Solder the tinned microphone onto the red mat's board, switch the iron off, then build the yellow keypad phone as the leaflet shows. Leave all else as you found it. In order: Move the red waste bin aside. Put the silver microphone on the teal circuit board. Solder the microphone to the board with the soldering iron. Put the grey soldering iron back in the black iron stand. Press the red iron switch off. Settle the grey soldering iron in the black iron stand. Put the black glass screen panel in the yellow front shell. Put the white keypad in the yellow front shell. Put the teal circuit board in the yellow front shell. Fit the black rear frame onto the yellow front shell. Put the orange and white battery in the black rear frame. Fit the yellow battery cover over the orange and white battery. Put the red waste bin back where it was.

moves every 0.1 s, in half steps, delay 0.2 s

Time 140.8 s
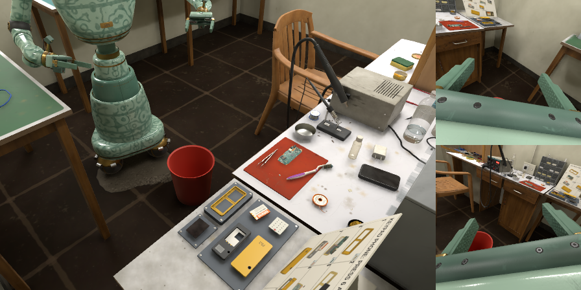C541 R358652545598512484491457410110e263639613 L473645627492519402400501508110e430615733

hold
B502505501
B506517504
B510531508
B513542511
B514544511
B513540510
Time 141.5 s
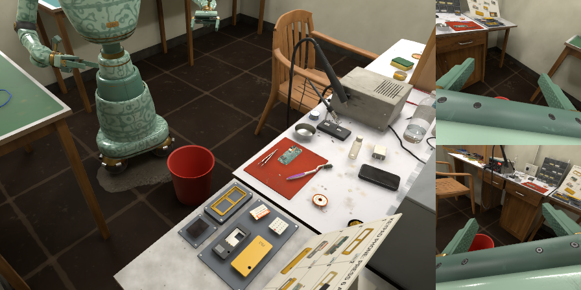C541 R372652548598512486493457410110e276639614 L486645632495520402400501506110e441615738

B509527507
B504512503
hold
hold
hold
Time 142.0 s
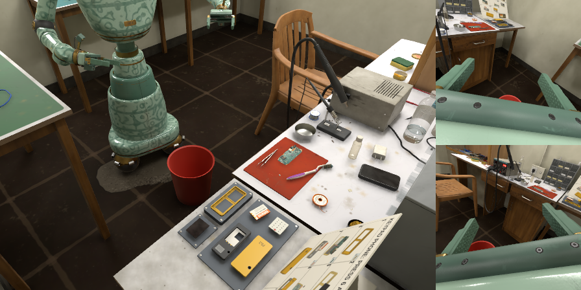C541 R387652551599512488495457410110e290639616 L499645638496519402400501504110e451615742

hold
hold
hold
hold
R500504500 L500504500
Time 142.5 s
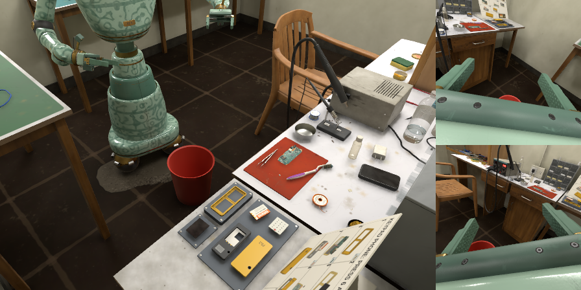C541 R387652551599512488495457410110e290639616 L499645638496519402400501504110e451615742

R500512500e493506492 L500512500e497514499
R500520500e487514490 L500520500e497524497
R500528500e487522490 L500526500e497530497
R500534500e490528491 L500532500e497534497
R500542500e493534492 L500542500e496542495
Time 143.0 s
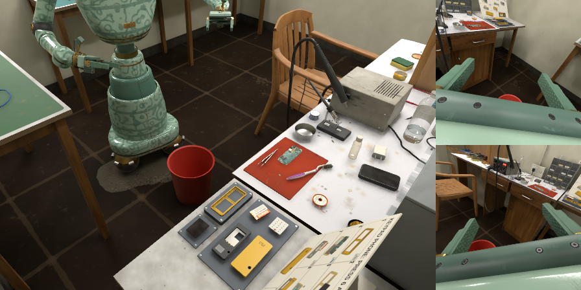C541 R387657551599512489495457410110e288642614 L499649638496520402400501504110e451619742

R498548501e495536493 L500548500e495546493
R498554501e496536495 L500554500e494548490
R500548500e498536494 L500548500e494544491
R500540500e498536494 L500540500e498538494
R500540500501500502500e499536496 L500540500e498538494
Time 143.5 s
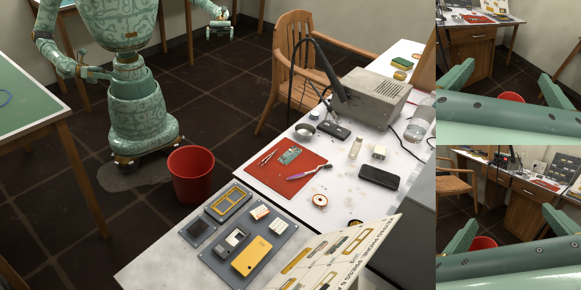C541 R387669551599512489495457410110e287649613 L499662638496519402400501504110e450629740

R500540500e497536497 L500542500503500501500e496538495
R500540500e496536495 L500540500e496538495
R500542500e498536494 L500542500e496540495
R500544500e499536496 L500544500e495540493
R500540500e499534498 L500540500e495538493
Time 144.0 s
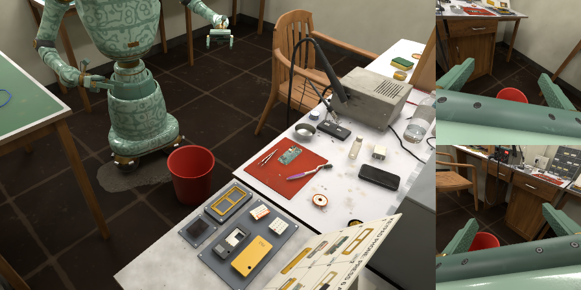C541 R387682551598513489495457410110e286661611 L499674638496521402400501504110e448642738

R500540500502500499500e499534498 L500538500e496536495
R500538500e499534498 L500536500e496536495
R500538500e499534498 L500538500e496536495
R498540501e499534498 L498542501e495536493
R498540501e499534498 L498540501e495536493
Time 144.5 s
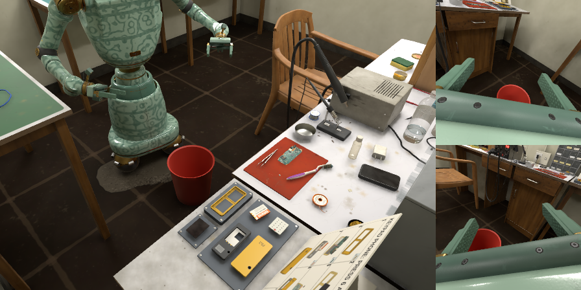C541 R387693551598513489495458409110e285671610 L499685638496521402400501504110e447652736

R500538500e499534498 L500538500e495536493
R500542500e501534497 L500540500e496538491
R500540500e501532497 L500538500e496536491
R500536500e499532498 L500538500e497534493
R500538500e500534500 L500538500e496536491
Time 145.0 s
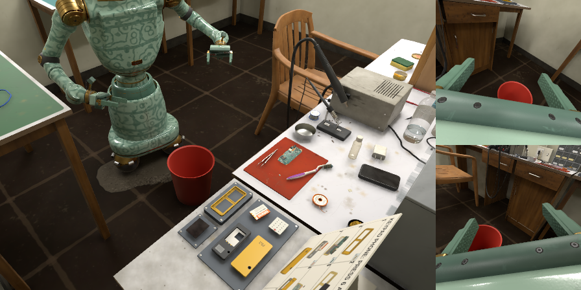C541 R387703551598513489495458409110e285678610 L499695638496521402400501504110e446660735

R500542500e502534499 L500540500e494538491
R500540500e502532499 L500540500e496536491
R500538500e502532499 L500538500e496534491
R501538502e502532499 L500538500e496534489
R498540501e502532499 L500540500e494536490
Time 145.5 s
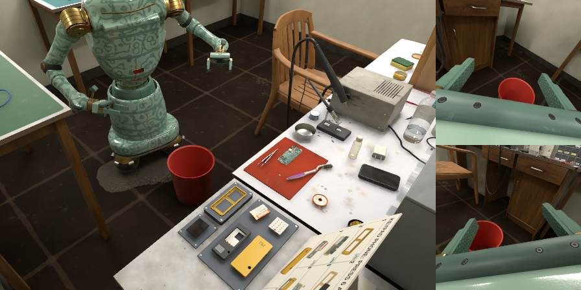C541 R387715551598513489495458409110e286689609 L499707638496521402400501504110e445671732

R498542501e502532499 L498542501e494536490
R500538500e502532499 L500538500e496534489
R500538500e504532500 L500538500e496536489
R500536500499500498500e502530499 L500536500e493534488
R500530500e500528500 L501530502497500499500e494532490
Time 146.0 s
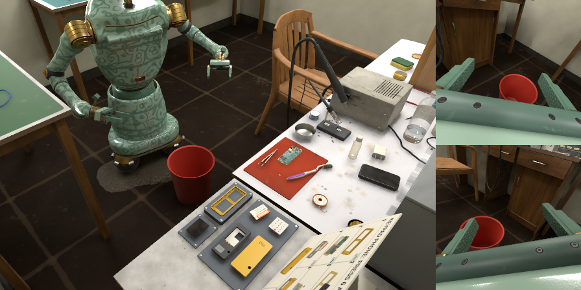C541 R387726551598513489495458409110e286697609 L499718638496521402400501504110e444681729

R500522500e499524498 L498524501e494526491
R501514502e500514500 L498516501e494520496
R499506503498500501500e500506500 Le496512495
Re500500500
hold
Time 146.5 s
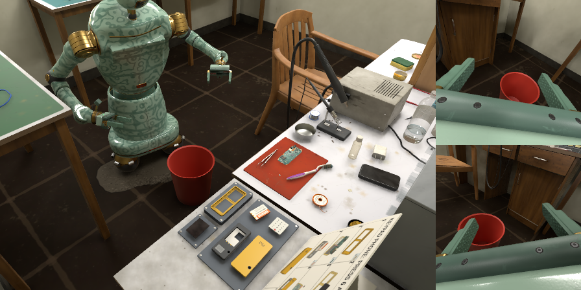C541 R387731551599513489495457410110e286702609 L499724638496519402400501504110e442687727

R500502500
hold
L500500500500500500460
R500500500 L495506498502502499460
L488516492505506496460
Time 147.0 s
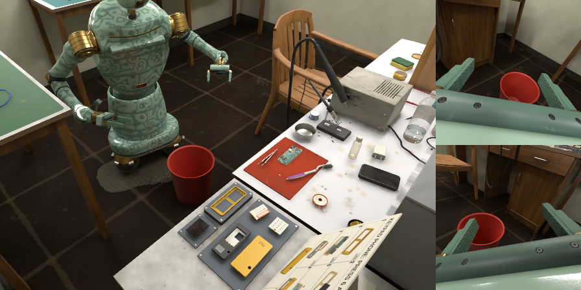C541 R387731551599513488495457410110e286702609 L499724638496519402400501504102e442687727

L475532482512512491488
L461550473517518489500
L446570463524526486500
L434588453533534480500
L423600447537538479500
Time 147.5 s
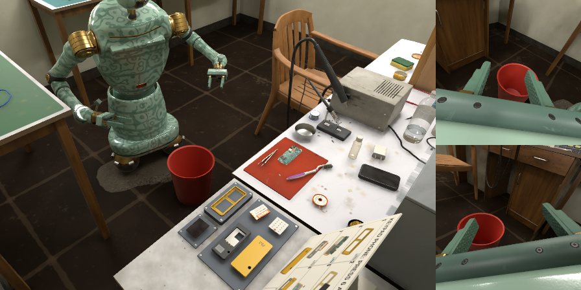C541 R387731551599513488495457410110e286702609 L492733633488530405401507515059e445687727

L419604448539540478500
L419606448540542477500e606522453
L422604451540542477500e592542435
L428602454536538477500e559564420
L432602454532534478500e523580413
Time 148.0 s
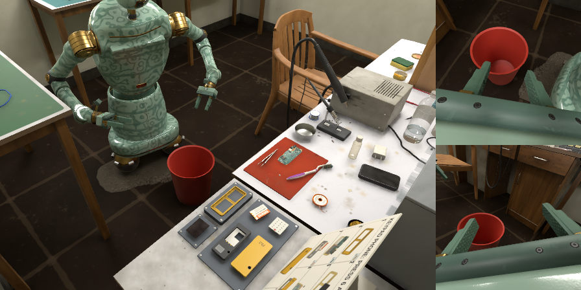C541 R387731551599513488495457410110e286702609 L469763617465566434419514557059e472693716

L436594454526526483500
L444584458519518488500
L449578460512510493500
L451576459507506497500
L455570462
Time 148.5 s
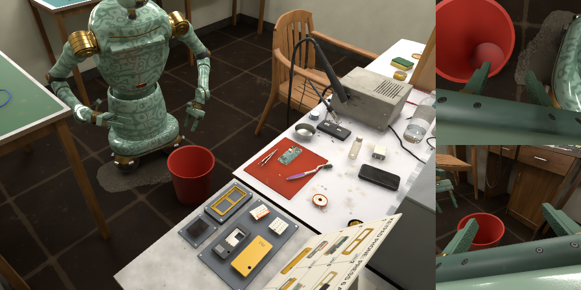C541 R387731551598513488495457410110e286702609 L453788605464583457435510575059e471713695

L458566465
L468550474
L478534483
L488516492
L497504497
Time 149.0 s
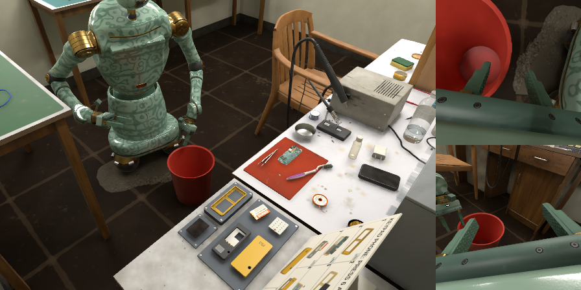C541 R387731551599513488495457410110e286702609 L443804597463583459436509576059e462721682

hold
L501500502
L500500500500500500492
L497504499
L495510493
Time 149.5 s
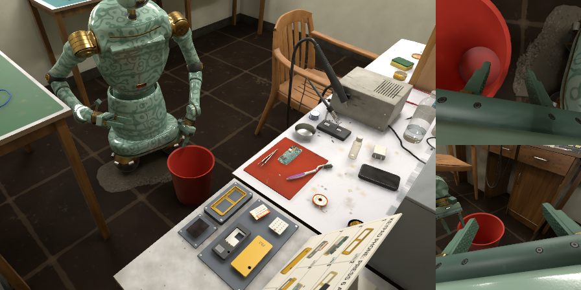C541 R387731551599513488495457410110e286702609 L443805596463584459436509576058e462722682

L491522488500500500493
L485532484
L482538481
L481540480
L484534483
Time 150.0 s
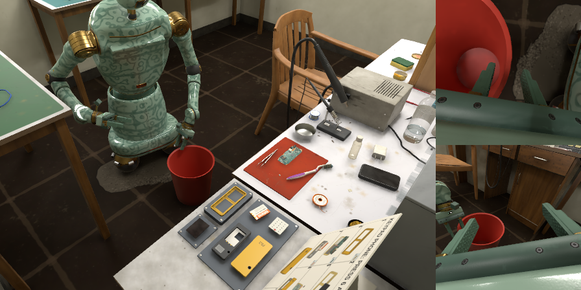C541 R387731551599513488495457410110e286702609 L440811593463583459436509576044e459724675

L488524487
L495512493499500498500
L497504499
hold
hold
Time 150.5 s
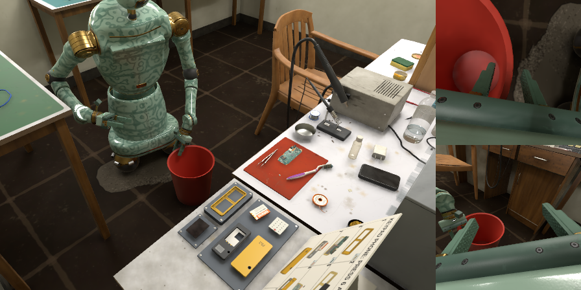C541 R387731551599513488495457410110e286702609 L437817590464584459436510576044e456726669

L500500500500500500492
Le492502501
hold
hold
hold
L500498500500500500492
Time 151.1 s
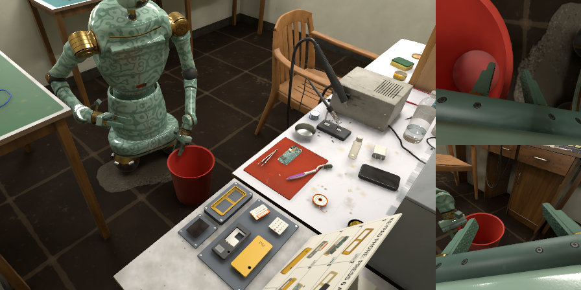C541 R387731551599513488495457410110e286702609 L437817590464584459436510576044e455726670

L500498500500500500492
L500500500500500500492
L500500500500500500492
L500498500500500500492
L500498500500500500492
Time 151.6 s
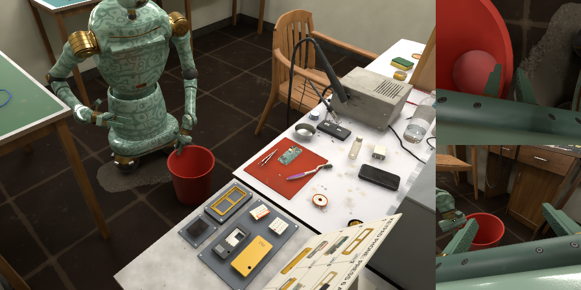C541 R387731551599513488495457410110e286702609 L437817590464584459436510576020e455726669

L498500501500500500493
hold
L498500501500500500497
hold
L501500502501500502497
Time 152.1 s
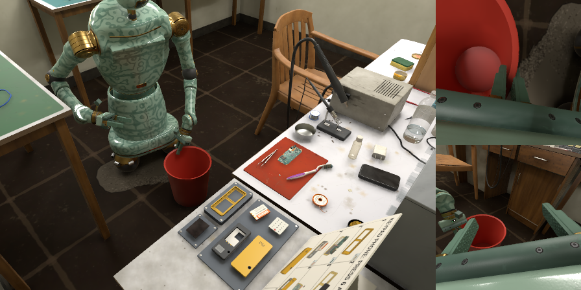C541 R387731551599513488495457410110e286702609 L437817590464584459436510576008e455726670

hold
hold
hold
L500494500
L500488500
L498478501
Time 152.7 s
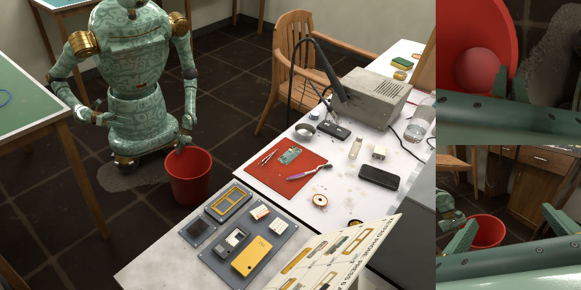C541 R387731551599513488495457410110e286702609 L437817590464583459436510576008e455726670

L500474500500500500497
L500476500
L498482501
L498490501
hold
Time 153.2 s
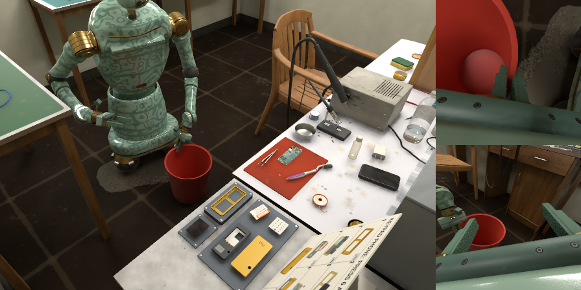C541 R387731551599513489495457410110e286702609 L437812590464584459436510576007e456725673

hold
L500498500500500500497
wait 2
L502494499497500499500
L502490499494500496500
L501488497491500493500
L501486497487500490500
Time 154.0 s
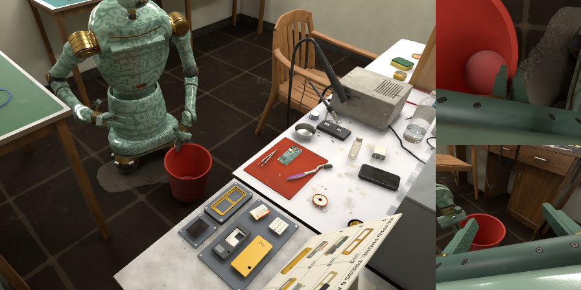C541 R387731551599513488495457410110e286702609 L437811590464584458436511576007e456725674

L503482497487500488500
L503482497487500490500
L501486497488500492500
L501488497488502492500
hold
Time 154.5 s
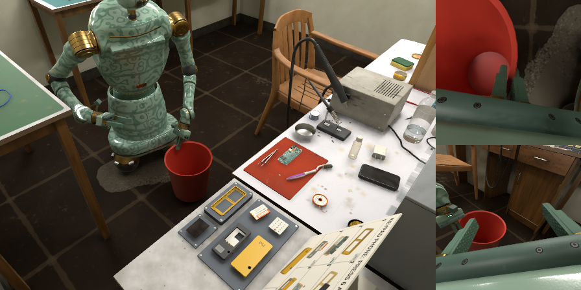C541 R387731551599513489495457410110e286702609 L438808589472582450437523574007e453724679

L502494499
hold
L500494500495500498500
hold
hold
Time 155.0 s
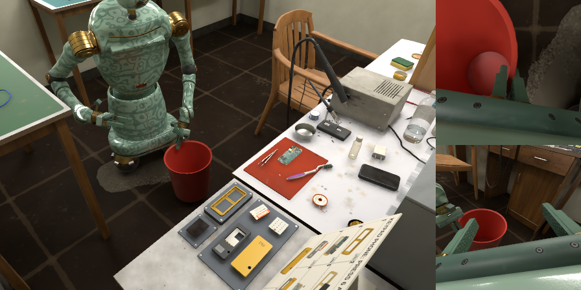C541 R387731551599513488495457410110e286702609 L438807589473581448438527574007e453724680

L506498504497500497500
L513498512
L524496523
L533496534
L546498546
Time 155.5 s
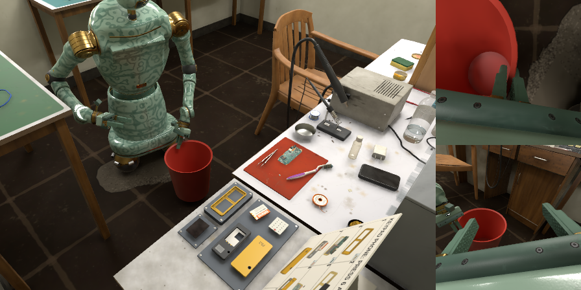C541 R387731551599513488495457410110e286702609 L439807591473580447439528574007e455723682

L555498556497502497500
L561498562e545472538
L562498563499502496500e542470535
L563498565e542466535
L557498568499498496500e539466534
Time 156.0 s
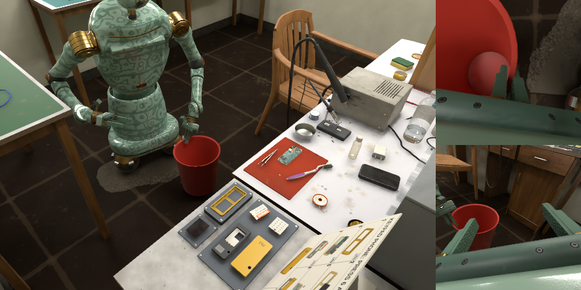C541 R387731551599513489495457410110e286702609 L453807605472580447440528575007e468716692

L555500573499496496500e533466534
L552500576499496496500e525466535
L549500575499494496500e512470534
L546500578499492498500e500474537
L541502581499492498500e487478538
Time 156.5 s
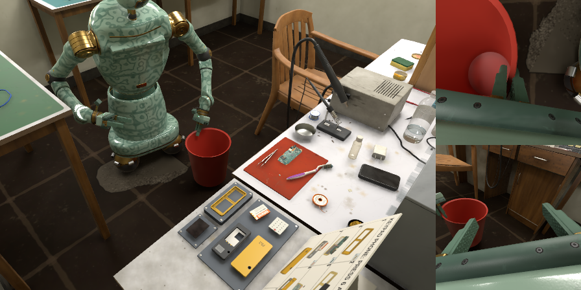C541 R387731551599513488495457410110e286702609 L468807624473580446439528574007e476706701

L537502582500490496500e479480539
L535500581500490496500e473486535
L530500581499490496500e470488532
L526502571499490496500e473494524
L522504560499492496500e476498516
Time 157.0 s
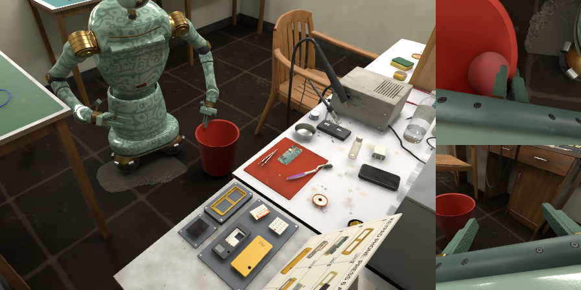C541 R387731551599513489495457410110e286702609 L478807646477580445432528568007e471701710

L516510541499496498500e482506503
L510514526499498498500e487514494
L506518515499498498500e489516489
L505520507e490518487
L501522504e489520483
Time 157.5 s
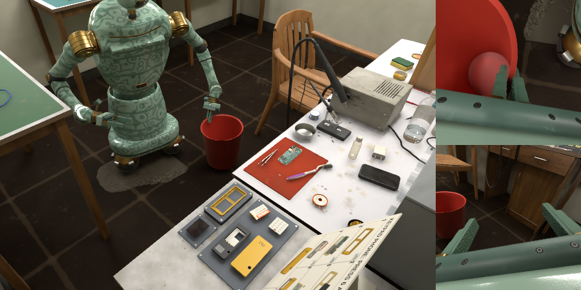C541 R387731551599513489495457410110e286702609 L482811658480580444429527565007e467703710

L501520502e491520484
L500516500499498498500e492516486
L499512498e491514488
L502504499e493508494
L500504500501502497540e496504500
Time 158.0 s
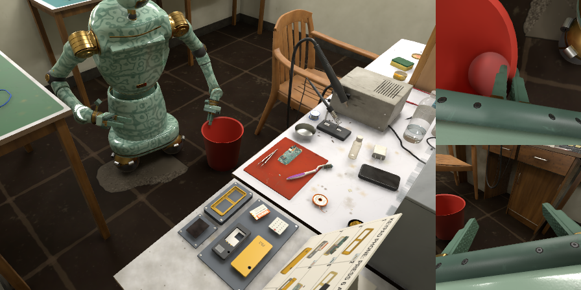C541 R387731551599513488495457410110e286702609 L483817659479581445428526564007e466707706

L500502500502500499540
L498502501501500497540
L500500500501500497510
hold
hold
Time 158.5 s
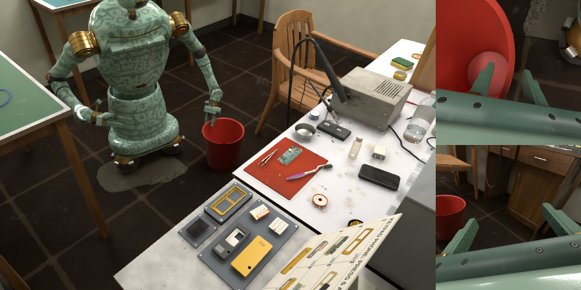C541 R387731551599513489495457410110e286702609 L483817658479581445428526565049e466708705

hold
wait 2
L502490506
L503478514
L508462520
L510448526
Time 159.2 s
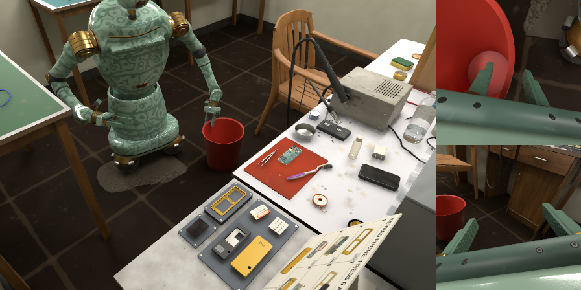C541 R387731551599513488495457410110e286702609 L483816659480581445428526565050e466706708

L509440529498498501500
L509434527495496504500
L507422517492492507500
L505410507489486511460
L501390497483480516460
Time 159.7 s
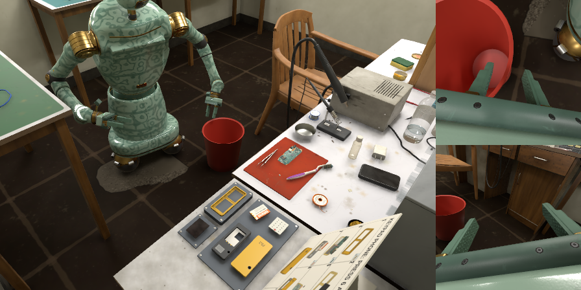C541 R387731551599513488495457410110e286702609 L486801666480580444426526563050e468691719

L498374490478476522460
L499366486477472524480
L499362486477472524500
L499360486475470523500e427444533
L500362485475470523500e399464528
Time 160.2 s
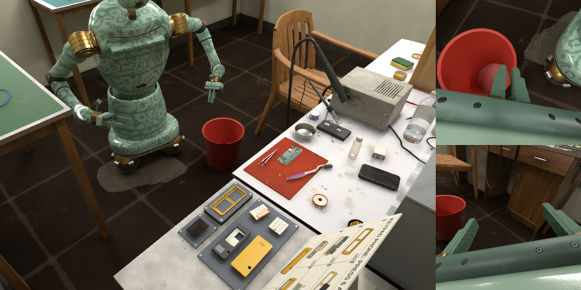C541 R387731551599513488495457410110e286702609 L485769665481567428411520542000e463670731

L502364488477472522500e386480518
L501370491477474522500e386496505
L501390491480478519500e402506496
L500414494484482515500e425514489
L500440496487488512500e447512491
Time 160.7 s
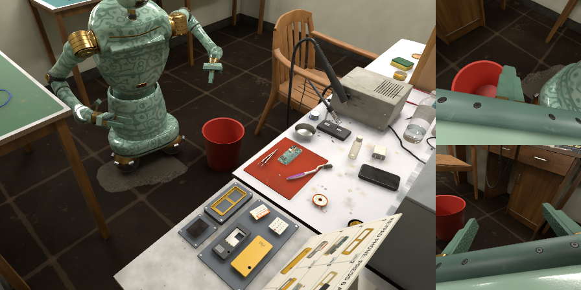C541 R387731551599513488495457410110e286702609 L485734662489548413401506516000e436664735

L499464498491492506500e469508493
L502482499494496502500e485508495
L500494500
hold
L500500500
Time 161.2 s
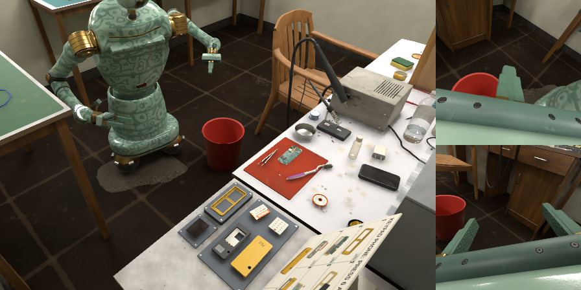C541 R387731551599513488495457410110e286702609 L485722661494541409400501507000e428666733

hold
R500494500499500498500 L500494500
R500484500e498490501 L500486500e497494503
R500474500e497480499 L500476500e497488508
R498466501e496474500 L499468503e496482512
R498462501e496470500 L499462503e496476512
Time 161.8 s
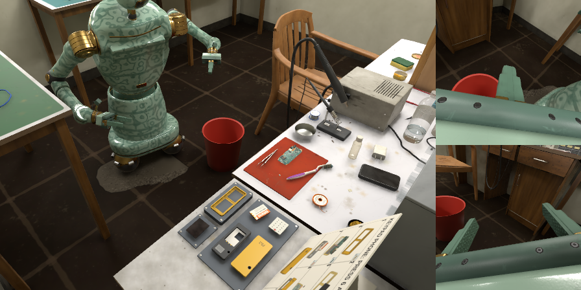C541 R387729551599512488495457410110e286700609 L485720661494540409400500507000e428665734

R500452500500500500500e492464497 L500452500500500500500e497470514
R501444502e490462496 L500446500e498466516
R500450500e490464497 L498452501e497468514
R500460500e495468498 L498458501e499472513
R500460500e495468498 L500460500e499474513
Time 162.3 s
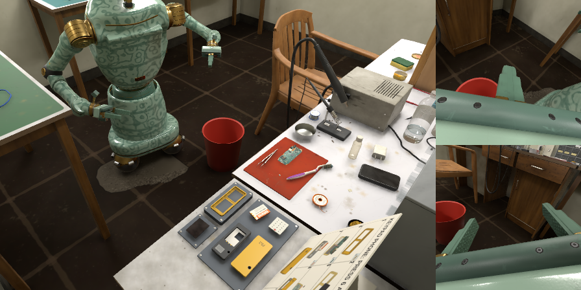C541 R387716552599512489495456410110e284691608 L485708661494540409400500507000e427657738

R498458501e495466498 L500458500e501472513
R498460501e496466500 L500460500e501472513
R500458500e495466498 L500458500e501470513
R500460500e497466497 L501460502e501472513
R500460500e497464499 L501460502e501470513
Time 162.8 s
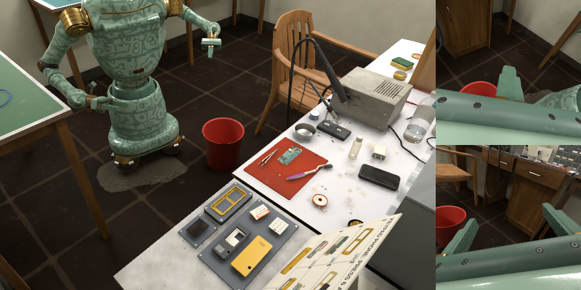C541 R387705551599512488495456410110e282682608 L485697661494540409400501507000e427649741

R501458502e497464499 L500460500e503468512
R500456500e495462498 L500456500e503466512
R500460500e497464497 L498458501e501468513
R498458501e495464498 L498458501e500468511
R498460501e495464498 L500460500e502470510
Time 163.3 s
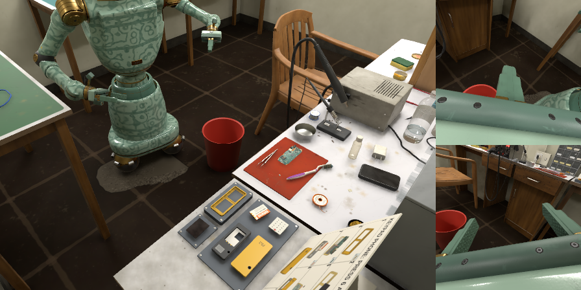C541 R387694551599512488495456410110e282672607 L485685661494540409400501507000e428641745

R500464500e497466499 L500462500e504470509
R500462500e499464498 L500462500e504470509
R500458500e497462499 L500460500e502468510
R500460500e497462499 L500460500e504466509
R500460500e497462499 L500460500e504466509
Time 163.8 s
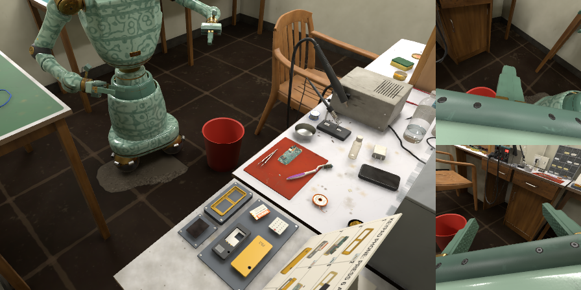C541 R387683551599512488495456410110e281662607 L485675661494540409400501507000e429633747

R500458500e497460499 L500456500e502466510
R500458500e497460499 L500458500e504464509
R500458500e497460497 L500458500e504464509
R500462500e497460497 L499460503e503466507
R498470501e500464500 L498468501e503468507
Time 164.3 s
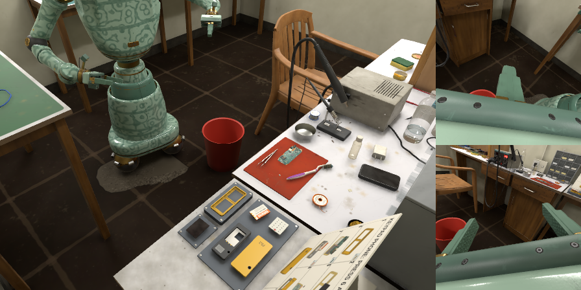C541 R387672551599512488495456410110e280652606 L485663661494540409400501507000e430623750

R498476501e503470503 L500476500e504474505
R500486500501500502500e503480501 L502486499e503484503
Re499492498 L500494500501500502500e503494501
hold
hold
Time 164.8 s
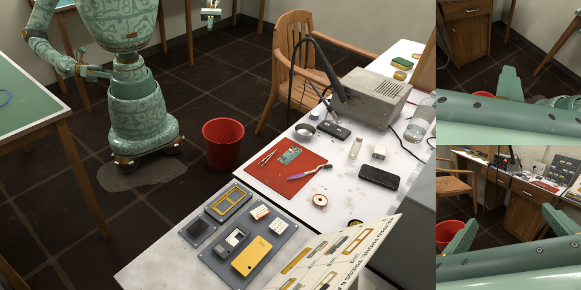C541 R387666551599512488495457410110e281645606 L485657661494540409400500507000e431618751

hold
L500498500
hold
R506494500501500497500
R518482497502502495500e505500485
R533466491504504490500e506498472
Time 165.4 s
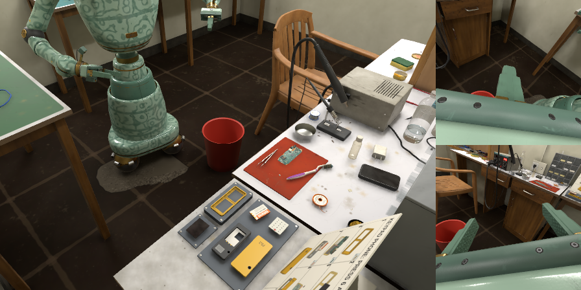C541 R387666551599512488495457410110e281645606 L485657661493540409400500507000e431618751

R547452488509506486500e510498460
R558440488512508482500e514498449
R560436489519508482500e517494439
R560436489524510484500e517488431
R559444491530512488500e520482425
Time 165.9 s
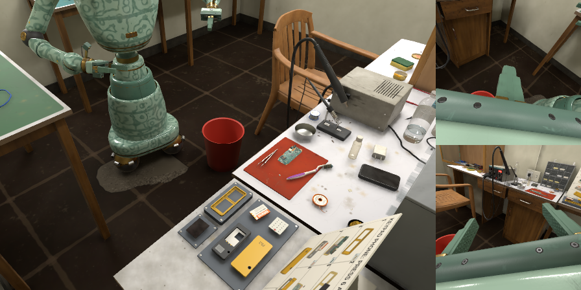C541 R399654549599501484485465407110e284645594 L485657661493540409400500507000e431618751

R551458493534514493500e520474421
R540478493535516501500e518466422
R525500492537518511500
R507522491538520519500
R489540489535522527500e508446434
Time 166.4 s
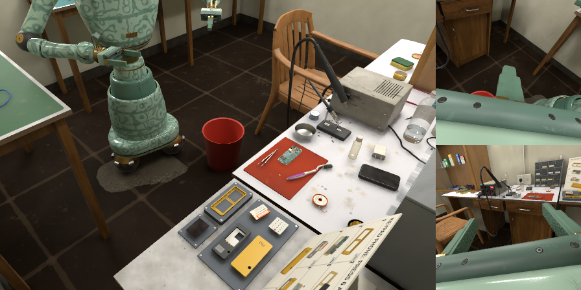C541 R413644546596502471472495404110e289637574 L485657661493540409400500507000e431618751

R471552486530526533500e505442438
R451560481526528537500e501442448
R437560482520528539500e498446458
R431554483515526537500e496450467
R431546483512524534500e497458475
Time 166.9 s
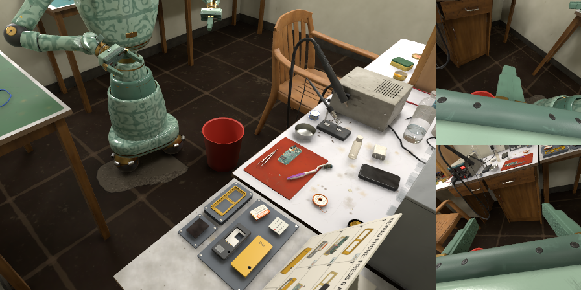C541 R406656543581537456449511415110e290623559 L485657661493540409400500507000e431618751

R436534485507520529500e497466482
R449524490505516524500e497476488
R465514493502512516500e499484492
R481506497
hold
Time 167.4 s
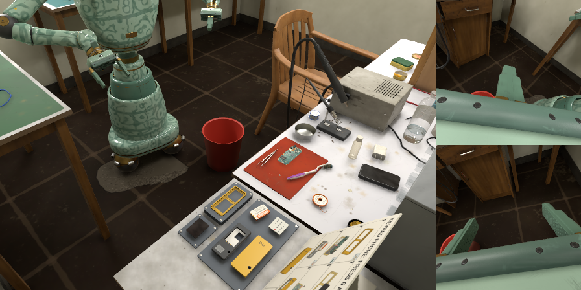C541 R390666539560559447432502426110e288615555 L485657661493540409400500507000e431618751

hold
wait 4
R501498502
hold
hold
hold
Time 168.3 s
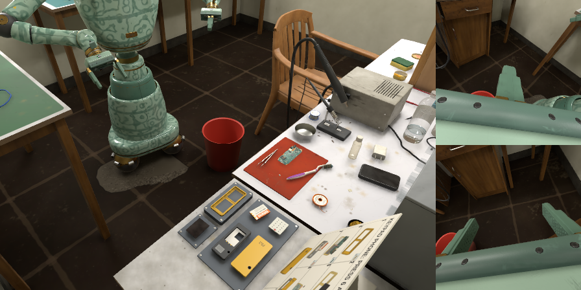C541 R388667539557561445431500428110e288614555 L485657661493540409400500507000e431617751

hold
B502499501
B504498503
B506497504
B508497505
B510496506
B512495508
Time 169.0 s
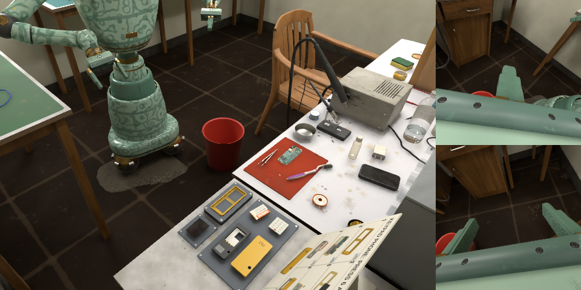C541 R389667537557561446431500428110e289614553 L486657660494540409400500506000e430617750

B515494510
B517493511
B518492512
B520491513
R500498500 B522491514
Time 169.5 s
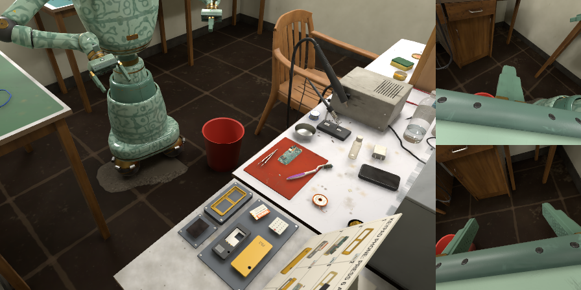C541 R395667531559561447433500425110e294614543 L487657656497540409400500503000e429617744

B524490515
B526489516
B528489518
B529489519
B530488519
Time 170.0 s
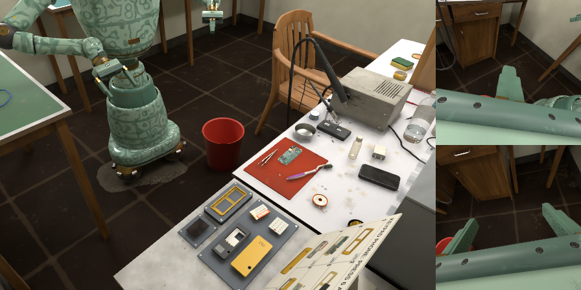C541 R405667518562561451438500421110e306614522 L490657649503540409400500497000e426617732

B531487520
B533486521
B534486522
B535485523
B536485523
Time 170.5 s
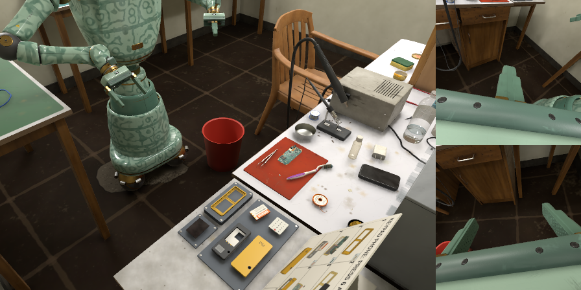C541 R420667503566561456444500417110e321614499 L495657640510540409401500489000e425617718

B537485523
B538485524
B539484525
B540484526
B540484526
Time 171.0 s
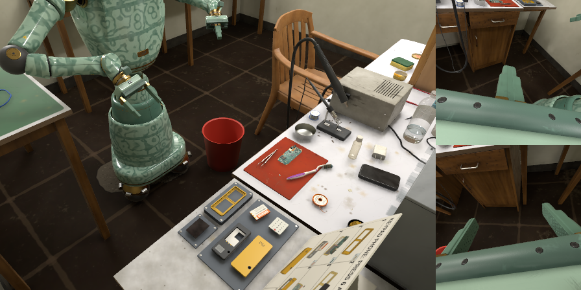C541 R439667487569561462452500412110e341614474 L501657630518540410402500481000e424617701

B540484526
B540484525
B540484525
B540484526
B540484526
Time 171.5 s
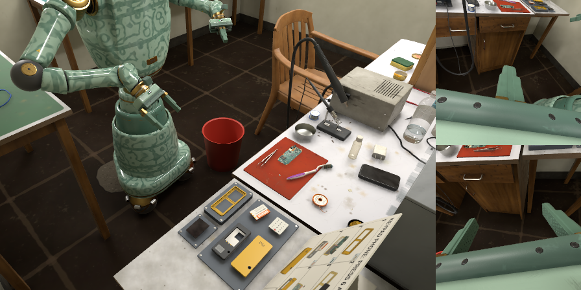C541 R461667472573561469461500408110e364614449 L508657621526540412404500471000e425617684

B539484525
B539484525
B539484525
B538484524
B538485524
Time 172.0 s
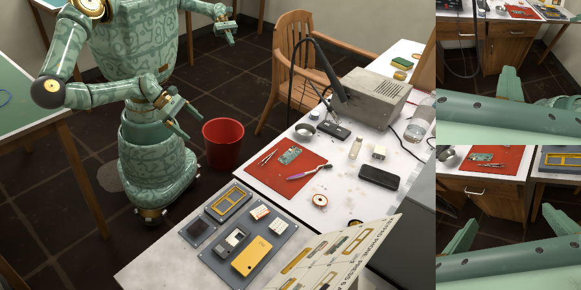C541 R484667459575561476470500405110e390614427 L517657612535540415408500462000e428617666

B536486524
B536486523
B534486522
B533486521
B532486521
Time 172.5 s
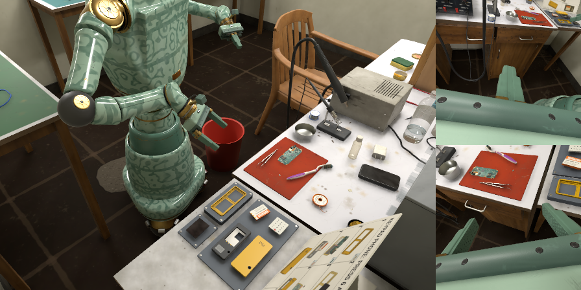C541 R506667449577561483478500402110e415614409 L525657604542540419411500454000e432617651

B531487520
B530488519
B528489518
B526489517
B525490516
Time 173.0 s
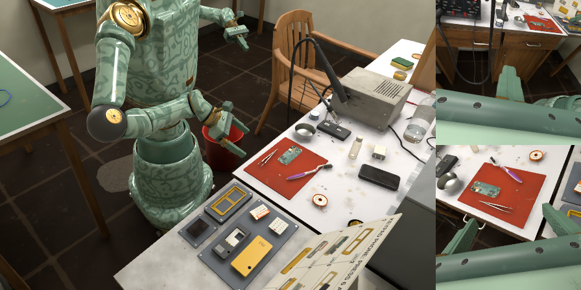C541 R526667442578561489486500401110e438614396 L533657598548540422415500447000e436617638

B523490514
B521491513
B519492512
B517493511
B515494510
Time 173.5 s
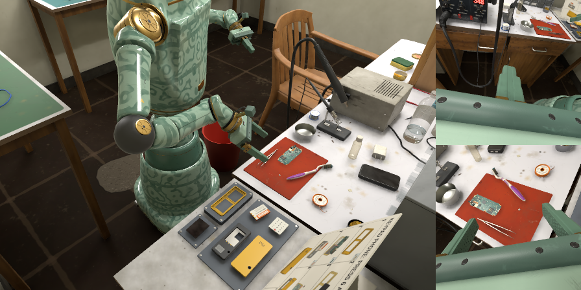C541 R541667438579561493492500400110e455614387 L539657594552540425418500443000e440617629

B513494509
B511495507
B509496506
B507497505
B505498503
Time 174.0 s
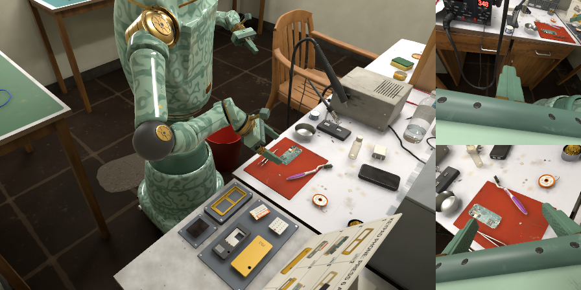C541 R550667436579561496495500400110e464614382 L543657592555540427420500440000e442617624

hold
hold
hold
hold
hold
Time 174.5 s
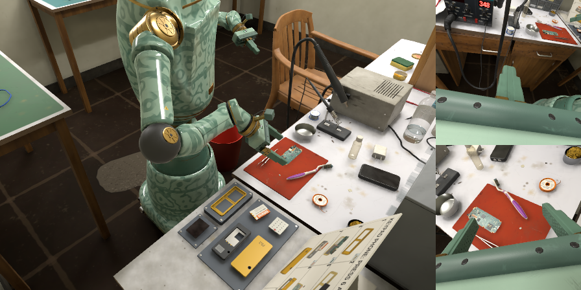C541 R552667436579561497496500400110e466614382 L544657592556540427421500439000e443617623

R501508497500496500460
R501518497499490498460
R501534493500482496460
R503550490502476495460
R503558490502472495460
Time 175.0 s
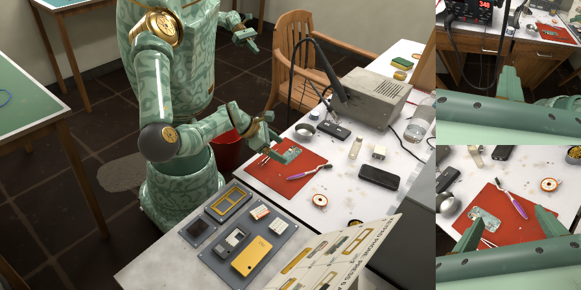C541 R552669435580560501501500400062e464614381 L544657592555540427421500439000e443617623

R503560490500470496482
R503554490500474496500
R501546493500478496500
R500534496501486497500
R501524497500494500500
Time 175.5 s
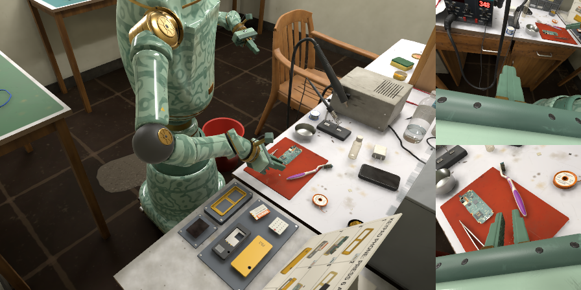C541 R553685432580557521525500403015e462616382 L544657592555540427421500439000e443617623

R502516499500498500500
R502512499
R500506500
hold
hold
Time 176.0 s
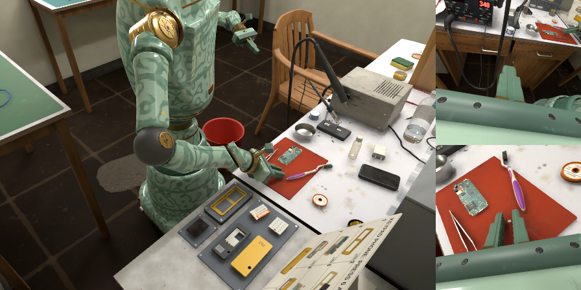C541 R554690432579556525530500405015e462618383 L544657592555540427421500439000e443617623

R500500500500500500485
hold
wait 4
R500498500
R500492500
R500486500
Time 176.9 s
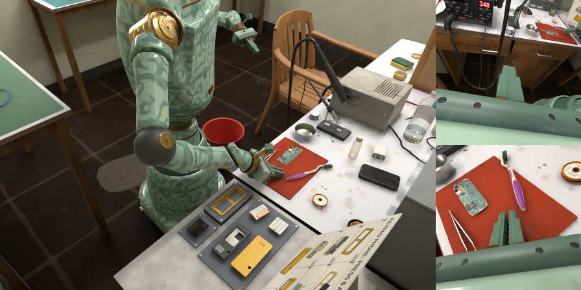C541 R554690432579556525530500405005e462618383 L544657592556540427421500439000e443617623

R500484500
R499488498
hold
hold
hold
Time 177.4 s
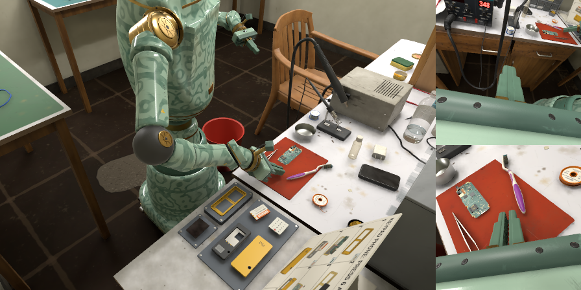C541 R553687432579556525530500405005e462616382 L544657592556540427421500439000e443617623

R501498502501506504509
R501498502504512511500
R501500502506524521500
R500500500507534529500
R498502501510542537500
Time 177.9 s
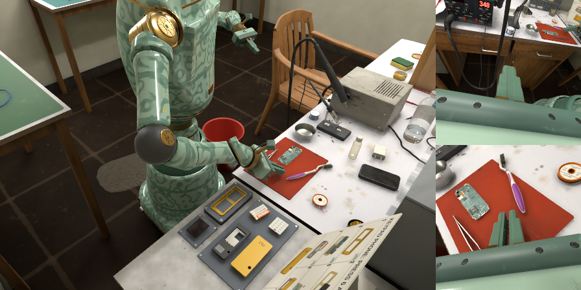C541 R554687432576562519520505402006e465615382 L544657592556540427421500439000e443617623

R496502501513546542500
R494502502513548544500
R495502504513550544500
R495502504513550544500
R495502504514550546500
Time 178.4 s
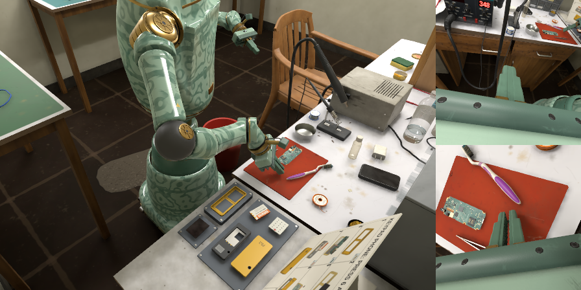C541 R553688432556583501479516403006e475614383 L544657592556540427421500439000e443617623

R494502502514550546500e560488521
R494500502513550544500
R494500502512546540500
R494502502510540535500
R496508501508528525500
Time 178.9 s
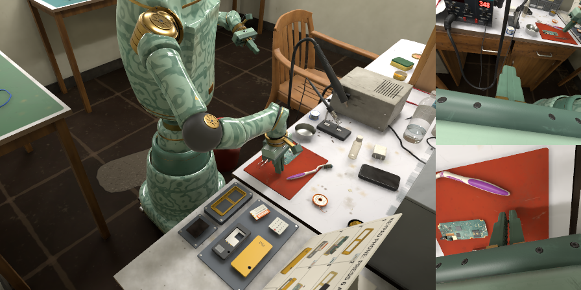C541 R551688433513599497430507429006e492612390 L544657592556540427421500439000e443617623

R497514499505516513500
R501514497502506506500
R502508495
R504504494
R505504491
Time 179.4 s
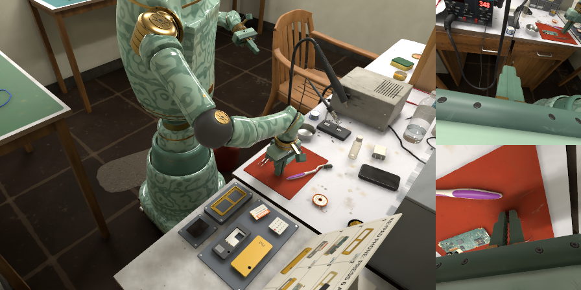C541 R551691433500600500421500439006e496613393 L544657592556540427421500439000e443617623

R506504493
R504502494
R504502494
R504502494
R502502495
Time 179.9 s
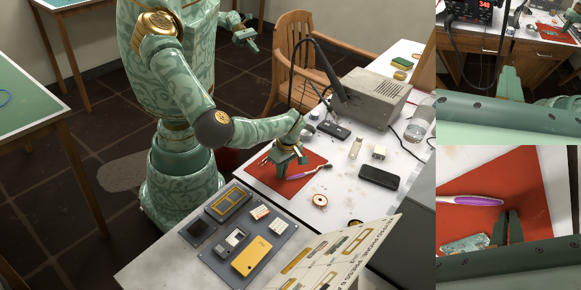C541 R553692431500600500421500439006e496613393 L544657592555540427421500439000e443617623

hold
hold
hold
R500502500500500500510
R500502500500500500508
hold
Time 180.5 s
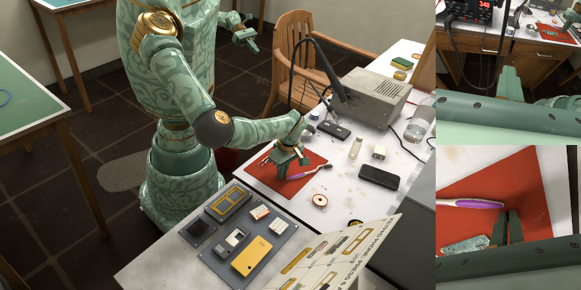C541 R553692430500600500421500439006e496613393 L544657592556540427421500439000e443617623

hold
R498498501
R497496503
R493494509
R486496519
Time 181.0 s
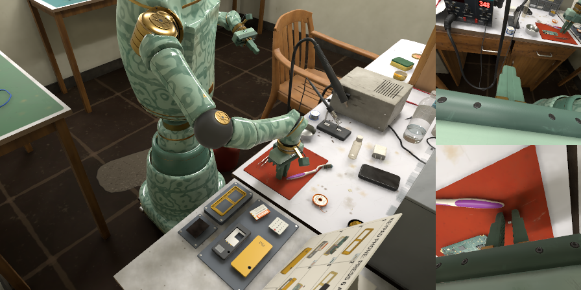C541 R553692431500600500421500439014e496613393 L544657592555540427421500439000e443617623

R482496525
R485498521
R490498513
hold
hold
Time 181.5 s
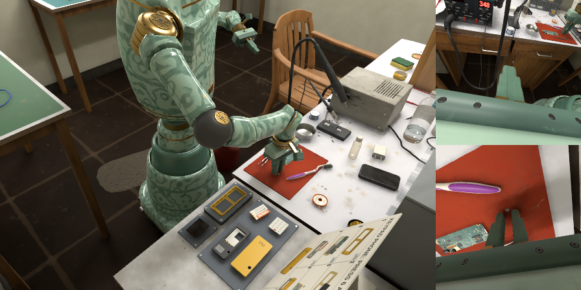C541 R549691435500600500421500439014e496613393 L544657592555540427421500439000e443617623

R500500500500500500486
hold
hold
hold
hold
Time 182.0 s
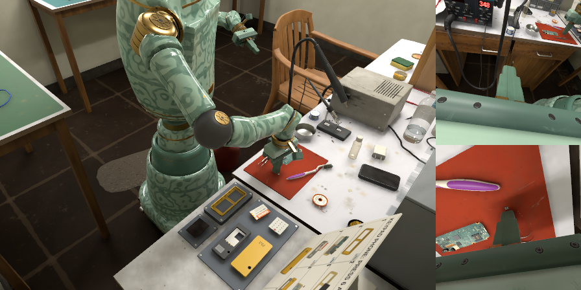C541 R549691436500600500421500439000e496613393 L544657592555540427421500439000e443617623

R503498497
R505498491
R507500491
R505500491
R503496497
R499492503
R496490506
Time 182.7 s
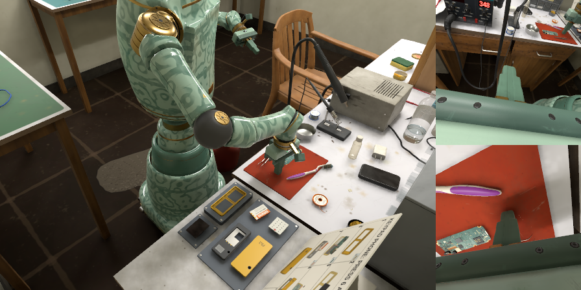C541 R551691434500600500421500439000e496613393 L544657592555540427421500439000e443617623

R495490504
R496494501
hold
hold
R500498500494500496515
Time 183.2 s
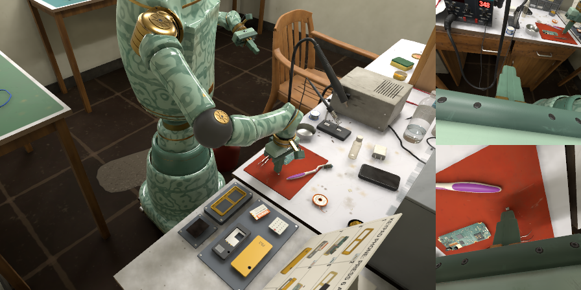C541 R550689435500600500421500439000e496612392 L544657592555540427421500439000e443617623

R501498497487500490500
R503496497475500480500
R504496494465498473500
R504496494456498466500
R504496494453498463500
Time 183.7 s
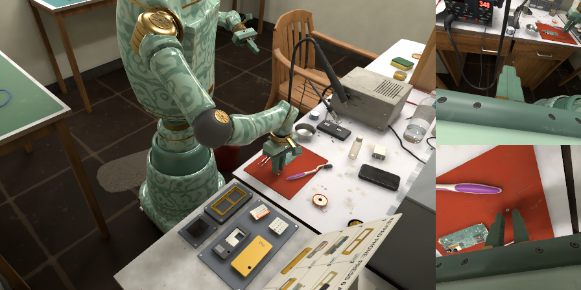C541 R550689434511599486421500439015e496613393 L544657592555540427421500439000e443617623

R507494495452496461500
R505494496452496461500
R503494497453498463500
R503496497459498469500
R503502497471498477500
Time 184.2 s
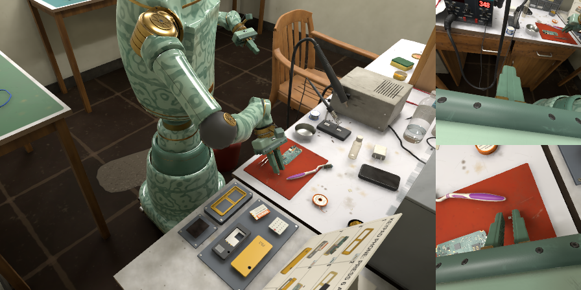C541 R552688432542575449422500437015e500621401 L544657592555540427421500439000e443617623

R501510497483500485500
R501514497491500493500
R501514497
R501508497
hold
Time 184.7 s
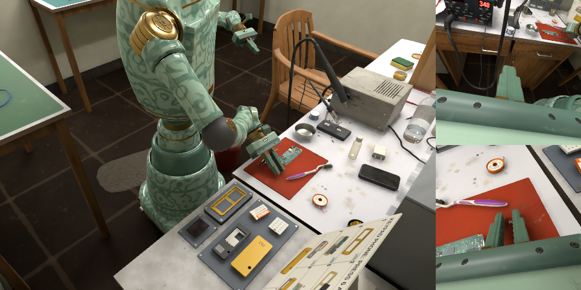C541 R552689432553556436423500437015e499627406 L544657592555540427421500439000e443617623

hold
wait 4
R497500499
hold
hold
R500500500
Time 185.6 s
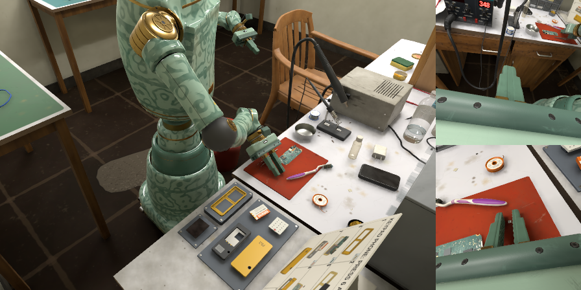C541 R552690431553556436423500437015e499627406 L544657592556540427421500439000e443617623

R500500500500500500485
hold
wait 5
R500494500
R500488500
R499486498
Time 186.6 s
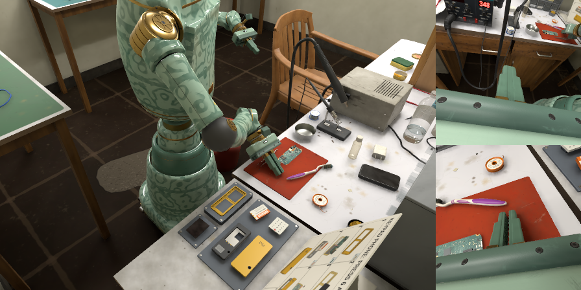C541 R552690431553556436423500437005e499627406 L544657592555540427421500439000e443617623

R499486498e505492496
R500490500
hold
hold
R500500500506500504509
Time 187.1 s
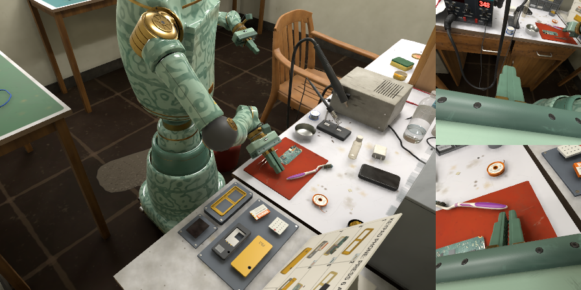C541 R552688431553556436423500437005e500626405 L544657592555540427421500439000e443618623

R499500498513500510500
R499502498523502519500
R499502498533502528500
R498502501545502536500
R498504501551504540500
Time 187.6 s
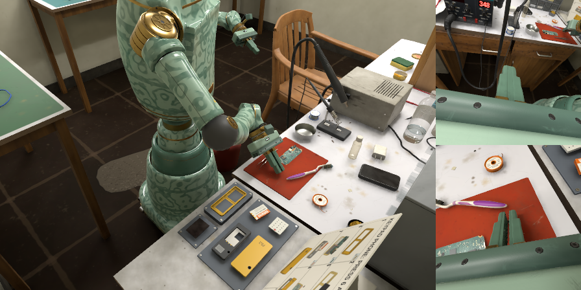C541 R552688431546569443422500437006e500620400 L544657592555540427421500439000e443618623

R498504501553504541500
R498504501553502541500
R499502503550502538500
R499502503541502533500
R500508500528502521500
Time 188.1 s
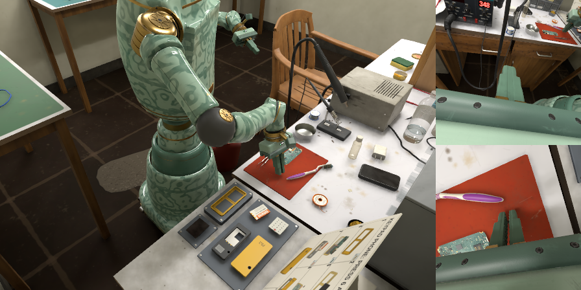C541 R552689431514597482421500439006e497610392 L544657592556540427421500439000e443618623

R501514497514502509500
R500514496
R502508495
R506504493
R506504493
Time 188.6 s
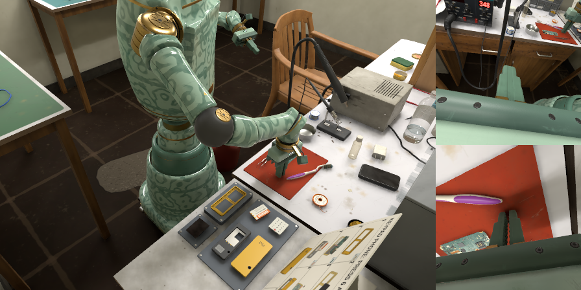C541 R552692431500600500420500440006e496611392 L544657592556540427421500439000e443618623

R505504491
R503502492
R503504492
R504504494
R504504494
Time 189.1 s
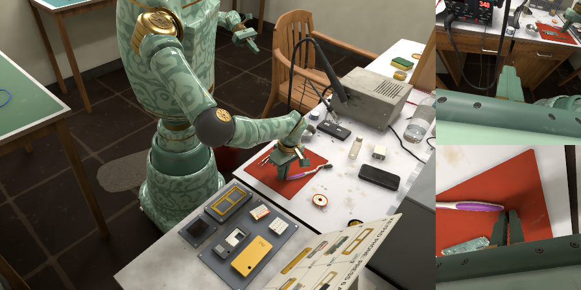C541 R554692429501600500420501440006e497611393 L544657592556540427421500439000e443618623

hold
hold
hold
R499500498501500502500
R498498501501500504500
R497496503509500507500
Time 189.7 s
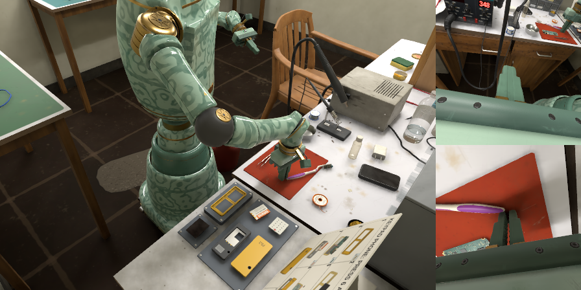C541 R554692429500600500420500440006e497611393 L544657592556540427421500439000e443618623

R495496509518500512500
R493496509519500516500
R495498509519500514500
R497500503512500508500
R496502501506500504500
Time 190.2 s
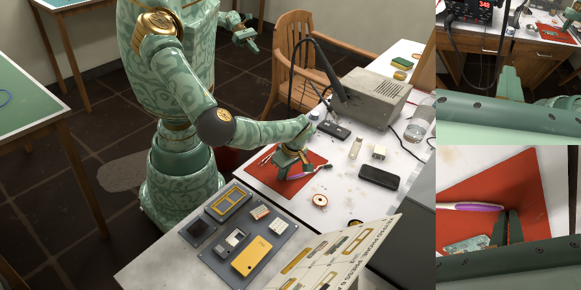C541 R553692430490599512420500439006e498612394 L544657592556540427421500439000e443618623

R498502501
hold
hold
R500502500500500500510
R500502500500500500508
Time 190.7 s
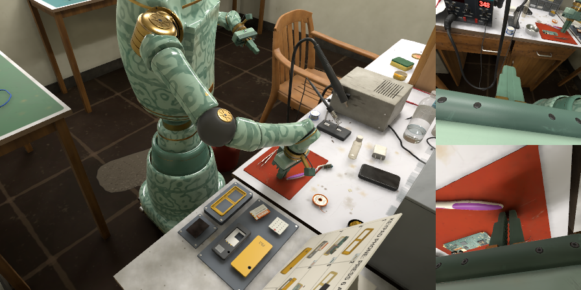C541 R553692430488598517420500439006e498612394 L544657592556540427421500439000e443618623

hold
hold
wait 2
R496500501
R494498507
R489498515
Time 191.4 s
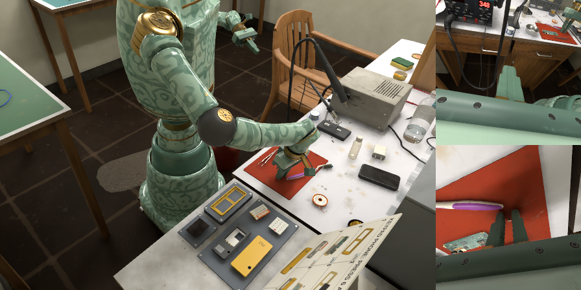C541 R553692430487598517420500439014e498612394 L544657592556540427421500439000e443618623

R483498522
R484498519
R488498513
R492500507
hold
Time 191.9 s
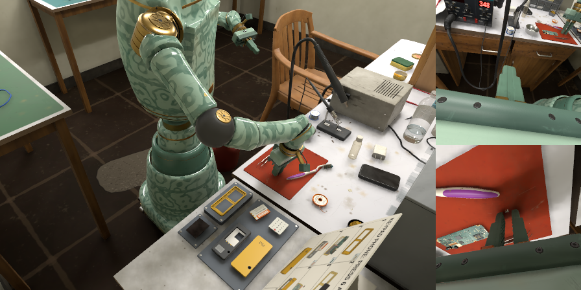C541 R550691435488598517420500439014e497612393 L544657592556540427421500439000e443618623

hold
R500498500500500500486
hold
hold
hold
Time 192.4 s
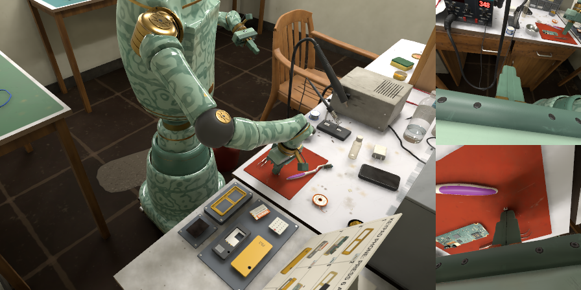C541 R549691435488598517420500440000e497612393 L544657592555540427421500439000e443618623

hold
R503500497
R506498493
R506498493
R506496493
R504496494
R504494494
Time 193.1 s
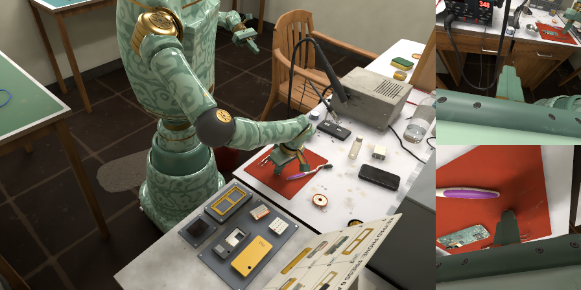C541 R550691434487598517420500439000e497612393 L544657592556540427421500439000e443618623

R499488498
R495484504
hold
R498496501
R500498500
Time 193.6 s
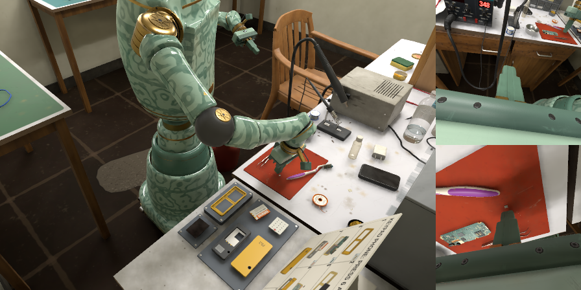C541 R550689434488598517420500440000e497611392 L544657592556540427421500439000e443618623

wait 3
R500500500499494498516
R502500499500486494500
R504500499499474487500
R506500498496462480500
R506500498496448474500
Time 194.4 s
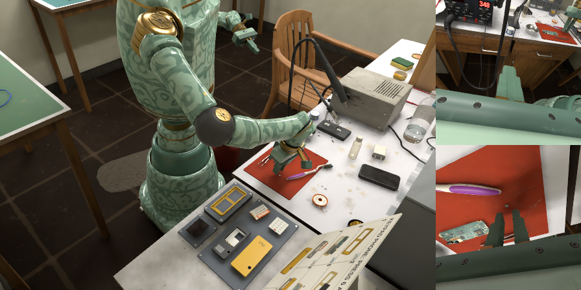C541 R550689434489598516424502436016e497611392 L544657592555540427421500439000e443618623

R506500498496436469500e474500484
R507500497497428465500
R507500497496424463500
R506500498495422461500
R504500499495422461500
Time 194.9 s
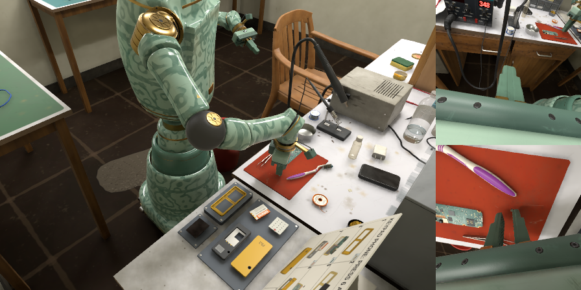C541 R552689433510599511475513404016e489612388 L544657592555540427421500439000e443618623

R504500499496426463500
R504500499497432467500
R502500499498446473500
R500500500498458479500
R499504498499472486500
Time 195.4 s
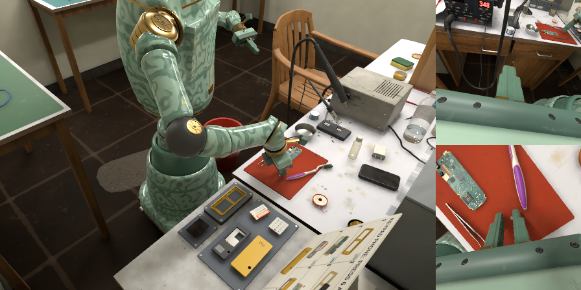C541 R554689432532592522544506410016e478612384 L544657592555540427421500439000e443618623

R499510498499484492500
R500512500
R500512500
R498508501500500500500
hold
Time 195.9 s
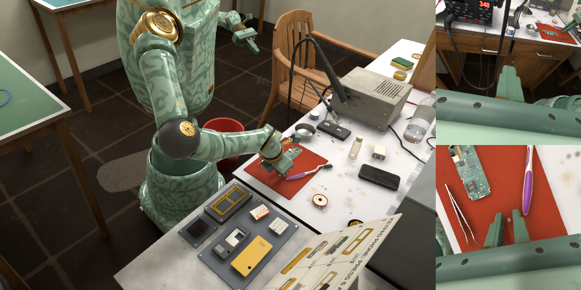C541 R554691432536589527560500420016e477613384 L544657592555540427421500439000e443617623

hold
R498504501500500500484
hold
hold
hold
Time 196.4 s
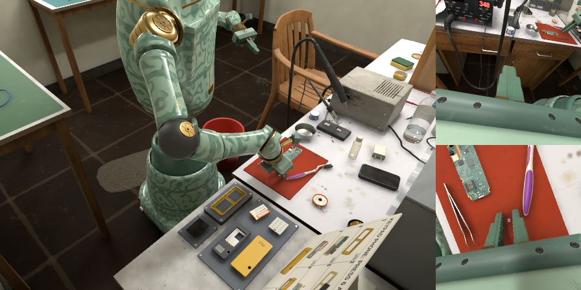C541 R554691432537589527560499420004e476613384 L544657592556540427421500439000e443618623

R501498497
R501486497
R502472510501496502500
R499464529501488502500
R499470550500480500500
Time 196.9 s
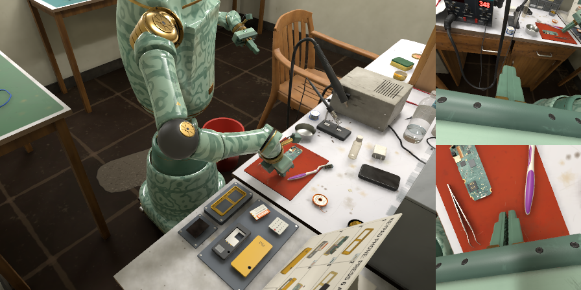C541 R554688433536589527561500421004e477612383 L544657591555540427421500439000e443618623

R500488565500474500500
R500506558500476500500e536504516
R500516532502486499500e530496510
R499516513e517494504
hold
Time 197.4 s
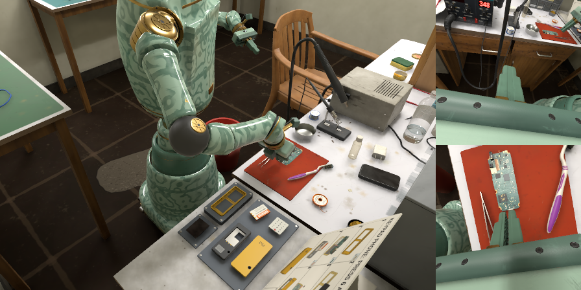C541 R554686446530589534574500433004e484612386 L544657592556540427421500439000e443618623

hold
R499500498
hold
R503502501
R507502506498500501500
R511504511
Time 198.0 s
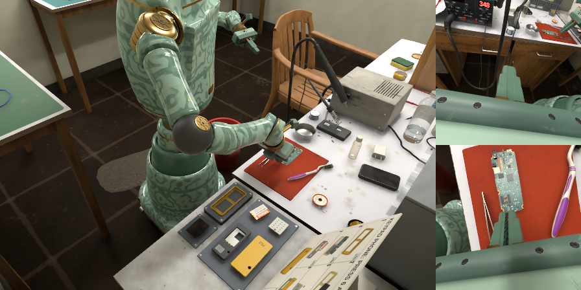C541 R554688446530589534575500433004e485611386 L544657592555540427421500439000e443618623

R515506516
R514506514
R510506509
R504506505
R500506500
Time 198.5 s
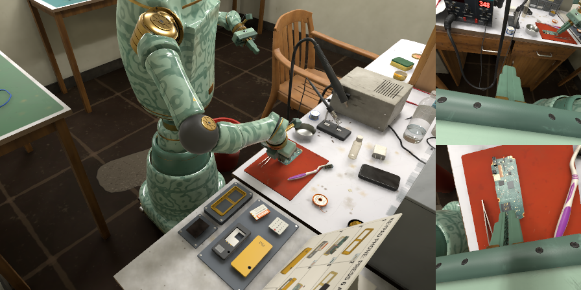C541 R557689449530589534575500434004e488613388 L544657592556540427421500439000e443618623

hold
hold
R500500500500500500510
R500500500500500500507
hold
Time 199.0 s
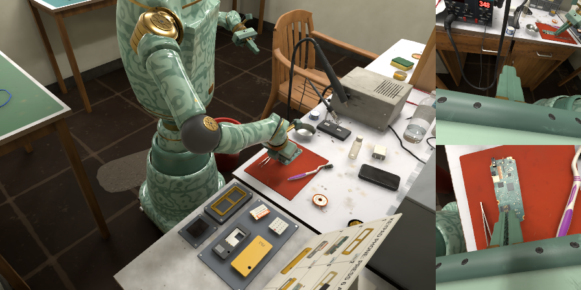C541 R557690449530589534575500434005e489614389 L544657592555540427421500439000e443618623

hold
hold
hold
R498490501
R498478501500502500513
R501462502504506500500
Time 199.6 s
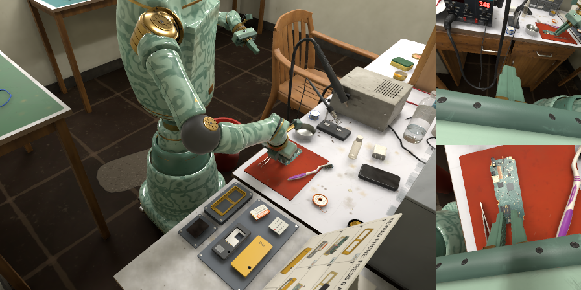C541 R557690449530589534575500434011e489614389 L544657592555540427421500439000e443618623

R503452507510514503521
R514454529522532506500
R527462552534550510500
R535466566541564511500
R539464571544570513500
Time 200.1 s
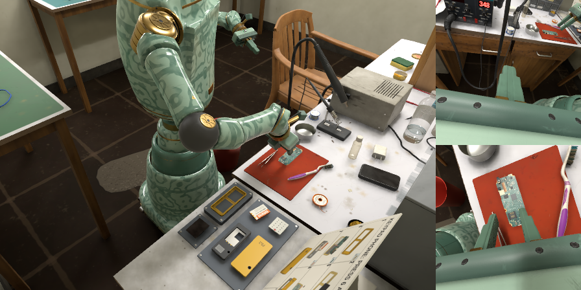C541 R560679455535585540557515419037e489612388 L544657592556540427421500439000e443618623

R540462572546572512500
R542462572548572511500
R541462570548572511500
R540462568548572513500
R541462570548572511500
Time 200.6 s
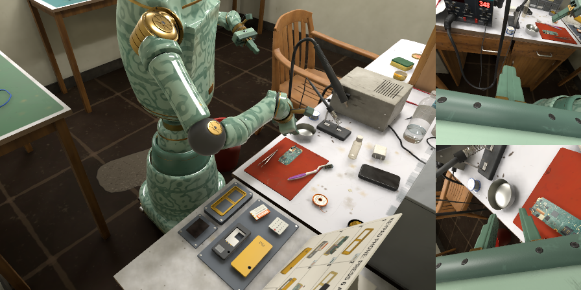C541 R571669474554571544496555417037e493623397 L544657592556540427421500439000e443618623

R541462570546572512500
R540462568546574512500
R540464568548574511500e509572626
R537466565546570512500
R535470561541564511500
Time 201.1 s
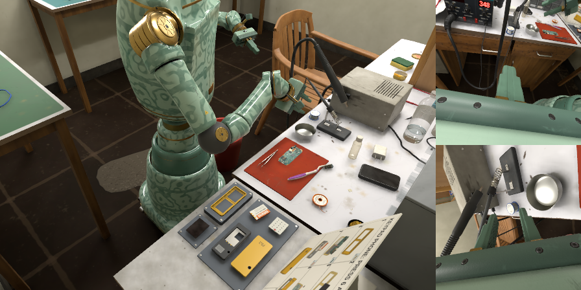C541 R582659493572562531447579469037e497642422 L544657592556540427421500439000e443618623

R542486550532552509500
R543504539521536504500
R534512521510518503500
R523512508
R510508503
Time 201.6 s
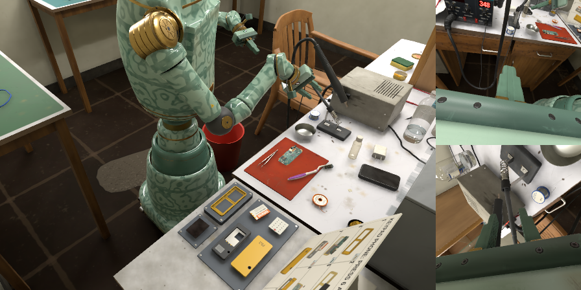C541 R593657505577561517437576514037e500646448 L544657592555540427421500439000e443618623

hold
hold
hold
R506506500500500500492
R512512504
R522520506
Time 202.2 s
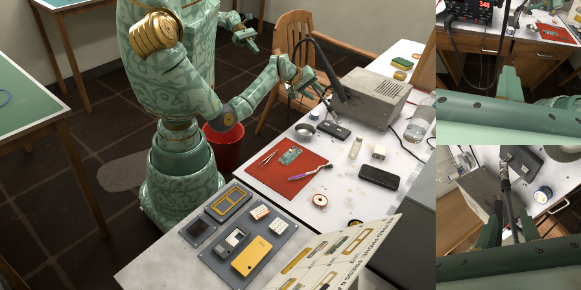C541 R594658505578561516437576514032e501646448 L544657592556540427421500439000e443618623

R529526508499500498500
R528526506
R524520506
R519514503
R512512504
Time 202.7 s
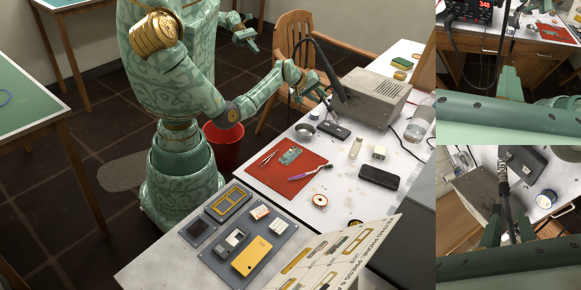C541 R601664506578561516437577514029e505643451 L544657592556540427421500439000e443618623

R507506501
hold
hold
R499500498500498500480
hold
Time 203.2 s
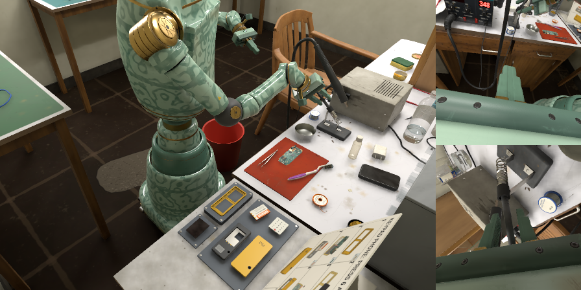C541 R603666507578561516437577514029e506642452 L544657592556540427421500439000e443618623

hold
hold
R500498500500500500497
R500498500500500500497
R500498500500500500497
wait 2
R493492505
R487486512
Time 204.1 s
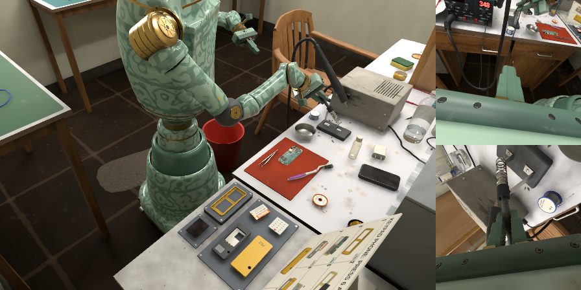C541 R603666507578561517437577513011e506642451 L544657592555540427421500439000e443618623

R478476522
R471468529
R463462536
R458462536
R450468509
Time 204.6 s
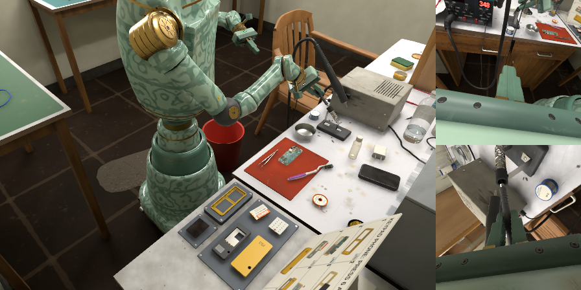C541 R597659513578561517437577513011e504644455 L544657592555540427421500439000e443618623

R439480477
R432492448496494506500
R429504431488486513500
R430516422477474524500
R435522418470464533500e490498433
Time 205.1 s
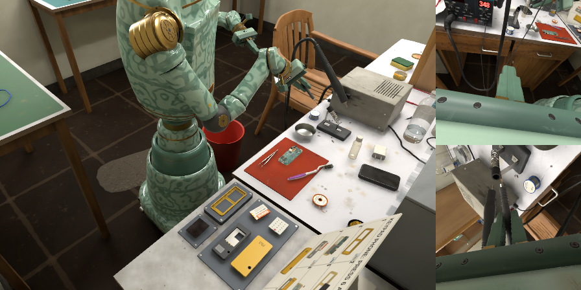C541 R580655506574565518433574507011e494650449 L544657592555540427421500439000e443618623

R436526416467460537500
R435526412466458539500
R435526414464456540500
R437524413464458540500
R436524411464458540500
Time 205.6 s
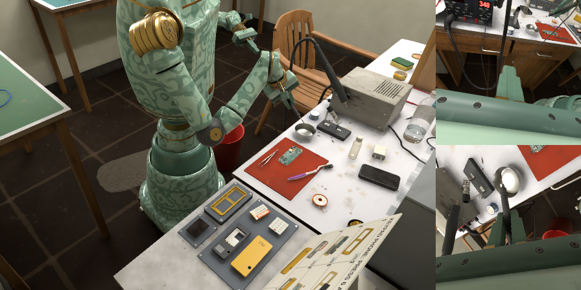C541 R563662484542589516420545462011e493648433 L544657592555540427421500439000e443618623

R440524414466458539500e525444412
R445528423471464535500e524432409
R452532429477474529500e506450429
R462536444486484519500
R473540459493492509500
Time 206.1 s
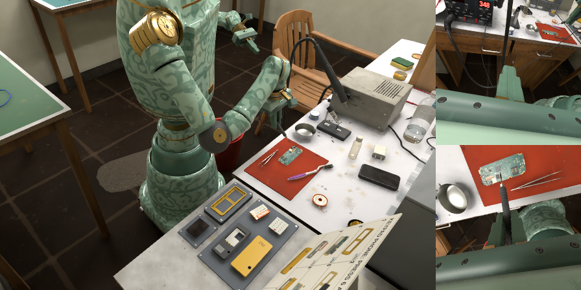C541 R549668465512599500430508430011e496638416 L544657592555540427421500439000e443617623

R483532473
R489522483499500503500
R494510491
hold
R500500500
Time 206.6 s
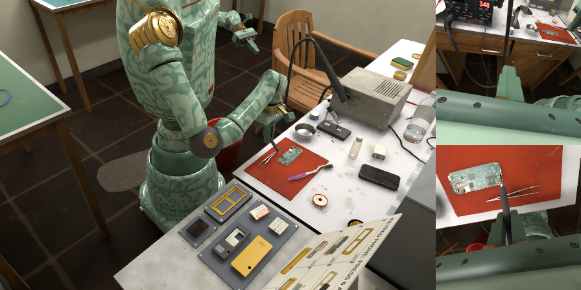C541 R543676457505600495433500426011e490639410 L544657592556540427421500439000e443617623

hold
hold
R498504505
R496510510
R493514516
R494514517
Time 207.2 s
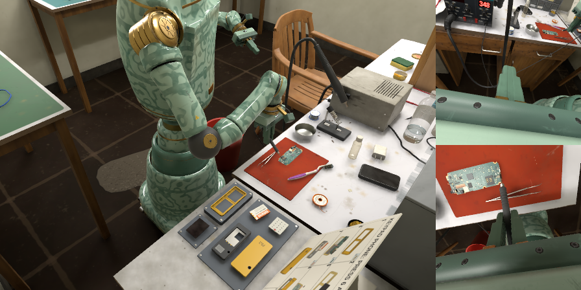C541 R543678458505600495433500426011e489639411 L544657592555540427421500439000e443617623

R496512512
R500510504
R500506500
R501504497
hold
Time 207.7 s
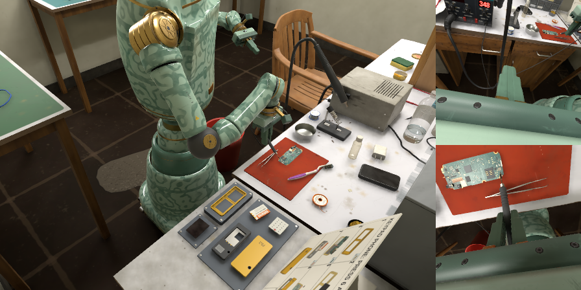C541 R542681460505600495433500426011e489641413 L544657592555540427421500439000e443617623

R500502500
R500502500
hold
hold
hold
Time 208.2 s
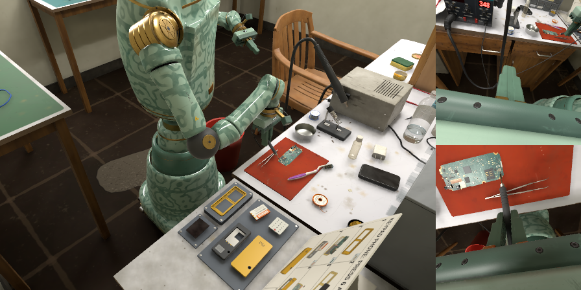C541 R542682460505600495433500426011e488642414 L544657592555540427421500439000e443617623

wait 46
R498494501
R496488501
R498482494
R500480485
R503484481
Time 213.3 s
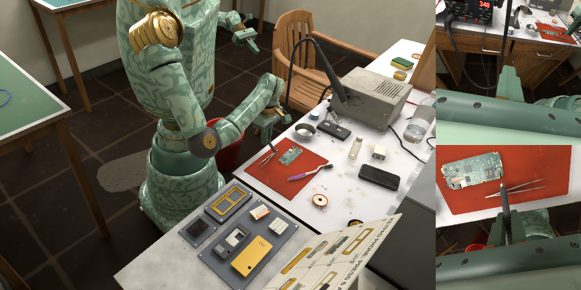C541 R542679460505600495433500426011e489641412 L544657592555540427421500439000e443617623

R503488486
R501494493
R499498498e495504504
Re495506504
hold
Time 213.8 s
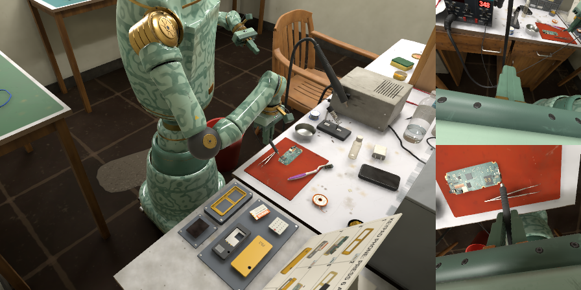C541 R543677457505600495433500426011e489639410 L544657592555540427421500439000e443617623

hold
hold
hold
hold
hold
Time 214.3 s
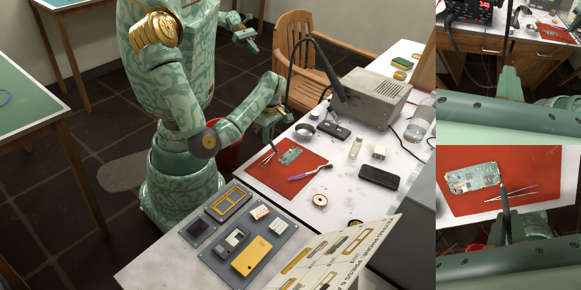C541 R542677457505600495433500426011e489639411 L544657592555540427421500439000e443617623

R497500497500494500500
R494502496500486500500
R491504493500476500500
R487506488500468500500
R488506486502464499500
R487508484500462500500
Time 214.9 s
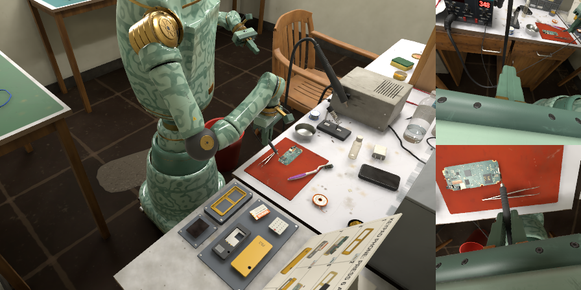C541 R541678455506600496444500417011e486640409 L544657592555540427421500439000e443617623

R489508483500462500500e475506493
R490506485501464502500e478506494
R494504490500474500500
R497504493500482500500
hold
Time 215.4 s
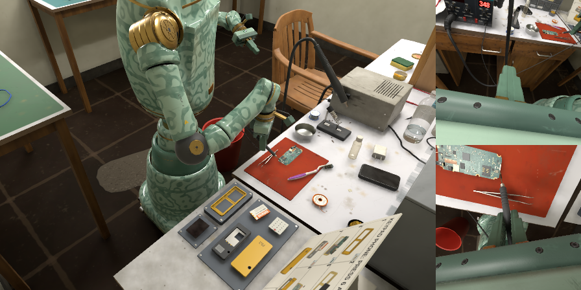C541 R538680451507600498474500403011e480641407 L544657592555540427421500439000e443618623

hold
hold
hold
hold
hold
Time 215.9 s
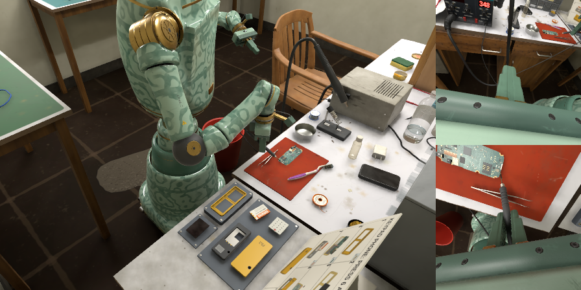C541 R538680450507600499480500402011e479641407 L544657592555540427421500439000e443617623

hold
hold
R500500500
R500502500
R500502500
R501502502
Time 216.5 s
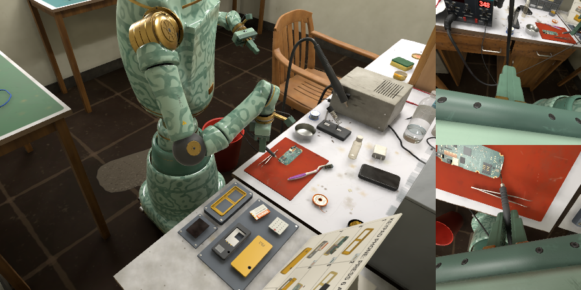C541 R538680450507600499480500402011e479641407 L544657592556540427421500439000e443618623

hold
hold
R502498499
R502500499
hold
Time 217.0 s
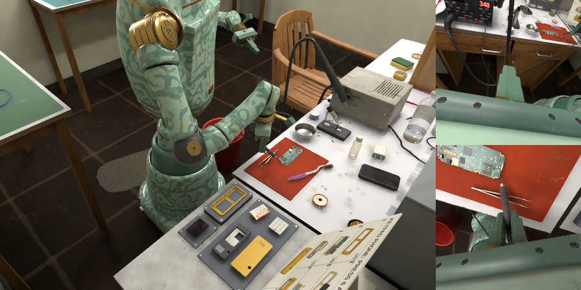C541 R538681451507600499480500402011e479641407 L544657592555540427421500439000e443618623

R498500501
hold
hold
R500500500
hold
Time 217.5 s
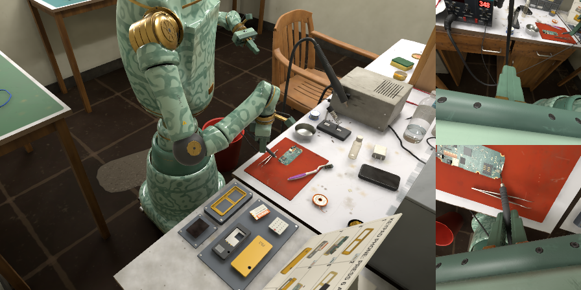C541 R538681451507600499480500402011e479642407 L544657592555540427421500439000e443618623

hold
hold
hold
hold
hold
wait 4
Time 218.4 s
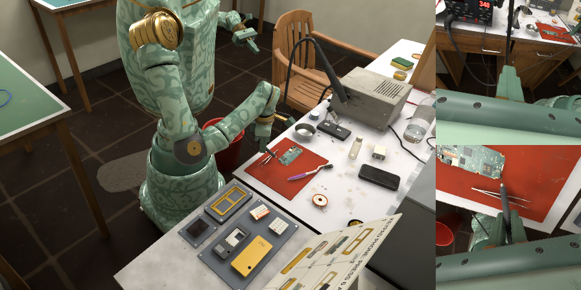C541 R538681451507600499480500402011e479642407 L544657592556540427421500439000e443618623

R497494499
R497490499
R495486498
R492482497
R492484497
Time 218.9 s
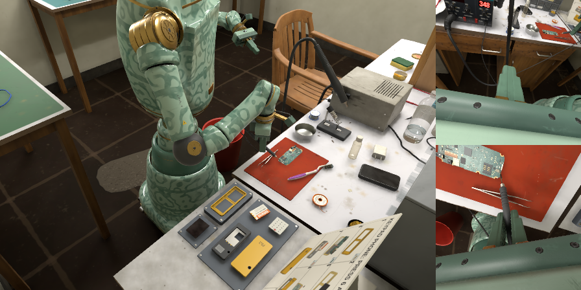C541 R538680451507600499480500402011e480641407 L544657592555540427421500439000e443618623

R493488499
R496492500
hold
hold
hold
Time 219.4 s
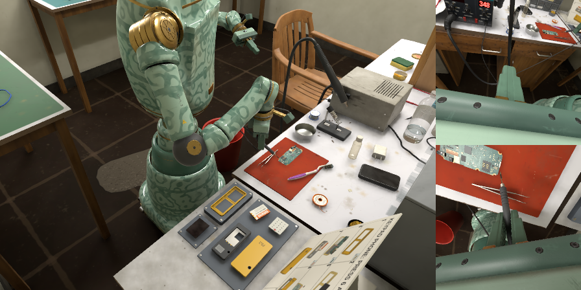C541 R537677450507600499480500402011e480639404 L544657592555540427421500439000e443618623

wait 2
R504490505 L510500503
R509478512 L523500508
R519462527504504499500 L545502514
R530452544509512494500 L564504520
R541458563519530488500e533508534 L577504525
R552470581530546479500e515532552 L581504526
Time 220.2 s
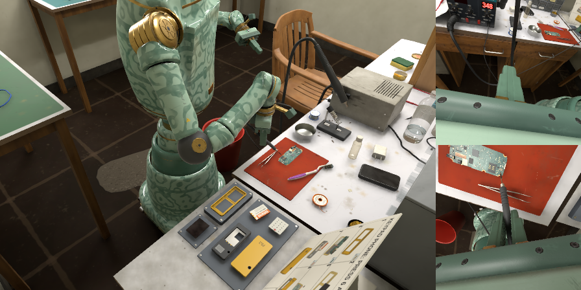C541 R540671454508600500477502403011e488636405 L551657594555540427420500439000e451620627

R555480588538554476500e501544562 L584506520
R558482586539556474500e493548569 L586508511503498501500
R560482584537558474500e491546575 L585510496505498502500
R562480585537558474500e492540581 L581512481506498504500
R564478584539558474500e490534584 L575516466507498506500
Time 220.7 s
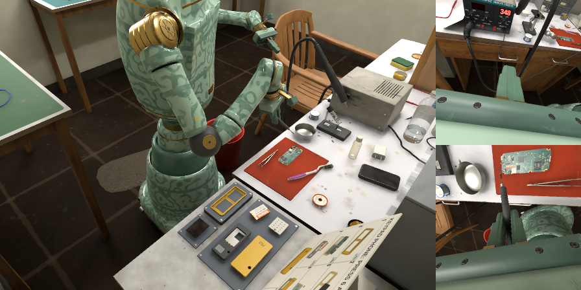C541 R554664476532593520442536427011e489646423 L574659598555541427421500439000e474624634

R568476583539558474500e491530585 L569518453509498507500
R569474580539558474500 L564520444509496507500
R567472576537556474500 L560520439509496507500
R565474571532550477500 L557520438509498505500
R563480565526540479500 L557520438509498505500
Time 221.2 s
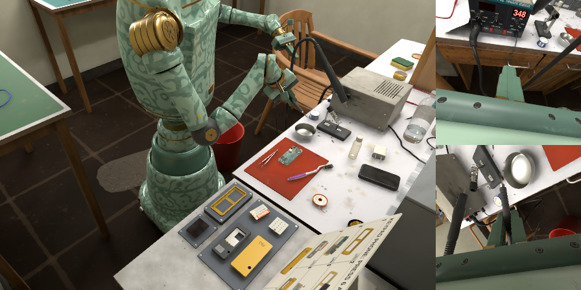C541 R572658498563573524428568483011e489653446 L593664587554549432422499438000e495624635

R557488557517526484500 L552520441509498505500e565516474
R552496548508512493500 L547522445506498504500
R551504540503504497500 L540522449503500503500
R548510528 L536522455
R542522503 L533524459501500502500
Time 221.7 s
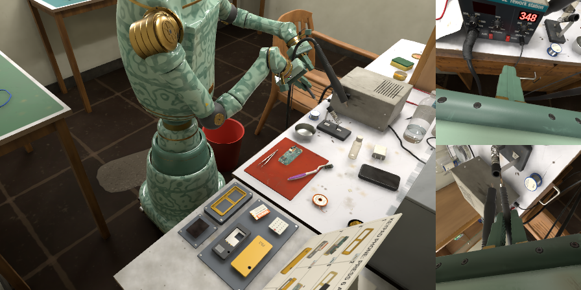C541 R588655514577561517437576513011e496648461 L608669572552556436422500437000e512628628

R537530479 L533524459
R533536465 L533524459
R532532466 L532524461
R525526471 L525520471
R518518480 L517512483
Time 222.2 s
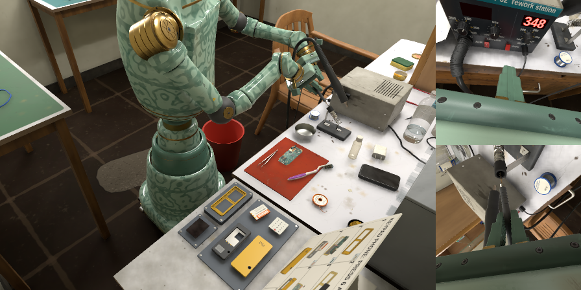C541 R598661513578561517437577513011e501646459 L617676562551557436422499437000e520633619

R511518485 L508506493
R510518487498500501523 L503502497
R506518489
R504514494501502504500
hold
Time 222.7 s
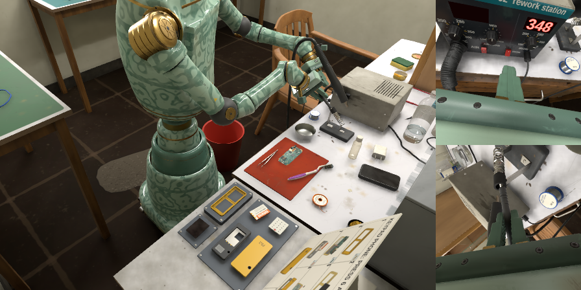C541 R603664508579559517438578513016e503644456 L621679558552557436422499437000e524635614

R496496501
hold
hold
hold
hold
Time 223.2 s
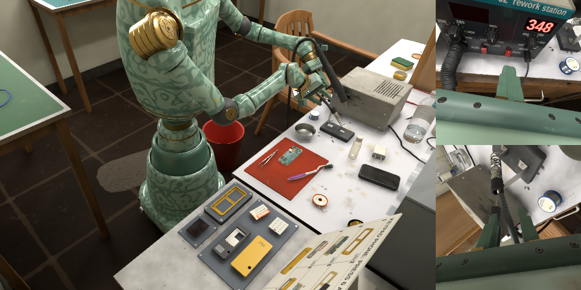C541 R603666507578561517437577514034e503644455 L621679558551557436422500437000e524635614

hold
hold
hold
hold
hold
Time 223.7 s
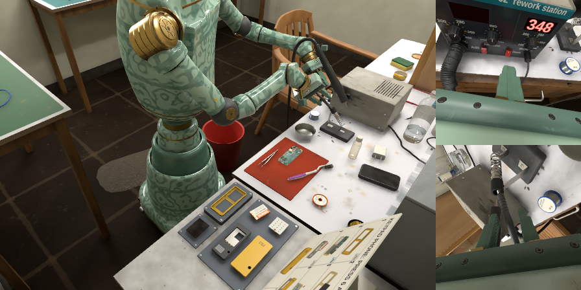C541 R603666507578561517437577514034e503644455 L621679558551557436422500437000e524635614

hold
hold
hold
hold
hold
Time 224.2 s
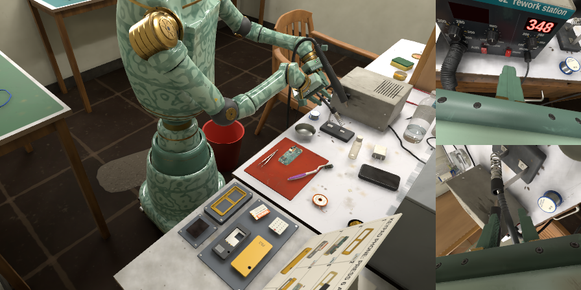C541 R603666507578561517437577514034e503644455 L621679558551557436422500437000e524635614

hold
hold
hold
hold
hold
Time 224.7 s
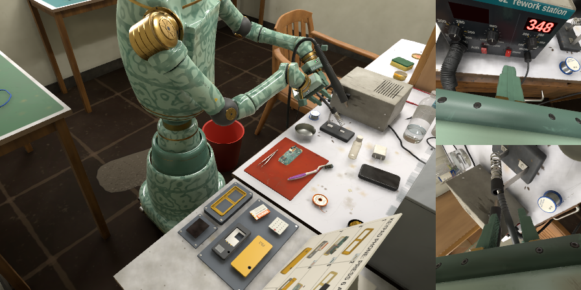C541 R603666507578561517437577514034e503644455 L621679558551557436422500437000e524635614

R491494499 L502506495502498499500
R481486497 L507512491
R469476493 L514522481500496500500
R459466489 L518532475500496500500
R453460480 L519536473500496500500
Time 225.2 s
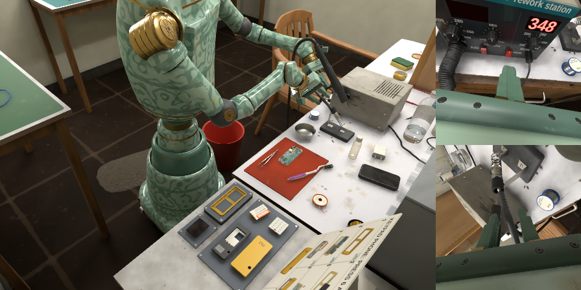C541 R600663507578561517437577514034e500646454 L623682555553557437423500436000e525637611

R451456474500500500520 L520532475500496500500
R453454469 L518522480500496500500
R457458468 L514512486
R469470476 L513506488
R481480484 L513504488
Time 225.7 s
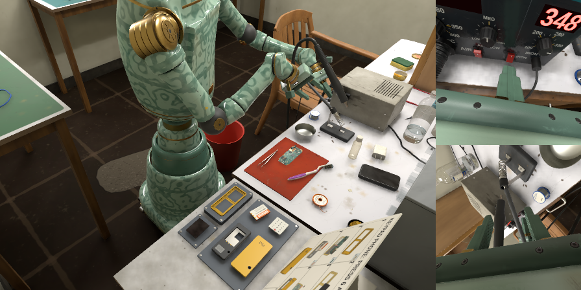C541 R587652500578560517437577514054e493651450 L628689549554557439425500434000e530640602

L512500491
L509498490
R499500498 L507500491
R499498498
hold
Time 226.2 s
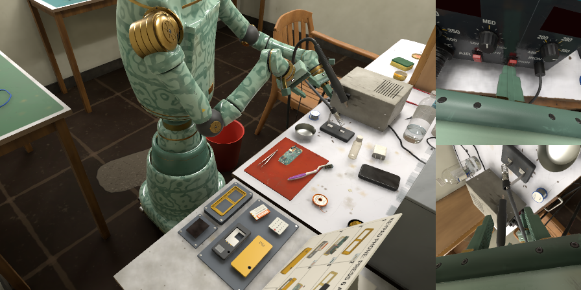C541 R585650498578561517437577514054e492652450 L630690548554558439426500433000e532639599

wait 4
R501500497
hold
hold
hold
L499492496
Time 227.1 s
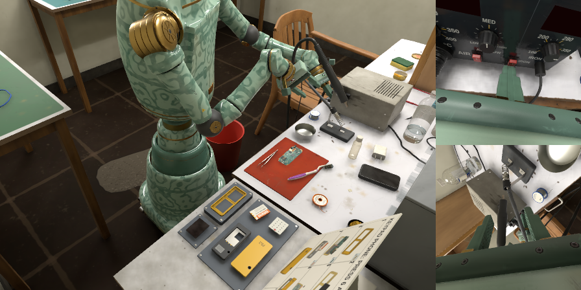C541 R585650498578561517437577514054e492652450 L630690548554558439425500433000e532639599

L491488506
L480484519
L465478531
L457466543
L453454549e453484564
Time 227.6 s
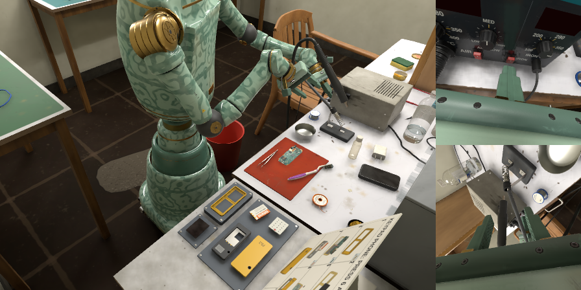C541 R585650497578561517437577514054e492652449 L627688550554558439425500433000e530639602

L447446556
L443442562497500499500
L441444562493502494500
L439446563490504491500
L437450564485504489500
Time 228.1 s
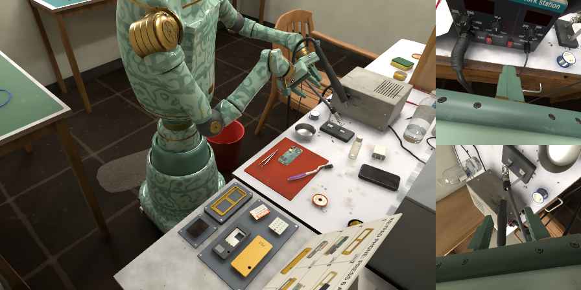C541 R585650497578561517437577514054e492652450 L611674567556555438426500433000e513631625

L437452562481504484500e413496526
L444456555483504483500e419510509
L453462549483504485500
L467474535487502490500
L478484522493502492500
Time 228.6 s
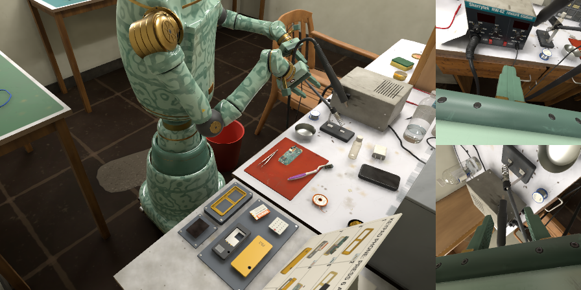C541 R585650497578561517437577514054e492652450 L596662583559539429423500436000e492629632

L489492511
hold
L500500500498500501500
hold
R500500500500500500475
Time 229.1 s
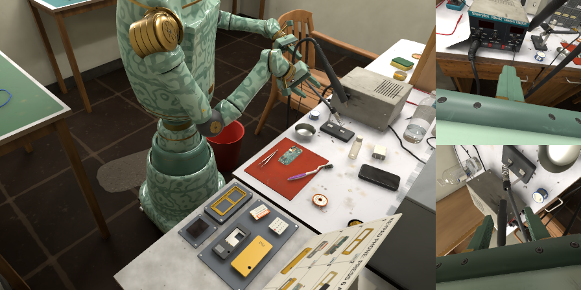C541 R585650497578561517437577514054e492652450 L593660586560534427423500437000e488630631

R504504505497498499500
R512512508497498497500
R522524517495500493500
R529532525492500490500
R535536527492498490500
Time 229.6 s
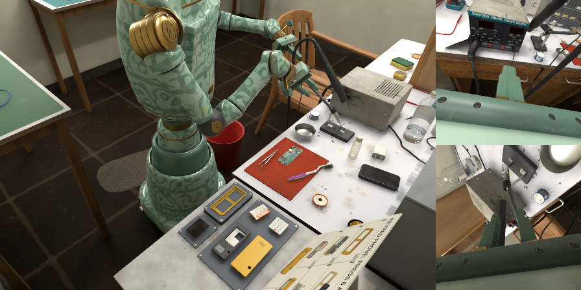C541 R588653499579559516439578511029e493651450 L593660586560534427423500437000e488630631

R536536526492498490500
R534534525493500492500
R530530520493500494500
R527524515496498495500
R527520509
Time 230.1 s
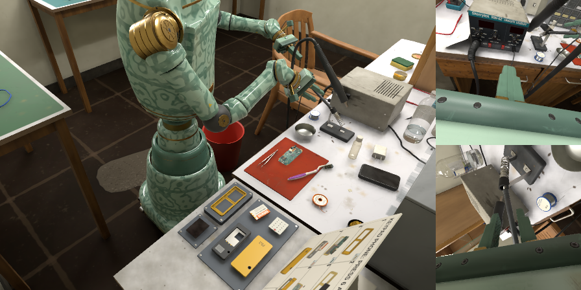C541 R597662506583554512445583505029e498648453 L593660586560534427423500437000e488630631

R523514504
R516510502
R507504501
hold
hold
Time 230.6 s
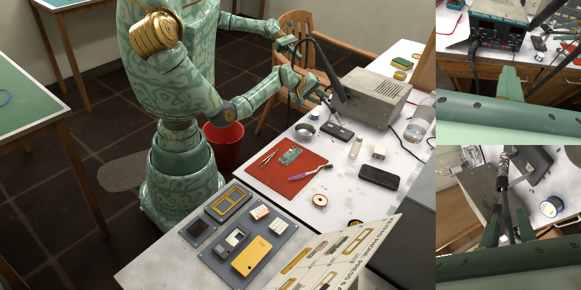C541 R603666507584553512446584504029e501646454 L593660586560534427423500437000e488630631

R500500500500500500479
hold
R500498500
hold
hold
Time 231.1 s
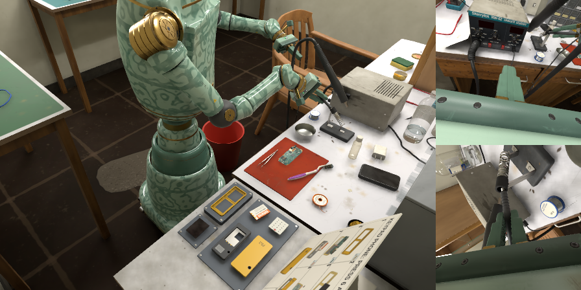C541 R603666508584553512446584504011e501646455 L593660586560534427423500437000e488630631

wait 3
R498500501
hold
hold
R500498500503500503500
R500496500507500506500
R501492497511500511500
R500490496512500513500
R502490495512500513500
R502490495512500513500
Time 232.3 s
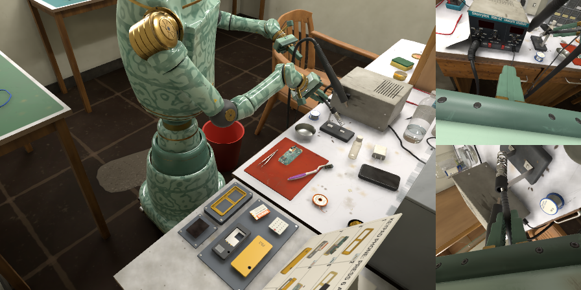C541 R603665507580558516440580509011e502645454 L593660586560534427423500437000e488630631

R503490497511498511500
R501492497509498507500
hold
hold
hold
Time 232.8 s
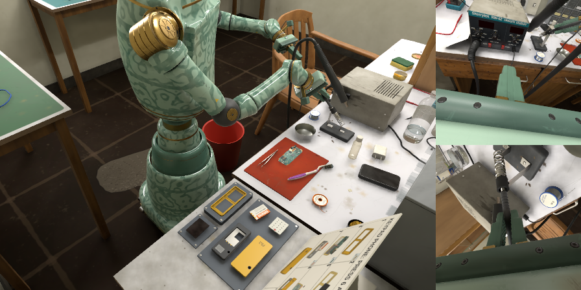C541 R603663506575563522434573515011e504644453 L593660586560534427423500437000e488630631

hold
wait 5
R501500497
R505504496
R506506493
R504506494
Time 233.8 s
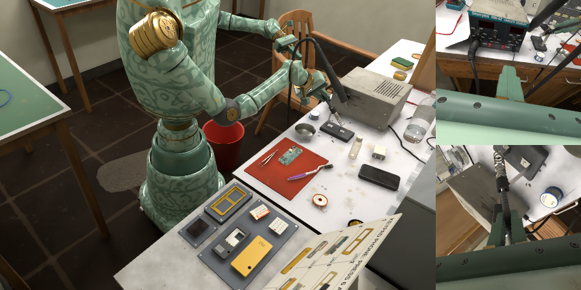C541 R604663506575563522434574515011e504643453 L593660586560534427423500437000e488630631

R504504494
R505504496
R505506496
R505506496501502502523
hold
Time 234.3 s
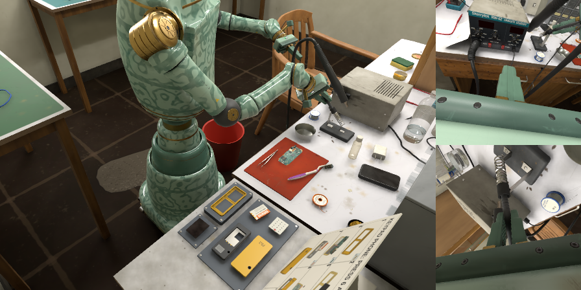C541 R605665505575563522434574515011e505643452 L593660586560534427423500437000e488630631

R499498498500500500500
hold
hold
hold
hold
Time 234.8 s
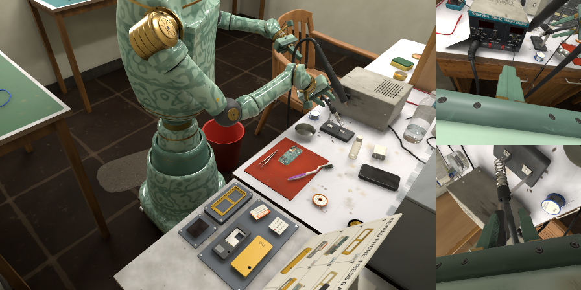C541 R606665504575563522434573516034e505643452 L593660586560534427423500437000e488630631

hold
R493494499
R483486496
R470476490
R461466488
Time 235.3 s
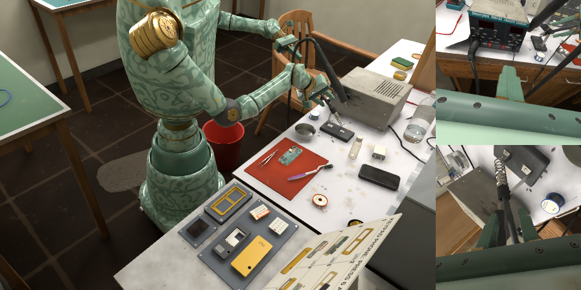C541 R604664504575563522434573516034e504644452 L593660586560534427423500437000e488630631

R455462479
R452458472500500500520
R454460467
R459464467
R470474473
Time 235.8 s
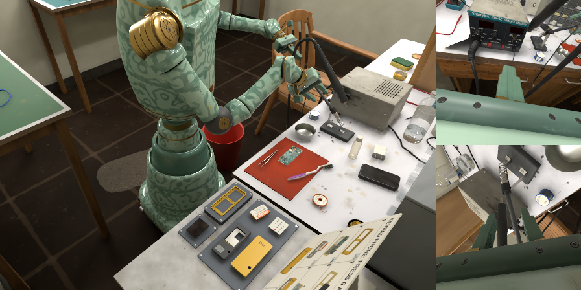C541 R592654498575563522434573516054e497648447 L593660586560534427423500437000e488630631

R481484484
R492492490
hold
hold
hold
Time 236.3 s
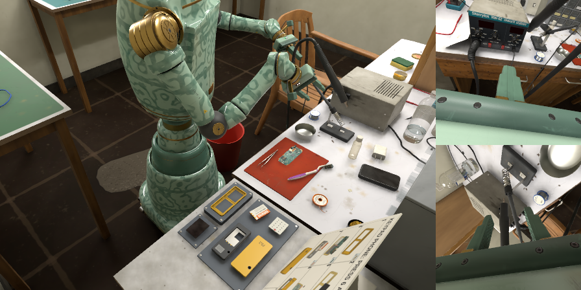C541 R588650493575563522434573516054e494650444 L593660586560534427423500437000e488630631

hold
R502500495
R507504484500502496500
R514508471500506494500e488504487
R518512458499508492500e483508490
R521516444497508488500e476510488
R524520430497510486500e470512484
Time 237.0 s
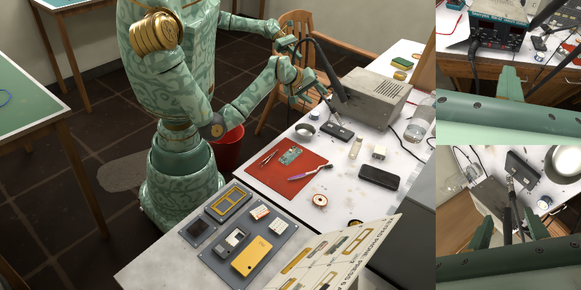C541 R591652488578560519437576518054e493650442 L593660586560534427423500437000e488630631

R522522416493512483500e467514481
R521524401487514479500e459514478
R517526386482514477500e454514476
R510524373477512475500e449514475
R499526363470512473500e444514473
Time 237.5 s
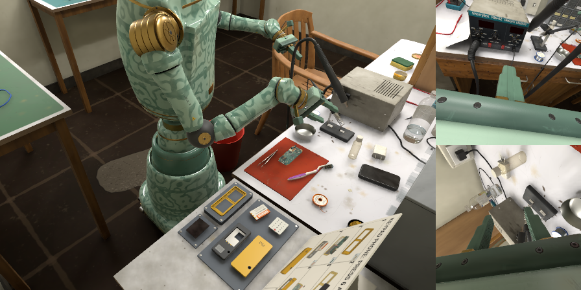C541 R597658463588547505453587516054e483654436 L593660586560534427423500437000e488630631

R486522357464510474500e439510473
R473520351455508473500e435508472
R459518355447504476500e432504471
R447516362440500479500e430500470
R435510371434494481500e428496471
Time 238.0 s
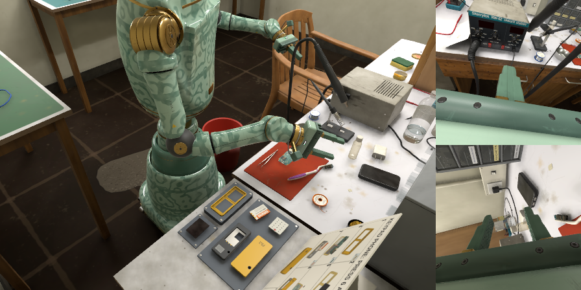C541 R592664424596523485475595484054e466656428 L593660586560534427423500437000e488630631

R424510386429488485500
R414512403427484490500
R407514419427478495500
R402518432427472501500
R396522445431468506500e435472468
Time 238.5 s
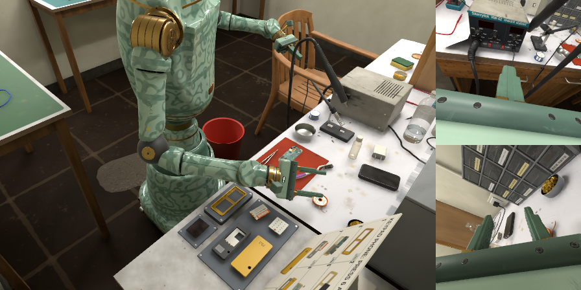C541 R570668395600502491492566425054e447653419 L593660586560534427423500437000e488630631

R390526456435462509500e439470473
R385530466441458513500e445466470
R382530470446458515500e449462469
R377530472452456519500e451460470
R377524474459456521500e458458471
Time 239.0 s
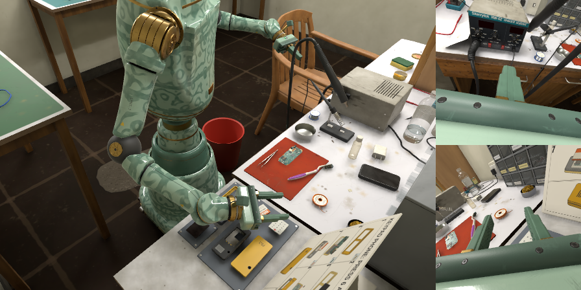C541 R543674384597513518516517403054e433646412 L593660586560534427423500437000e488630631

R378518476466458522500e463456472
R383512478475462523500e470458473
R390504477481464523500e475460476
R399496478485468521500e480464476
R408490481490472519500e483466479
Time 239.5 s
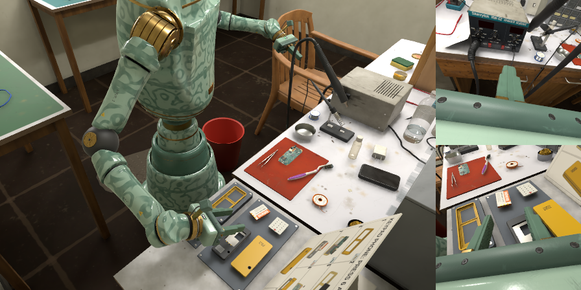C541 R507680376577544545554492416054e420632403 L593660586560534427423500437000e488630631

R418486483494476517500e486468482
R430484487496480517500e491472482
R442484489498482516500e494476485
R456484492500486511500e495480487
R469486493501492508500e496484491
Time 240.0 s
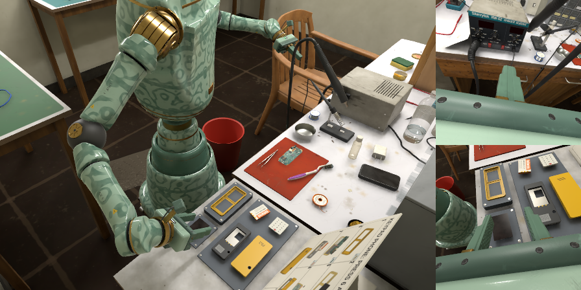C541 R486676371558559556571496430054e416624399 L593660586560534427423500437000e488630631

R479490496500494506500e498490494
R488494498
R496498500
L500498500
hold
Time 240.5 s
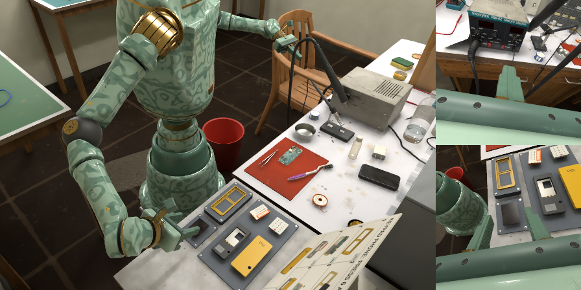C541 R481674370553562559575500434054e415622398 L593660585560534427423500437000e488630631

hold
R501508504
R502520506
R506536509
R506546510
R506542510
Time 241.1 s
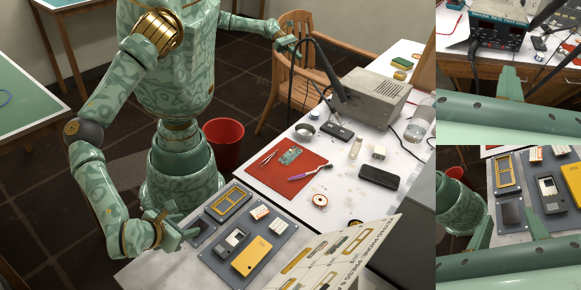C541 R481679371552561559575500434054e416623398 L593660585560534427423500437000e488630631

R506534509
R505526507
R501518504
R501508502
hold
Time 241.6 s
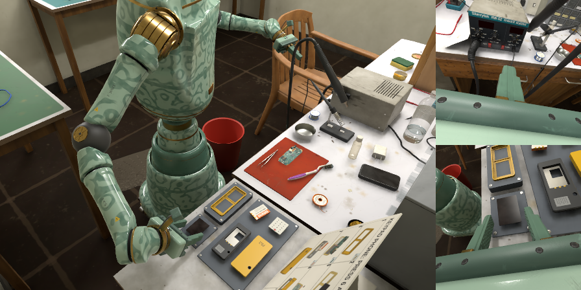C541 R483687373553561559575500434054e419627399 L593660585560534427423500437000e488630631

hold
R500500500501502502482
hold
R500498500500500500500
hold
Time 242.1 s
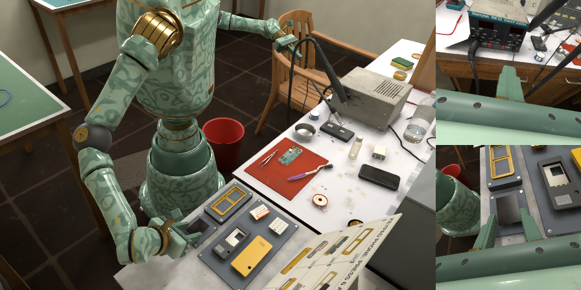C541 R483688373553562559574500433039e419627399 L593660585560534427423500437000e488630631

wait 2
R500490500
R500476500
R501458504e483492505
R509446512498500501500
R530460533492500501500
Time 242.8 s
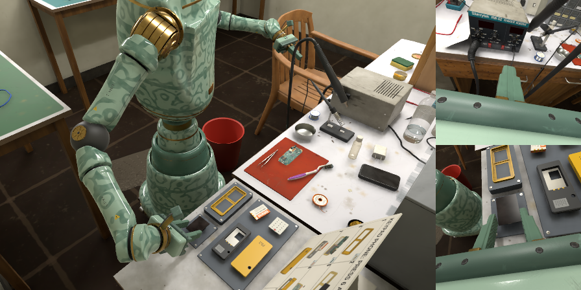C541 R483683373552562558574500433039e417626399 L593660585560534427423500437000e488630631

R550480555486502503500
R564494567484502502500e490534540
R564500569482502503500e500536539
R554510560484502504500e506532530
R539518543490502502500
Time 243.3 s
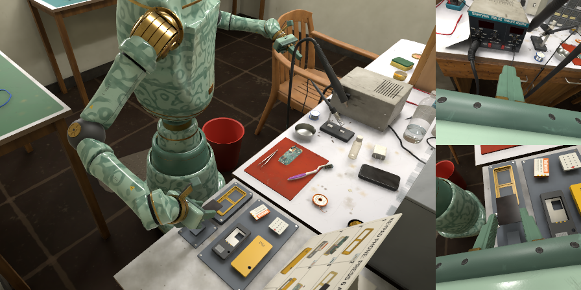C541 R496677388551571549574494433039e413631408 L593660586560534427423500437000e488630631

R522522522
R507522508498500501500
R501514502
hold
hold
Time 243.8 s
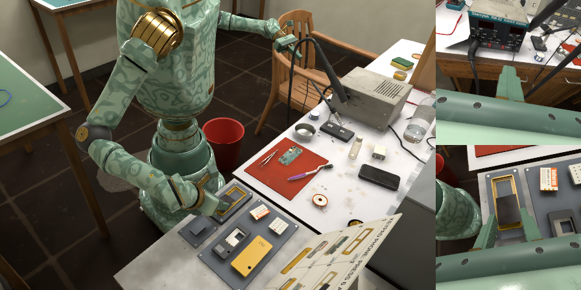C541 R501682394550574545573492432039e415635410 L593660585560534427423500437000e488630631

hold
R498504501
R498510501497502499500
R498512501
R498508501500500500500
R500506500
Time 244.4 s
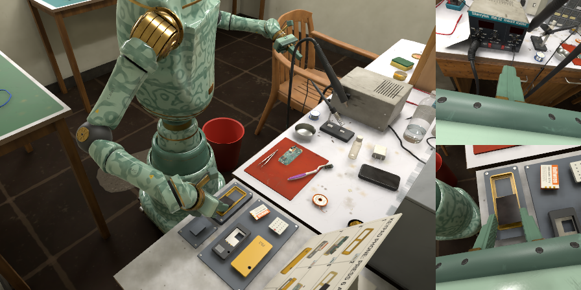C541 R501684394551574544573491432039e415635411 L593660585560534427423500437000e488630631

R500504500
R499502503
hold
R501502502503500503500
R502502499507500508500
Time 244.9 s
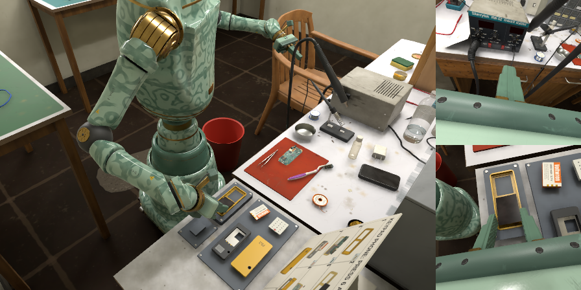C541 R501685394551574545573491432039e415636412 L593660585560534427423500437000e488630631

R502502499508500510500
R502500499507500508500
hold
R500500500503500501511
hold
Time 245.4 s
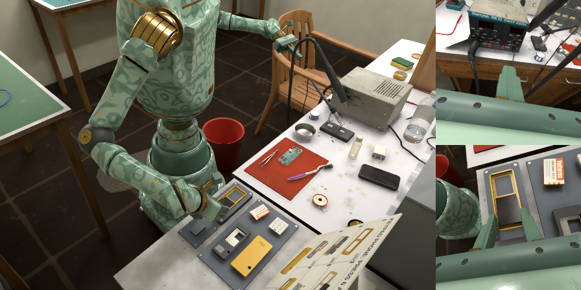C541 R502686394546574549573500432039e417635408 L593660585560534427423500437000e488630631

hold
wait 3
R500490500
R502480499
R509466494501500497500
R521460487503500497504
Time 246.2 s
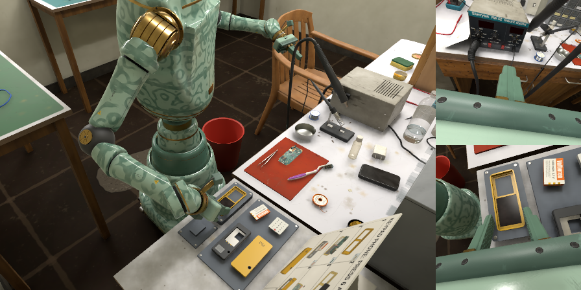C541 R502685394546574549573500432050e417634407 L593660585560534427423500437000e488630631

R548472474505500496500e543504472
R571490461508500493500e570510465
R583500454509500490500e584508462
R585502453509500490500e591504464
R585502453509500490500e599502467
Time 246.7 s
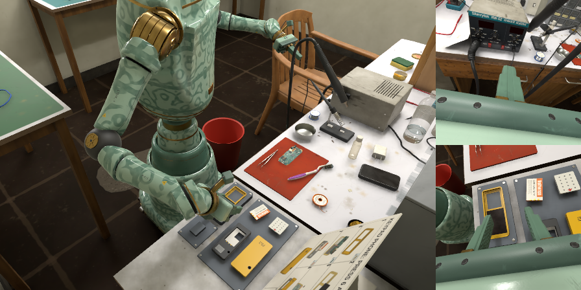C541 R514678387549569553573500432054e430635400 L593660586560534427423500437000e488630631

R584502451507500491500e603496472
R574502459508500493500
R560504467506500493500
R537510479
R516516491
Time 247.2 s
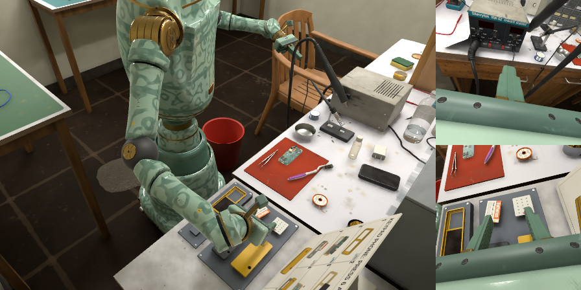C541 R535679376554560559574500433054e456633392 L593660585560534427423500437000e488630631

R504512499
hold
hold
hold
R503504503
R507510508502502499500
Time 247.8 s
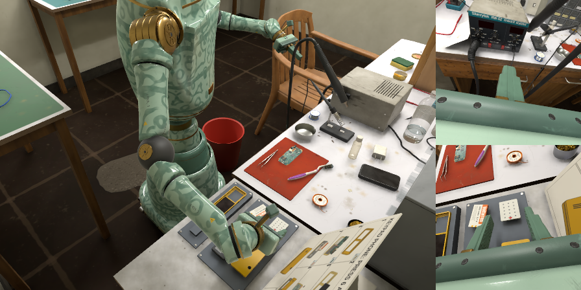C541 R539681374555559559574500432054e460632392 L593660585560534427423500437000e488630631

R511516511
R511520511
R507518508
R502514506
R501508502
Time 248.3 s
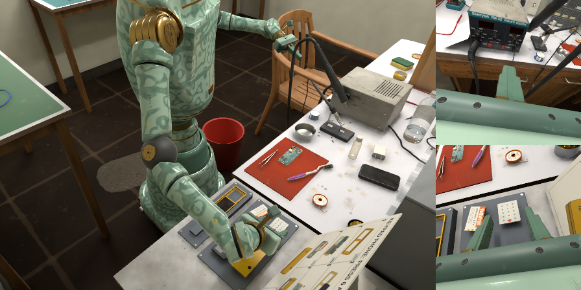C541 R541685376555558559573500432054e463634394 L593660585560534427423500437000e488630631

hold
hold
R500498500500500500482
hold
hold
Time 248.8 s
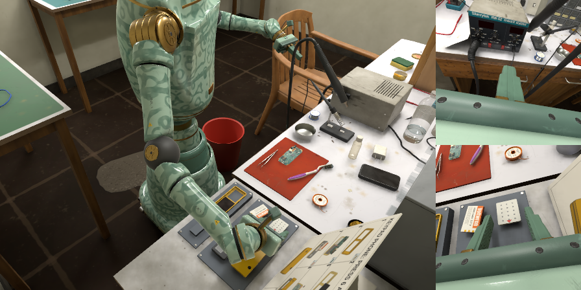C541 R541687376555559559573500432054e463634394 L593660585560534427423500437000e488630631

hold
R498500501
R498500501500500500496
hold
hold
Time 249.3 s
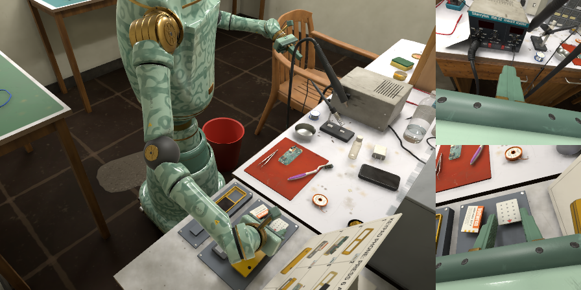C541 R541687376555559559573500432039e463634394 L593660585560534427423500437000e488630631

R500488500
R498474501
R493458505498500501500
R486450514e455504501
R463464536494500500500e428516514
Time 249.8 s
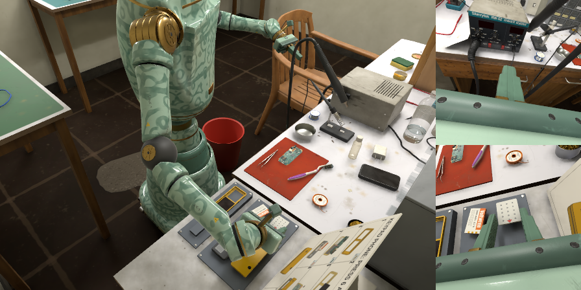C541 R541682377555559559573500432039e459634393 L593660585560534427423500437000e488630631

R439484557490500502500e402522529
R424496569488500503500e393520539
R421500572488500503500e398514545
R422502574489500504500e403508549
R427504570489500504500
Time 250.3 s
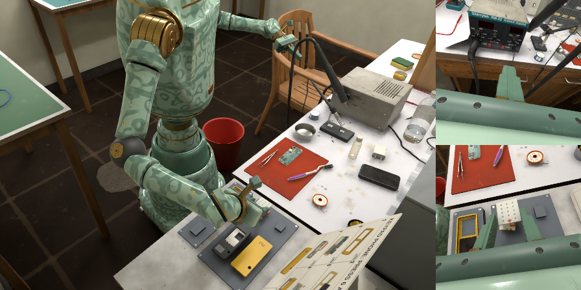C541 R527677389554565553572495431039e440638399 L593660586560534427423500437000e488630631

R439512557491500504500
R454518542494498502500
R475524523
R492524507
R499516503
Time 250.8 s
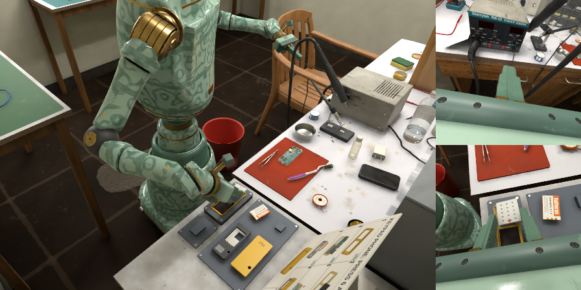C541 R511680404552571547573491432039e418638412 L593660586560534427423500437000e488630631

hold
hold
hold
R500506500496502501500
R500510500494504502500
R500510500
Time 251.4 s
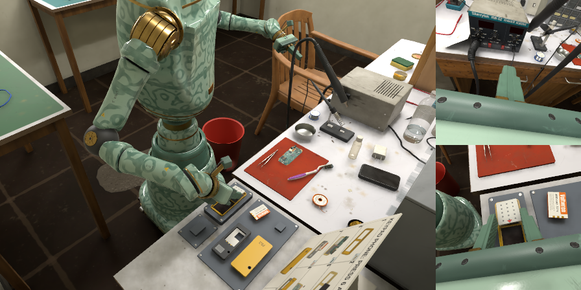C541 R511683404552571547573491432039e418639413 L593660585560534427423500437000e488630631

R500508500
R500508500
hold
R498502501
R499500503501500502500
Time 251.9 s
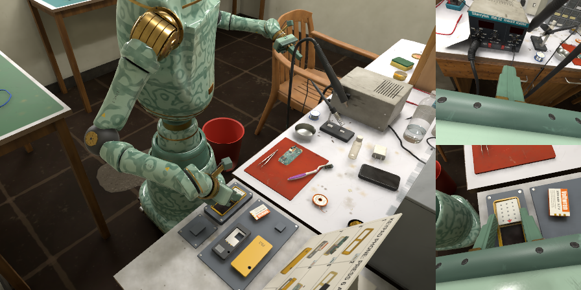C541 R511685404552573544572491431039e418640414 L593660585560534427423500437000e488630631

R499502503504500505500
R502502499507500506500
R502500499507500508500e515502490
R502500499507500508500
hold
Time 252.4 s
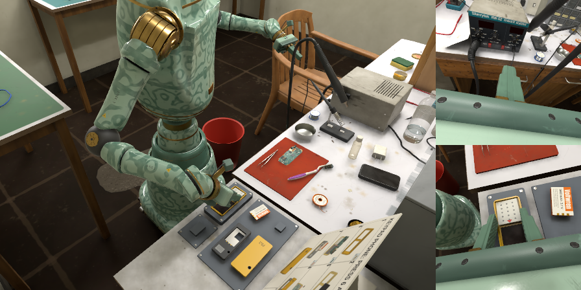C541 R511686404550573547572495431039e420640412 L593660585560534427423500437000e488630631

R500500500503500501511
hold
hold
hold
hold
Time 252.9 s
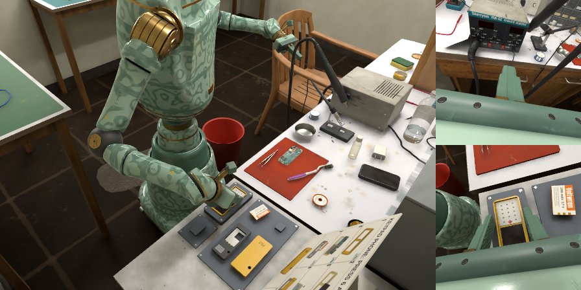C541 R512686405548573549572500431050e421640411 L593660585560534427423500437000e488630631

hold
R500490500
R501478502498502501500
R507466506499510507500
R517460515500522515500
R532474526500540526500e516516509
R544490534500556537500e535528512
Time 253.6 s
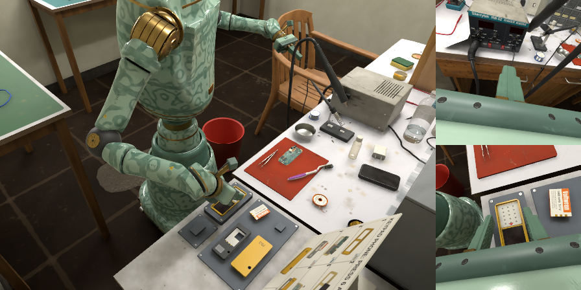C541 R512682405548574547570501428050e421639410 L593660585560534427423500437000e488630631

R552496539499568541500e553518487
R554498543498572544500e569496453
R551500542499574546500e592480433
R548500539498570544500e613462422
R549500541499572541500e630446422
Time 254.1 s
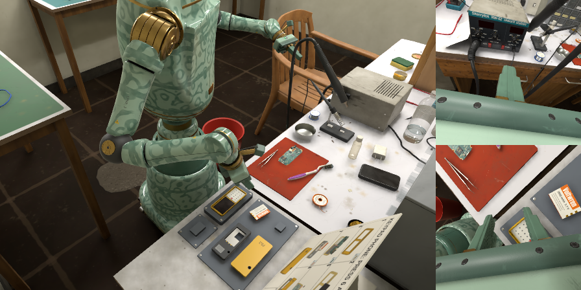C541 R525678416536591521515516402050e437641403 L593660586560534427423500437000e488630631

R545502538500576539500e636444441
R545502538499580535500e635454472
R547502542497582529507e628468498
R549502547494584524500e617476518
R550502549495586519500e605484531
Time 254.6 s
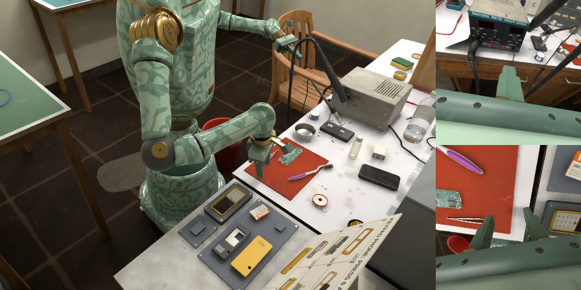C541 R539679427509600503443508419050e473629392 L593660585560534427423500437000e488630631

R551502551492588512500e595486539
R549504552488588507500e586486543
R547504552486586501500e580484548
R548506554485588500500e576484556
R547506552482586499500e570486562
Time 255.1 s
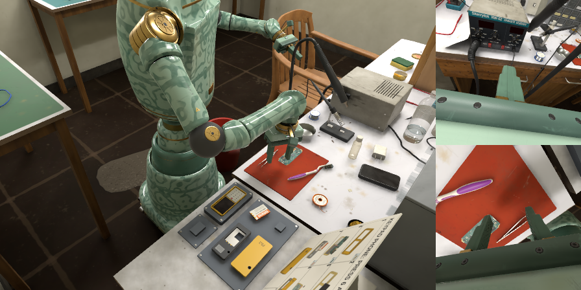C541 R552680440495600494401494486057e499624403 L593660585560534427423500437000e488630631

R547506552482582499500e567484566
R540506546484572498500e559482560
R533508539488558496500e544482551
R520512524492538497500e526490537
R508518510497518499500e510498520
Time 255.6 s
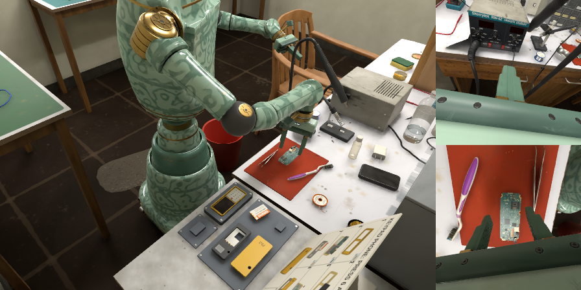C541 R563682453488598485415497552057e513621416 L593660586560534427423500437000e488630631

R501516504
hold
hold
hold
hold
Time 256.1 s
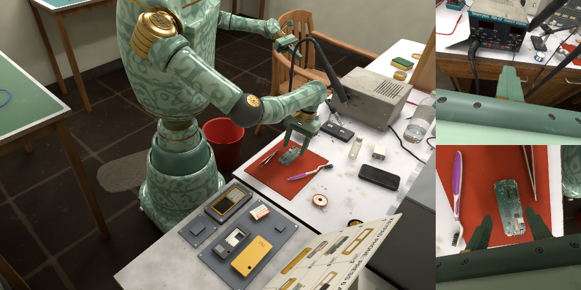C541 R566686456486598484425500567057e517620422 L593660586560534427423500437000e488630631

R501506504
R504512511e507500512
R506520515e511496517
R508522514499500498500e510496520
R506520509e506500515
R501516504e503500507
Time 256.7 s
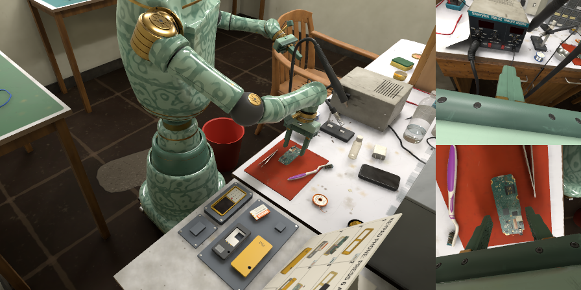C541 R567689458486598484425500567057e519619425 L593660586560534427423500437000e488630631

hold
hold
hold
R500500500500500500482
hold
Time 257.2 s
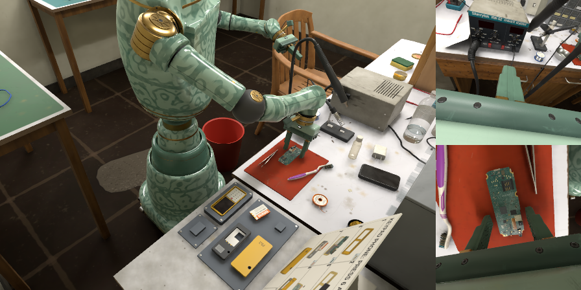C541 R568692459486598484426500567057e519619426 L593660586560534427423500437000e488630631

hold
hold
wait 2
R500488500
R500472500e507478486
R499452498e511462478
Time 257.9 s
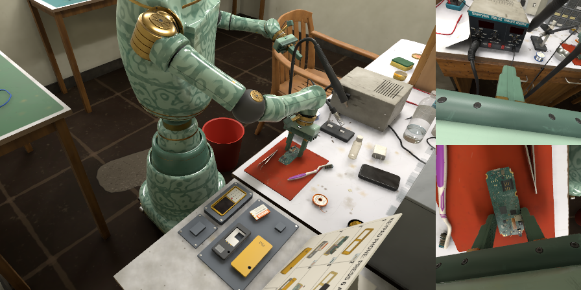C541 R568692459486598484426500567043e519619427 L593660586560534427423500437000e488630631

R495440493503494501500
R481450480505474502500
R466470464510452503500
R453484448516430502500
R445492438518418501500
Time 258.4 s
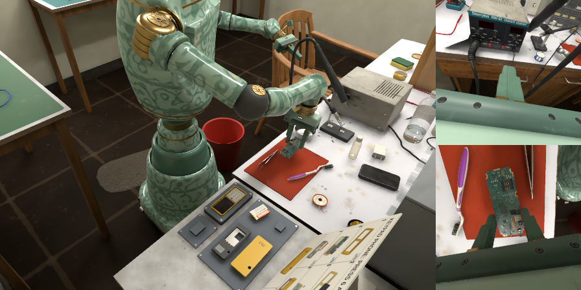C541 R564679455489598486414498551043e518610415 L593660586560534427423500437000e488630631

R442494435518412501500
R442496435519410503500
R442498437519410503500
R441498438517408500500
R439498440514408499500
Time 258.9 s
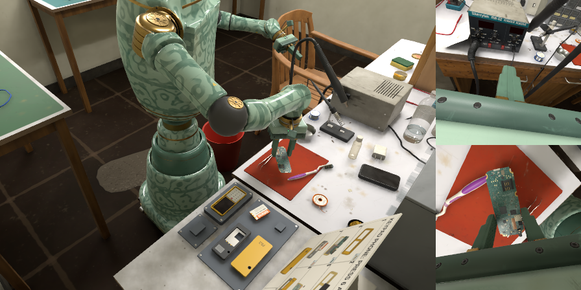C541 R551678440495600495402495480043e504606396 L593660586560534427423500437000e488630631

R439498440512408497500
R439500440511408496500
R438502441510410494500
R436502442509408490500
R434502442506408489500
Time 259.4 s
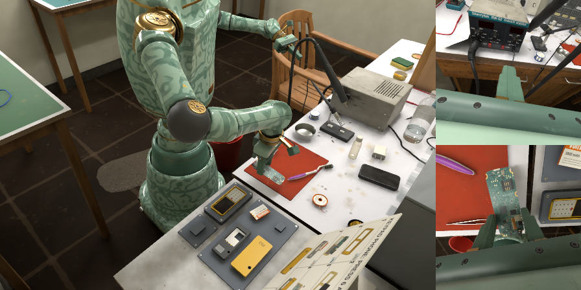C541 R535678423498600505452504412043e483599381 L593660586560534427423500437000e488630631

R434504442506408487500
R435504444506410487500
R435504446506414487500
R439506449506420489500
R451512459505436491500
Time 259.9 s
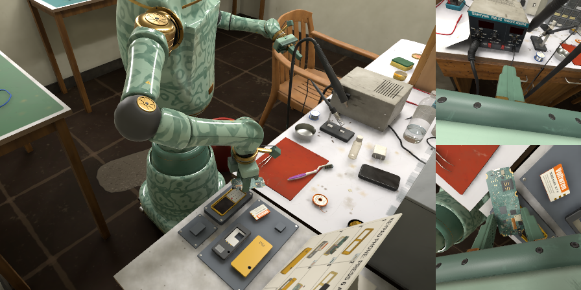C541 R517679408503599511535510407043e459592375 L593660585560534427423500437000e488630631

R465518471503452492500
R479522485500472496500
R491522495
R499514498500498500500
R500506500
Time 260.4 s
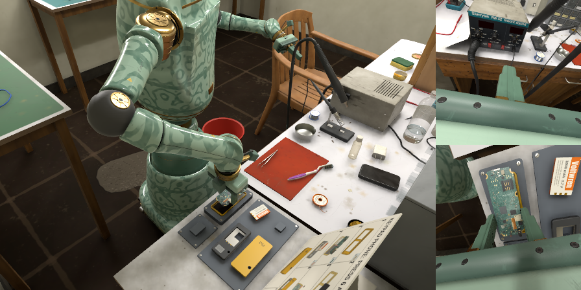C541 R507684400504599516573508432043e447589375 L593660585560534427423500437000e488630631

hold
hold
hold
hold
R492498490
R487500484
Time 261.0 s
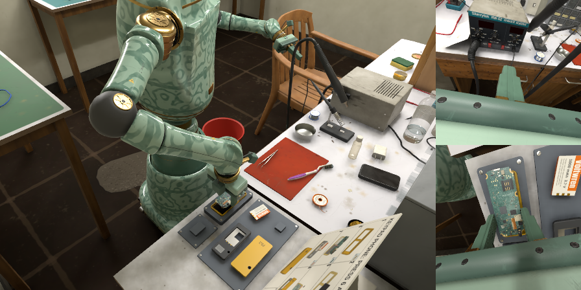C541 R507685400504599516573508432043e447590375 L593660585560534427423500437000e488630631

R488502487
R496506495498500501500
R500506500
R500506500
R500506500
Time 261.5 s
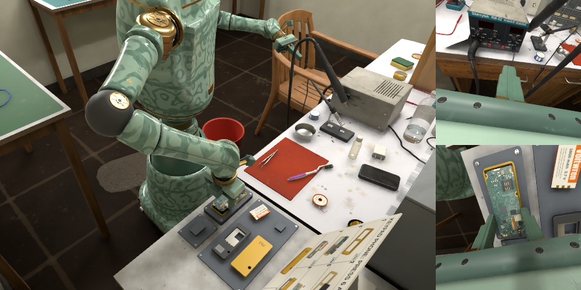C541 R505686397503599515573508432043e446589375 L593660585560534427423500437000e488630631

R500506500
hold
R501502502
hold
R502500499
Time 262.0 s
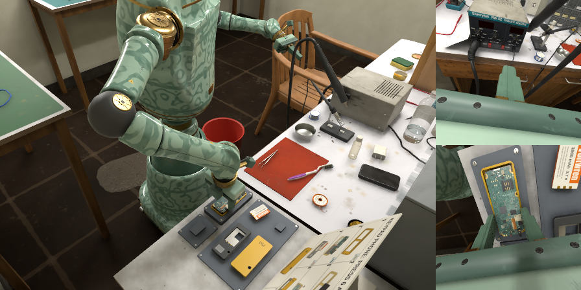C541 R505687397503599515573508432043e447590375 L593660585560534427423500437000e488630631

R502500499497500497500
R501502502493500494500
R501502502492500490500
R501502502492500490500
hold
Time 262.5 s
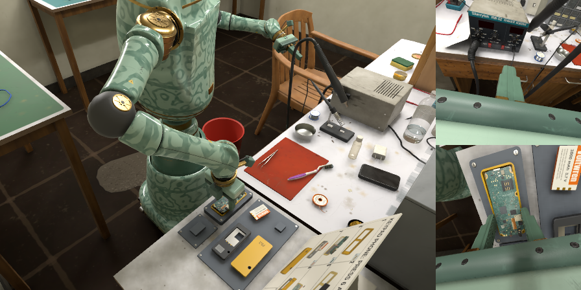C541 R506688398508599511573502432043e446590375 L593660585560534427423500437000e488630631

R498500501499500498511
hold
hold
hold
hold
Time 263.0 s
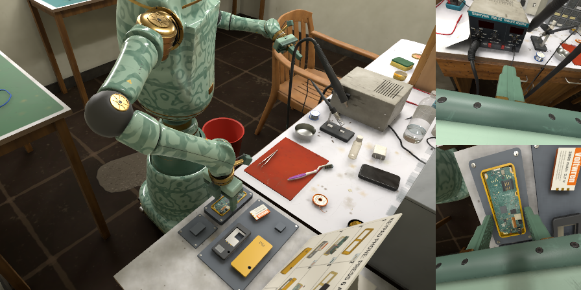C541 R506688398510599510573499432054e445590375 L593660585560534427423500437000e488630631

hold
R500488500
R501476497
R501464487507500495500
R504460473514500488508
R503474454524500480500
R504490434534500471500
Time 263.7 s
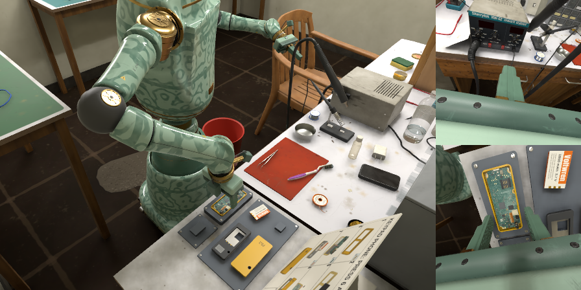C541 R506681395514598515573500432059e439587376 L593660586560534427423500437000e488630631

R505498422537500468500
R505498422534500467500
R507498426536500466500
R508498428534500467500
R509498432530502468500
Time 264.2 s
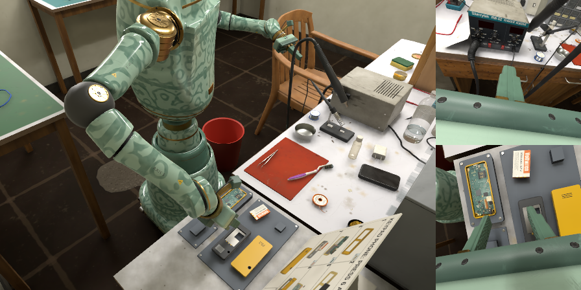C541 R507680378537583541573501432062e436586376 L593660585560534427423500437000e488630631

R507504452521502477500
R506512476510500487500e543526500
R501510493502500495500e523512499
hold
R497500499
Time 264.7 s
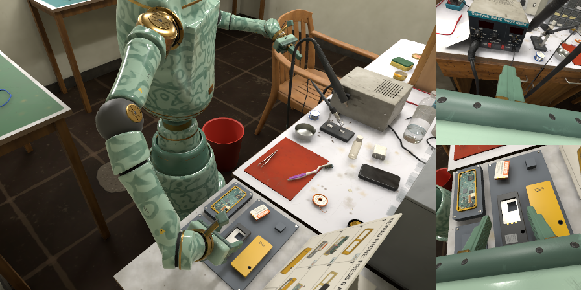C541 R509681365552564557573500432062e450594375 L593660585560534427423500437000e488630631

hold
R500500500
R503504503
R507510508
R509516512
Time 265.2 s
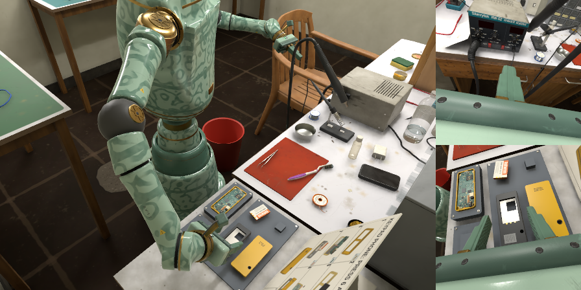C541 R509682365552564556573500432062e450595375 L593660585560534427423500437000e488630631

R510520513
R508520510
R507516506
R503510503
hold
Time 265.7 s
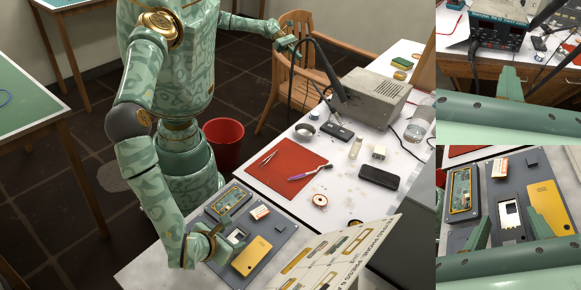C541 R511686368552564556573500432062e453597375 L593660585560534427423500437000e488630631

hold
R500498500500500500482
hold
hold
hold
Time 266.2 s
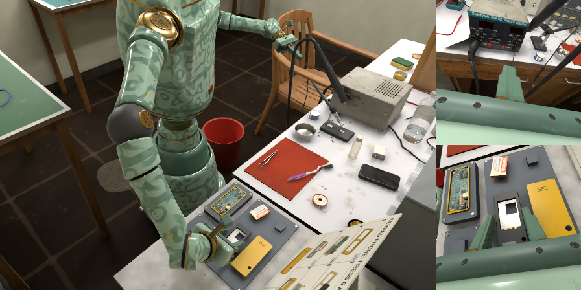C541 R511687368552564556573500432047e454598376 L593660585560534427423500437000e488630631

R498500501500500500496
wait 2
R500490500
R500480500
R500462504
R498452512
R497460536
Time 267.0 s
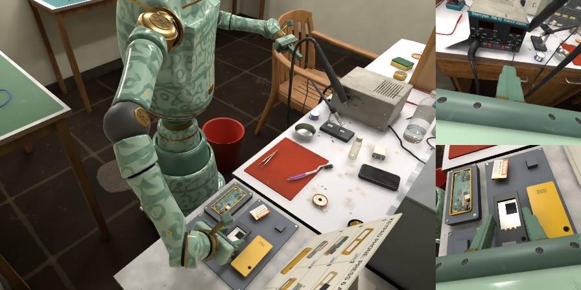C541 R511683368552564556573500432047e451595375 L593660585560534427423500437000e488630631

R496478564
R495490584501500497500
R493498591
R492500592
R493502585502500499500
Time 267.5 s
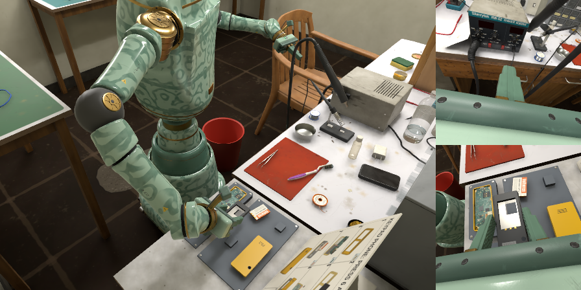C541 R510678385553564556573499432047e439588376 L593660586560534427423500437000e488630631

R494510565
R494520545
R497524525
R499520507
R500512500
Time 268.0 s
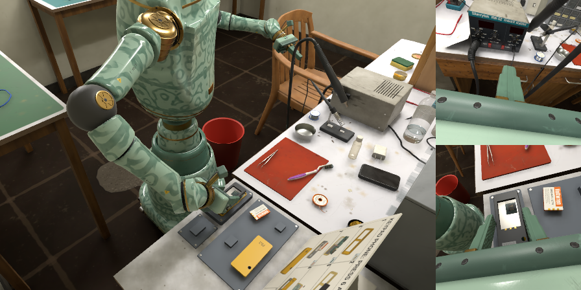C541 R509681401553563556573500432047e437587376 L593660585560534427423500437000e488630631

hold
hold
hold
R501502504498500501500
R503506507
R505508507
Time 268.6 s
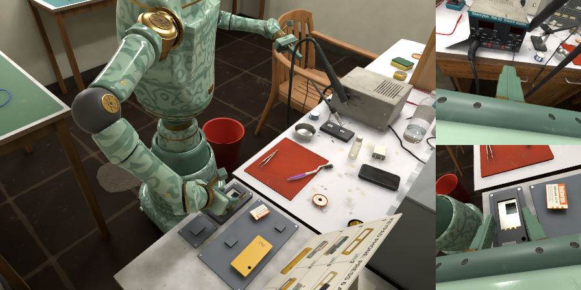C541 R509683401553564556573500432047e439589376 L593660585560534427423500437000e488630631

R503506503
R501506502
R498506501
R498506501
R500504500
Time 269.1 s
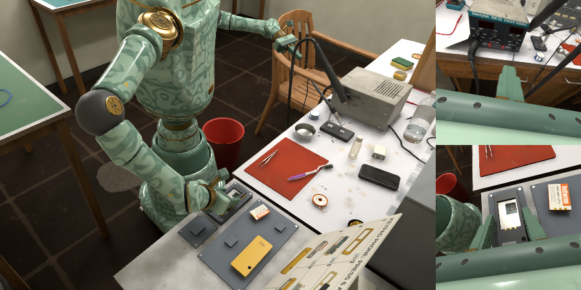C541 R510685402553564556573499432047e440590376 L593660585560534427423500437000e488630631

R500502500
R500502500498498501510
hold
R500500500500500500500
hold
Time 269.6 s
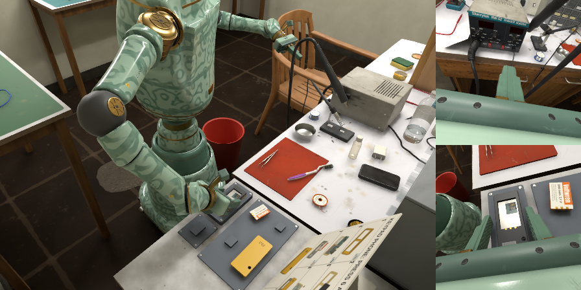C541 R510686402552564556574500432057e441590376 L593660585560534427423500437000e488630631

hold
hold
R500494500
R500490500
R500488500
R500488500500500500473
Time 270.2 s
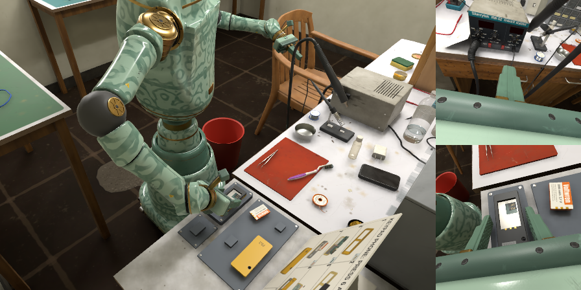C541 R510685402552564556573500432057e440590376 L593660585560534427423500437000e488630631

hold
R500500500
hold
hold
R500504500
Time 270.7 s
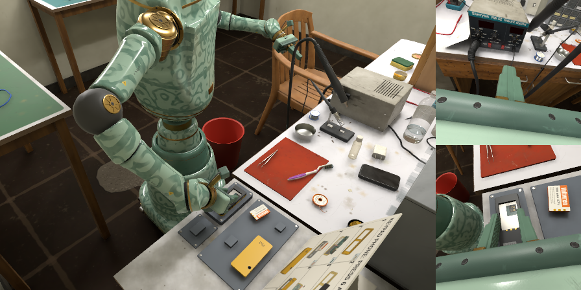C541 R510684402552564556573500432030e440589376 L593660585560534427423500437000e488630631

R500508500
R500512500
R500514500
R498520501
R498526501
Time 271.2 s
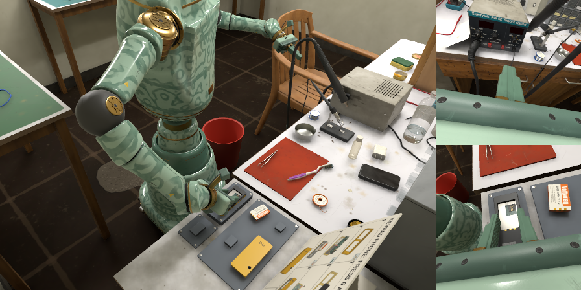C541 R510685402553564556573499432030e441590376 L593660586560534427423500437000e488630631

R499532503
R498536501
R503502497500500500500
hold
hold
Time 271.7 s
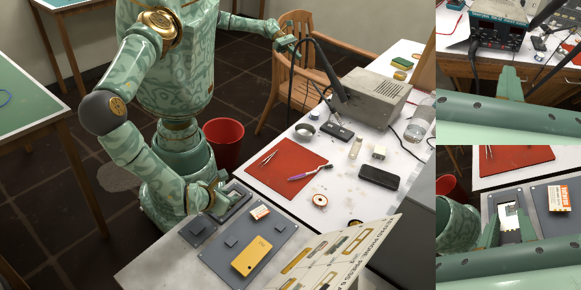C541 R510685402554562557573498432031e442591376 L593660586560534427423500437000e488630631

hold
R500504500
hold
R500498500
R500488500
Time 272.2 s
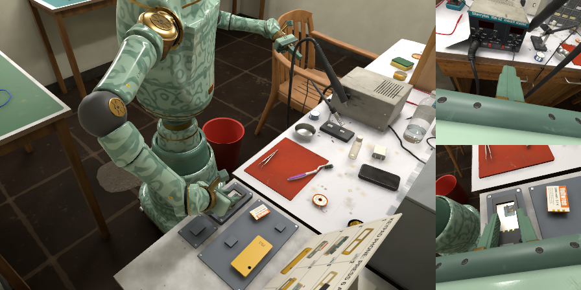C541 R511685402554562557573498432031e441591376 L593660586560534427423500437000e488630631

R508474493500504500500
R518464480502508499518
R536474462502516499500
R550490443503524501500
R552502442503524501500
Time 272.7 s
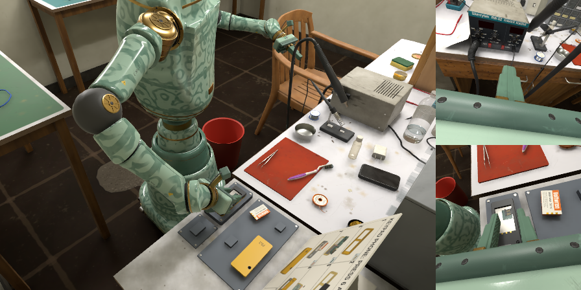C541 R513680400556562555571498430032e439589376 L593660586560534427423500437000e488630631

R548504448502522499500
R530510467502516499500
R513516484
R504512494
hold
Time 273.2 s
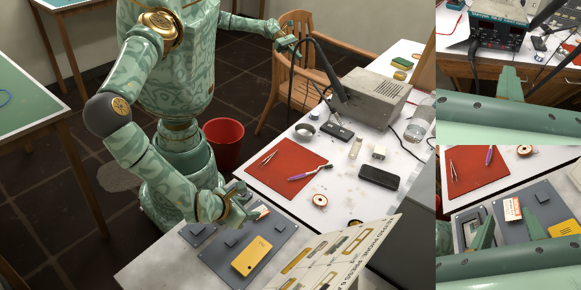C541 R525681387565561545556501417048e445592375 L593660585560534427423500437000e488630631

R498500501
hold
hold
hold
R506504504
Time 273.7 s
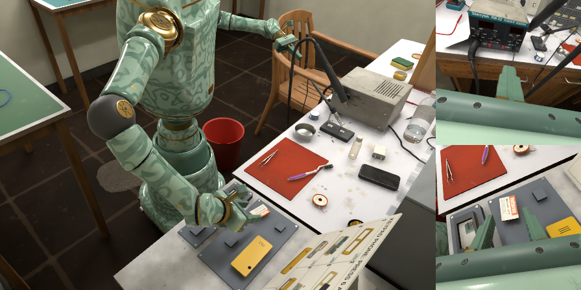C541 R525682386566561545556500417048e446592375 L593660585560534427423500437000e488630631

R509508507499502498500
R513512510
R513516510
R509516507
R506512504
R503506503
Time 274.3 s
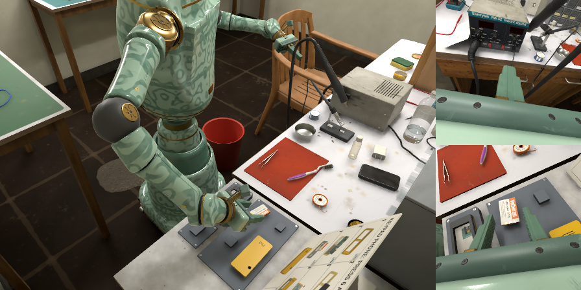C541 R528685388566560544556500417048e449595375 L593660585560534427423500437000e488630631

hold
hold
R500500500500500500482
hold
hold
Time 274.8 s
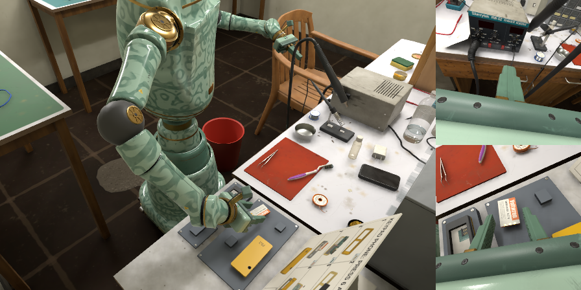C541 R529686389566560544555500417046e450596375 L593660585560534427423500437000e488630631

hold
hold
hold
R497500499500500500518
hold
R500498500
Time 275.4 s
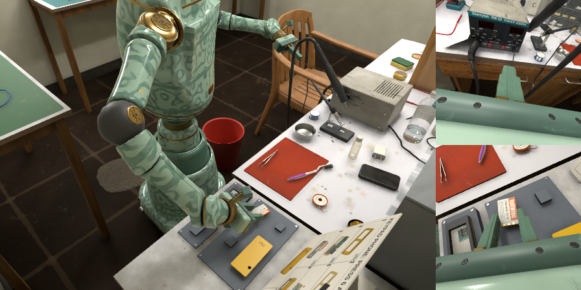C541 R529686389566560544556500417033e450596375 L593660585560534427423500437000e488630631

hold
hold
hold
R498500501500502500500
R498502501500504500500
R499502503502506499500
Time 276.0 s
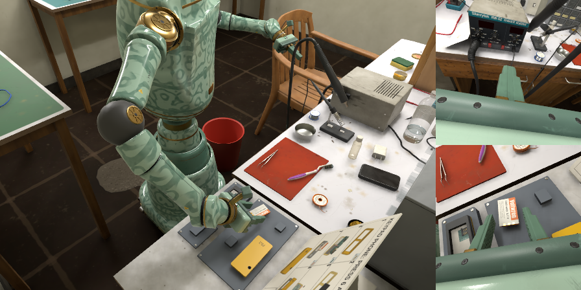C541 R529686389566560544555500417048e449595375 L593660585560534427423500437000e488630631

hold
R500500500500502500500
R500500500
hold
hold
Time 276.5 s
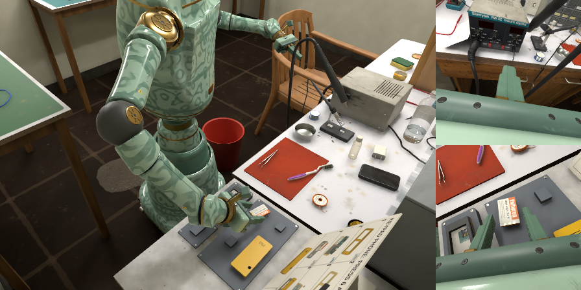C541 R529687389568560542553500415048e449596375 L593660585560534427423500437000e488630631

R500498500500500500482
hold
hold
R498500501
hold
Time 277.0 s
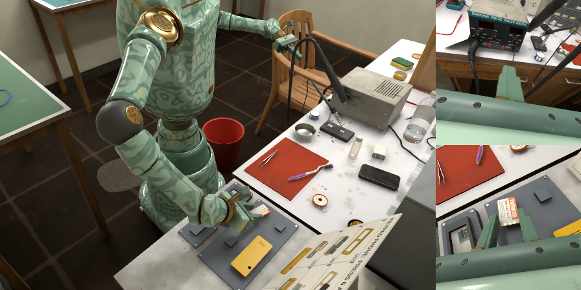C541 R529687389568560542552500415033e449596375 L593660585560534427423500437000e488630631

R500500500500500500496
R500500500
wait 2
R500490500
R500478500
R498460501
R491450504497498499500
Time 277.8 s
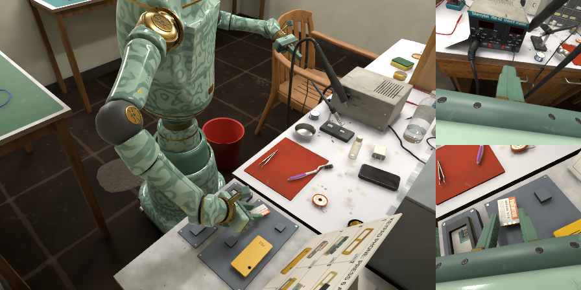C541 R529685389568560542552500415033e448594375 L593660585560534427423500437000e488630631

R467456515493488499500
R442472528490480497500
R424488537487474499500
R419500539485472500500
R433512531487476499500
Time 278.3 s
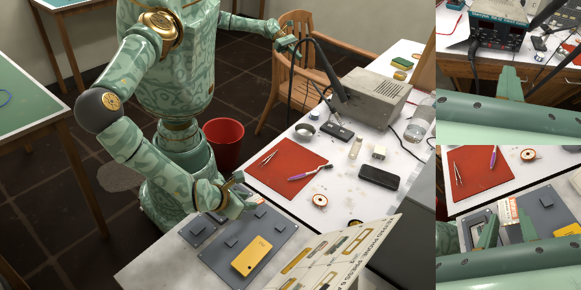C541 R520676393565562545560494420033e436586376 L593660585560534427423500437000e488630631

R453520523491482499500
R475524512
R491522504
R497514499
hold
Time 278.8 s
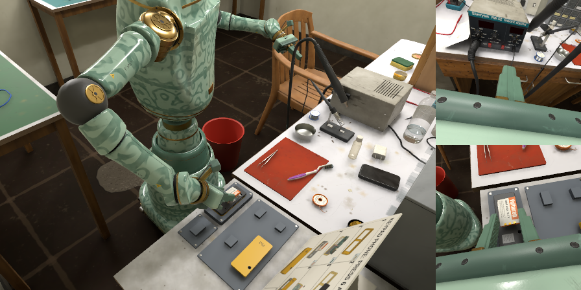C541 R507679399558566548572487432033e433585377 L593660585560534427423500437000e488630631

hold
hold
R505500507498498501500
R510502513
R510506513500500500500
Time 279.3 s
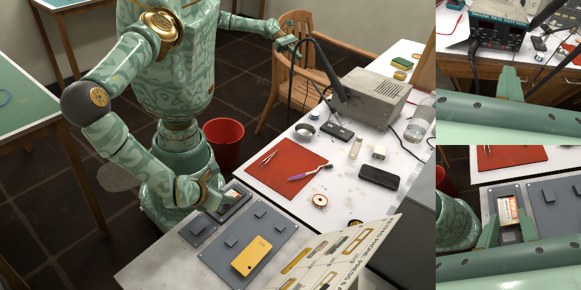C541 R507681400557566548572487432033e434586377 L593660585560534427423500437000e488630631

R507506508
R503506503
R501504502
R499502503
hold
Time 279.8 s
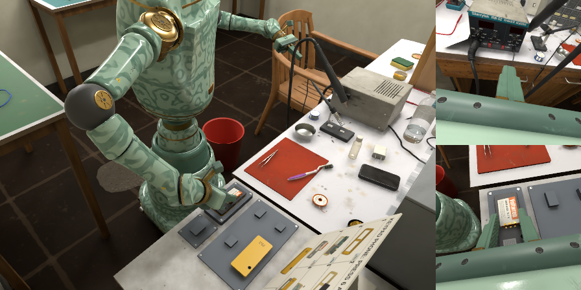C541 R509683402557566548572487432033e436587377 L593660585560534427423500437000e488630631

R499500503504500505500
R503502501511500511500
R502504499512500513500
R502504499509500512500 L500500500
R502504499507500506500
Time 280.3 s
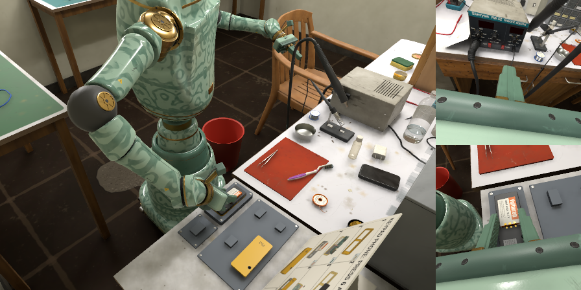C541 R509684402553567552573496432033e438588376 L593660585560534427423500437000e488630631

R502504499
R500504500501500497500
R500502500499500498511
hold
hold
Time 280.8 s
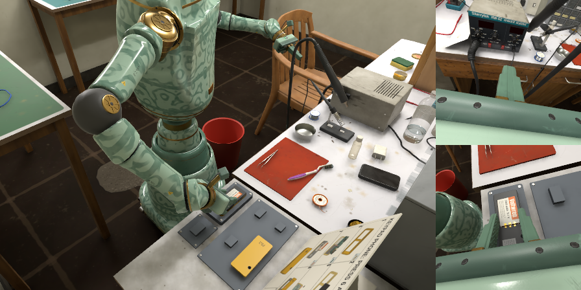C541 R509685402552566554573499432033e439589376 L593660585560534427423500437000e488630631

hold
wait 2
R500494500
R500492500
R498490501
R501492502502500499466
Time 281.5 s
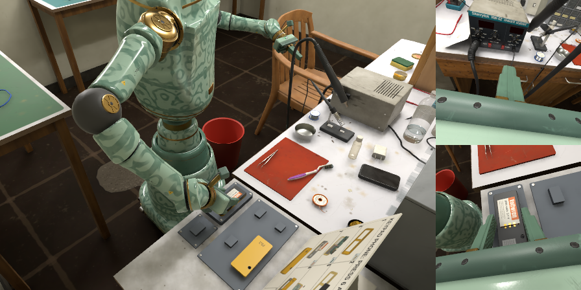C541 R509684402551567554573499432044e439589376 L593660585560534427423500437000e488630631

R505496507
R511500511502500499500
R512500514504500499500
R512500513504500499500
R507500508
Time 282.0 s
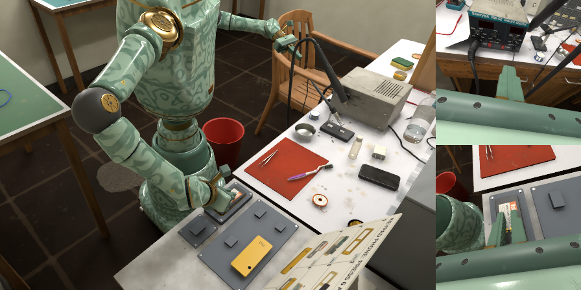C541 R511683404552565555573500432010e439589376 L593660585560534427423500437000e488630631

hold
R500504500
R498508501
R498510501
R500508500
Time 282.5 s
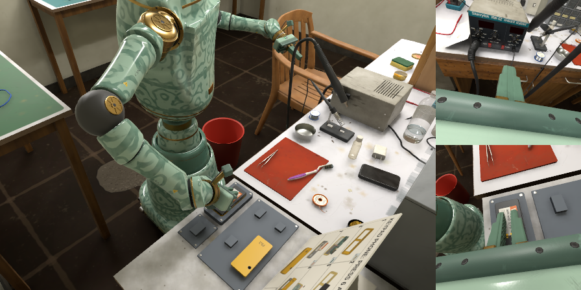C541 R512684405552565556573500432010e441590376 L593660585560534427423500437000e488630631

R500508500
R500510500
hold
hold
hold
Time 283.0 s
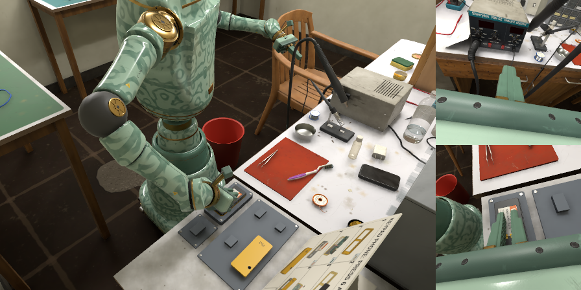C541 R512685405553564556573500432010e442591376 L593660586560534427423500437000e488630631

R497500499
R499490498
R503470492
R505458481500500500540
R509470453500500500540
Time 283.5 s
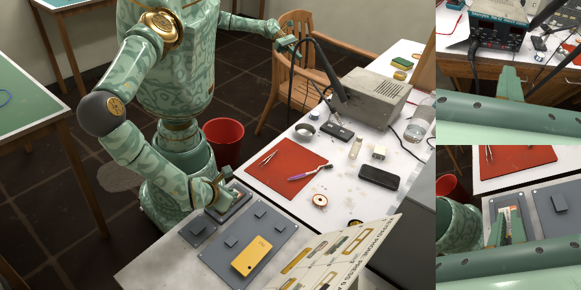C541 R512684404552564556573500432010e441590376 L593660585560534427423500437000e488630631

R513488426500498500540
R517498409
R518502406
R518500405
R518502405
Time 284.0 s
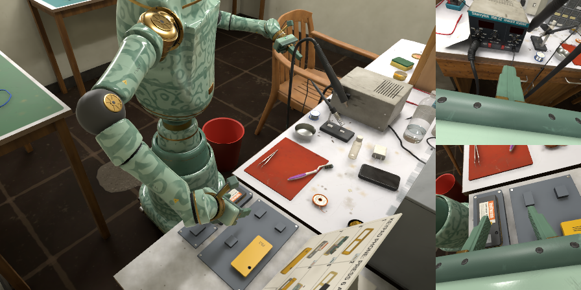C541 R516678385552564557574500432065e443590375 L593660585560534427423500437000e488630631

R520502404
R518504406
R515504419
R513506435
R508512460
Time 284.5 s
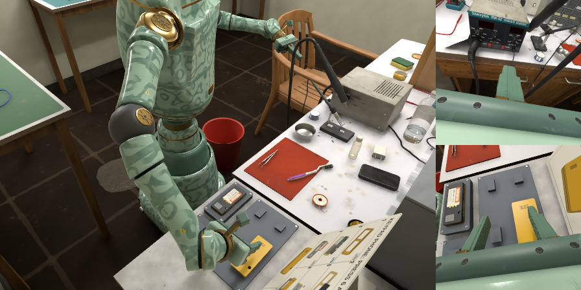C541 R520679360552564557573501432065e459601376 L593660585560534427423500437000e488630631

R504516483
R500512496
hold
R500500500
hold
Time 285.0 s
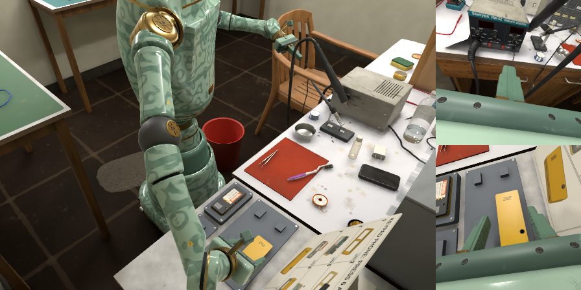C541 R521681354552564556573500432065e467608379 L593660585560534427423500437000e488630631

R500500500
R504506505
R508512510
R511516511
R511520511
R509520512
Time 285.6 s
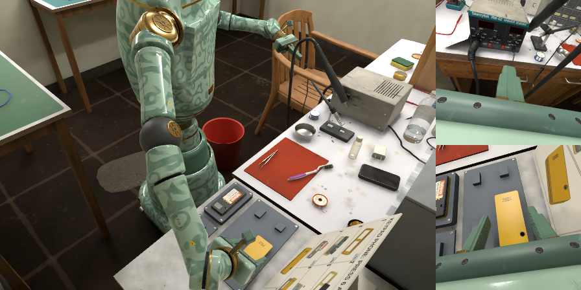C541 R523684356552564556573500432065e468610380 L593660585560534427423500437000e488630631

R505514507
R501508502
hold
R498500501
hold
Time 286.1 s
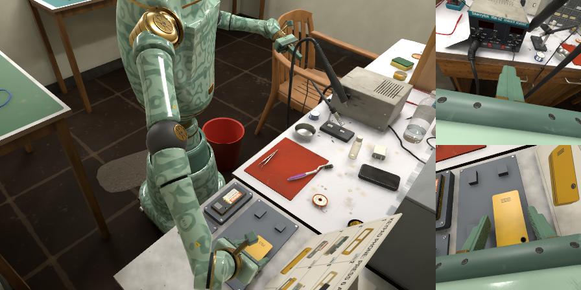C541 R524687357552564556573500432065e470613382 L593660585560534427423500437000e488630631

R500498500499500498481
hold
hold
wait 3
R500490500
R498478501e485466484
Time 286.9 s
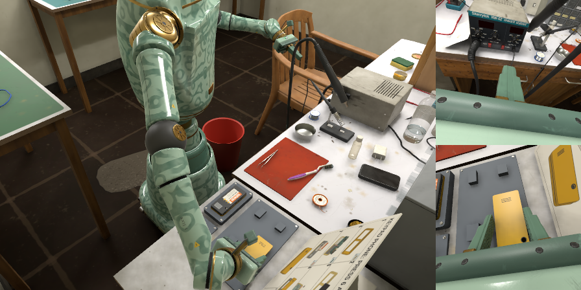C541 R524687357552564556573500432050e470612382 L593660585560534427423500437000e488630631

R497462503
R494452511
R485462538
R475478566
R470490585502500499500
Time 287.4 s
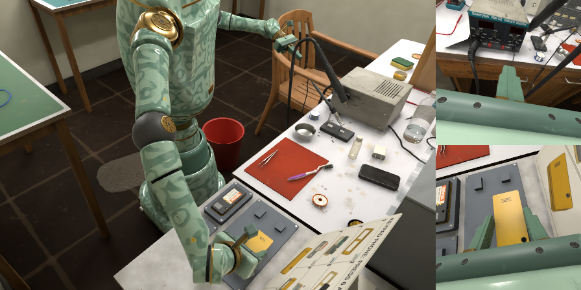C541 R524679359552564556573499432050e459599376 L593660585560534427423500437000e488630631

R467496595
R465500596502500499500
R465500596
R466500591
R470502585
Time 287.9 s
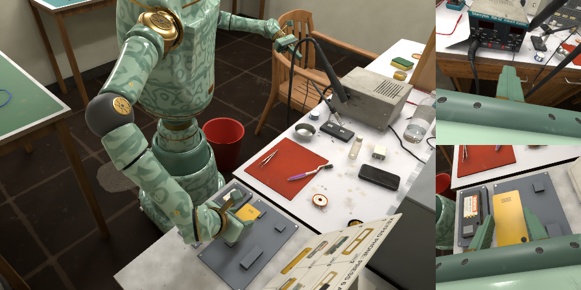C541 R515677383553564556573499431050e441589376 L593660585560534427423500437000e488630631

R474510569
R481520549502500499500
R491524525
R497520508
R498512501
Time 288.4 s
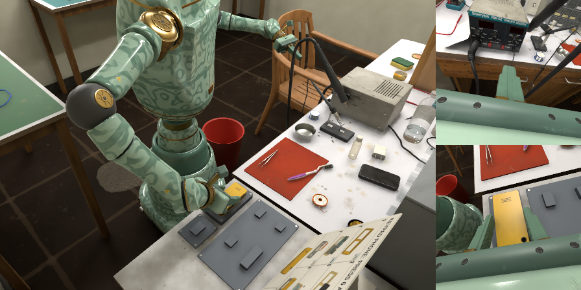C541 R509680400553564556573499431050e437587376 L593660586560534427423500437000e488630631

hold
R500500500
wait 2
R504502505500498500500
R507504508
R507506506
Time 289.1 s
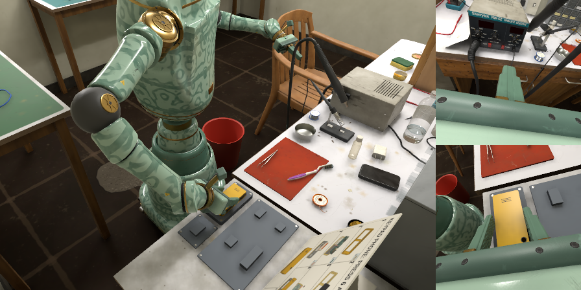C541 R509683401553563556573500432050e439589376 L593660585560534427423500437000e488630631

R503506503
R501506502
R499504503
R498504501
R500506500
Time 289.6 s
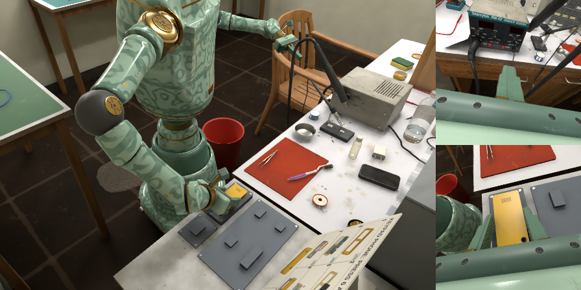C541 R510684403553563557573500432050e440590376 L593660585560534427423500437000e488630631

hold
R500502500500500500510
hold
hold
hold
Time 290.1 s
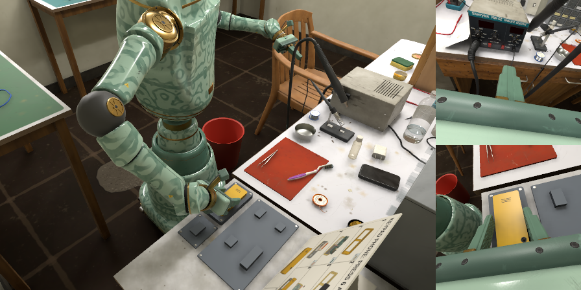C541 R510685403553563557573500432055e441590376 L593660586560534427423500437000e488630631

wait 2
R500494500
R500490500
R500488500
R500488500500500500464
R498494501499500503500
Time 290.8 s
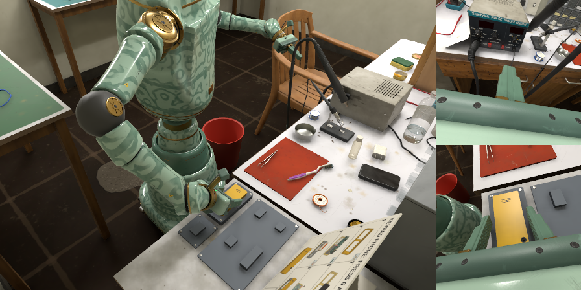C541 R510684403553563557573500432060e440590376 L593660585560534427423500437000e488630631

R497500499
hold
R499500498
R499504498
R500508500
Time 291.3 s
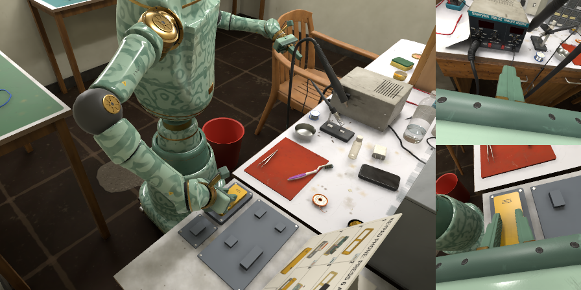C541 R510683402552564556573500432024e439589376 L593660585560534427423500437000e488630631

R501512502
R501514502
R498520501
R498528501
R497532499497500503500
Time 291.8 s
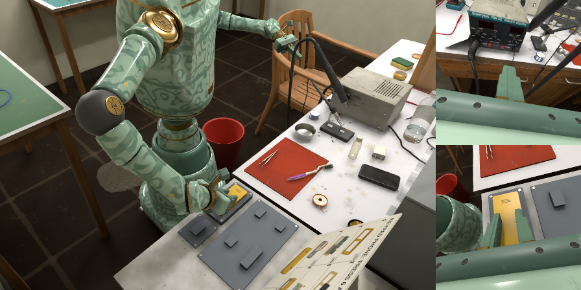C541 R510684403553563557573500432024e441590376 L593660586560534427423500437000e488630631

R495538498
hold
R502504495500500500500
hold
hold
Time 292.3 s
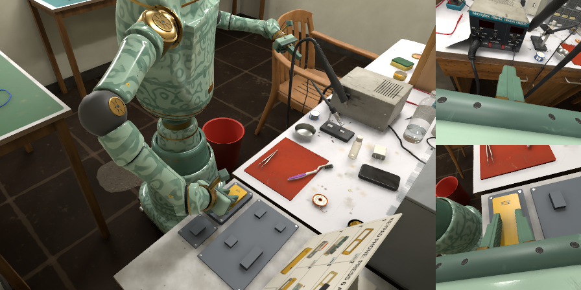C541 R510685403554561558573500432024e441591376 L593660586560534427423500437000e488630631

hold
hold
R497502499
hold
R500500500 L500500500
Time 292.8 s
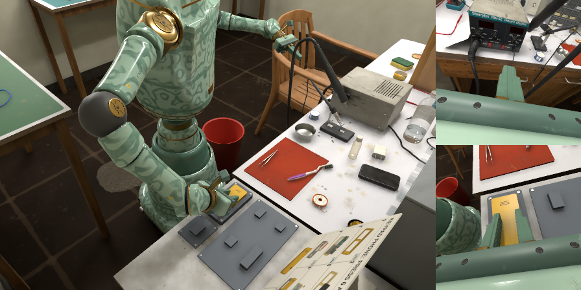C541 R511685402554561558573500432024e441591376 L593660586560534427423500437000e488630631

R498498501499500503500
R496494500497500503500
R494490500495500504500
R494490500495500504538
hold
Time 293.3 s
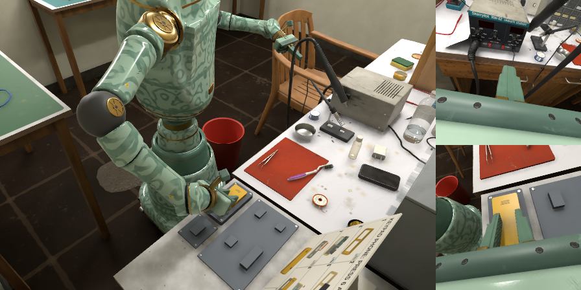C541 R511684402553563557573500432024e440590376 L593660585560534427423500437000e488630631

hold
hold
hold
hold
R498504501
R498508501
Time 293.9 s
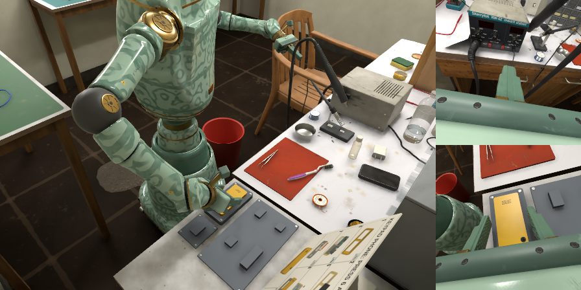C541 R510683402552565556573500432062e439589376 L593660586560534427423500437000e488630631

R498510501
R500510500
R500506500
R500502500
hold
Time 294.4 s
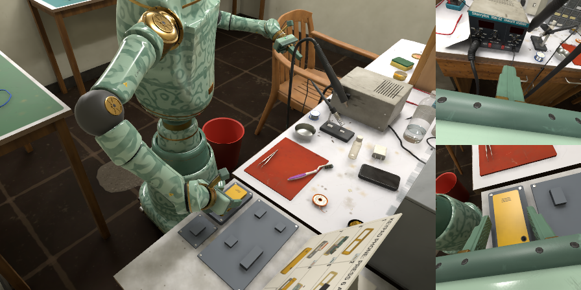C541 R510685402552565556573500432062e440590376 L593660586560534427423500437000e488630631

hold
R500500500500500500485
hold
hold
hold
hold
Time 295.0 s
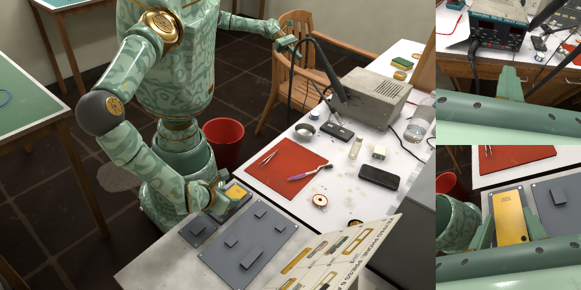C541 R510685402552565556573500432050e440590376 L593660586560534427423500437000e488630631

R500498500500500500496
R500496500
R500494500
R500494500
hold
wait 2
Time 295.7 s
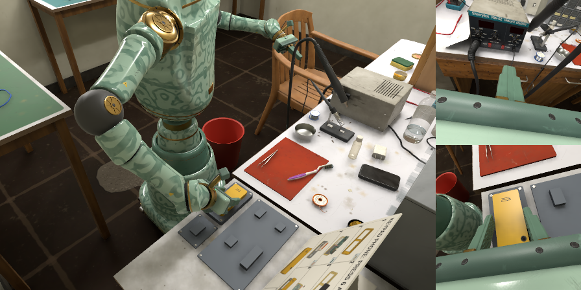C541 R510684402552565556573500432050e440590376 L593660586560534427423500437000e488630631

R500502500
R500506500500500500514
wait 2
R498500501
R498498501
R500492500
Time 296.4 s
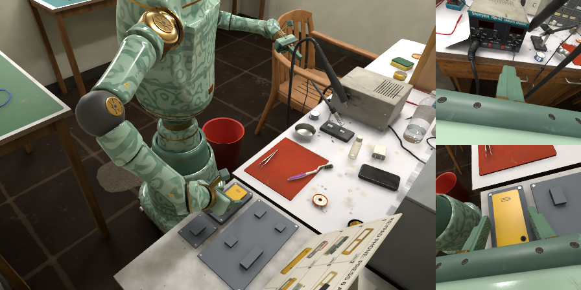C541 R510685402552565556573500432064e440590376 L593660586560534427423500437000e488630631

R500482500
R494468496
R487458490
R472454479
R458454470
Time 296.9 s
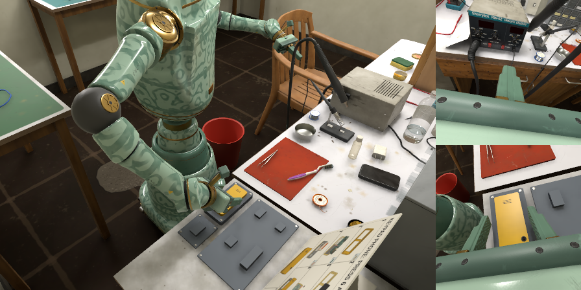C541 R509680402552565556573500432064e436586376 L593660585560534427423500437000e488630631

R457460468
R463466472
R475478480
R484486487
R491494495
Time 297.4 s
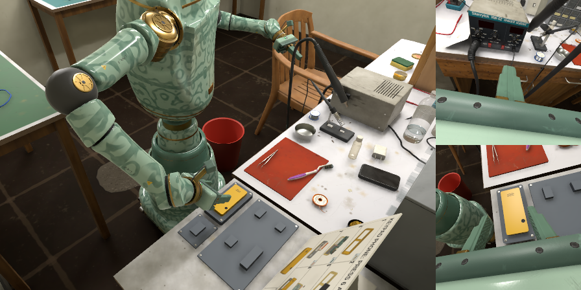C541 R500670395552565556573500432064e428579379 L593660586560534427423500437000e488630631

R497498499
hold
R500500500
R500500500
R505500502
R519504505499500496500
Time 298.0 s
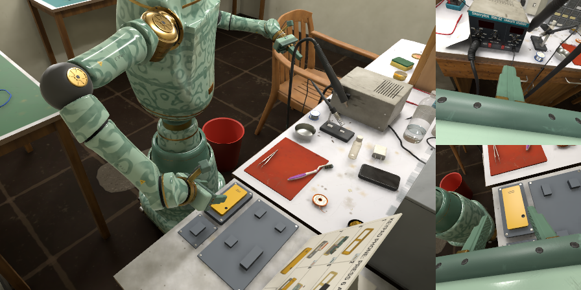C541 R498669393552565556573500432064e426577380 L593660585560534427423500437000e488630631

R540508510495498493500
R562510516492498490500
R583510525490500487500
R600510535490504485500
R616508548489506483500
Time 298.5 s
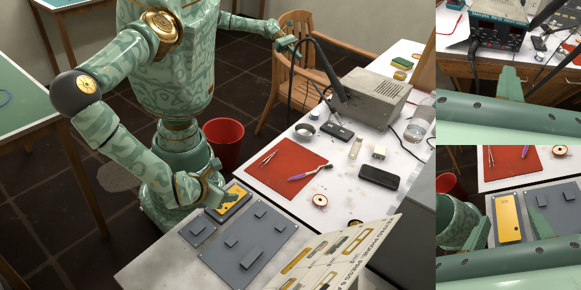C541 R508671396555564554574493433064e430581378 L593660585560534427423500437000e488630631

R626504562492508480500
R632496572493512477500e568562497
R632488583497518475500e566570504
R629480590501524476500
R622470593504526479500
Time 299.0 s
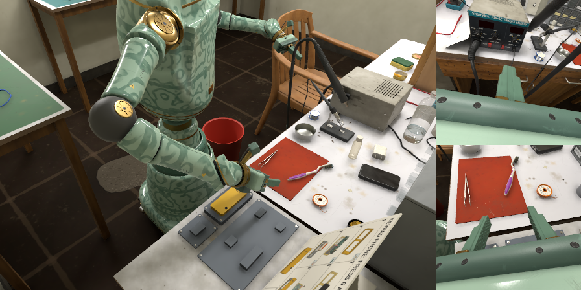C541 R545671414572554543563474427064e450597376 L593660586560534427423500437000e488630631

R608462592508530482500
R591456586514536486500
R574454578517538489500e552586548
R558454565517538493500e544584556
R543458554519538499500e535580561
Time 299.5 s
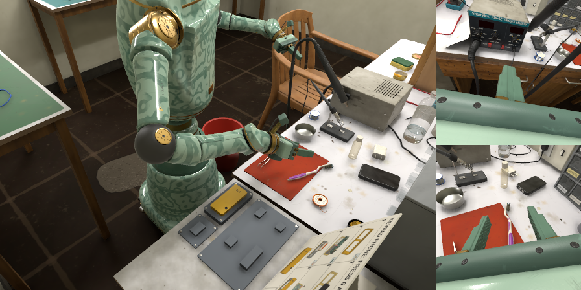C541 R570663435587541526539473412064e463615382 L593660586560534427423500437000e488630631

R527466541519536503500e528574564
R516472528517534506500e521566563
R506476521518530508500e516558561
R501482514516528509500e512548556
R497488510512522508500e509538550
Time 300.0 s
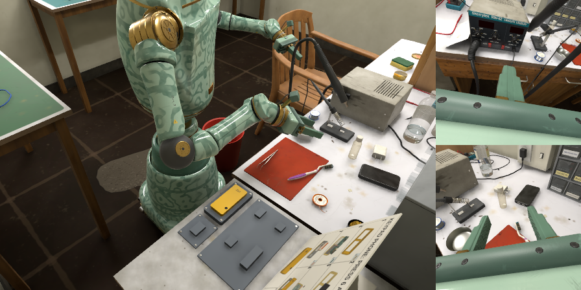C541 R579653447591541502506492401064e473638401 L593660586560534427423500437000e488630631

R493494505509518507500e506528541
R494496502507514506500e503520529
R496496501503508503500
hold
hold
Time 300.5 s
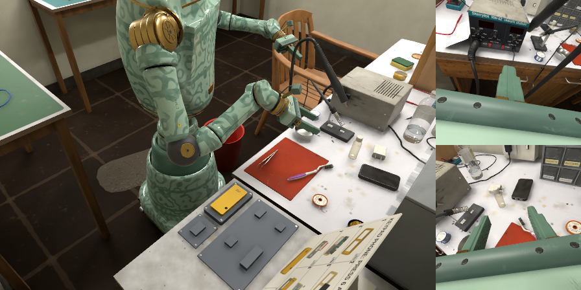C541 R578651449588547492491500400064e475645410 L593660586560534427423500437000e488630631

hold
B499501499
B496502497
B491504495
B487506492
B483508489
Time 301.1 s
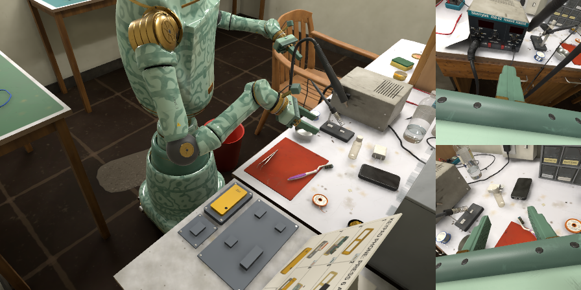C541 R576651449588547491490500400064e473645411 L592660586559534427422500437000e488630632

B480510487
B476512485
B472514482
B469516480
B466518478
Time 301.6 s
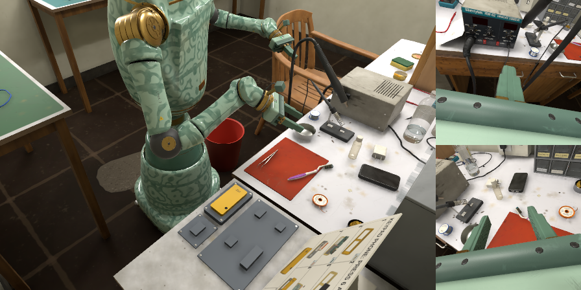C541 R563651452587547487485500401064e457645419 L586660587555534424419500441000e484630639

B463519476
B460521475
B457522473
B455524471
R498498501 B453524470
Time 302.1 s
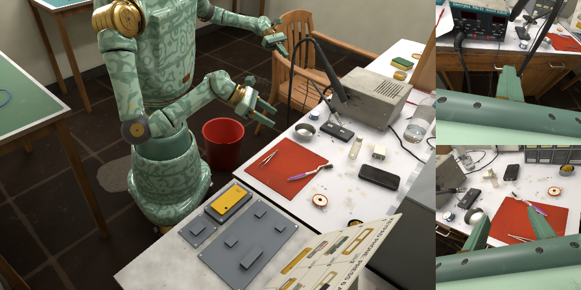C541 R540651458586547479476500403064e432645436 L575660591548534419414500449000e479630652

B451525469
B450526467
B449527466
B447528466
B447528466
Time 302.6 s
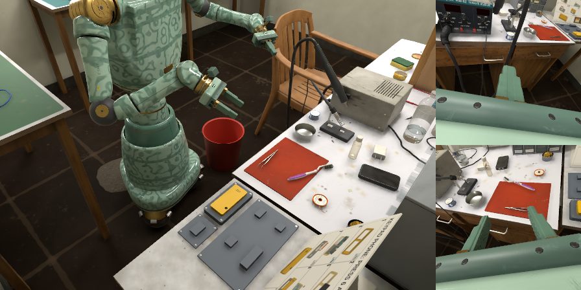C541 R511651469583547468464500407064e401645461 L562660597538534414408500460000e474630669

B446529465
B447528466
B446528466
B448528466
B448528466
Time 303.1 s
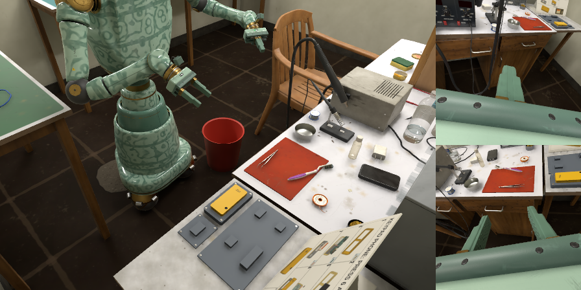C541 R481651486578547458453500412064e371645491 L549660606526534410404500472000e470630689

B449526467
B450526468
B452525469
B455524471
B457522472
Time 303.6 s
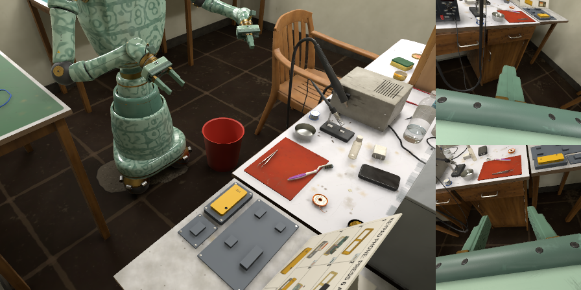C541 R458651503573547449443500418064e351645517 L538660615516534407401500483000e470630704

B459521474
B461520476
B465518478
B468516479
B472514481
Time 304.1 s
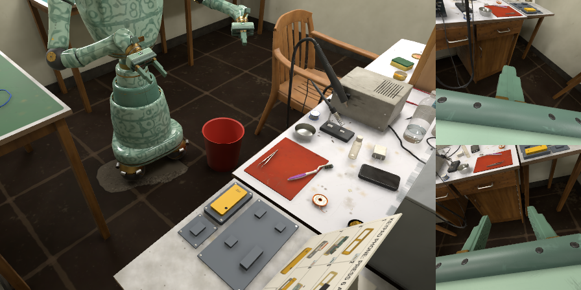C541 R439651521567547442435500424064e333645546 L530660624507534406400500493000e471630720

B475513484
B479511487
B482509489
B486507491
B490505493
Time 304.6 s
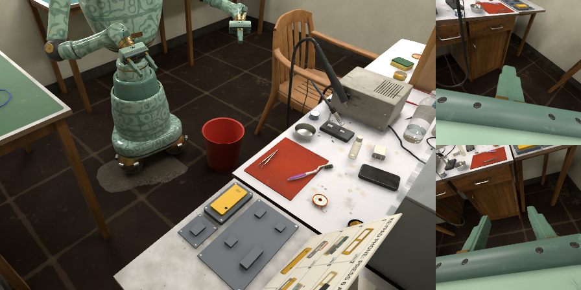C541 R427651533563547438430500428064e322645568 L525660630500534406400500500000e472630731

B494503496
hold
hold
hold
R500502500 L500502500
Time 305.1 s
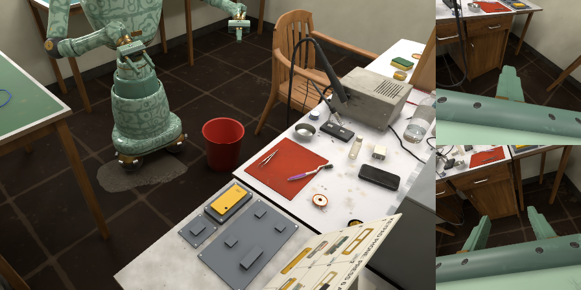C541 R425651535562547437429500429064e321645572 L524660631499534406400500501000e473630733

R500510500e499506492 L500510500e503506501
R500522500e497516488 L498520501e503516501
R500530500e499526487 L500530500e503524501
R498536501e499534487 L500536500e502532499
R498544501e499540487 L500544500e502538499
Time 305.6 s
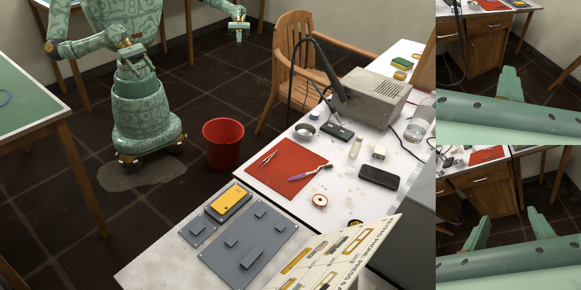C541 R425656535562547437429500429064e320648570 L524664631499534406400500501000e473633733

R500552500e500544489 L500552500e500542496
R500552500e501544491 L500552500501500502500e500542496
R500548500e501544491 L500548500e499542496
R500544500501500502500e503544490 L500544500e499540498
R500542500e503544490 L500542500e499538498
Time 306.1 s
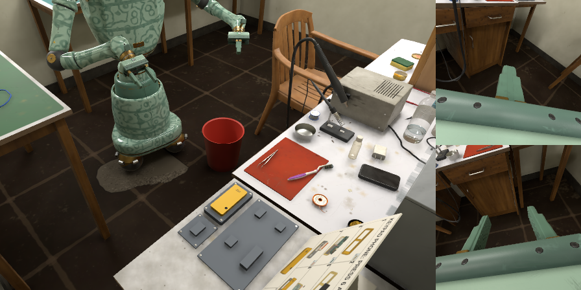C541 R425669535562547437429500429064e320660568 L524678631499535406400499501000e473644732

R500538500e501544493 L500538500e499536498
R498540501e500544494 L498538501e497536499
R500540500e500544494 L498538501e497536499
R500538500e501544493 L500538500e499536498
R500540500e501544491 L500540500e499538496
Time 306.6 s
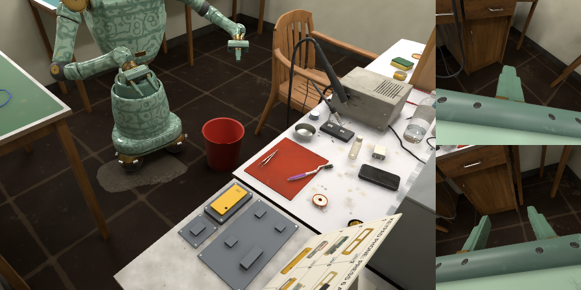C541 R425681535562548438429499429064e321672565 L524689631499535406400499501000e473654731

R500540500e501544491 L500540500e497538497
R500538500e501544493 L500538500e497538497
R500540500502500499500e500544494 L500538500e497536497
R498538501e501544493 L498538501502500499500e497536497
R498540501e501546493 L498540501e497538497
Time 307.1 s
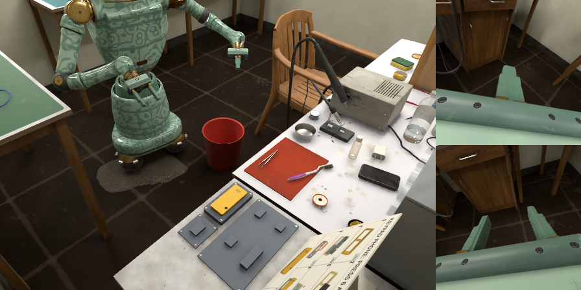C541 R425692535562548438429500429064e321683563 L524700631499535406400499501000e473664730

R500540500e502546495 L500540500e498538494
R500540500e502546495 L500540500e498538494
R500540500e502546495 L501540502e496538495
R500538500e502544495 L500538500e496536495
R501536502e502544495 L498536501e496536495
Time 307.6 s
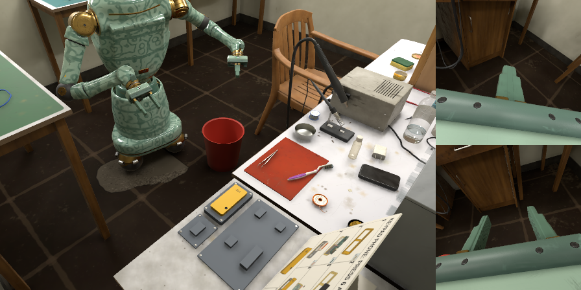C541 R425703535562548438429500429064e321696562 L524712631499536407400499501000e472675729

R498534501e502544495 L500534500e496536495
R498536501e502546495 L500538500497500499500e496536495
R500536500497500499500e502546495 L500536500e495536493
R501532502e504546494 L498532501e494536496
R500524500e507544495 L498524501e494530496
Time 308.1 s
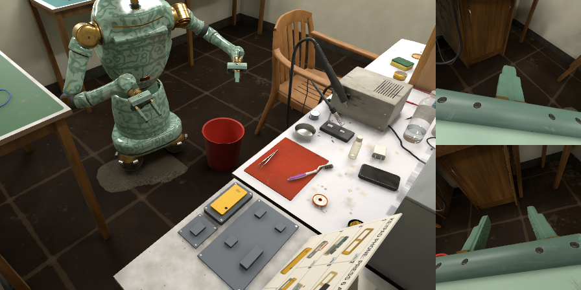C541 R425713535562547438429500429064e322708560 L524722631499535406400500501000e471684728

R500514500e506530498 L500514500e497522497
Re502510499
R499498503
hold
hold
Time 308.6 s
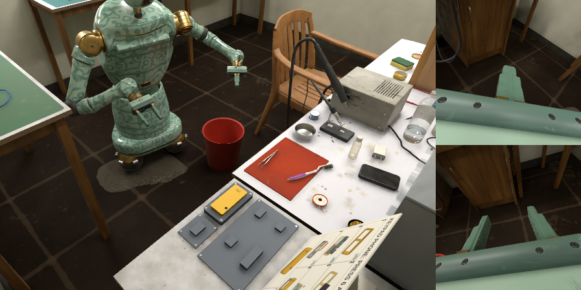C541 R425716535562547437429500429064e323714560 L524725631499534406400500501000e470689727

hold
L494512507501504497540
L486526512505506496540
L475546519509512494540
L465566527514518492520
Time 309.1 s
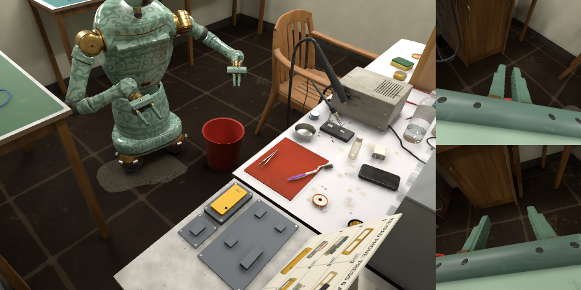C541 R425717536562547437429500429064e323714560 L523728632498536407400501503040e469689727

L458584536517522489500
L451598543521526487500
L448606547523528487500
L448608547523528487500
L448604547523528487500
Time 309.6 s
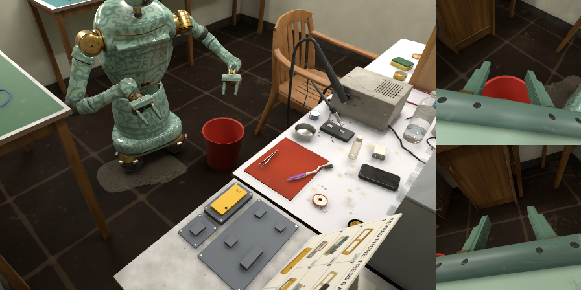C541 R425717536562547437429500429064e323714560 L511752642483551416404509525060e470688727

L448604549524528486500
L448606549524528486500
L450606548523528487500
L450604548523528487500
L450600548523526488500
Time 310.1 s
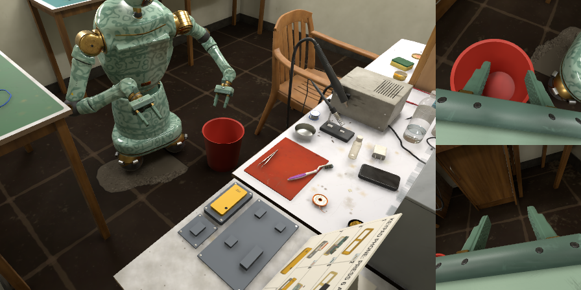C541 R425717535562547437429500429064e323714560 L499778653472568433414513549060e472691725

L457588543522524489500
L465574536518520491500
L476552525512514493500
L485532517509508494500
L492514507
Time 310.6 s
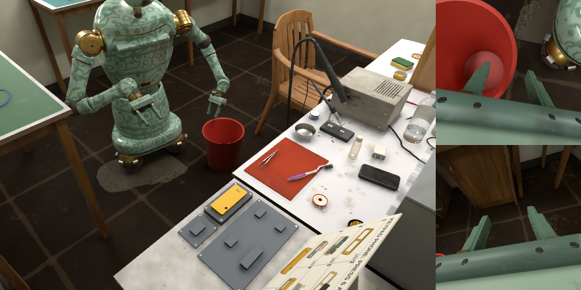C541 R425717536562547437429500429064e323714560 L487803664467582454429511569060e473699719

L497504503
L500500500500500500500
hold
L499500498500500500492
L496506495
L493514492500500500492
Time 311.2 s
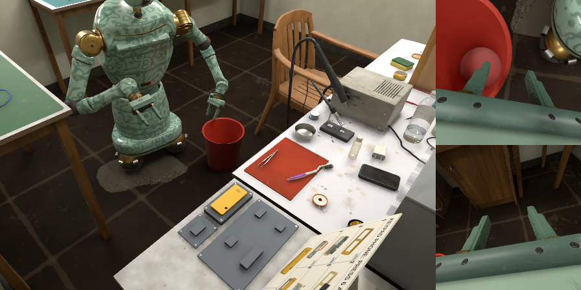C541 R425717535562547437429500429064e323714560 L486805665467583456430510571057e472699718

L490526485
L487534479
L485538478
L485538478
L487530484501500502500
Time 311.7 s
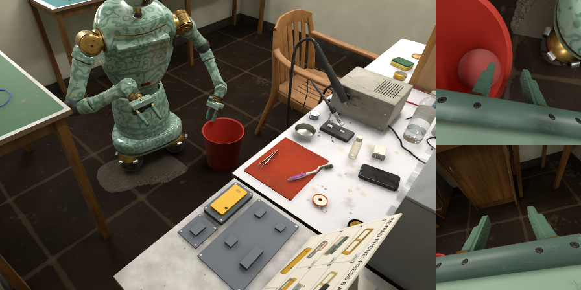C541 R425717535562547437429500429064e323714560 L483811661467583455430510571044e471706712

L492518490
L496510495
hold
hold
L500498500500500500492
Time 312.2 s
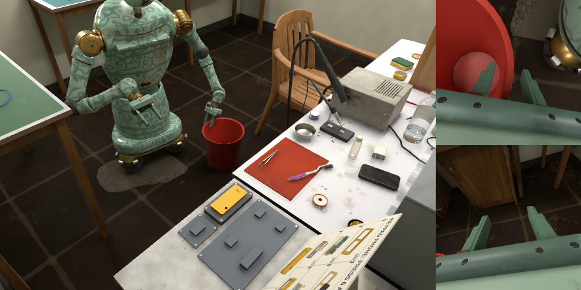C541 R425717535562547437429500429064e323714560 L481817658466583456430509571044e470710708

hold
L498498501500500500492
L498500501500500500492
L500500500500500500492
L500500500500500500492
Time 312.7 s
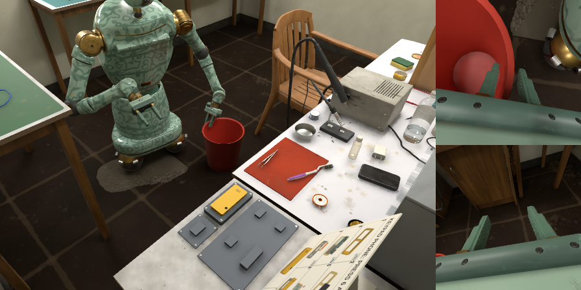C541 R425717535562547437429500429064e323714560 L481817658466583456430509571031e470710708

L500498500500500500492
L500498500500500500492e492502501
L500500500500500500494
L500500500500500500495
L498500501
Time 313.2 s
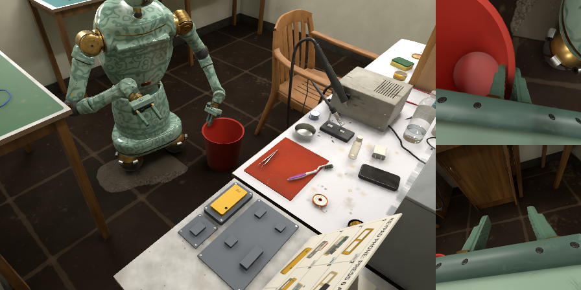C541 R425717536562547437429500429064e323714560 L481817658467583456430509571010e469710708

L499500503502500499497
hold
hold
hold
hold
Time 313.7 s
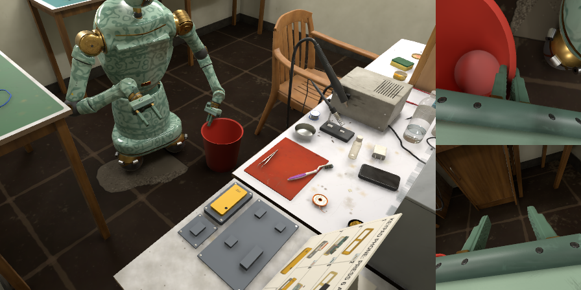C541 R425717535562547437429500429064e323714560 L481817658467583456430510571008e469710708

L502490499497500497500
L502478499493500492497
L503464497488500487500
L503456497485500484500
L504460499486500486497
L506468498488500487500
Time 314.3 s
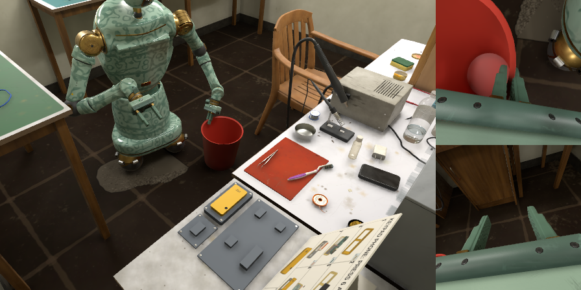C541 R425717535562547437429500429064e323714560 L481811657473582449431520569007e465706714

L501482497493500492500
L499488498
hold
L501496502497502497500
hold
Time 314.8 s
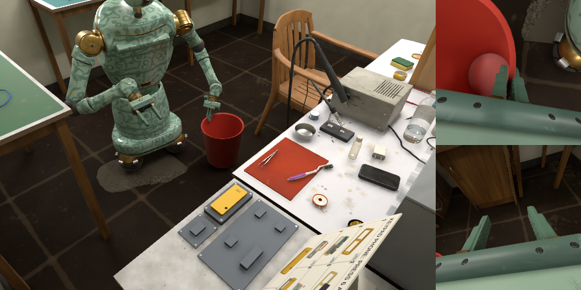C541 R425717535562547437429500429064e323714560 L482806657478581446432527568007e463703718

hold
L499496492497500497500
L493496483
L487496467495502498500
L479496452495504498500
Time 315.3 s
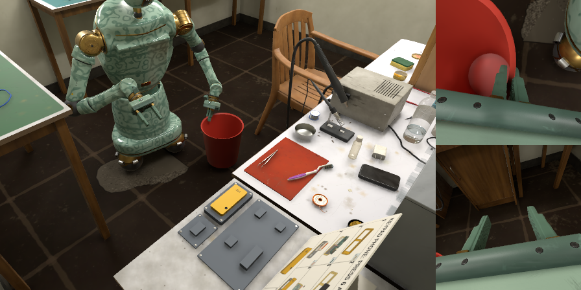C541 R425717535562547437429500429064e323714560 L481806656477581446433528569007e463704718

L473496433497506497500
L466496421497508497500
L462494412495508498500e497530467
L457494409496508500500e491534461
L453494411495506498500e485534458
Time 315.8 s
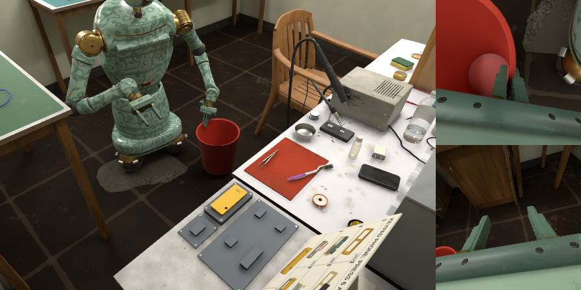C541 R425717535562547437429500429064e323714560 L475807640475581447436527572007e465707713

L447494411495504498500e478534457
L444496415495504498500e471536454
L441496418495504498500e467536451
L436496420e461532451
L433496424e458528450
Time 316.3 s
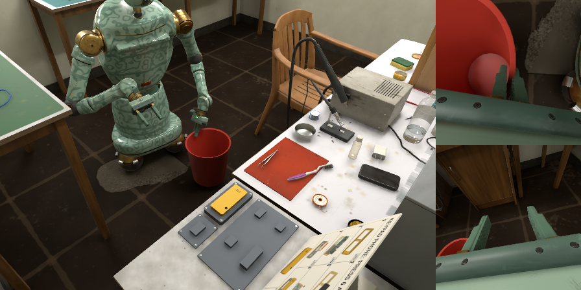C541 R425717535562547437429500429064e323714560 L459807614472581449440527575007e459718698

L435496429e457524451
L439496434e459520452
L448502445e467518455
L462508459e476514462
L475516476496500500500e485510467
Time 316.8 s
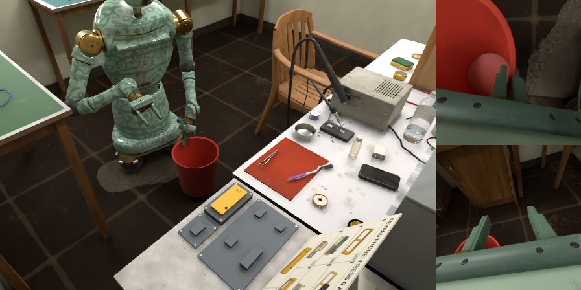C541 R425717535562547437429500429064e323714560 L443808596472581449440527575007e448724685

L486520486e494508474
L493524494497500499500e495508476
L499526498
L500522500499500498500
L500514500
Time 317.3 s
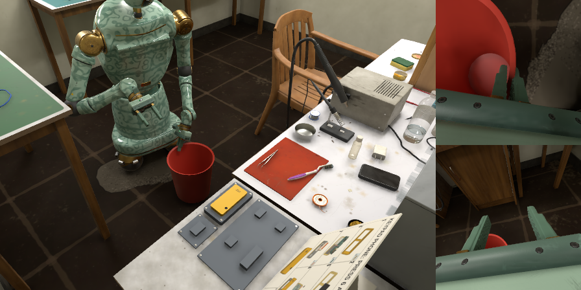C541 R425717535562547437429500429064e323714560 L439814591471581448440527575007e446726679

L500506500
hold
hold
hold
L501504502500500500540
L501504502500500500540
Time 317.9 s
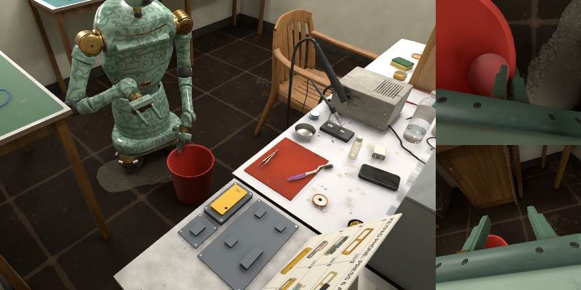C541 R425717535562547437429500429064e323714560 L439817591471581449440526575007e446726676

L501502502500500500538
hold
hold
L502492506
L506482510
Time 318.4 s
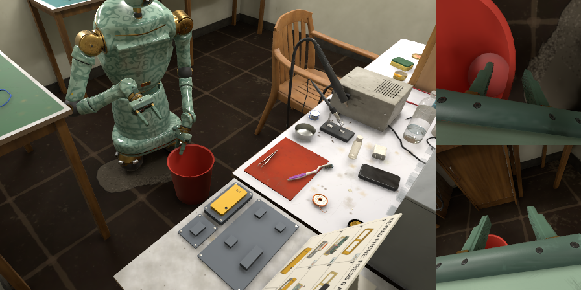C541 R425717535562547437429500429064e323714560 L439817591471581449440526576050e446727675

L511468522
L516454528
L522446532501498502500
L526444533500496504500
L536440531501494508500e520482550
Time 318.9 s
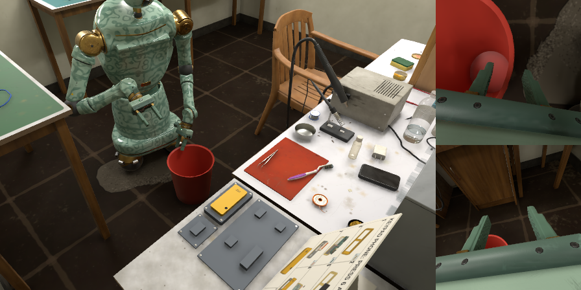C541 R425717535562547437429500429064e323714560 L441811595471581449440526575050e448725683

L548436528503490514500
L558430526503486518500
L562430525504484520500
L564428524504482522500
L561430523504482522500e536476531
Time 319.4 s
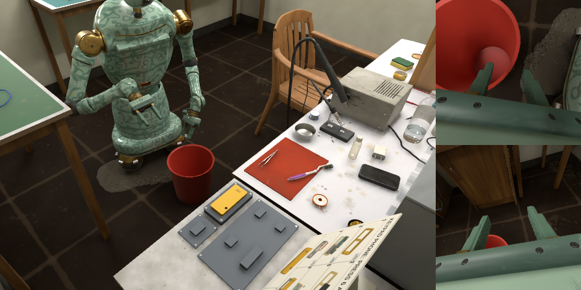C541 R425717535562547437429500429064e323714560 L454792604467579448430517570050e457718699

L555438519504484520500e531480524
L547450516502488516500e527482519
L533466513502492510500
L520478507500494506500
L510488503
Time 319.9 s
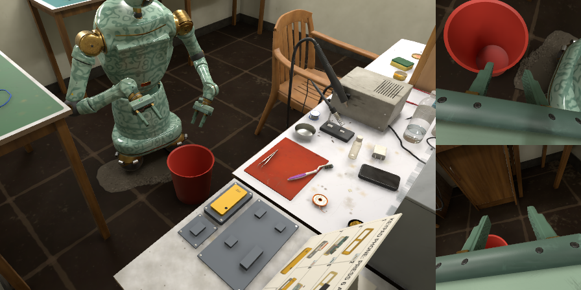C541 R425717535562547437429500429064e323714560 L469776610462575446420502559050e465713705

hold
hold
hold
hold
hold
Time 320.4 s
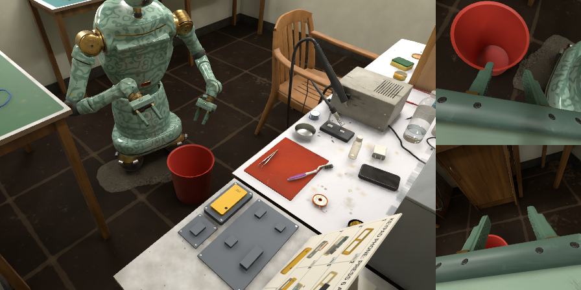C541 R425717535562547437429500429064e323714560 L470774610461574445418500558050e466713706

hold
hold
hold
hold
hold
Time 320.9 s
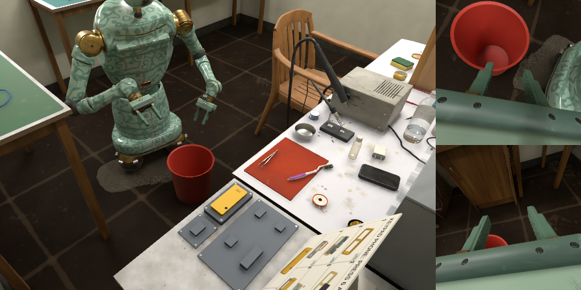C541 R425717535562547437429500429064e323714560 L470774610461574445418500558050e466713706

done
